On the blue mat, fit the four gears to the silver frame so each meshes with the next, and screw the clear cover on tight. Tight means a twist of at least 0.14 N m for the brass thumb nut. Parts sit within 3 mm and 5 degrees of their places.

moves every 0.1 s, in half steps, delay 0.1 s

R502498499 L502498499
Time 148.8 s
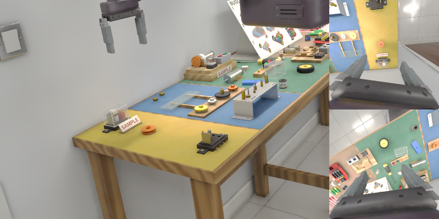C521 R611561645500600500418500443094e621446607 L468556534501600500418500443094e507442520

B499499504
B498497515
B497494531
B495491546
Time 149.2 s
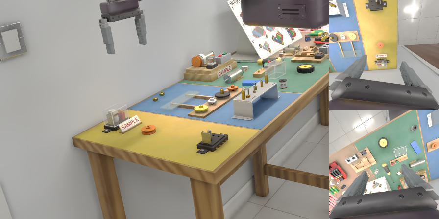C521 R607561645500600500420500440094e619446608 L469556528501600500421500439094e509442516

B493489558
B492487566
B492486572
B492485574
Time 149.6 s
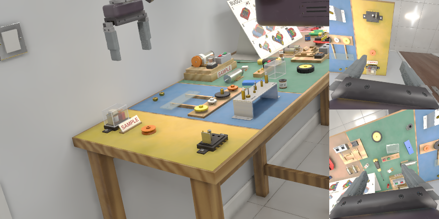C521 R592561644500600500431500428094e611445610 L474556507501600500431501427094e514442504

B492486572
B493487566
B494489557
B495491545
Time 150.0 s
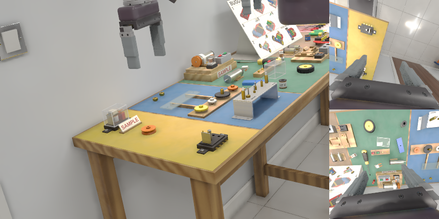C521 R573561641500600500447500415094e598446610 L486556482501600500447501415094e526442487

B496494530
B498497514
hold
hold
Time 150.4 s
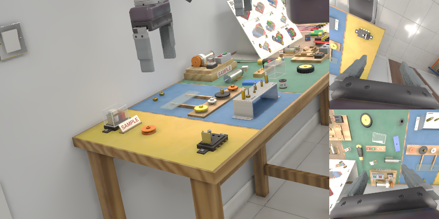C521 R567561638500600500453500412094e593446610 L492555474501600500454500411094e532443480

B500500500
hold
R504496499e502502496 L504496499e506502501
Re505506494 Le508506501
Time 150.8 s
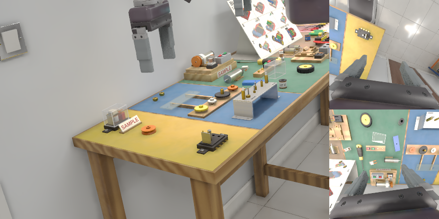C521 R567561638500600500453500412094e593446610 L491556474501600500454500411094e533443480

Re507510490 Le511510502
Re509512488 Le514512502
Re510514487 Le517516502
Re514516485 L502496499e520518503
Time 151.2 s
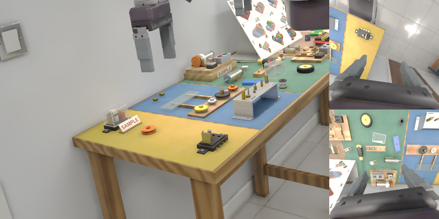C521 R567561638500600500453500412094e595447608 L492556474501600500454500411094e534444480

Re512518483 Le522520503
Re512520483 Le522522503
Re512520483 Le521524504
Re514522485 Le520524503
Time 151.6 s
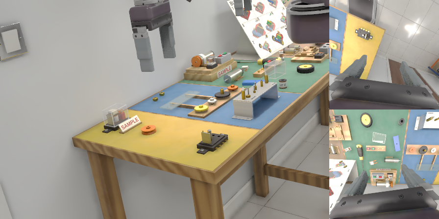C521 R567561638500600500453500412094e598451605 L492555474501600500454500411094e539448481

Re514522485 Le520524503
Re514524485 Le520524503
Re514524485 Le518526504
Re512524486 Le517526502
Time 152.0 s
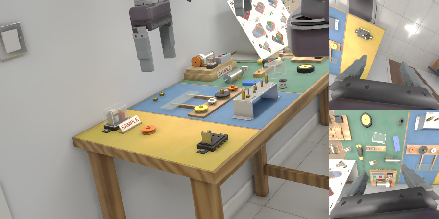C521 R567561638500600500453500412094e601456600 L491555474501600500454500411094e545454482

Re510524487 Le517526502
Re510524487 Le517526502
Re510526487 L503500500e515526504
R503500500e509522488 Le511524502
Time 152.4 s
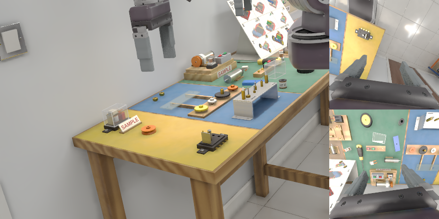C521 R567561638500600500453500412094e604461597 L492555474501600500454500411094e548460483

Re505516494 L502500499e508516501
Le504510502
R502500499
hold
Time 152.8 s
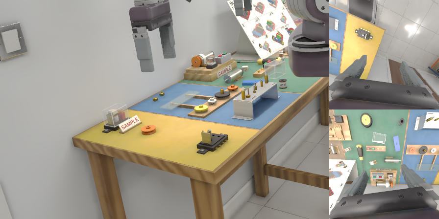C521 R567561638500600500453500412094e605464596 L491556474501600500454500411094e549462483

hold
hold
R495508486500494500500
R484516472500484500500
R470530450500470500500
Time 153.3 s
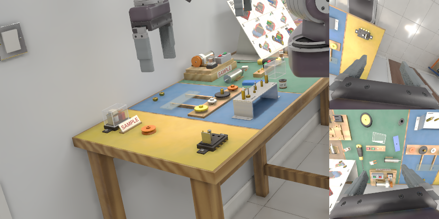C521 R566562637500600499456500410094e604464596 L491556474501600500454500411094e549462483

R456540431500460500487
R450548420500454500500
R446548418501452502475
R446550418500450503500
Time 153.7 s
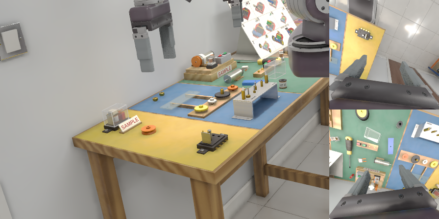C521 R558569625501600500479500402081e599466593 L491556474501600500454500411094e549462483

R448550417498450501481
R448550417498452501500
R445550416498452501482 L503498500
R445550416498450501500
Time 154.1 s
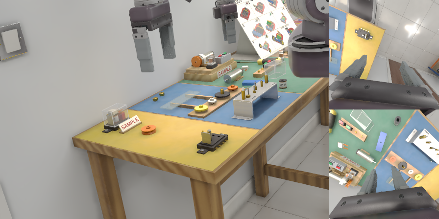C521 R545581605501600501519500402028e585472587 L491556474501600500454500411094e549462483

R448550417498450501500
R446550418497452502500
R446552418497452502500
R448554419500450503500
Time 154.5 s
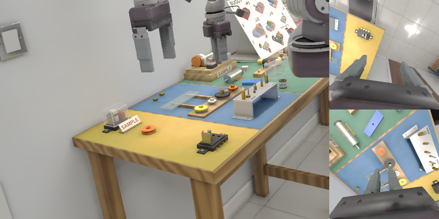C521 R535591590501600500548500412024e576478582 L491556474501600500454500411094e550462483

R451558424500452503500
R462558439498462501500
R472554456498472501500
R486538478500484503500
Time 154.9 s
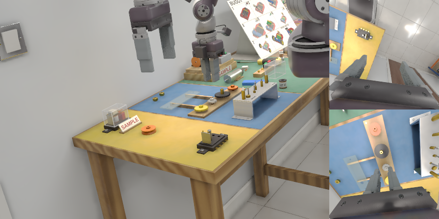C521 R525603574501600501574500432024e566489574 L491556474501600500454500411094e550462483

R497522492
hold
R501502502498500501500
hold
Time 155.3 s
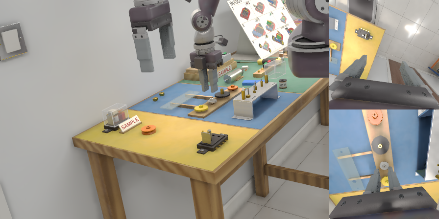C521 R523609571500600501578500438024e563494572 L491556474501600500454500411094e550462483

hold
R503498500
hold
R506496501
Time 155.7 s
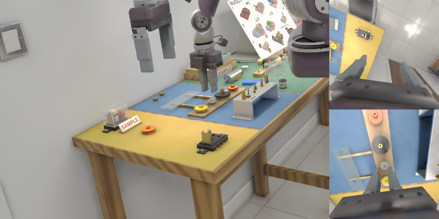C521 R523609571500600500578500438024e562494572 L491556474501600500454501411094e550462483

hold
hold
hold
R507512502
R508524504
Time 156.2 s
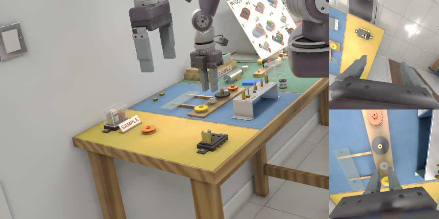C521 R523609571500600500578500438024e563494572 L491556474501600500454501411094e550462483

R507530502
R504528502
R503526500
R503522500
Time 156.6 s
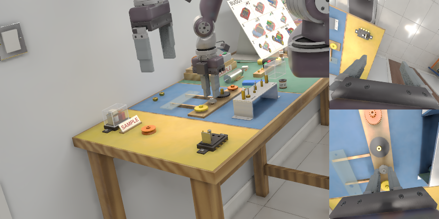C521 R524614572500600500578500438024e561498572 L491556474501600500454501411094e550462483

R503514500
hold
hold
hold
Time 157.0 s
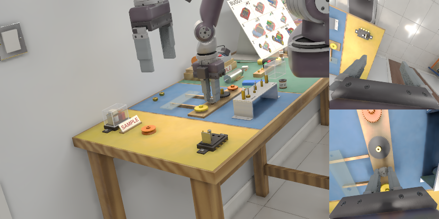C521 R524617572500600500578500438024e560500572 L491556474501600500454501411094e550462483

R504502502500500500476
hold
hold
hold
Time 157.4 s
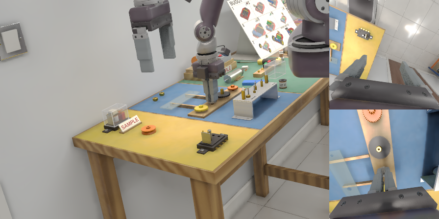C521 R524617572500600500578500438010e560500572 L491556474501600500454501411094e549462483

R504494499
R504482499
R509464496
R519448488
R530434477
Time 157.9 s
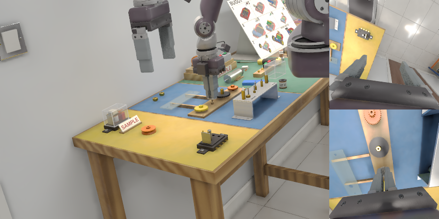C521 R525613571500600500578500438010e561497572 L491556474501600500454501411094e550462483

R541422467
R554428455
R568446444
R578470437
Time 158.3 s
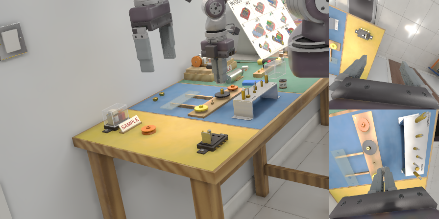C521 R534598563499600501578501438010e571484568 L491556474501600500454501411094e549462483

R581486432
R572502439
R553512458
R532516476
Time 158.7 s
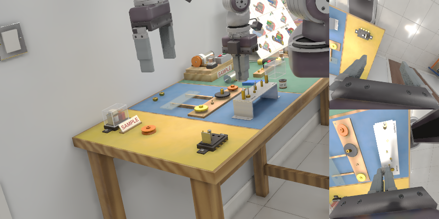C521 R549596551500600501578501438010e580477560 L491556474501600500454501411094e549462483

R513514490
R506508498
hold
R503500500
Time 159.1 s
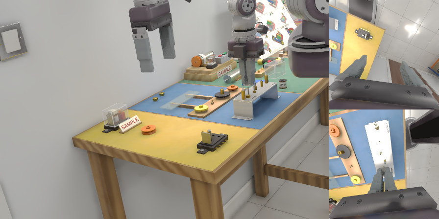C521 R552599549500600500578500438010e580479558 L491556474501600500454501411094e549462483

hold
hold
hold
hold
R501498502
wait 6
R500504500
R498510501
R498514501
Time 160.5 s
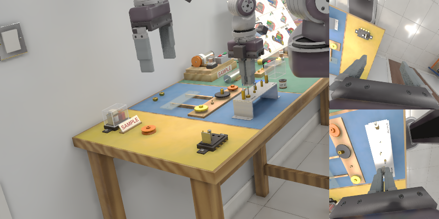C521 R551600549500600501578500438010e579480558 L491556474501600500454501411094e549462483

R501512502
R503508500
hold
hold
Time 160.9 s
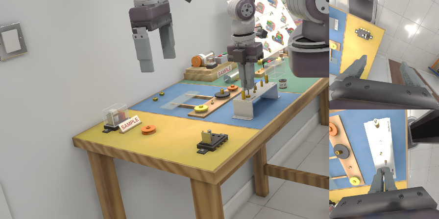C521 R551602549500600501578500438010e578481557 L491556474501600500454501411094e549462483

hold
R503508500
R503518500
R501524502
R501522502
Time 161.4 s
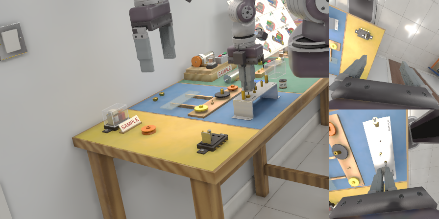C521 R551604549500600501578500438010e577483557 L491556474501600500454500411094e549462483

R503512500
R503504500500500500514
hold
hold
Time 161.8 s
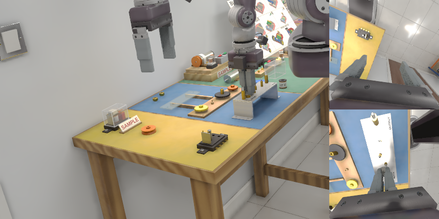C521 R551607549500600501578500438011e575485556 L491556474501600500454500411094e549462483

hold
R503498500
R503486500
R502468506
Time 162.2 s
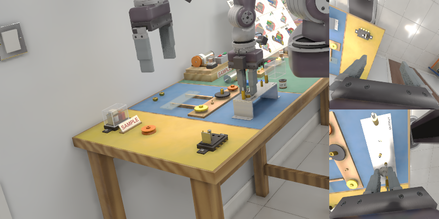C521 R551607549501600501578500438024e575484556 L491556474501600500454501411094e549462483

R501450522
R499442543
R496458572
R493484598
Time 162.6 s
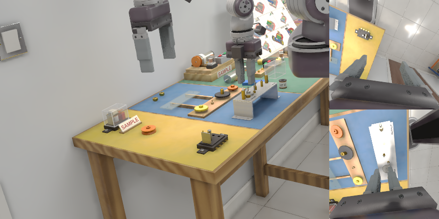C521 R550598553500600500578500438024e580478561 L491556474501600500454501411094e549462483

R491498609
R491500609
R493506608
R493518605
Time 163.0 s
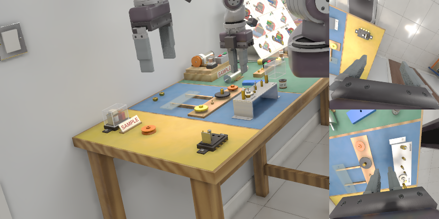C521 R548596576501600499578499438024e579477577 L491556474501600500454501411094e549462483

R494536596
R496552585
R497560560
R499560533
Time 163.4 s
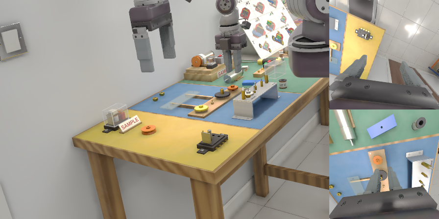C521 R546605595501600499578499438024e573486588 L491556474501600500454501411094e549462483

R502552513
R504542505
R501532502
R503526500
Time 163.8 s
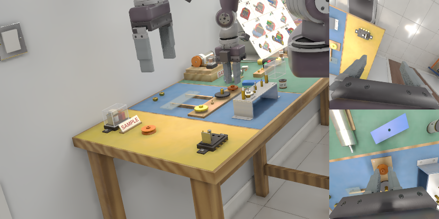C521 R546614598501600500578500438024e570492591 L491556474501600500454500411094e550462483

hold
hold
hold
R503502500500500500476
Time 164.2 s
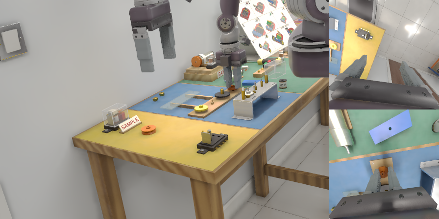C521 R546617598500600500578500438024e568494591 L491556474501600500454501411094e549462483

hold
hold
R508504497
R508498497
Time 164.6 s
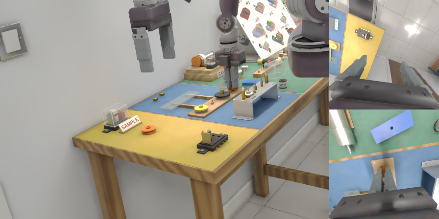C521 R545617598500600501578501438010e568494591 L491556474501600500454500411094e549462483

R508484497
R510466490
R512450479
R511436462
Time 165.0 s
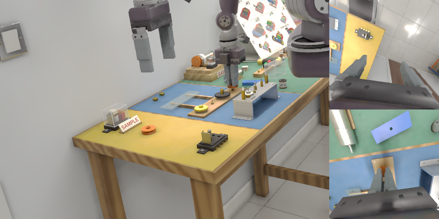C521 R546613597500600501578500438010e571489589 L491556474501600500454500411094e550462483

R513424448
R515426434
R519444418
R523466403
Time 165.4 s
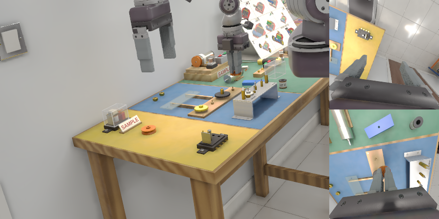C521 R548600587500600501578501438010e578480582 L491556474501600500454501411094e549462483

R525484397497500500500
R526496394e505490439 Le500502500
R524500395
R523504410
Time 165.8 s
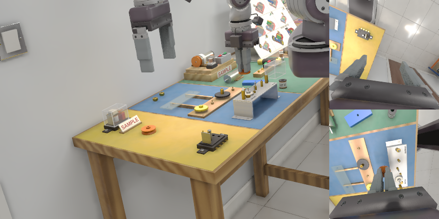C521 R554596564500600501578501438010e582475565 L491556474501600500454500411094e549463483

R517512435
R511516464
R505514486
R503508498
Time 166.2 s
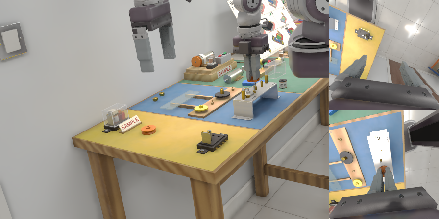C521 R556598552500600501578500438010e581477560 L491556474501600500454500411094e550462483

hold
hold
hold
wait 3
R500504500
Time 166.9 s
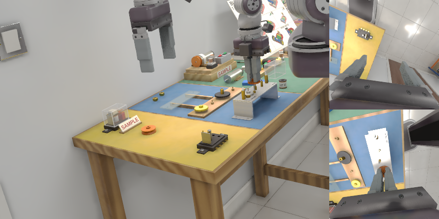C521 R556599552500600500578500438010e581477559 L491556474501600500454501411094e550462483

R500510500
R502514499
R503512500
R503506500
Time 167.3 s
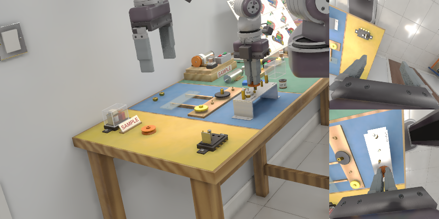C521 R556602552500600500578500438010e579479559 L491556474501600500454501411094e549462483

hold
hold
R503506500
R503514500
R503516500
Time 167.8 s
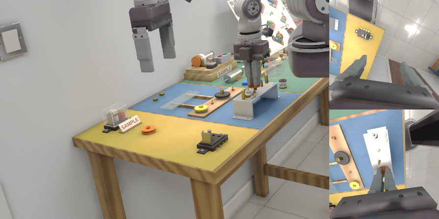C521 R556602552500600500578500438010e579479559 L491556474501600500454500411094e550462483

R503516500
hold
R503502500500500500514
hold
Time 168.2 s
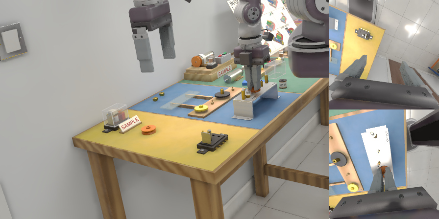C521 R556606552500600500578500438010e577482558 L491556474501600500454501411094e549462483

hold
hold
R503496500
R503482500
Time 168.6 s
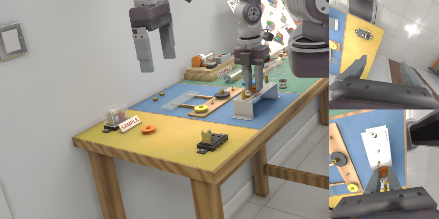C521 R556606552501600500578500438024e577482558 L491556474501600500454501411094e549462483

R497468502
R473456507
R447454512
R418468516
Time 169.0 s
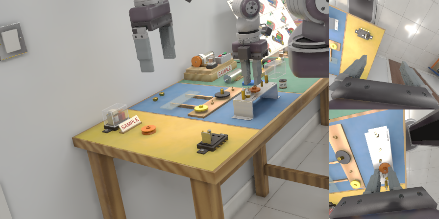C521 R554600552500600500578500438024e579478559 L491556474501600500454501411094e550462483

R402490518
R394504522
R397514522
R403534520
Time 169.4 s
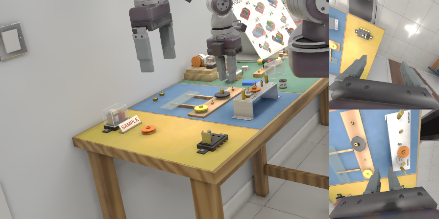C521 R531597556501600500578499438024e569484563 L491556474501600500454500411094e550462483

R416552518
R441562511
R466562508
R487554502
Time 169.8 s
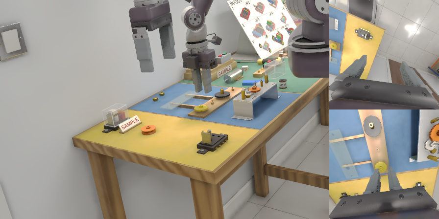C521 R516606559502600500578499438024e560496565 L491556474501600500454500411094e550462483

R498546501
R503536500
R503526500
R503514500
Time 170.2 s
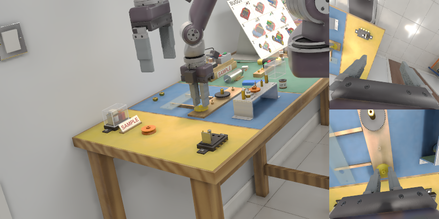C521 R514616559501600500578499438024e556504564 L491556474501600500454500411094e550462483

hold
hold
R503504500500500500476
hold
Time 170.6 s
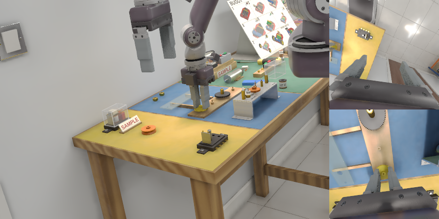C521 R514617559500600500578500438024e556505564 L491556474501600500454501411094e550462483

hold
hold
R507496500
R507484500
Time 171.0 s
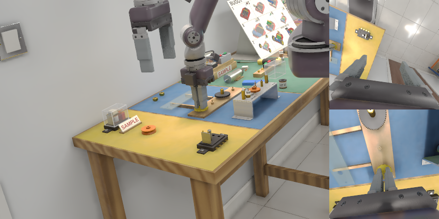C521 R514617559500600500578500438010e556505564 L491556474501600500454501411094e550462483

R512468499
R524452499
R537438500
R550424500
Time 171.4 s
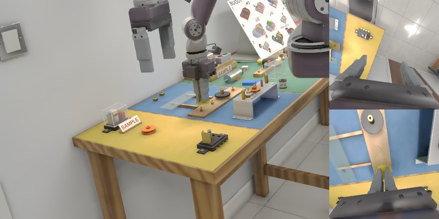C521 R517610559500600500578500438010e559499564 L491556474501600500454501411094e550462483

R566424498
R583440498
R596462498
R603482498
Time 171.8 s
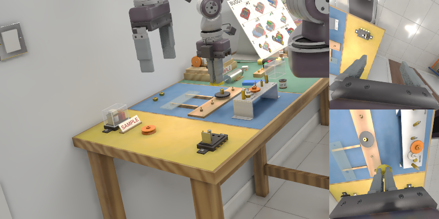C521 R534596559500600500578500438010e573481565 L491556474501600500454501411094e550462483

R606494498
R606498498
R592504499
R564512499
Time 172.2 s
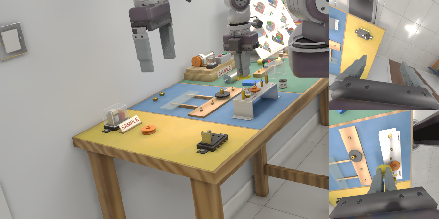C521 R554596559500600500578500438010e582475564 L491556474501600500454501411094e549463483

R537516500
R516514501
R506508501
hold
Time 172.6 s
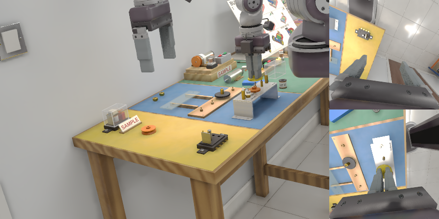C521 R558599558501600500578500438010e582476563 L491556474501600500454501411094e549462483

hold
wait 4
R501504502
R502510503
R502514503
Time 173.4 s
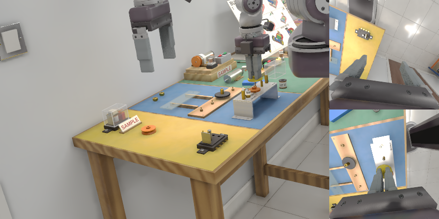C521 R558599558501600500578500438010e582477563 L491556474501600500454501411094e549462483

R501512502
R503508500
hold
hold
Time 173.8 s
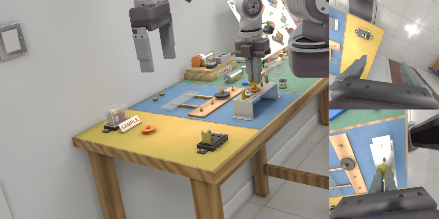C521 R558602559501600500578500438010e580479563 L491556474501600500454501411094e549462483

hold
R503506500
R503514500
R504512502
R504504502498500501514
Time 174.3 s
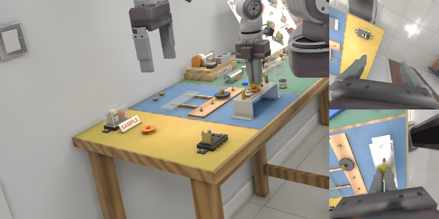C521 R558604559501600500578500438010e579480563 L491556474501600500454501411094e549462483

hold
hold
hold
R501498502
R501482502
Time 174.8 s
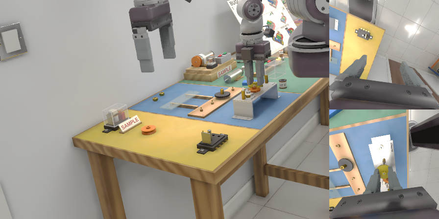C521 R558604559500600500578500438024e578480563 L491556474501600500454501411094e549462483

R498464507
R475458531
R451466559
R433484577
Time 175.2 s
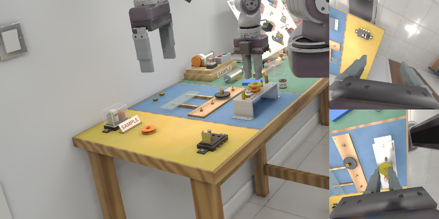C521 R556599561500600500578500438024e581476565 L491556474501600500454501411094e549462483

R426502585
R428528584503500500500
R436550575
R458562554
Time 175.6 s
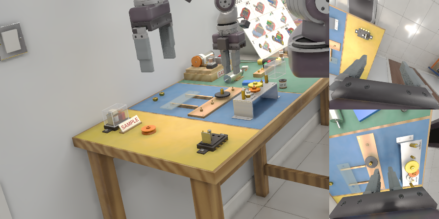C521 R539600579501600499578499438024e571484578 L491556474501600500454500411094e550462483

R477564530
R494558512
R501548504
R503538500
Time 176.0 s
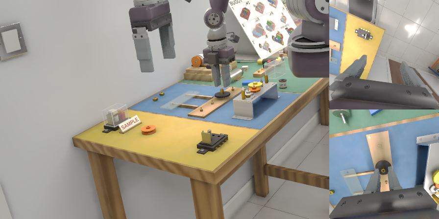C521 R535612585501600500578499438024e566492581 L491556474501600500454500411094e550462483

R502528499
R503514500
hold
hold
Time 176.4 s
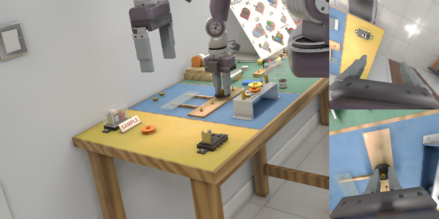C521 R535617584500600500578500438024e563496581 L491556474501600500454501411094e550462483

R503504500500500500476
hold
hold
hold
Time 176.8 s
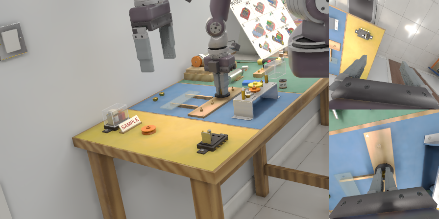C521 R534617585499600501578501438011e563496581 L491556474501600500454500411094e549462483

R507498500
R506484498
R511464494
R522446489
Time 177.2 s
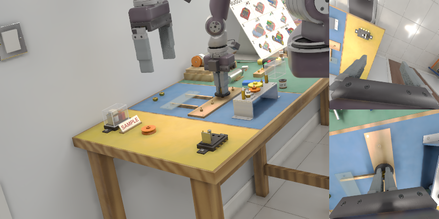C521 R534616585500600501578501438011e564495581 L491556474501600500454501411094e550462483

R533432481
R545420469
R557426460
R573446451
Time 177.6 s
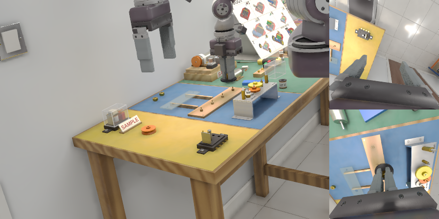C521 R542601580499600501578501438011e572484578 L491556474501600500454501411094e550462483

R585470444
R591488438
R579502446
R559512461
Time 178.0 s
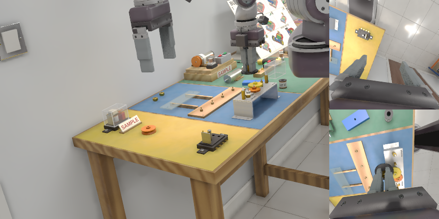C521 R560596567499600501578501438011e585474569 L491556474501600500454501411094e549463483

R536516478
R516514491
R506508498
hold
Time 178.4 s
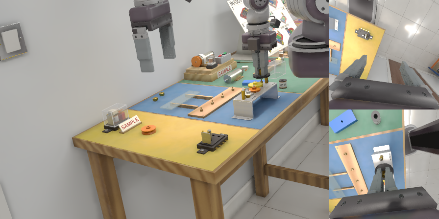C521 R565599564500600501578500438011e585475567 L491556474501600500454501411094e549462483

hold
hold
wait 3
R501504502
R500510503
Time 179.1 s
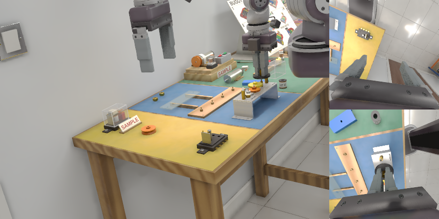C521 R565599564500600501578500438011e585475567 L491556474501600500454501411094e549462483

R500514503
R501514502
hold
R503502500
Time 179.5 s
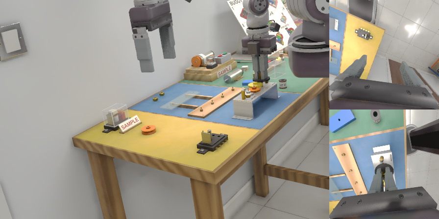C521 R564602564500600501578500438011e582477567 L491556474501600500454501411094e549462483

hold
hold
R503502500
R503504500500500500533
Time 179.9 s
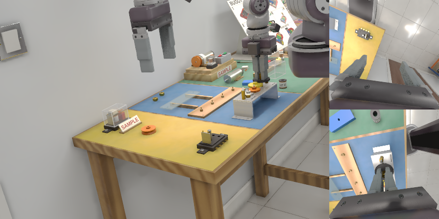C521 R564602564500600501578500438011e582478566 L491556474501600500454501411094e549462483

hold
hold
hold
R501498502
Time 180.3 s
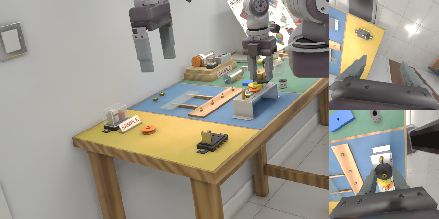C521 R564603564500600501578500438044e582478566 L491556474501600500454501411094e549462483

R501484502
R495470504
R469468515
R437474529500500500507
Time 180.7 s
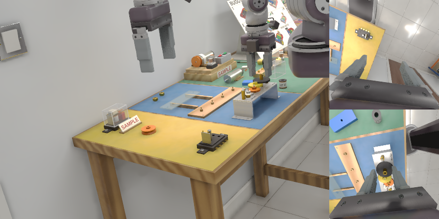C521 R563599564500600501578500438044e584476567 L491556474501600500454501411094e549462483

R415484540
R405494546500500500510
R400498547
R402500546501500502507
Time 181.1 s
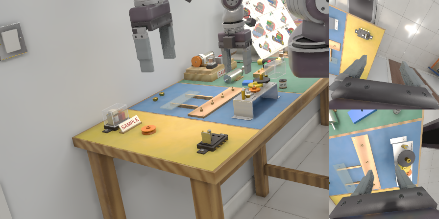C521 R542596574501600500578499438061e577478573 L491556474501600500454500411094e550462483

R405500546
R405500546
R402508546
R403520544501502502500
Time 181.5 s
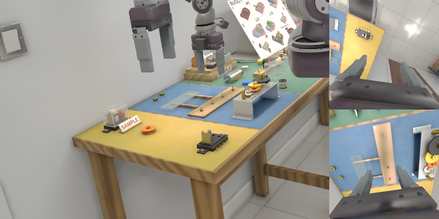C521 R524596582501600500578499438068e569484577 L491556474501600500454500411094e550462483

R408536544
R415546540
R434552532
R456550521
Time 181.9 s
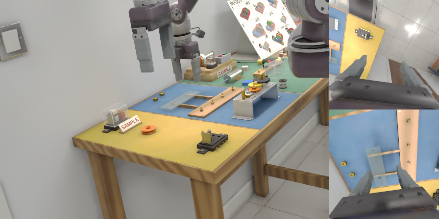C521 R505604590501600500578499437068e558499582 L491556474501600500454500411094e550462483

R478536511
R492522503
hold
hold
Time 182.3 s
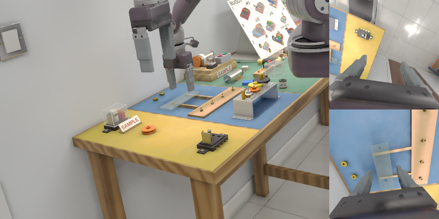C521 R500611592501600500578499437068e553510584 L491556474501600500454500411094e550462483

hold
R500514500
R497528500500502500500
R498536501
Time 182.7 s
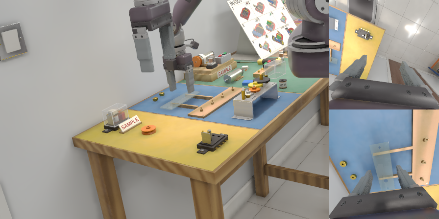C521 R500614592501600500577500437068e552513584 L491556474501600500454501411094e550462483

R498532501
R501530502
R503524500500502503500
R503514500
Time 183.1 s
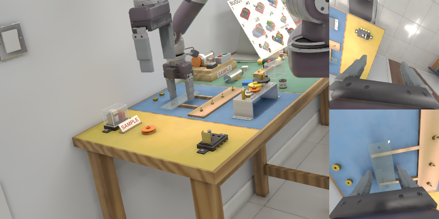C521 R499620592501600500577500436068e551517584 L491556474501600500454501411094e550462483

R504504499500500500500
R503498500
hold
R501498502500500500460
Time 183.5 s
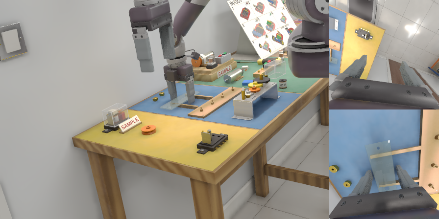C521 R499622592500600500577500436068e551518584 L491556474501600500454501411094e550462483

R503498500500500500460
R503498500500500500460
R503498500500500500490
R503498500500500500490
R503498500500500500490
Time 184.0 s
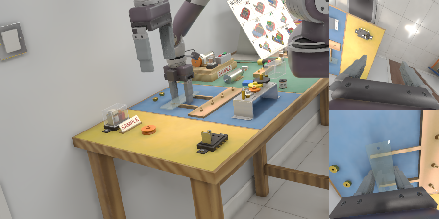C521 R499622592501600500577500436053e551519584 L491556474501600500454501411094e550462483

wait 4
R503486500
R503472500
R506458498
R514448495
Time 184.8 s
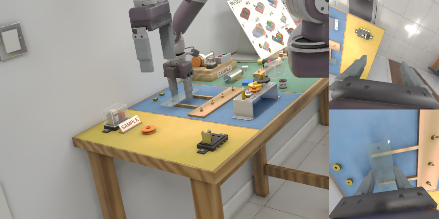C521 R499618591501600500577500436053e551516584 L491556474501600500454501411094e550462483

R525430487
R534414479500502500500
R544412472500506500500
R549422469499514498500
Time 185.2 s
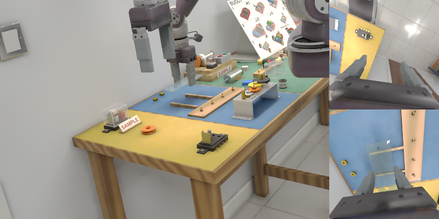C521 R506601587499600501576501435053e559498581 L491556474501600500454501411094e550462483

R547448470499538498500
R541472475499564498500
R541490475500580500500
R544498472498584501500
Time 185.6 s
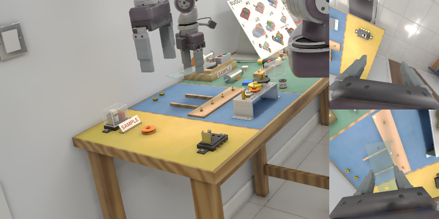C521 R514594582500600501544501410053e565489577 L491556474501600500454501411094e550462483

R549500471498586501500
R550500470497586500500
R549500469497586500500
R547500470500586500500
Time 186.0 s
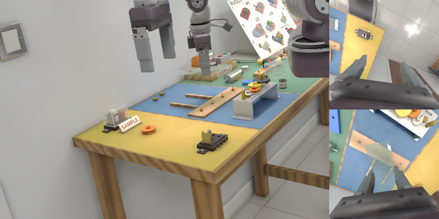C521 R523594576500600500491500400053e569485575 L491556474501600500454501411094e550462483

R547500470500586500500
R547500470498584501500
R547500470497584500500
R547498473497586500500
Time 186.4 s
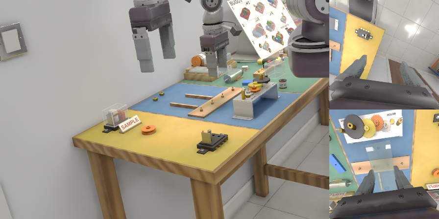C521 R534595569499600500429500430053e574480571 L491556474501600500454501411094e550462483

R547500473498586501500
R547500470498586501500
R549500469499586498500
R547500470499586498500
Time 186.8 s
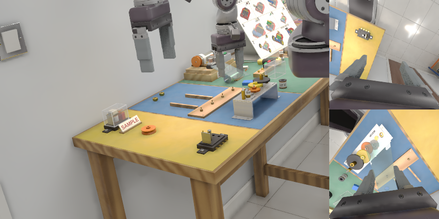C521 R542595563499600500403499477053e578478568 L491556474501600500454501411094e550462483

R546500471498586501500e514486482 Le501500502
R546500471498584501500
R544500472497578500500
R538502477497568500500
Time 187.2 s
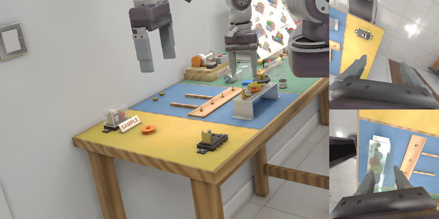C521 R552595557499600500410499543053e582475563 L491556474501600500454501411094e549463483

R528508484500548500500
R518514491500528500500
R510514497
R503510500
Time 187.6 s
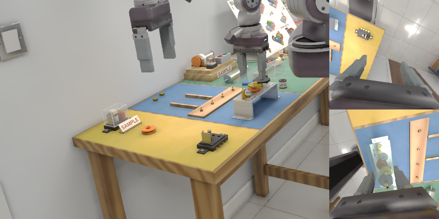C521 R556598554499600500423500564053e583475561 L491556474501600500454501411094e549463483

hold
hold
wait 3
R503500500
hold
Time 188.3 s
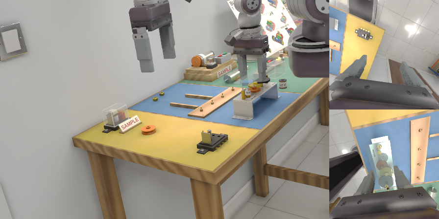C521 R556599554499600500423500564053e582477561 L491556474501600500454501411094e550463483

R503498500500502500500
R504498502
hold
hold
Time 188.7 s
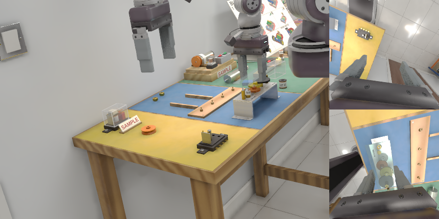C521 R556599554499600500423500564053e582477561 L491556474501600500454501411094e550463483

hold
R503502500
R503504500500498503500
R503506500
R503506500
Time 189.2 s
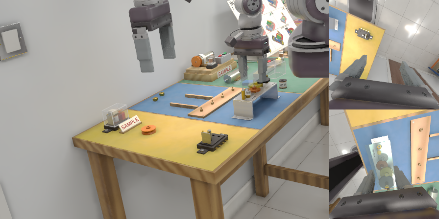C521 R556599554499600500423499564053e581477561 L491556474501600500454501411094e550463483

R503508500
R501510502
R501510502
R504510502
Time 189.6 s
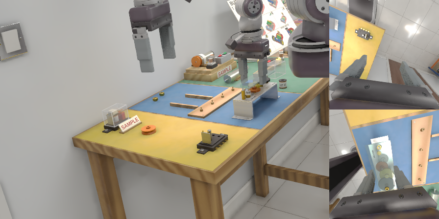C521 R556602554498600500423499564053e580478560 L491556474501600500454501411094e550463483

R503510500
R503510500
hold
hold
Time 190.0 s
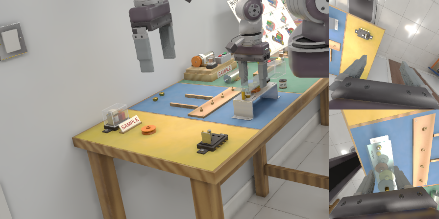C521 R556604554499600500423499564053e578480560 L491556474501600500454501411094e550463483

hold
R504500502500500500513
hold
R503500500
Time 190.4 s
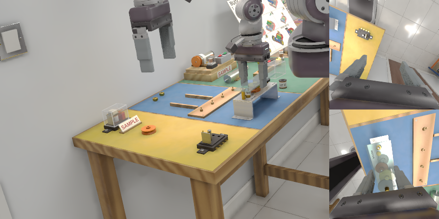C521 R556604554499600500423499564066e578480560 L491556474501600500454501411094e550463483

hold
R501492502
R504480502
R504464502
R503452500
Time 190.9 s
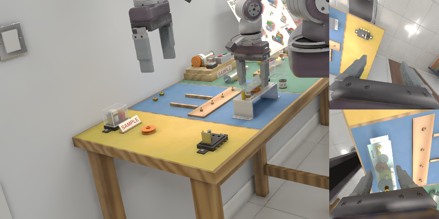C521 R556602554499600500423499564066e579479560 L491556474501600500454501411094e550463483

R503450500
R501458502
R500472500
hold
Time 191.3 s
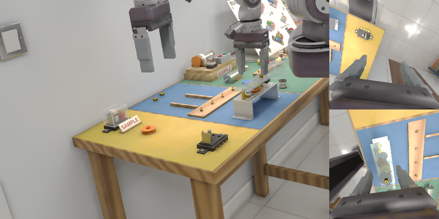C521 R556592554498600500423499564066e587472562 L491556474501600500454501411094e549463483

R503496500
hold
hold
B500500504
B501498515
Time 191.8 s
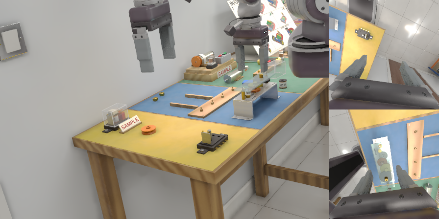C521 R556591554499600500423499564066e587472562 L491556474501600500454501411094e550463483

B502496531
B503495547
B504494560
B505493568
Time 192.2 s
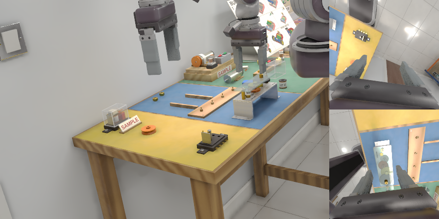C521 R554591551499600500418499557066e584472561 L496556465501600500461500408094e553463479

B505493571
B505493569
B504494564
B503494554
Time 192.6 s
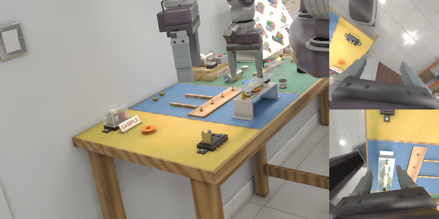C521 R549591539499600500407499538066e575472556 L511556443501600501483501401094e565463468

B503496541
B502497524
hold
hold
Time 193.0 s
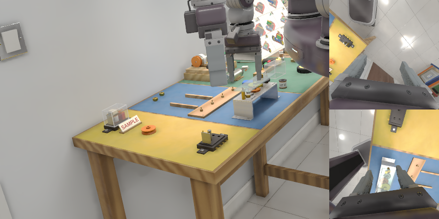C521 R547591534499600499404499528066e572472554 L520556434501600501493501400094e569463466

hold
hold
R491500512500494500500
R479500526500486500500
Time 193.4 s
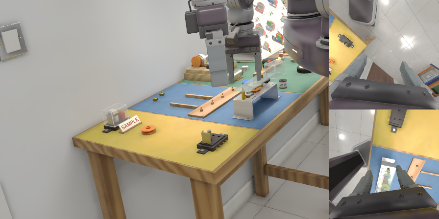C521 R547591534499600499404499527066e572472554 L520556434501600501493501400094e569463466

R459502545500474500500
R442502563500464500497
R432502573501458502500
R427502576503456500492
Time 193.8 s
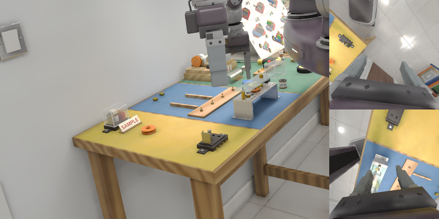C521 R539592542500600499401500511063e567473558 L520556435501600501493501400094e569463466

R427504576503454500500
R428504578501454502492
R428504578502456503500
R428502578504456502492
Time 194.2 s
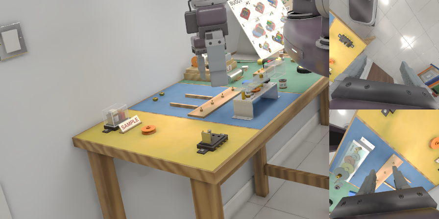C521 R521593559500600498403499475047e556477570 L519556435501600501493501400094e569463466

R427502576503454500500
R427504576501454502493
R427504576501456502500
R427504576503456500500
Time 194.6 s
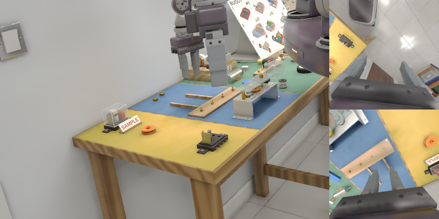C521 R508594573500600499414499448032e550481576 L520556435501600500493501400094e569463466

R427504576503454500500
R427510576501454502500
R430524574501454502500
R435538571501452502500
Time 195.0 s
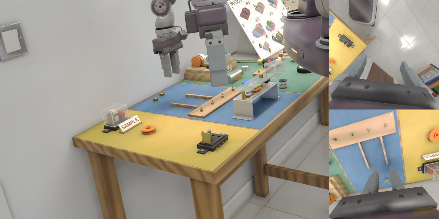C521 R490596590500600499439499421032e540493587 L520556435501600500493501400094e569462466

R441554564501452502500
R445562556501456502500
R459562543503466500500
R474554529502476503500
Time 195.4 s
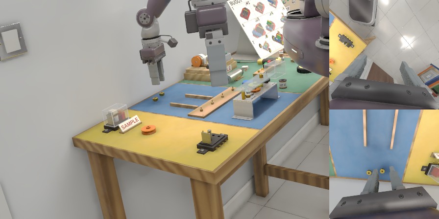C521 R479606601501600499464499407032e533506592 L519556435501600500493500400094e570462466

R488538514502488503500
R495520504
R500506500
hold
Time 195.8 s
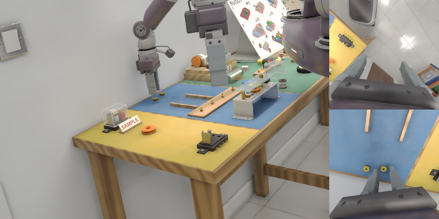C521 R475614605500600500475500403032e530516594 L520556435501600500493500400094e570462466

hold
hold
hold
R502498499
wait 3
R501510502
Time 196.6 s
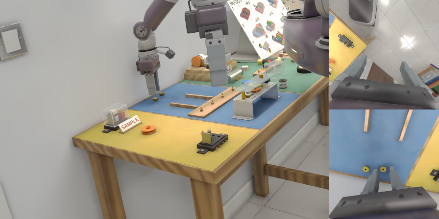C521 R475614605500600500475500403032e530516594 L520556435501600500493500400094e570462466

R501522504
R501528504
R500528503
R501526502
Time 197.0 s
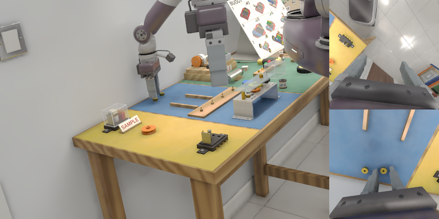C521 R474619606500600500475500403032e529521595 L519556435501600500493500400094e570462466

R503522500
R503512500
hold
hold
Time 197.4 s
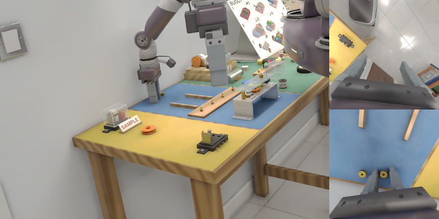C521 R474623606500600500475500403032e529523595 L520556435501600500493500400094e570462466

hold
R503502500500500500468
hold
hold
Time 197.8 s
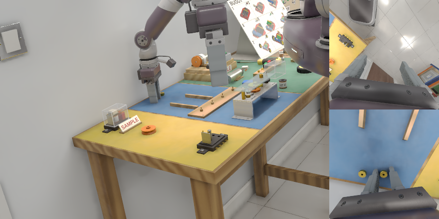C521 R474623606500600500475500403019e529523595 L520556435501600500493500400094e569462466

hold
R501494502
R501482502
R504468499500496500500
R509460496500488500500
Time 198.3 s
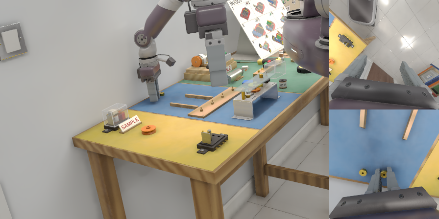C521 R474621606500600500475500403019e529522595 L519556435501600500493500400094e569463466

R514454489500472500500
R524448479500452500500
R535440469500430500500
R541426462500412497500
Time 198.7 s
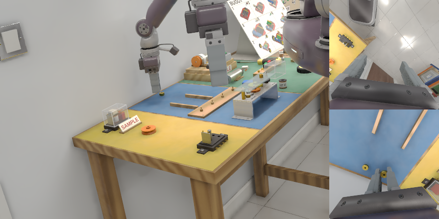C521 R478611603499600500501500400019e531512593 L520556435501600500493500400094e570462466

R549424456500402497500
R556432451500398497500
R561450445499396498500
R569470439500394497500
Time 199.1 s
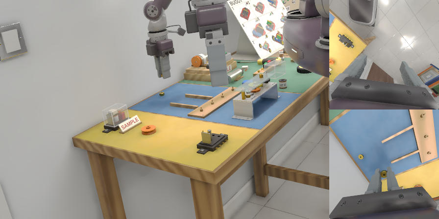C521 R488597593499600500565501424019e539495588 L520556435501600500493500400094e570462466

R574488432500394497500
R577496430499396498500
R579498429499396498500
R579498429499396498500
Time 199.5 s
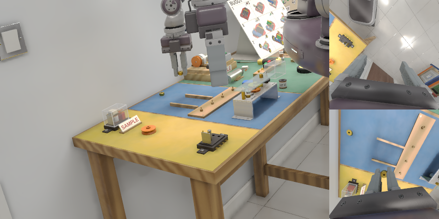C521 R503594579499600500599501490019e547484580 L519556435501600500493500400094e569463466

R579500429499396498500
R579500429499396498500
R579498429500394500500
R579498429500394500500
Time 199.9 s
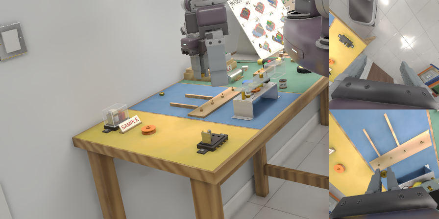C521 R519594565499600500580500561019e555478572 L520556435501600500493500400094e569463466

R579500429499396498500
R579500429499396498500
R575500434499402498500
R569500441499412498500
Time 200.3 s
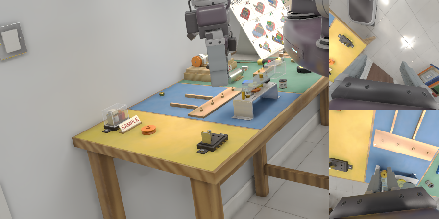C521 R536594550499600501517500599019e563475563 L520556435501600500493500400094e569463466

R554504452499430498500
R536510468499452498500
R520514483499474498500
R509512496
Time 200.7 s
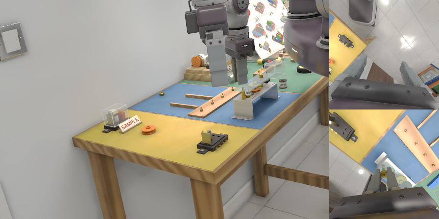C521 R546596541500600500471500596019e568475556 L520556434501600500493501400094e569463466

R503508500
hold
hold
R503498500
hold
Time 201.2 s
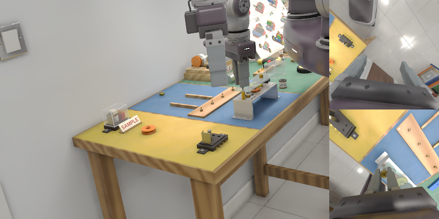C521 R546597541500600500471500596019e568475555 L519556435501600500493501400094e569463466

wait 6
R502498503
hold
hold
hold
R500500503
R498502504
R498506504
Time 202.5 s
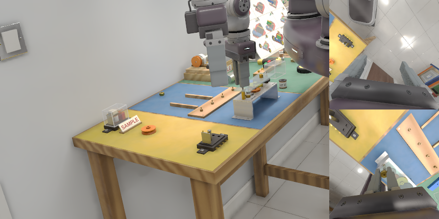C521 R546597541500600500471500596019e568475555 L520556435501600500493501400094e569463466

R500508503
R502508503
R504506502
hold
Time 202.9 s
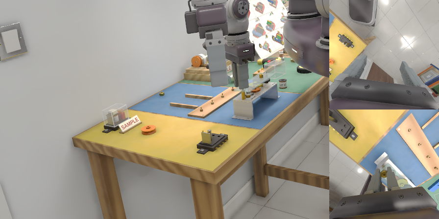C521 R545599542500600500471500596019e566477555 L519556435501600500493501400094e569463466

R501500502
hold
hold
R501500502500546500500
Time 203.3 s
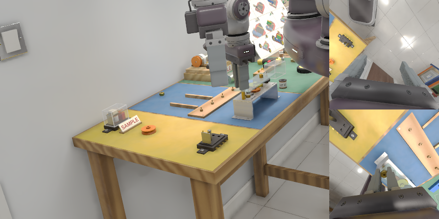C521 R545600541500600500471500596019e566477555 L520556435501600500493501400094e569463466

R501500504498592501500
R501498504498612501500
R502498503500614500500
R502498503500614500500
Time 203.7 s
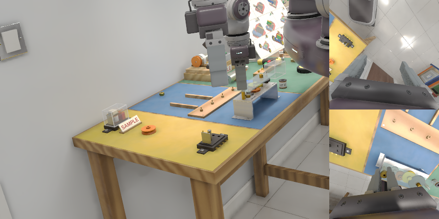C521 R545600542500600500532500595019e566477555 L520556435501600500493501400094e569463466

R504500502500614500500
R504498502500614500500
R504498502499614498500
R502498503497614500500
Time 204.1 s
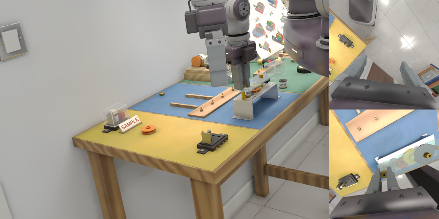C521 R545600542500600500587500549019e566477555 L520556435501600500493501400094e569463466

R504500502500614500500
R504498502500614500500
R503498500500616500500
R503498500500616500500
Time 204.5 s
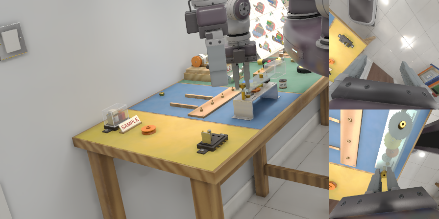C521 R546600542500600500591500460018e566477555 L520556435501600500493501400094e569463466

R503500500500614500500
R503500500498614501500
R502498499498614501500e493498498 Le501500502
R501498502498614501500
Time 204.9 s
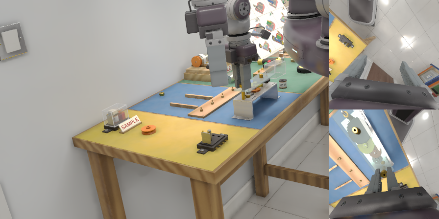C521 R546600542500600500541500409019e566477555 L520556434501600500493501400094e569463466

R500498500499616498500
R501500502500616500500
R501498502498614501500
R500498500498614501500
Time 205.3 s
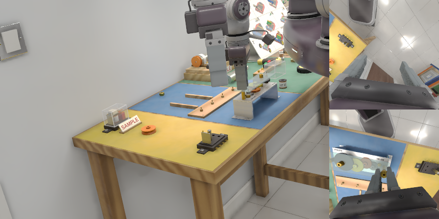C521 R546600541500600500460501408018e565477554 L519556435501600500493500400094e569463466

R501498502500614500500
R501500502500614500500
R500500500498616501500
R501498502498616501500
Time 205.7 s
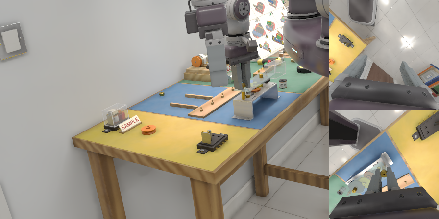C521 R546600541500600500403500477019e565477554 L519556435501600500493501400094e569463466

R498498501500614500500
R498498501500614500500
R500498503500608500500
R500498503498568501500
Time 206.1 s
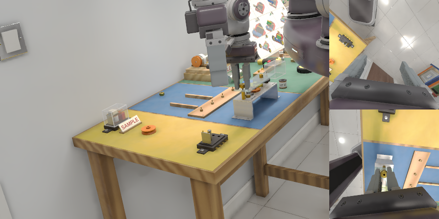C521 R546600541500600500412500548019e565477554 L520556435501600500493501400094e569463466

R501500502498526501500
hold
hold
R501498502500500500510
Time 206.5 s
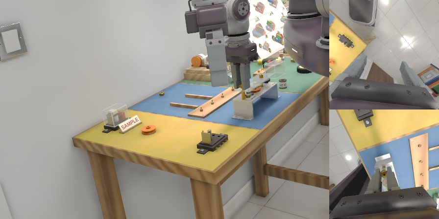C521 R545600541500600500431500572018e565477554 L520556435501600500493501400094e569463466

R501498502500500500509
hold
hold
R502500503500494500500
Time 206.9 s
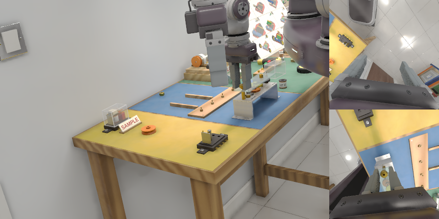C521 R545600541500600500431500572027e565477554 L520556435501600500493501400094e569463466

R502498503500454500500
R502496503501412502500
R504496502501390502500
R504496502500386500500
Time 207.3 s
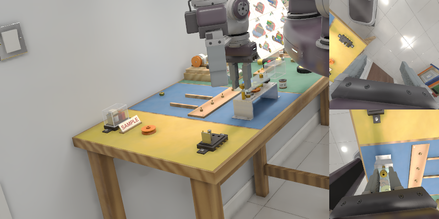C521 R545599541499600500408499538027e566477554 L519556435501600500493501400094e569463466

R502498503500384500500
R502498503500384500500
R502498503500384500500
R504498502500386500500
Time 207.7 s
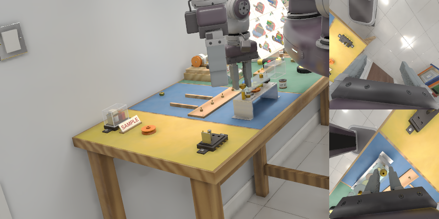C521 R545599542500600500406499466027e566476555 L520556435501600500493501400094e569463466

R503500500500386500500
R501500502500384500500
R501500502500384500500
R502498503501384502500
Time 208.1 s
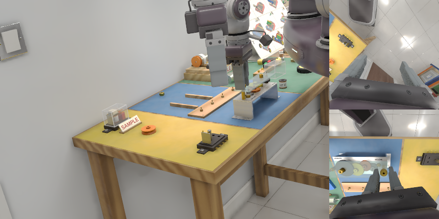C521 R545599541500600499462499408027e566476555 L520556435501600500493501400094e569463466

R502498503501384502500
R502498503500386500500
R503498500502386499500
R501500502501384502500
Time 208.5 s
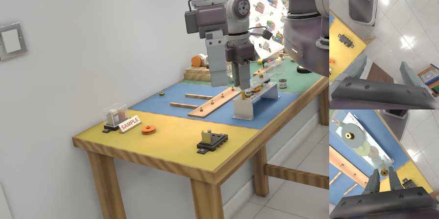C521 R546599542500600499552499415027e566476555 L520556435501600500493501400094e569463466

R501500502501384502500
R502498503500386500500
R503498500500386500500
R501498502500384500500
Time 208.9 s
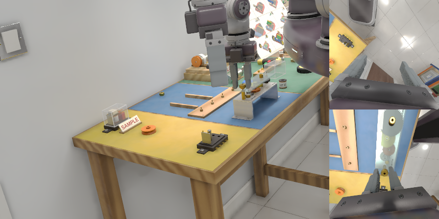C521 R545599542500600500596500471027e566476555 L520556435501600500493501400094e569463466

R501500502501384502500
R502500503501384502500
R504498502500386500500
R501498502500386500500
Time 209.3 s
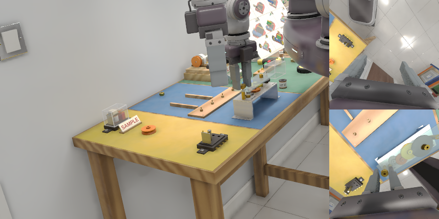C521 R546599542500600500579500561027e566476555 L519556435501600500493501400094e569463466

R501498502500386500500
R501498502500384500500
R501498502500384500500
R501500502500392500473
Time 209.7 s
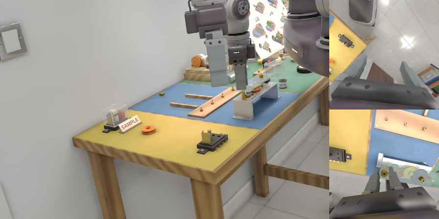C521 R545599542500600500519500598027e566476555 L519556435501600500493501400094e569463466

R502500503498432501500
R502498503498474501500
hold
R502498503500506500500
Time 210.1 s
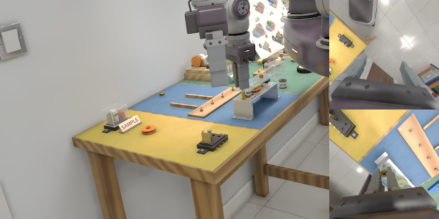C521 R545599541500600499468501595019e566476555 L520556434501600501493501400094e569463466

R502498503500546500500
R502498503500590500500
R502498503500612500500
R502498503500614500500
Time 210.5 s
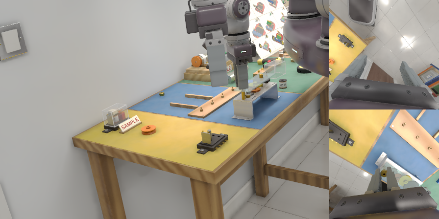C521 R545599541500600500510501600019e566476555 L519556435501600500493501400094e569463466

R504498502500614500500
R503498500500616500500
R503500500499616498500
R503500500499616498500
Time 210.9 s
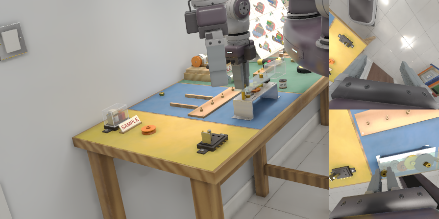C521 R545599542500600500573500568019e566476555 L519556435501600500493501400094e569463466

R502500499500616500500
R500500500500616500500
R500500500498614501500
R500500500498616501500
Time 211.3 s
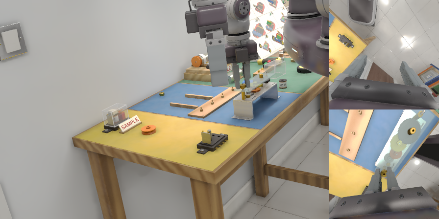C521 R546599542500600501600500491019e566477555 L520556435501600500493500400094e569463466

R499500498498616501500
R497500500498616501500
R497500500498614501500
R497500500498614501500
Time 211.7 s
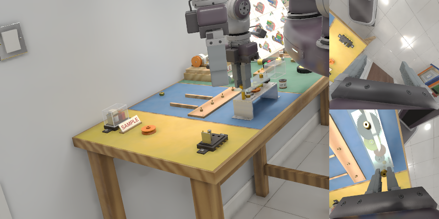C521 R546599542500600500560500420019e566477555 L520556435501600500493501400094e569463466

R496500501498616501500
R497500502498616501500
R497500502500616503500
R497500502500616503500
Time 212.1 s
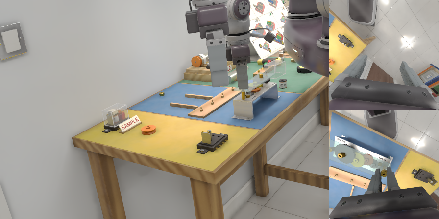C521 R546599541501600500481500402019e566477555 L520556434501600501493501400094e569463466

R497500502498616501500
R498500504498616501500
R498500504500616500500
R498500504500614500500
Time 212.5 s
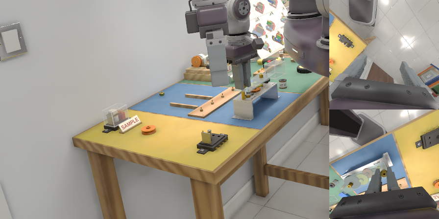C521 R546599541500600500414500449019e566477555 L520556434501600500493501400094e569463466

R499500506500614500500
R499500506501616502500
R499500506501616502500
R501500504500608500500
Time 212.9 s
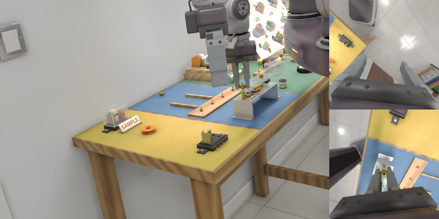C521 R546599541500600500408500539018e566477555 L520556434501600501493501400094e569463466

R501500504500570500500
hold
hold
hold
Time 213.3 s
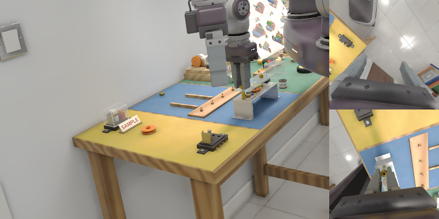C521 R546599541500600500432500573018e566477555 L520556435501600500493501400094e569463466

R501500504500500500510
R501500504500500500509
hold
hold
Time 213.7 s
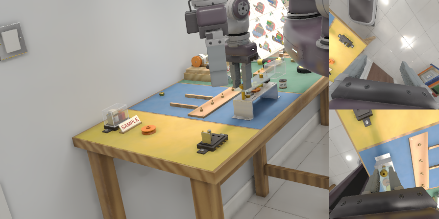C521 R545600542500600500432501573027e566477555 L520556435501600500493501400094e569463466

R503498500501474502500
R503498500501430502500
R501498502500398500500
R501496502500386500500
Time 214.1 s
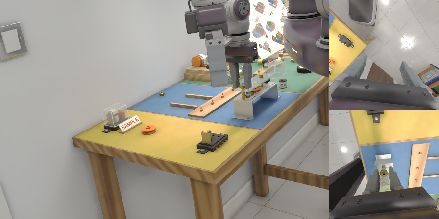C521 R545599541500600500408500538027e566477555 L520556434501600501493501400094e569463466

R502498503500384500500
R502498503500384500500
R502498503500384500500
R503498500500384500500
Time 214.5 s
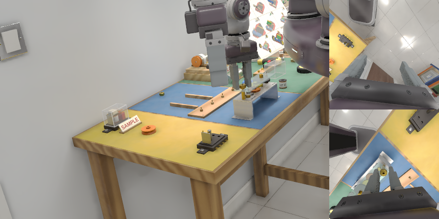C521 R545599542500600500406500467027e566477555 L520556435501600500493501400094e569463466

R503500500500386500500
R501500502500386500500
R502498503500384500500
R502498503500384500500
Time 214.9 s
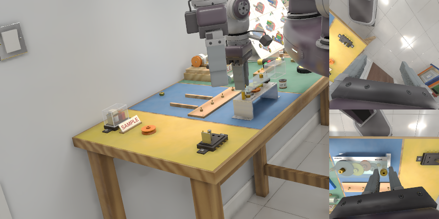C521 R545599542500600500472500404027e566476555 L519556435501600500493501400094e569463466

R501498502500384500500
R501500502501386502500
R501500502501386502500
R504498502500384500500
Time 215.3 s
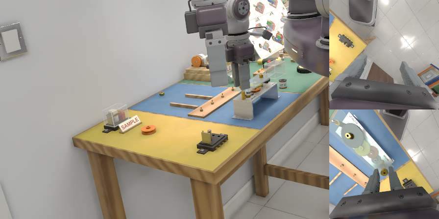C521 R545599542500600500543500410027e566477555 L520556435501600500493501400094e569463466

R504498502500384500500
R501498502500384500500
R501500502501384502500
R501500502501386502500
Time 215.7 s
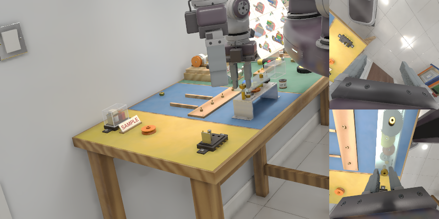C521 R545599541500600500598500482027e566477555 L520556435501600500493501400094e569463466

R502498503500386500500
R502498503500384500500
R501498502500384500500
R503498500501384502500
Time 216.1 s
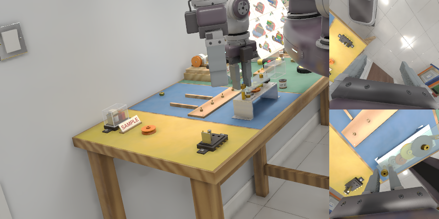C521 R545599542500600500579500561027e566477555 L520556435501600500493501400094e569463466

R503498500501386502500
R502500503500386500500
R502500503500384500500
R501498502500384500500
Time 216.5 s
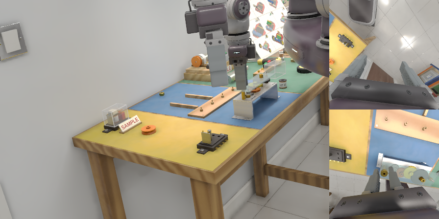C521 R546599542500600500519500598027e566477555 L520556435501600500493501400094e569463466

R501498502500410500473
R501498502500454500500
R502500503
hold
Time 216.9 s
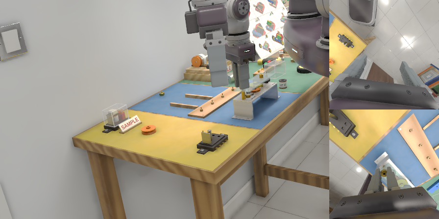C521 R545599541500600500467500594019e566476555 L520556434501600501493501400094e569463466

R502500503500526500500
R502500503500570500500
R502500503498604501500
R502500503498614501500
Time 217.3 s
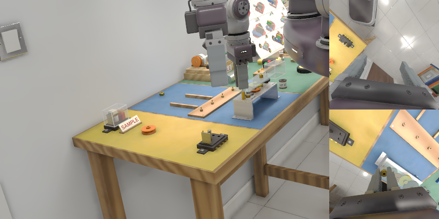C521 R545599541500600500509500600018e566476555 L519556435501600500493501400094e569463466

R502500503500614500500
R501500502500616500500
R503500500500616500500
R503500500499616498500
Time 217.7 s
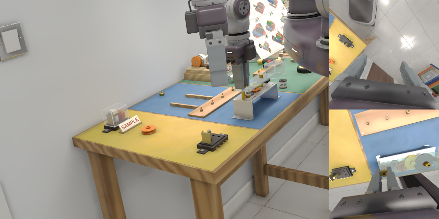C521 R546599542500600500580500560018e566477555 L520556435501600500493501400094e569463466

R501500502497616500500
R500500500498616501500
R500500500500614500500
R500500500500614500500
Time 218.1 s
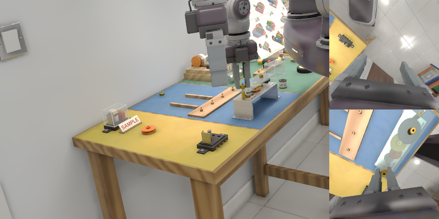C521 R546599542500600500598500481018e566477555 L520556435501600500493501400094e569463466

R500500500498616501500
R497500500498616501500
R497500500498616501500
R497500500498616501500
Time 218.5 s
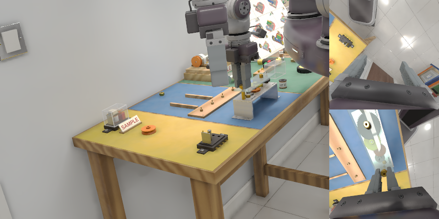C521 R546599542500600500551500414018e566477555 L520556434501600501493501400094e569463466

R498500501498616501500
R497500502498614501500
R497500502498614501500
R497500502498616501500
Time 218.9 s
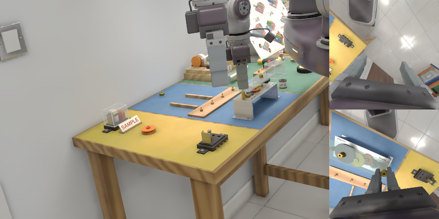C521 R546599541500600500481500402018e566477555 L520556434501600501493501400094e569463466

R497500502498616501500
R498500504498616501500
R498500504500616500500
R498500504501616502500
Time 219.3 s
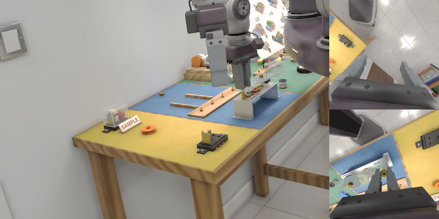C521 R546599541500600499414500449018e566477555 L520556434501600500493501400094e569463466

R498500504501616502500
R499500506500616500500
R499500506498616501500
R499500506500614500500
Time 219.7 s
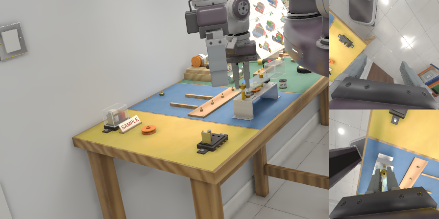C521 R546599541500600499404501529018e566477555 L520556434501600501493501400094e569463466

R501500504501590502500
R501500504501546502500
hold
R501500504500502500500
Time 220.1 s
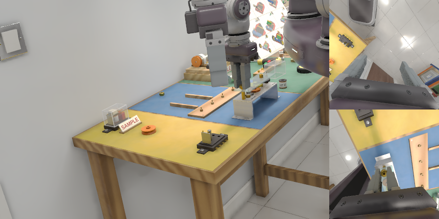C521 R546599541500600500431500573018e566477555 L520556435501600500493501400094e569463466

hold
hold
hold
R501500504500498500510
R501500504500498500509
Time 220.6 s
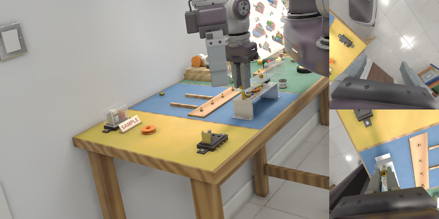C521 R546599541500600499432500573018e566477555 L520556434501600501493501400094e569463466

hold
hold
R503498500500474500500
R503498500500430500500
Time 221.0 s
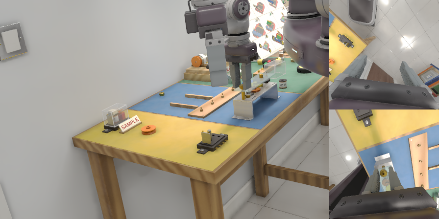C521 R545600542500600500430500572027e566477555 L519556435501600500493501400094e569463466

R501498502501398502500
R501498502501386502500
R502498503500386500500
R504498502500386500500
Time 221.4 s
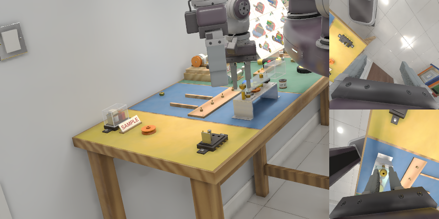C521 R545599542500600500400500497027e566477555 L520556435501600500493501400094e569463466

R501498502500384500500
R501498502500384500500
R501498502500384500500
R503498500500384500500
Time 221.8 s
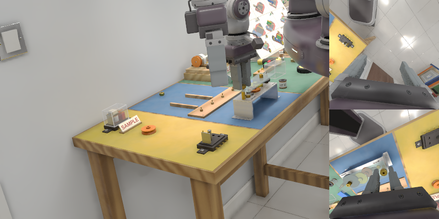C521 R545599542500600500435500424027e566477555 L520556435501600500493501400094e569463466

R501500502500384500500
R502500503501386502500
R502498503501386502500
R503498500500384500500
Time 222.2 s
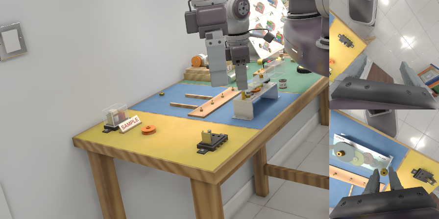C521 R545599542500600500503500400027e566477555 L519556435501600500493501400094e569463466

R501498502500384500500
R501500502500386500500
R502500503501384502500
R502498503501384502500
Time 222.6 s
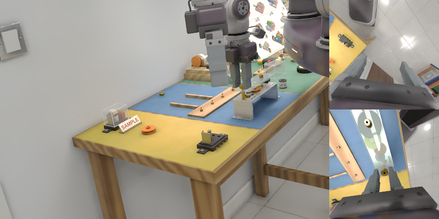C521 R545599542500600500583500444027e566477555 L519556435501600500493501400094e569463466

R501498502500384500500
R503498500500386500500
R501500502501386502500
R502498503501384502500
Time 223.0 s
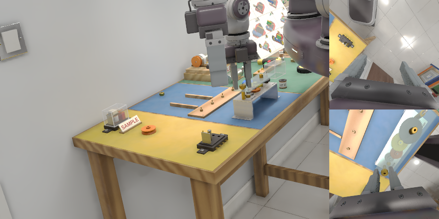C521 R546599541500600500599500513027e566477555 L519556435501600500493501400094e569463466

R502498503500384500500
R501498502500384500500
R501500502500386500500
R503500500501386502500
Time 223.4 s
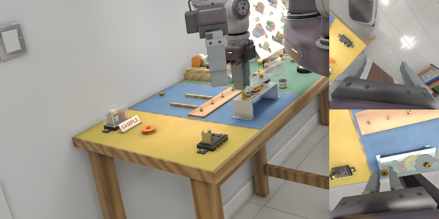C521 R545599542500600500556500583027e566477555 L520556435501600500493501400094e569463466

R504498502501384502500
R501498502500384500500
R501498502500410500473
R501500502500454500500
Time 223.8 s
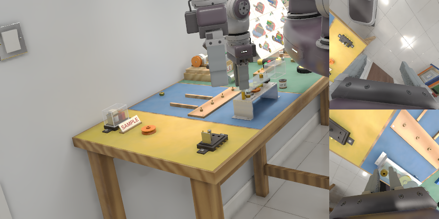C521 R545599541500600500478500598027e566477555 L520556435501600500493501400094e569463466

hold
hold
R502500503500526500500
R502500503500570500500
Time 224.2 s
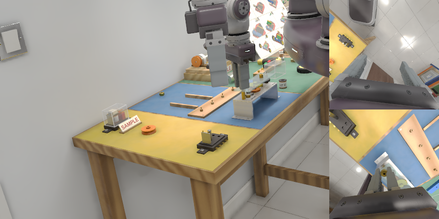C521 R545599541500600500468500595019e566477555 L520556434501600500493501400094e569463466

R502500503498602501500
R502500503498614501500
R502500503500616500500
R501500502499616498500
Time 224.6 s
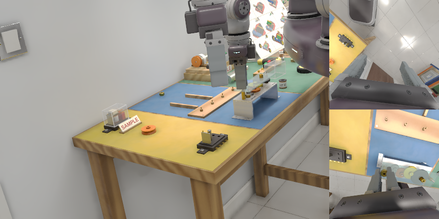C521 R545599542499600500549500587018e566477555 L520556435501600500493501400094e569463466

R503500500499616498500
R503500500500616500500
R501500502500614500500
R500500500498614501500
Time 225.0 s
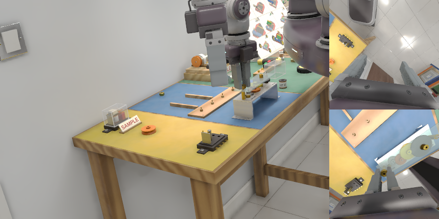C521 R546599542500600500597500523019e566477555 L520556435501600500493500400094e569463466

R500500500498616501500
R500500500498616501500
R500500500498616501500
R498500501498616501500
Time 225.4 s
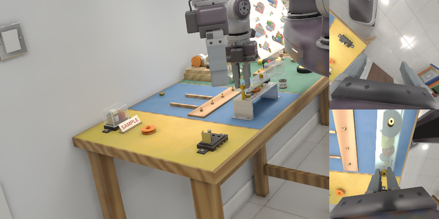C521 R546599542500600500588500452019e566477555 L520556435501600500493501400094e569463466

R497500500498616501500
R497500500498614501500
R498500501498614501500
R497500502498616501500
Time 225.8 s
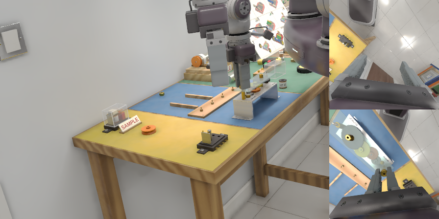C521 R546599542500600500513500401019e566477555 L520556434501600500493501400094e569463466

R497500502498616501500
R497500502498616501500e492498496 Le500502500
R497500502498616501500
R498500504500616500500
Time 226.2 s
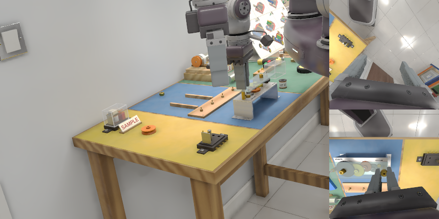C521 R546599541500600500443500418019e566477554 L520556434501600501493501400094e569463466

R498500504500614500500
R498500504500614500500
R498500504498616501500
R499500506501616502500
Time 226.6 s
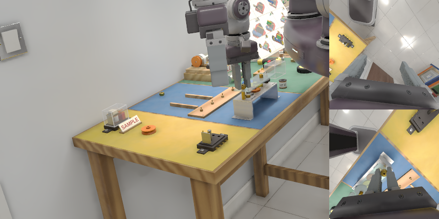C521 R546599541500600499400500498018e565477554 L520556434501600500493501400094e570463466

R499500506501616502500
R501500504500616500500
R501500504500590500500
R501500504500546500500
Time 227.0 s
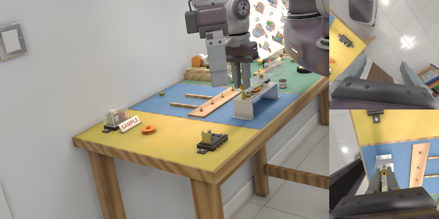C521 R546599541500600500427500568018e565477554 L520556435501600500493501400094e569463466

hold
hold
R501500504500500500510
R501500504500498500509
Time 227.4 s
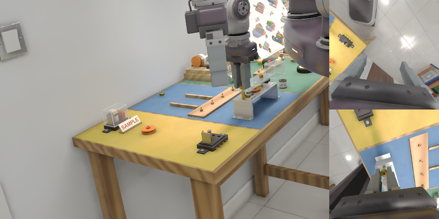C521 R546600541500600499432500573029e565477555 L520556435501600500493501400094e569463466

hold
hold
R503498500501492502500
R503498500501454502500
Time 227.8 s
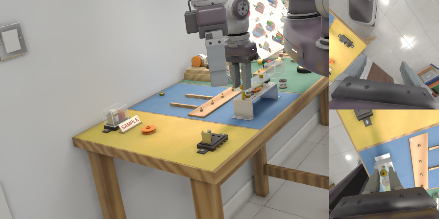C521 R545600542500600500431500572027e565477555 L519556435501600500493501400094e569463466

R504498502500412500500
R502498503500390500500
R501498502500388500500
R501498502500386500500
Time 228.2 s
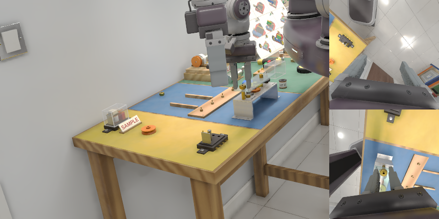C521 R545599542500600500400500508027e565476554 L520556435501600500493501400094e569463466

R501498502500386500500
R502498503500386500500
R502498503500386500500
R503498500500386500500
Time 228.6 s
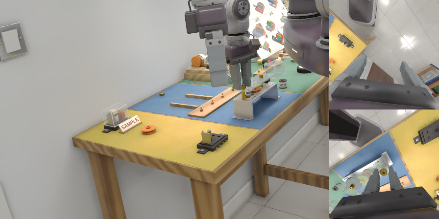C521 R545599542500600500420500440027e565476555 L520556435501600500493501400094e569463466

R503498500500386500500
R501500502500386500500
R502500503501386502500
R502498503501386502500
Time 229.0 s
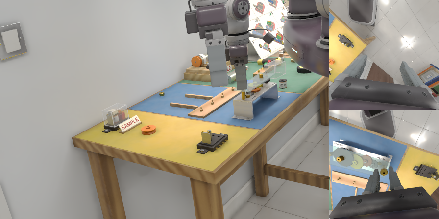C521 R545599541500600500490500400027e566476555 L520556435501600500493501400094e569463466

R501498502500386500500
R501498502500386500500
R501500502500386500500
R502500503500386500500
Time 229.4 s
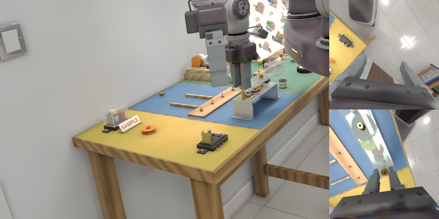C521 R545599542500600500567500426027e566476555 L520556435501600500493501400094e569463466

R502498503501386502500
R503498500501386502500
R503498500500392500473
R501498502500432500500
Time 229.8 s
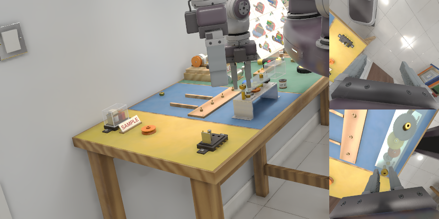C521 R546599542500600500600500508019e566476554 L520556435501600500493501400094e569463466

R500498503500474500500
hold
R500498503500508500500
R500498503500546503500
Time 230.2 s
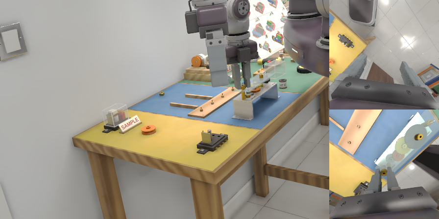C521 R546599542500600500598500519019e565476554 L520556434501600500493501400094e569463466

R500498503498586501500
R500498503500608500500
R500498503500612500500
R500498503500612500500
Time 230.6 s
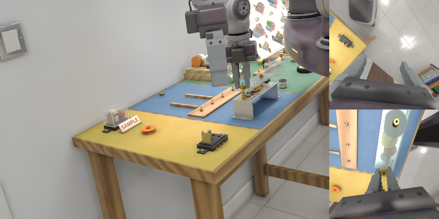C521 R546599542500600500587500451019e566476554 L520556434501600500493501400094e570463466

R500498503500612500500
R500498503500614500500
R500500503498614501500
R500500503498612501500
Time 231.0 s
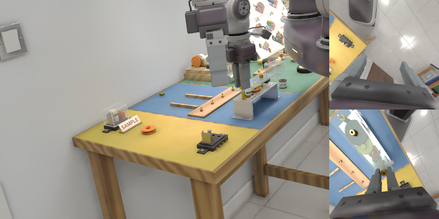C521 R546599541500600500525500403019e566476554 L520556434501600500493501400094e570463466

R500500503500612500500
R500500503500612500500
R500500503498614501500
R500500503498614501500
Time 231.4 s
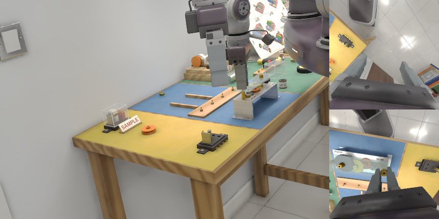C521 R546599541500600500457500410019e566477554 L520556435501600500493501400094e569463466

R500500503500612500500
R500500503500612500500
R500500503500612500500
R500500503500612500500
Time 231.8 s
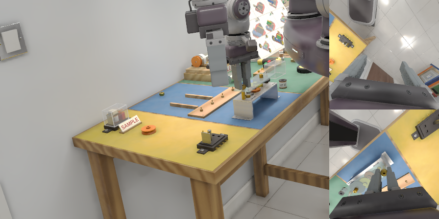C521 R546599541500600500402500479019e566477554 L520556435501600500493501400094e569463466

R500500503500606500500
R500500503500568500500
R500500503500528500500
hold
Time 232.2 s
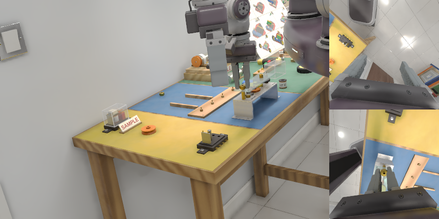C521 R546599541500600500404500528019e566477554 L520556435501600500493501400094e569463466

hold
R500500503500518500500
R500500503500534500500
R500500503500528500500
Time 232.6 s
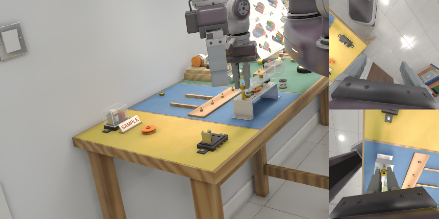C521 R546599541500600500407500537019e565477554 L520556435501600500493501400094e569463466

hold
hold
R500500503500520500500
R500500503500536500500
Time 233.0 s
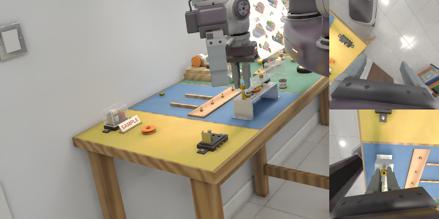C521 R546599541500600500411500545019e565477554 L520556435501600500493501400094e569463466

R500500503500528500500
hold
hold
R500500503500520500500
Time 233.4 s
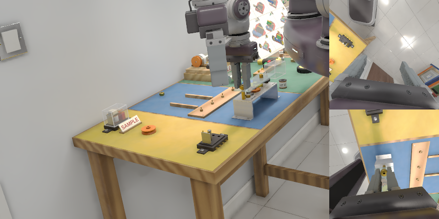C521 R546599541500600500419500559019e565477554 L520556435501600500493501400094e569463466

R500500503500536500500
R500500503500528500500
hold
hold
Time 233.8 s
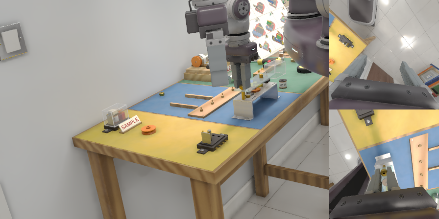C521 R546599541500600500430500572019e565477554 L520556435501600500493501400094e569463466

R500500503500502500510
R500500503500502500508
hold
hold
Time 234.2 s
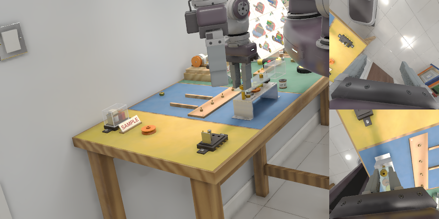C521 R545600542500600500431500572027e565477554 L519556435501600500493501400094e569463466

R504498502500492503500
R504498502500458503500
R504496502500420500500
R501496502500400500500
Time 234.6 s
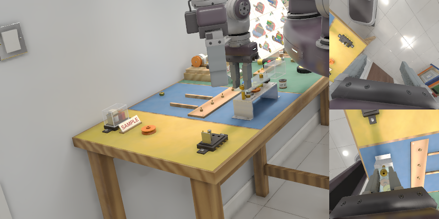C521 R546600542499600500418500557027e566477554 L520556435501600500493501400094e569463466

R501498502500398500500
R501498502500398500500
R501498502500396500500
R501498502500396500500
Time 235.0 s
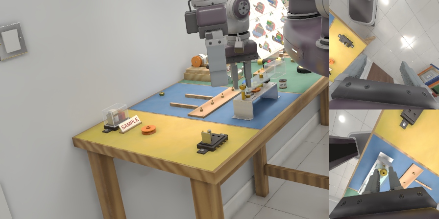C521 R545599542500600500401500486027e566476555 L519556435501600500493501400094e569463466

R502500503500396500500
R502500503500398500500
R501498502501398502500
R503498500501396502500
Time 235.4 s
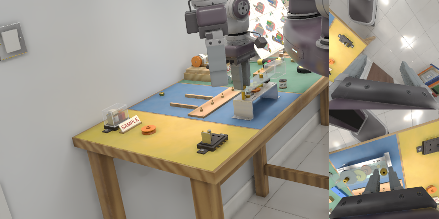C521 R545599542500600500444500417027e566476555 L519556435501600500493501400094e569463466

R504498502500396500500
R502500503500396500500
R501500502500398500500
R501500502500398500500
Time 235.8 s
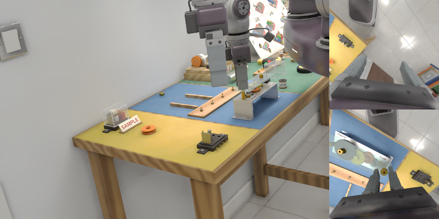C521 R545599542500600500507500400027e566476555 L520556435501600500493501400094e569463466

R501498502500404500473
R502498503501438502500
R504498502501476502500
hold
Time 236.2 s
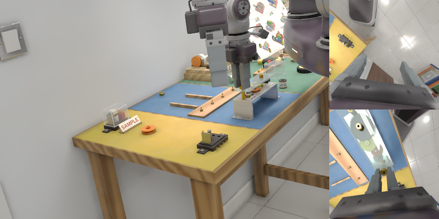C521 R546599541499600500559500419019e566476555 L520556434501600501493501400094e569463466

R502498503500508500500
R502498503500546500500
R502498503500588500500
R502498503499610498500
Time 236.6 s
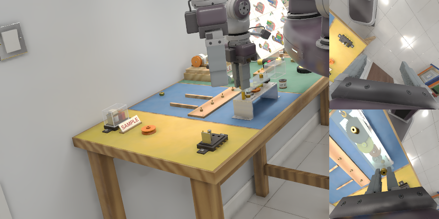C521 R545599541499600500531500405019e566476555 L520556435501600500493501400094e570463466

R502498503499616498500
R502498503500616500500
R501498502500614500500
R501498502500614500500
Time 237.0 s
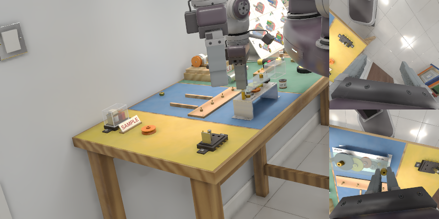C521 R546599542500600500459500409019e566476555 L519556435501600500493501400094e569463466

R501500502498616501500
R501500502498616501500
R501500502498614501500
R500500500500614500500
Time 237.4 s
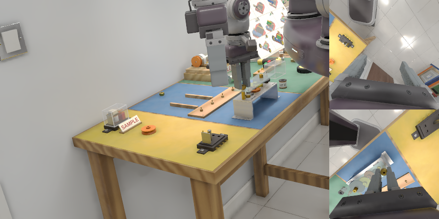C521 R546599542500600500405500469019e566477555 L520556435501600500493501400094e569463466

R500500500500608500500
R500500500498570501500
hold
hold
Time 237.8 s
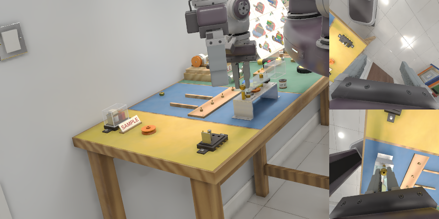C521 R546599542500600500405500530019e566477555 L520556435501600500493500400094e569463466

hold
R498500501500518500500
R498500501501534502500
R498498501500526503500
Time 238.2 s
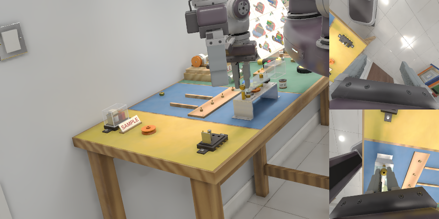C521 R546599542500600500409500541019e566477555 L520556435501600500493501400094e569463466

R498498501498510501500
hold
hold
R498498501500518500500
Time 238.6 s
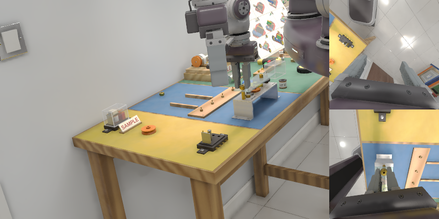C521 R546599542500600500411500546018e566477555 L520556435501600500493501400094e569463466

R498498501500534500500
R498498501498526501500
hold
hold
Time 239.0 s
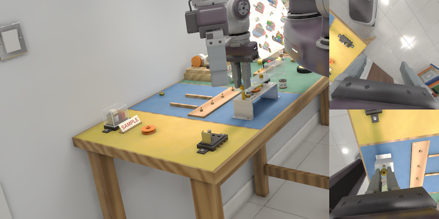C521 R546599542500600500420500560018e566477555 L520556435501600500493501400094e569463466

R498498501501518502500
R498498501501534502500
R498498501500526500500
R498498501498510501500
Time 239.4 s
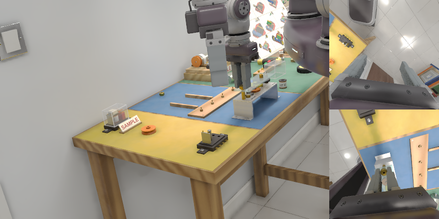C521 R546599542500600500430500571018e566477555 L520556435501600500493501400094e569463466

hold
hold
R498498501500498500510
R498498501501498502509
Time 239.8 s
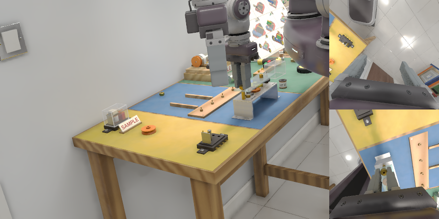C521 R546599542501600500431500573023e566477555 L520556435501600500493501400094e569463466

hold
R501500502
R501500502498492501500
R501500502498454501500
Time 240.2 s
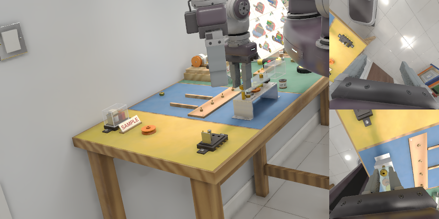C521 R545599541500600500430500571027e566477554 L519556435501600500493501400094e569463466

R504498502500412500500
R504498502502390499500
R502500503500386500500
R501500502500386500500
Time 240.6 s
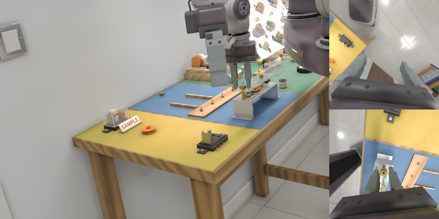C521 R545600542500600500400500508027e566477555 L520556435501600500493501400094e569463466

R501498502500386500500
R501498502500386500500
R502498503500386500500
R504498502500388500500
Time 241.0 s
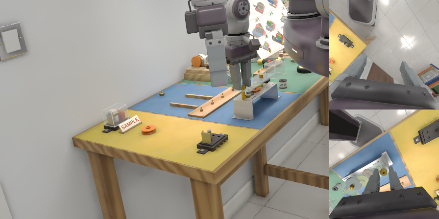C521 R545599542500600500427500432027e566477555 L520556435501600500493501400094e569463466

R503498500500388500500
R501500502500386500500
R501500502500386500500
R502500503501386502500
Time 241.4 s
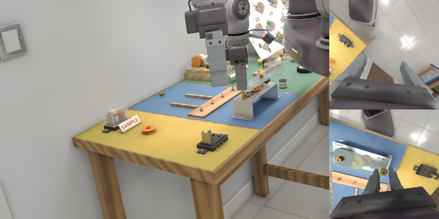C521 R545600542500600500490500401027e566477555 L520556435501600500493501400094e569463466

R502498503501386502500
R502498503500386500500
R501498502500386500500
R503500500500386500500
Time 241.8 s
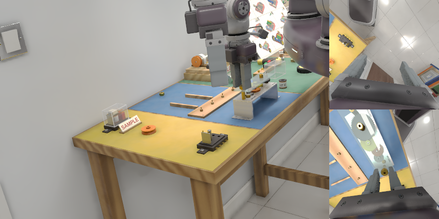C521 R545599542500600500574500432027e566477555 L520556435501600500493501400094e569463466

R503498500501394502473
R502498503501432502500
R502498503500474500500
hold
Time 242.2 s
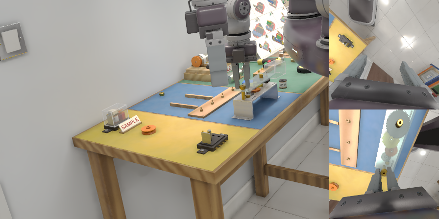C521 R546599542500600500597500477019e566477555 L520556434501600501493501400094e569463466

R500498503500508500500
R500498503500544500500
R500500503500586500500
R500500503500608500500
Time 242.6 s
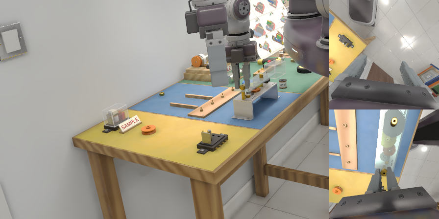C521 R546599542500600500586500450018e566477555 L520556434501600501493501400094e569463466

R500500503500612500500
R500500503500612500500
R500500503498612501500
R500500503498614501500
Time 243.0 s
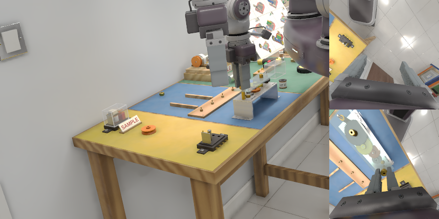C521 R546600541500600500525500403019e566477555 L520556434501600500493501400094e569463466

R500500503500616500500
R500500503500616500500
R501500502500612500500
R501500502498610501500
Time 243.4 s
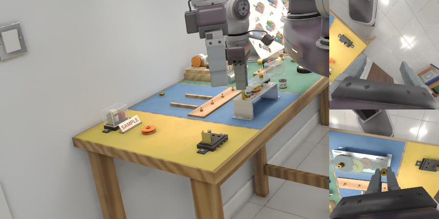C521 R545600542500600500455500410019e566477555 L519556435501600500493501400094e569463466

R503500500498612501500
R503498500498612501500
R500498500500612500500
R500498500500612500500
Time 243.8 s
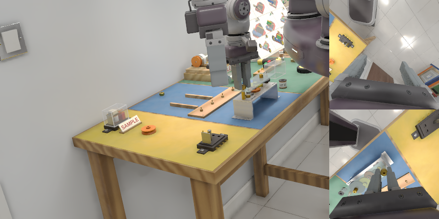C521 R546600542500600500405500470019e566477555 L520556435501600500493501400094e569463466

R500500500498604501500
R498500501498568501500
R500498503
hold
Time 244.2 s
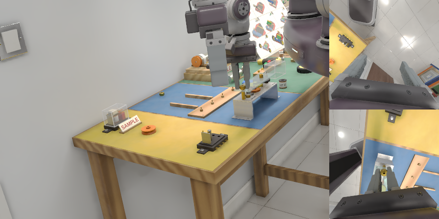C521 R546600542501600500404501528019e566477555 L520556435501600500493501400094e569463466

hold
R498498501501520502500
R498498501501534502500
R498498501498528501500
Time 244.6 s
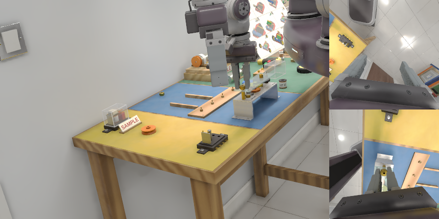C521 R546600542500600501408500540019e566477554 L520556435501600500493501400094e569463466

hold
hold
hold
R500498503500500500510
R500498503500500500508
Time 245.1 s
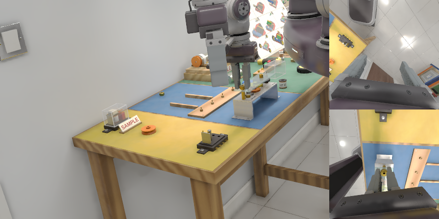C521 R546600541500600500410500544019e566477555 L520556435501600500493501400094e569463466

hold
hold
R502492503
R502476503
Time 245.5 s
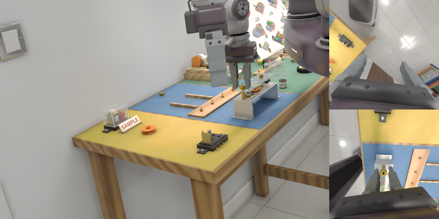C521 R545600542500600500410500544027e566477555 L519556435501600500493501400094e569463466

R487470520501490502500
R465478546501472502500
R445490571500458500500
R436496582500450500500
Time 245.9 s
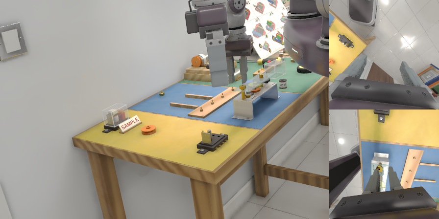C521 R540595547500600500405500532027e565474562 L520556434501600501493501400094e569463466

R432500586500448500500
R432500586503448500500
R433498585503448500503
R433498585501448502500
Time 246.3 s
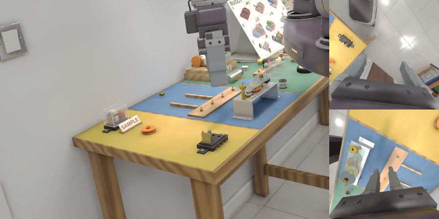C521 R526595564500600499400500496029e558477572 L519556435501600500493501400094e569463466

R432500586501448502500
R433500587501448502500
R432500586501446502500
R433500585503446500500
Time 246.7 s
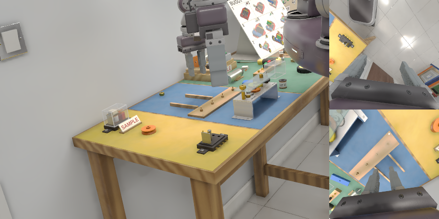C521 R513595579500600499407500464030e552480580 L520556435501600500493501400094e570463466

R433500585504448502503
R432500586501448502500
R435510583501446502500
R437528579501446502500
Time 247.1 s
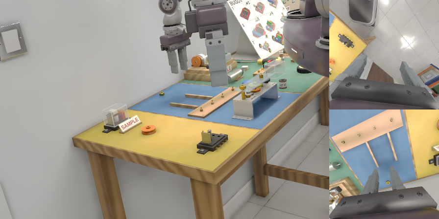C521 R498595597500600499427500432033e545487589 L520556435501600500493501400094e570463466

R440546574501446502500
R444560569501446502500
R453564557501454502500
R467562542501466502500
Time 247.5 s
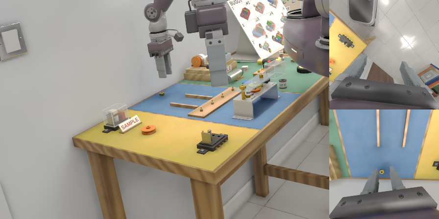C521 R484605614501600499462499408033e535506600 L519556435501600500493500400094e570463466

R481550524502478503500
R493530510
R498514501
R502504499
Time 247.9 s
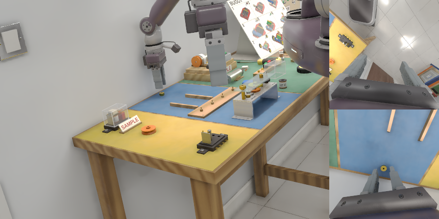C521 R480614618500600500474500403033e533514602 L520556435501600500493500400094e570463466

R502500499500500500500
hold
hold
R503512500
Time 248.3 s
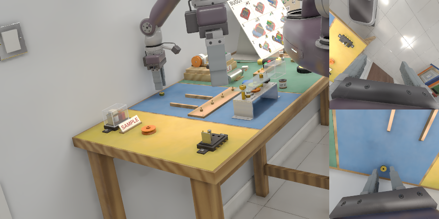C521 R480614618500600500474500403033e533514602 L520556435501600500493500400094e570463466

R501524502
R501530502
R501528502
R503526500
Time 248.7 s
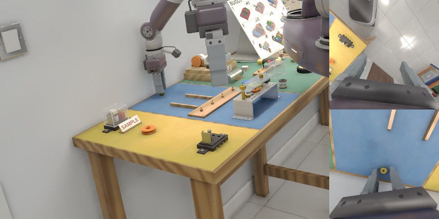C521 R480620618500600500474500403033e532519602 L520556435501600500493500400094e570463466

R503520500
R503510500
hold
R503504500
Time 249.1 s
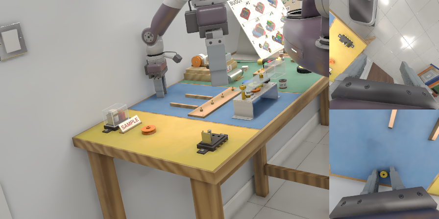C521 R480623618500600500474500403033e531521603 L520556435501600500493500400094e570463466

hold
R503504500500500500467
hold
hold
hold
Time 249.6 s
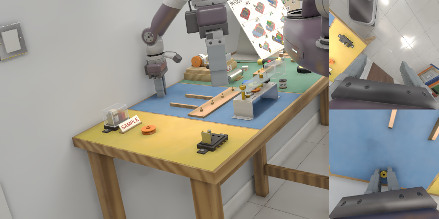C521 R480623618500600500474500403019e531521603 L520556435501600500493500400094e570463466

R503502500
R503490500
R503474500
R506454498
R516442495
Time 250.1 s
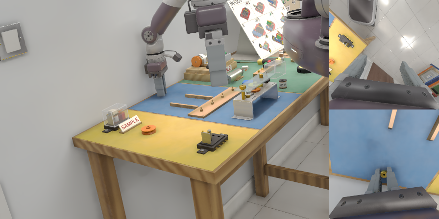C521 R480620618500600500474500403019e532517602 L519556435501600500493500400094e570463466

R530426490
R540412487
R545406487
R543412488
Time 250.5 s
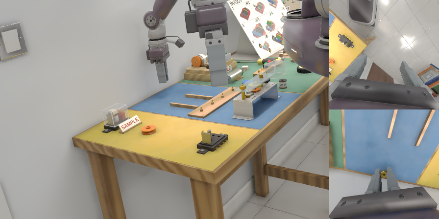C521 R485606617499600500474500403019e537504601 L520556435501600500493500400094e570463466

R534434489
R522456493
R510478497
R504492499
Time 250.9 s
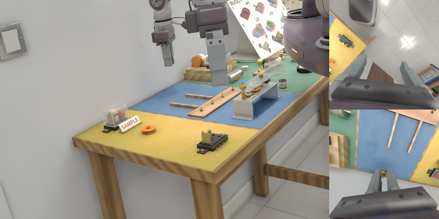C521 R492592615500600500474500403019e544490598 L520556435501600500493500400094e570463466

hold
hold
hold
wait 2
R502498499
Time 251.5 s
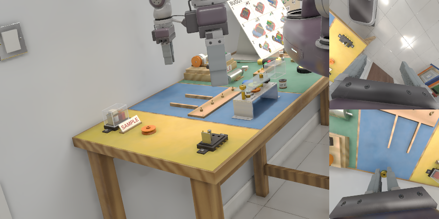C521 R492591614500600500474500403019e544490598 L520556435501600500493500400094e570463466

hold
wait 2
B496500498
B483502490
B467504481
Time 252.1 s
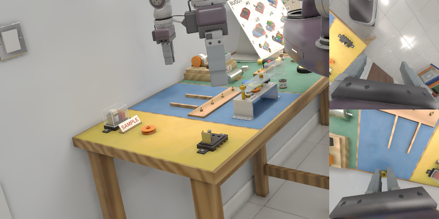C521 R493592615500600500474500403019e545490598 L520556435501600500492500400094e570463466

B456505474
B455505473
B462504477
B477502486
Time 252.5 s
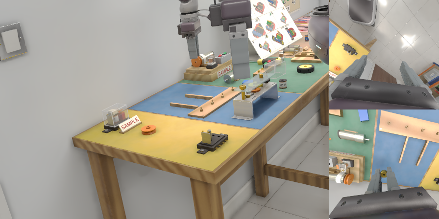C521 R519590620499600500467499406019e566489600 L533555439500600500485500401094e582462466

hold
hold
hold
hold
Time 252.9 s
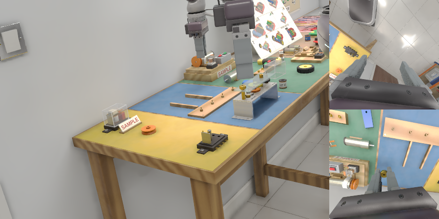C521 R521592621500600500466500406019e572491600 L532556440501600500484500401094e585463466

R512492499
hold
hold
hold
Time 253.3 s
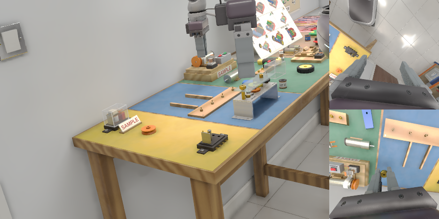C521 R523591621500600500466500406019e572490600 L533555439501600500484500401094e586463466

hold
hold
R509498496500492500500
R514498489500480500500
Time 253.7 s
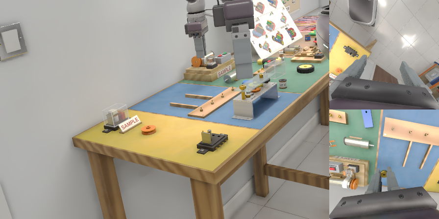C521 R523591621500600500467500405019e573490600 L533556440501600500484500401094e586463466

R522498479500460500500
R529500469500442500500
R539502459500424500500
R547502450500410500500
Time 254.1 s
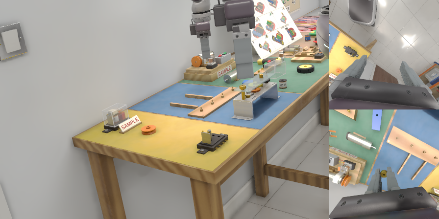C521 R528592615500600500507500400019e575486597 L533556440501600500484500401094e586463466

R552500446499400498500
R554500445499398498500
R554502445499398498500
R552502446500398500500
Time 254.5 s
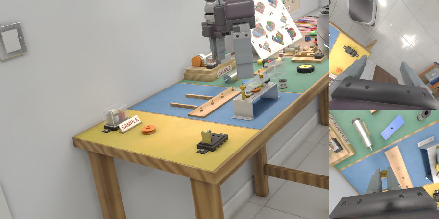C521 R539592603500600500572500430019e580480591 L533556440501600500484500401094e586463466

R552502446500396500500
R554502445500396500500
R554502445499396498500
R552502446499398498500
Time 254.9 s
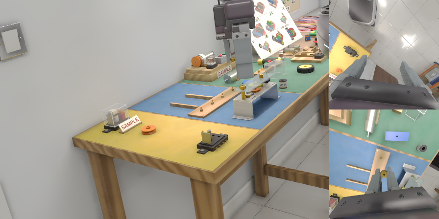C521 R550593592500600500600500498019e585476585 L533556440501600500484500401094e585463466

R552502446499398498500
R552502446500398500500
R552502446500396500500
R552502446499398498500
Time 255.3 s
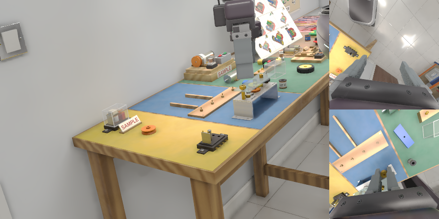C521 R561594580499600501574500567019e590473578 L533556440501600500484500401094e585463466

R547502450499408498500
R539502459499422498500
R529508471497444500500
R520514483497466500500
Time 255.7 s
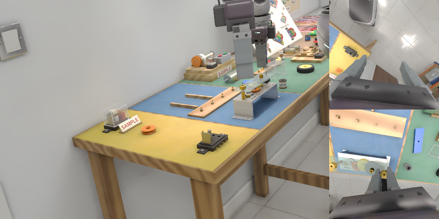C521 R569595572500600500527500596019e593472573 L533556439501600500484500401094e585463466

R510514493500484500500
R503510498
hold
R501500502
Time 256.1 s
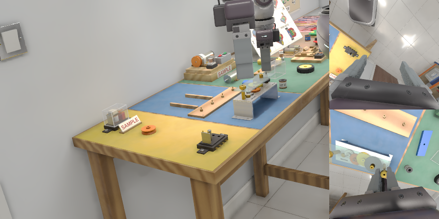C521 R570597570500600500519499598019e592474572 L533556439501600500484500401094e585463466

hold
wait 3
R502500503
hold
hold
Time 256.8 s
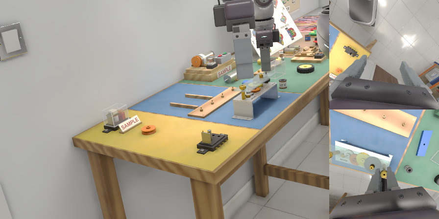C521 R570597571500600500520500598019e591474572 L533556439501600500484501401094e585463466

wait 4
R498500501
R497502502
R498504501
R501506502
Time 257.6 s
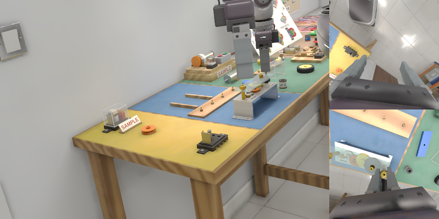C521 R569598571500600500520500598019e591474572 L533556439501600500484500401094e585463466

R501506502
R503506500
R503508500
R503508500
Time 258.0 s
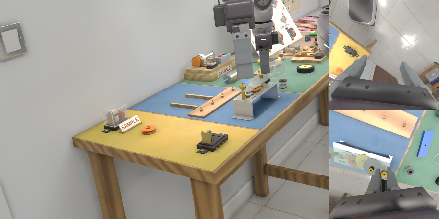C521 R569600571500600501520499598019e589476572 L533556439501600500484500401094e585463466

R501504502498500501500
hold
hold
hold
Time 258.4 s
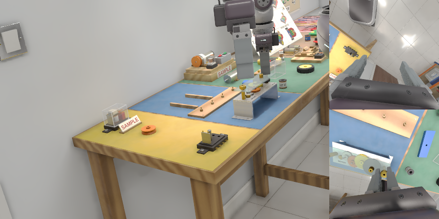C521 R569600571500600500520500598019e589476573 L533556439501600500484501401094e585463466

R501502502500546500500
R501502502500592500500 L501498502
R501502502500614500500
R501502502500616500500
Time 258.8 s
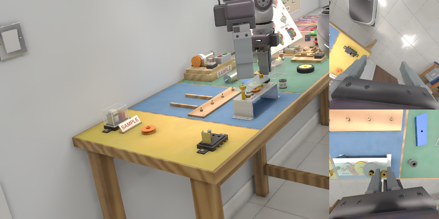C521 R569600571500600500558500582019e589476573 L533556439501600500484500401094e585463466

R501502502500616500500
R501502502500616500500
R503502500500616500500
R503502500500616500500
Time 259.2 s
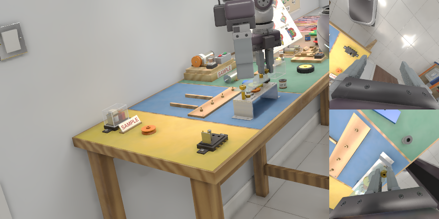C521 R569600571500600500600500502019e589476573 L533556439501600500484500401094e585463466

R503502500500616500500
R503502500500616500500
R503502500500616500500
R503502500498616501500
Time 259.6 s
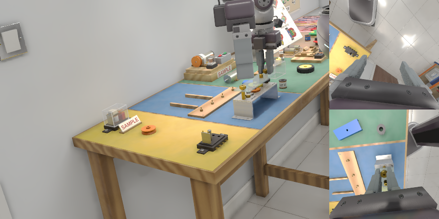C521 R570600571500600500569500427019e589476573 L533556439501600500484501401094e585463466

R503502500498616501500
R503502500500616500500
R502502499500616500500
R502502499500616500500
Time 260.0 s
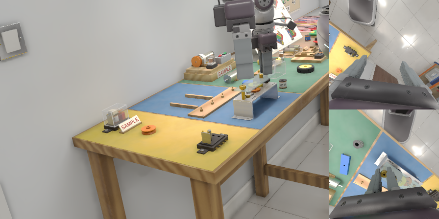C521 R570600571500600500503500400019e589476573 L533556439501600500484501401094e585463466

R502502499498616501500
R502502499498616501500
R502502499500616500500
R500502500500616500500
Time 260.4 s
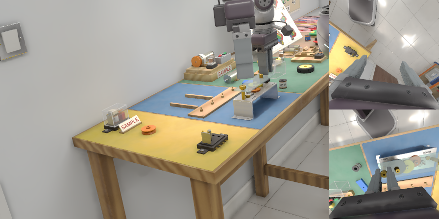C521 R570600571500600500421500439019e589476572 L533556439501600500484500401094e585463466

R500502500498616501500
R500502500498616501500
R500502500498616501500
R500502500500616500500
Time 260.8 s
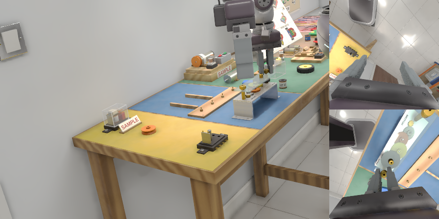C521 R569600571500600500400500507019e589476572 L533556440501600500484500401094e585463466

R501502502500616500500
R501502502500616503500
R501502502500616503500
R501502502500608500500
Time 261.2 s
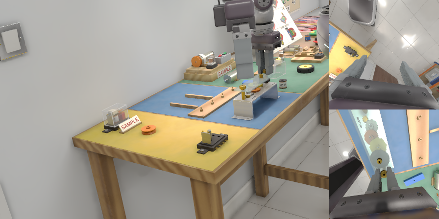C521 R569600571500600500446500584019e589476572 L533556439501600500484500401094e585463466

R501500502500570500500
hold
hold
hold
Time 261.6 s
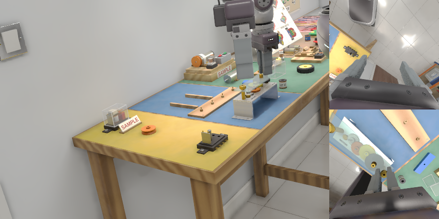C521 R569600571500600500474500597019e589476572 L533556440501600500484500401094e585463466

R501502502500500500510
R501502502500500500509
hold
hold
R503496500500476500500
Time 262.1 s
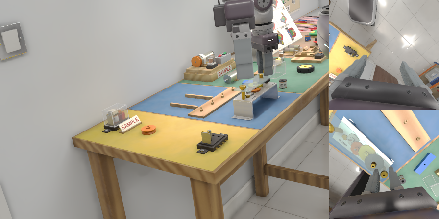C521 R569601571500600500474500597028e588476572 L533556439501600500484501401094e585463466

R503494500500432500500
R503494500500398500500
R504494502500386500500
R504496502500384500500
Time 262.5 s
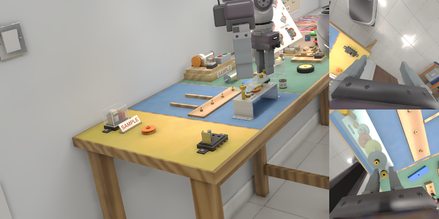C521 R569600571500600500437500578028e589476572 L533556439501600500484500401094e585463466

R503498500500384500500
R503498500500384500500e503502500
R501498502500384500500
R501498502500386500500
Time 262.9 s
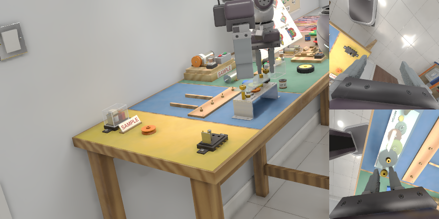C521 R569600571500600500400500505028e589475572 L533556439501600500484500401094e585463466

R503500500500386500500
R503500500500384500500
R503498500500384500500
R501498502500384500500
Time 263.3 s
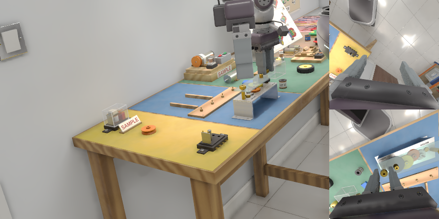C521 R569600571500600500429500429028e589475572 L533556439501600500484500401094e586463466

R501500502502384499500
R503500500502384499500
R503498500500386500500
R504498502500386500500
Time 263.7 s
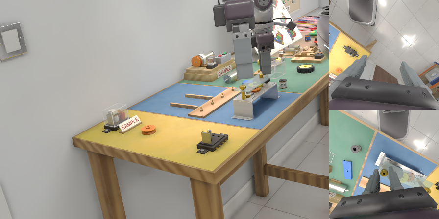C521 R569600571500600500506500400028e589475572 L533556440501600500484500401094e586463466

R502500503500384500500e506502501 Le500498500
R501500502500384500500
R503498500500384500500
R503498500500384500500
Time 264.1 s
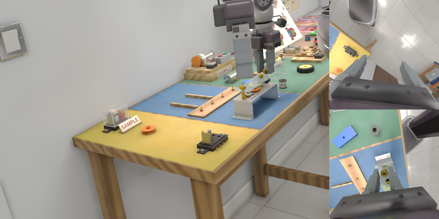C521 R569600571500600500578500437028e589476573 L533556439501600500484500401094e585463466

R501498502500384500500
R501500502501386502500
R501500502501386502500
R503498500500384500500
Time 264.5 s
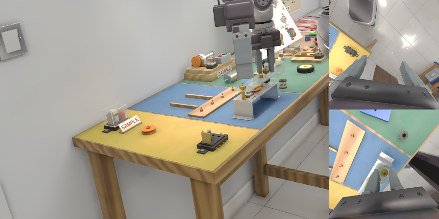C521 R569600571500600500599500516028e589475573 L533556439501600500484500401094e585463466

R503498500500384500500
R503498500500384500500
R501500502500386500500
R501500502500410500473
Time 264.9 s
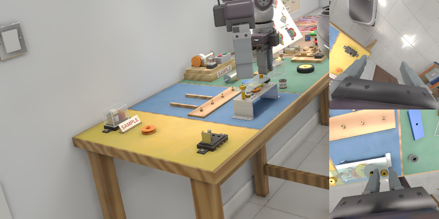C521 R569600571500600500545500589028e589475572 L533556439501600500484500401094e585463466

R501498502500454500500
R503498500
hold
R503498500500526500500
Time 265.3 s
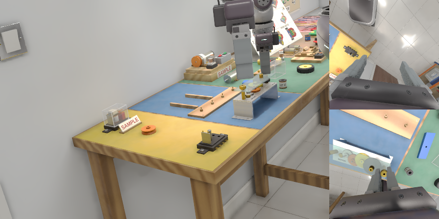C521 R569600571500600500516500599019e589475572 L533556440501600500484500401094e585463466

R503498500500570500500
R503498500498602501500
R503498500500614500500
R503498500500616500500
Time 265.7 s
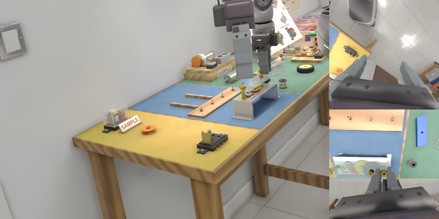C521 R569600571500600500564500577019e589475573 L533556440501600500484500401094e585463466

R503498500500616500500
R502498499500616500500
R502498499500614500500
R502498499500614500500
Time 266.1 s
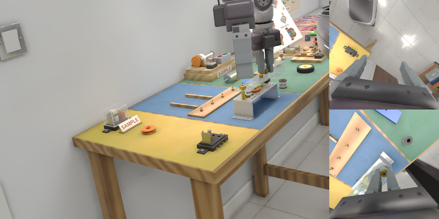C521 R569600571500600500600500504019e589475572 L533556440501600500484500401094e585463466

R502498499500616500500
R502498499498616501500
R500498500498616501500
R500498500500616500500
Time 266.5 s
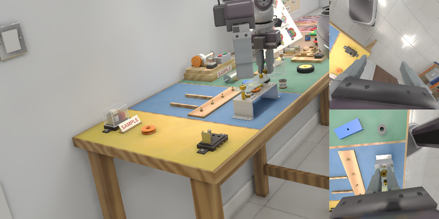C521 R570600571500600500570500429019e589475573 L533556440501600500484500401094e585463466

R500498500500614500500
R500498500498614501500
R500498500500616503500
R500498500501616502500
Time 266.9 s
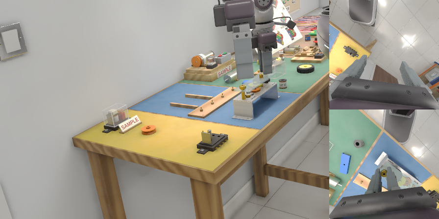C521 R570600571500600500505500400019e589475572 L533556439501600500484500401094e585463466

R500498500500614500500
R501498502498616501500
R501500502498616501500
R501500502500616500500
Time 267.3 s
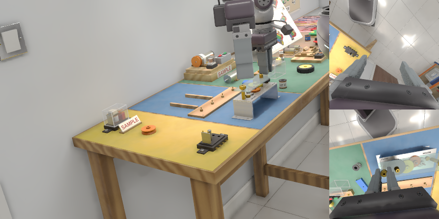C521 R570600571500600500429500430019e589476572 L533556439501600500484500401094e585463466

R501500502500614500500
R501500502501614502500
R501500502501616502500
R501500502498616501500
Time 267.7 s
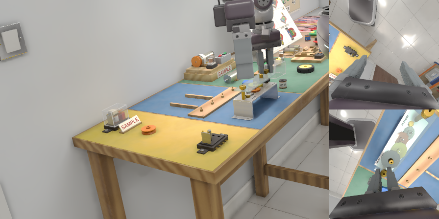C521 R569600571500600501401500516019e588476572 L533556439501600500484501401094e585463466

R501500502498616501500
R501500502500614500500
R501500502500614500500
R501500502501590502500e507502500 Le500498500
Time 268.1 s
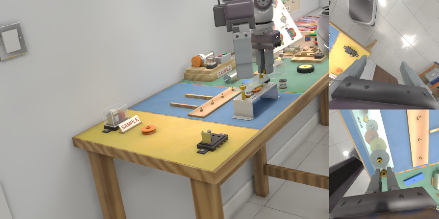C521 R569600571500600500437500578019e588476573 L533556439501600500484500401094e585463466

R503500500501546502500
R503500500500514500500
hold
hold
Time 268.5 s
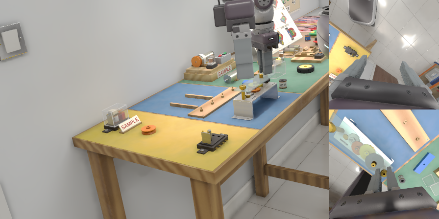C521 R569600571500600500474500597019e589476572 L533556440501600500484501401094e585463466

hold
R503500500500500500510
R503500500500500500509
hold
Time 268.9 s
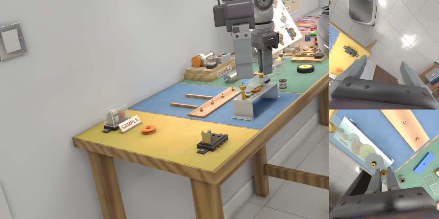C521 R569600571500600500474500597020e589476572 L533556439501600500484501401094e585463466

R501498502
R501498502500474500500
R501498502500430500500
R503498500500398500500
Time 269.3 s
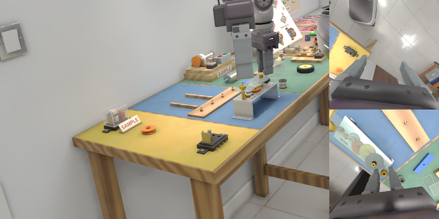C521 R569600571500600500468500595027e589476572 L533556439501600500484500401094e585463466

R503496500500386500500
R503496500500384500500
R501498502500384500500
R501500502500384500500
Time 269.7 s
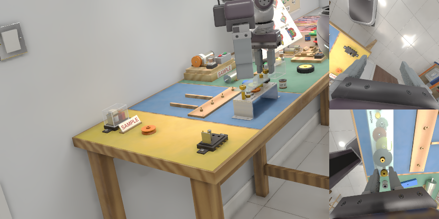C521 R569600571500600501411500545027e589475572 L533556439501600500484500401094e585463466

R501500502500386500500e504502502 Le500498500
R503498500500386500500
R503498500500384500500
R503498500500384500500
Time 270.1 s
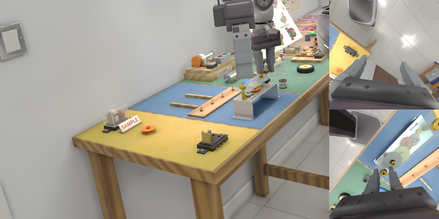C521 R569600571499600500407500464027e590476572 L533556440501600500484500401094e585463466

R501500502502384499500
R501500502502386499500
R503498500500386500500
R503498500500384500500
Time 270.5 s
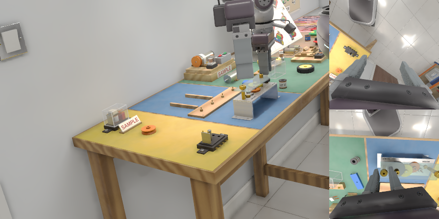C521 R569600571500600500465500406027e589476572 L533556439501600500484500401094e585463466

R503498500500384500500
R501500502500384500500
R502500503500384500500
R504500502502384499500
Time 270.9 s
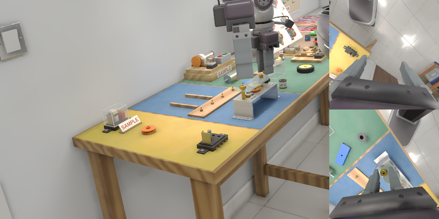C521 R569600571500600500546500411028e589475572 L533556439501600500484500401094e585463466

R503498500502386499500
R503498500500386500500
R503498500500384500500e506502501 Le500498500
R501498502500384500500
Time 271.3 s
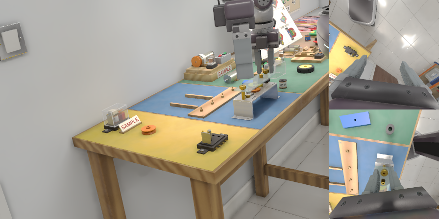C521 R570600571500600500599500485028e589475572 L533556439501600500484500401094e585463466

R501498502500384500500
R501500502500386500500
R503500500500386500500
R503498500500384500500
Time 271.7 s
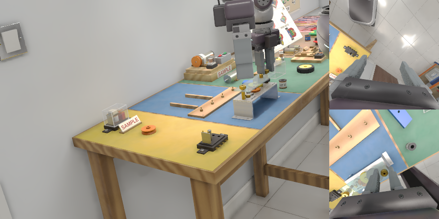C521 R569600571501600500584499555027e589475572 L533556439501600500484500401094e585462466

R501498502498384501500
R501498502498410501473
R504500502500454500500
hold
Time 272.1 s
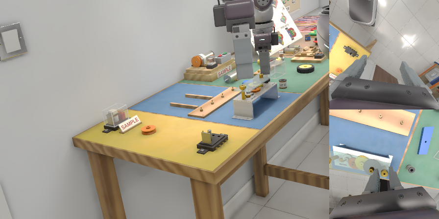C521 R569600571500600500521500598023e588475573 L533556439501600500484500401094e585462466

hold
R503500500500526500500
R503500500500570500500
R503500500500604500500
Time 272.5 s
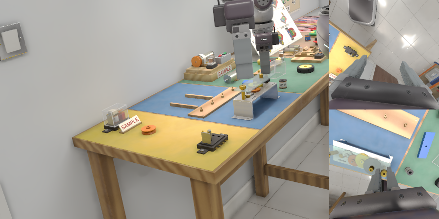C521 R569600571500600500528500596019e588475573 L533556440501600500484500401094e585462466

R503500500500614500500
R503500500500614500500
R503500500500616500500
R502500499500616500500
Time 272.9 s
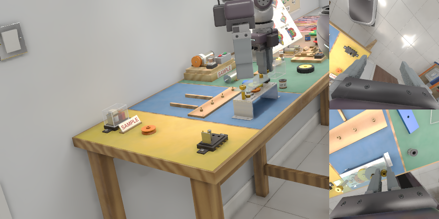C521 R569600571500600500589500545019e588475573 L533556440501600500484500401094e585462466

R502500499500616500500
R502500499500614500500
R502500499498614501500
R502500499498616501500
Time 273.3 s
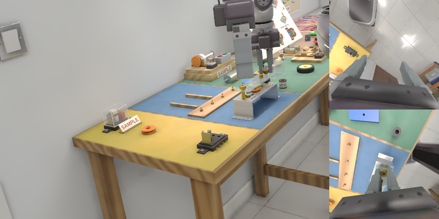C521 R570600571500600500596500473019e588475572 L533556440501600500484500401094e585462466

R502500499500616500500e502502499
R500500500500616500500
R500500500500616500500
R500500500498614501500
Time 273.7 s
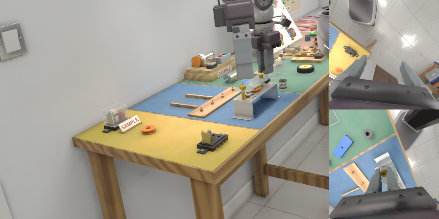C521 R570600571500600500545500411019e589475572 L533556439501600500484501401094e585463466

R500500500500614503500
R500500500501616502500
R500500500500616500500
R500500500498616501500
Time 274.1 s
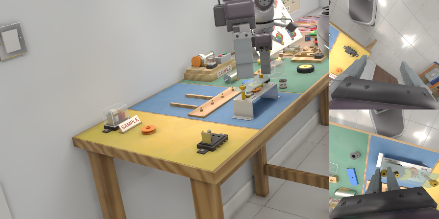C521 R570600571500600500454501411019e589475572 L533556439501600500484500401094e585463466

R501500502498614501500
R501500502498614501500
R501500502500616500500
R501500502500616500500
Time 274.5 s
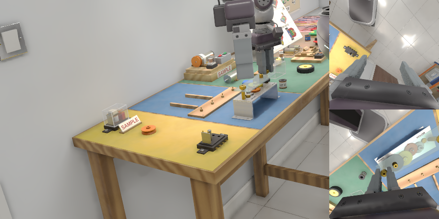C521 R570600571500600500407500464019e589475573 L533556439501600500484501401094e585463466

R501500502500616500500
R501500502501616502500
R501500502501614502500
R501500502498614501500
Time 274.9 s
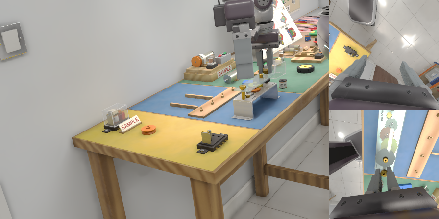C521 R569600571500600500416500555019e589476572 L533556439501600500484501401094e585463466

R501500502498616501500
R503500500500592500500
R503500500500546500500
hold
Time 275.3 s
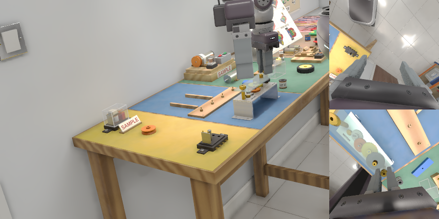C521 R569600571500600500469500595019e589476572 L533556440501600500484500401094e585463466

hold
R503500500500500500510
R503500500500500500508
hold
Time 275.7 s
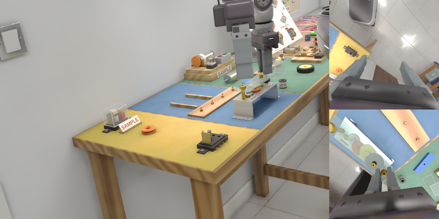C521 R569600571500600500474500597028e589476572 L533556440501600500484500401094e585463466

hold
R502500503500492500500
R502498503500454500500
R503498500500410500500
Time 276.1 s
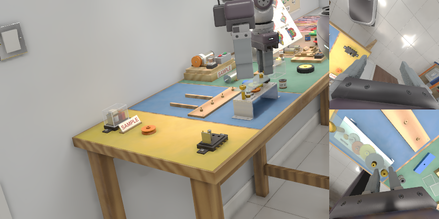C521 R569600571500600500469500595027e589476573 L533556439501600500484500401094e585463466

R503498500501388502500
R503498500500386500500
R501498502500386500500
R501498502500384500500
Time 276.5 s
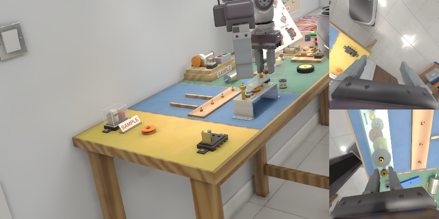C521 R569600571500600500416500554027e589475572 L533556439501600500484500401094e585463466

R503498500500384500500
R503498500500384500500
R503500500500386500500
R501500502500386500500
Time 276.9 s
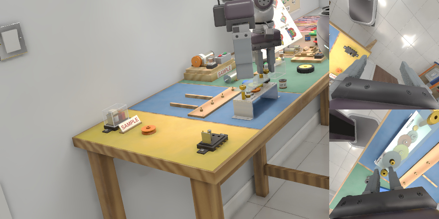C521 R569600571500600500404500473027e589475572 L533556439501600500484500401094e585463466

R501498502500384500500
R501498502500384500500
R503498500500386500500
R503500500500386500500
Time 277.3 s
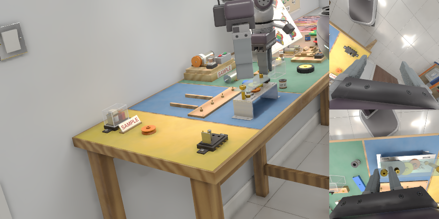C521 R569600571500600500465500406027e588475573 L533556439501600500484500401094e585463466

R501498502500384500500
R501498502500384500500
R501498502501384502500
R503500500501384502500
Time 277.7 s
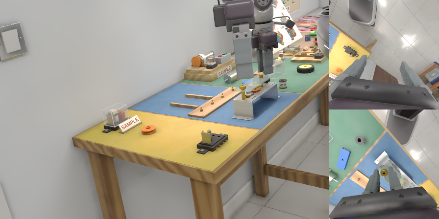C521 R569600571500600500536500407027e588475573 L533556439501600500484500401094e585463466

R503500500500384500500
R501498502502386499500
R501498502500386500500
R503498500500384500500
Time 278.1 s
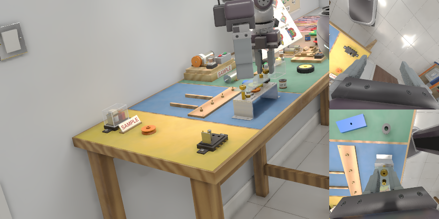C521 R569600571500600500597500474027e588475572 L533556439501600500484500401094e585463466

R503500500500384500500
R503500500500386500500
R501500502500386500500
R502498503500384500500
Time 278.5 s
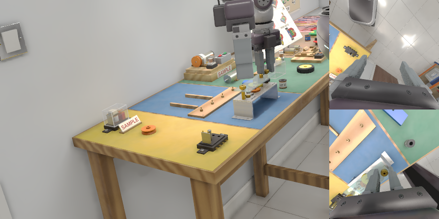C521 R569600571500600500584500554027e588475572 L533556439501600500484500401094e585463466

R504498502500384500500e508500501 Le500498500
R503498500500392500474
R503498500501432502500
R503500500498474501500
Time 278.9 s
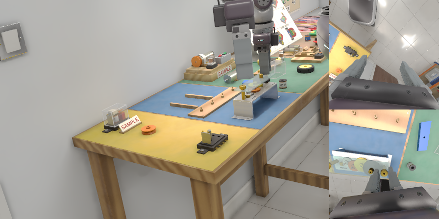C521 R569600571500600500521500598019e589475572 L533556440501600500484501401094e585463466

hold
R503500500500508500500
R503500500500548500500
R503500500500590500500
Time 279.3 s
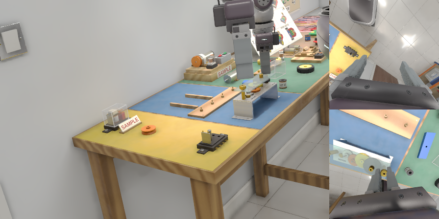C521 R569600571500600500521500598018e589475572 L533556440501600500484500401094e585463466

R503500500500612500500
R503500500500616500500
R503500500500614500500
R503500500500614500500
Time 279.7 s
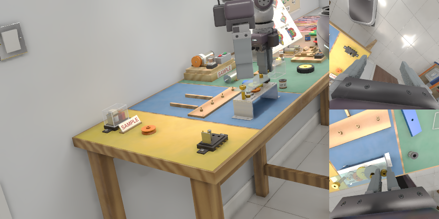C521 R569600571500600500579500562018e589475572 L533556440501600500484500401094e585463466

R502500499500616500500
R502500499498616501500
R502500499498616501500
R502500499500616500500
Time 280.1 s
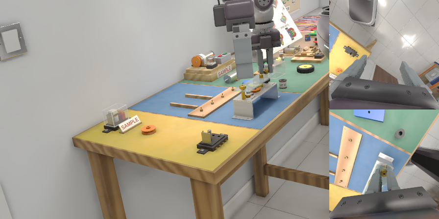C521 R569600571500600500596500473018e589475572 L533556440501600500484500401094e585463466

R500500500500614500500
R500500500498614501500
R500500500498616501500
R500500500498616501500
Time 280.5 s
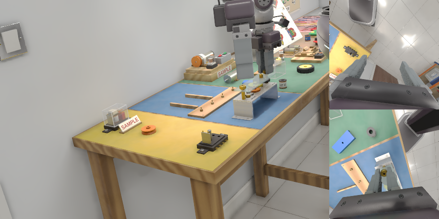C521 R570600571500600500554500416018e589476572 L533556439501600500484501401094e585463466

R500500500500616500500
R500500500500616500500
R500500500498616501500
R500500500500614503500
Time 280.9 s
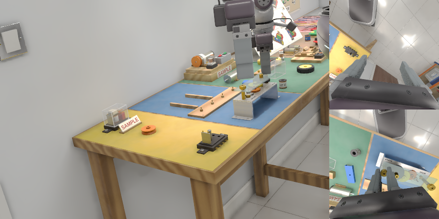C521 R570600571501600500473500404018e589476572 L533556439501600500484500401094e585463466

R501500502501614502500
R501500502498616501500
R501500502498616501500
R501500502500616500500
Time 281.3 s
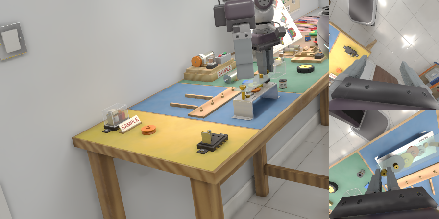C521 R569600571500600500406500465018e589476573 L533556439501600500484501401094e585463466

R501500502500616500500
R501500502500614500500
R501500502500614500500
R501500502500616500500
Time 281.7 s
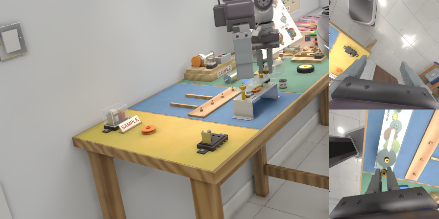C521 R569600571500600500407500536018e588476573 L533556439501600500484501401094e585463466

R501500502500616500500
R501500502500608500500
R503500500500568500500
R503500500500526500500
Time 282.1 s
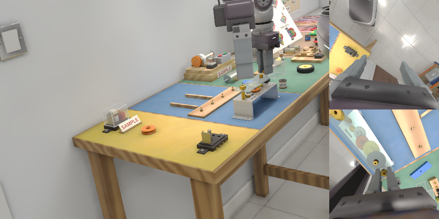C521 R569600571500600500463500593018e588476572 L533556439501600500484501401094e585463466

hold
hold
R503500500500500500510
R503500500500500500509
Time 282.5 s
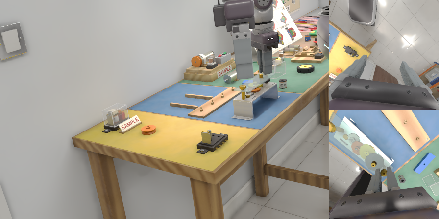C521 R569600571500600500474500597018e588476572 L533556440501600500484500401094e585463466

hold
hold
R501498502501492502500
R501498502501454502500
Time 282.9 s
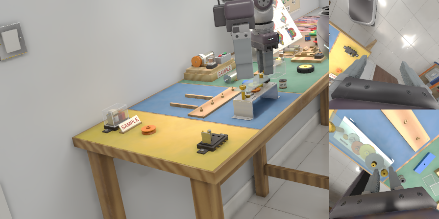C521 R569600571500600500472500596027e588476572 L533556439501600500484500401094e585463466

R503498500500412500500e506500501 Le500498500
R503498500500390500500
R501498502500386500500
R501498502500386500500
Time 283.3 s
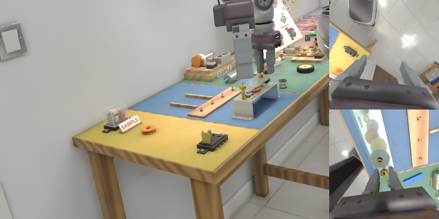C521 R569600571500600500416499554027e589476572 L533556439501600500484500401094e585462466

R501498502500386500500
R503498500500386500500
R503498500500386500500
R503500500500386500500
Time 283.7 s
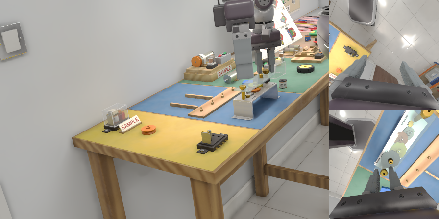C521 R569600571499600500403499475027e589475572 L533556439501600500484500401094e585462466

R501500502502386499500
R501500502502386499500
R503498500500386500500e506502501 Le500498500
R504498502500386500500
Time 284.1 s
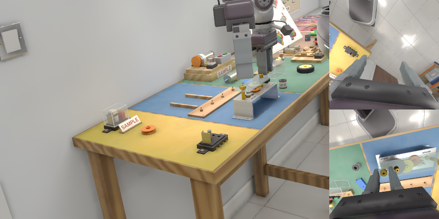C521 R569600571500600500444500417027e588475572 L533556439501600500484500401094e585462466

R504498502500386500500
R501498502500386500500
R501500502500386500500
R501500502502386499500
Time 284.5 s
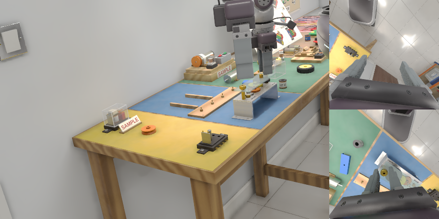C521 R569600571500600500533500406027e589475573 L533556439501600500484500401094e585462466

R503498500502386499500
R503498500500386500500
R503498500500394500473
R501500502500432500500
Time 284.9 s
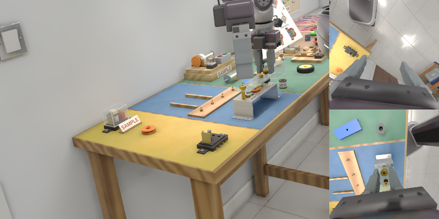C521 R569600571500600500587500451027e588475572 L533556439501600500484500401094e585462466

R501500502500474500500
R501500502
R501500502500508500500
R501500502500544500500
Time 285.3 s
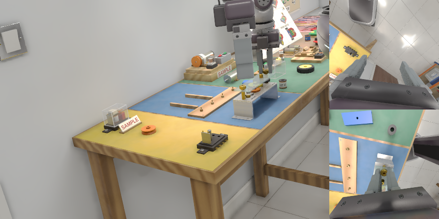C521 R569600571500600500595500469019e588475572 L533556439501600500484501401094e585462466

R501500502500586500500
R501500502500606500500
R501500502498610501500
R501500502501612502500
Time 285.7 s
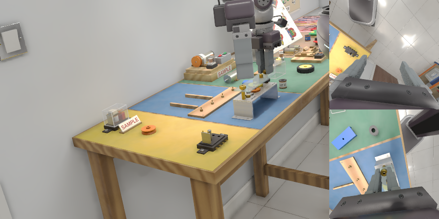C521 R569600571500600500561500421019e588475572 L533556439501600500484500401094e585462466

R503500500500612500500
R503500500500610500500
R503500500498610501500
R503500500498612501500
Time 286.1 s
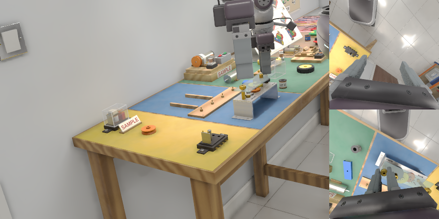C521 R569600571500600500475500403019e588475572 L533556440501600500484500401094e585462466

R503500500500612500500
R503500500500612500500
R503500500498612501500
R503500500498610501500
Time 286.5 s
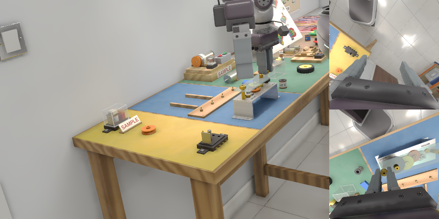C521 R569600571500600500418500442019e588475572 L533556440501600500484500401094e585462466

R502500499500612500500
R501500502500612500500
R501500502501612502500
R501500502501612502500
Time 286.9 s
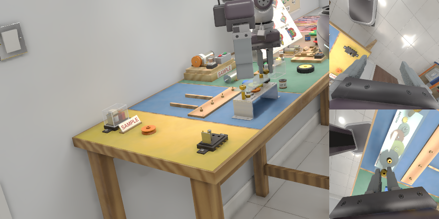C521 R569600571500600500402500518019e588475572 L533556439501600500484501401094e585462466

R501500502498606501500
R501500502498568501500
hold
hold
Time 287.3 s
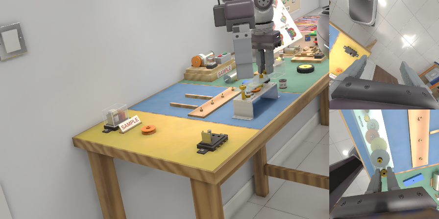C521 R569600571500600500429500570019e588476573 L533556439501600500484500401094e585462466

hold
R501500502500520500500
R501500502500536500500
R501500502500528500500
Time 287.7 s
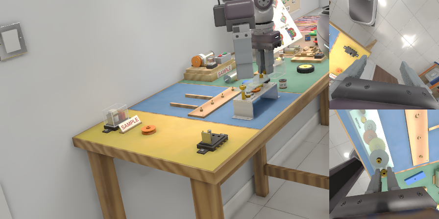C521 R569600571500600500436500577019e588476573 L533556439501600500484501401094e585462466

hold
hold
R501498502501520502500
R501498502501536502500
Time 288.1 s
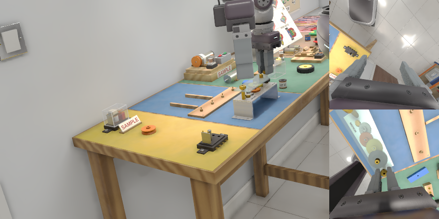C521 R569600571500600500447500585019e588476572 L533556439501600500484501401094e585462466

R501498502500528500500
hold
hold
R503500500498502501510
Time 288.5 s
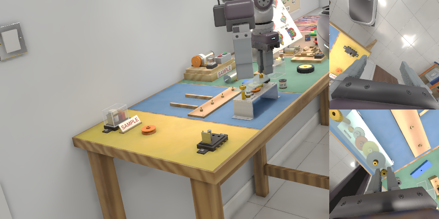C521 R569600571500600500457500590018e588476572 L533556439501600500484501401094e585462466

R503500500498500501509
R501498502500500500500
R501498502
R503496500
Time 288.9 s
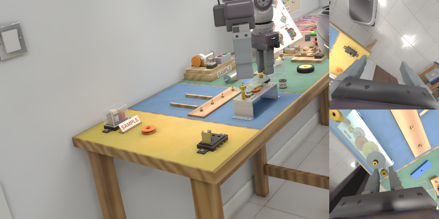C521 R569600571500600500457500590027e588476573 L533556440501600500484500401094e585462466

R503486500
R501474502
R499458506
R491448512
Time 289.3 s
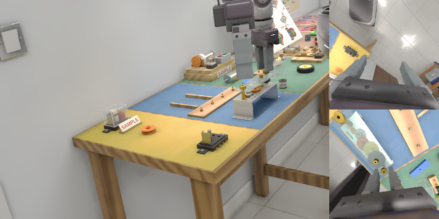C521 R569596571500600500457500590027e590474573 L533556439501600500484501401094e585462466

R475450523
R462458533
R464470532
R475480523
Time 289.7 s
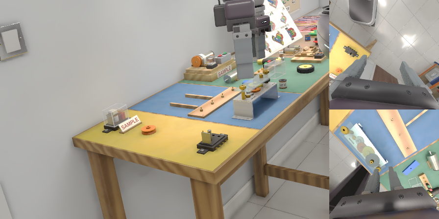C521 R563587576500600499457501590027e596468575 L533556439501600500484501401094e585462466

R487490512
hold
R503498500501500502500
hold
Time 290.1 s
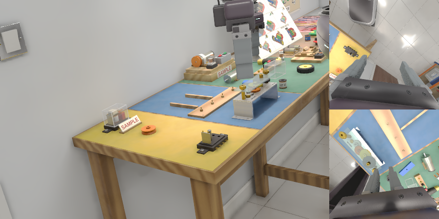C521 R560585578500600500457500590027e596468577 L533556439501600500484500401094e585462466

hold
hold
hold
hold
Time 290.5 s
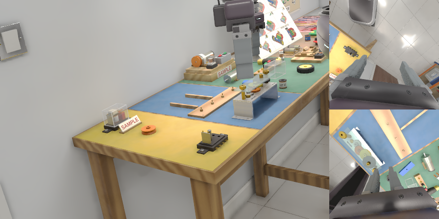C521 R561585578500600500457500590027e596468576 L533556440501600500484500401094e585462466

hold
hold
hold
hold
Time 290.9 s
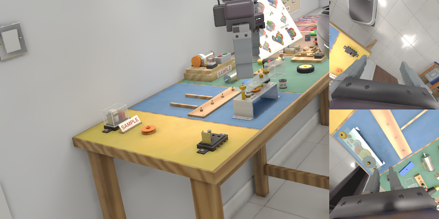C521 R561585578500600500457500590027e596468576 L533556440501600500484500401094e585462466

done
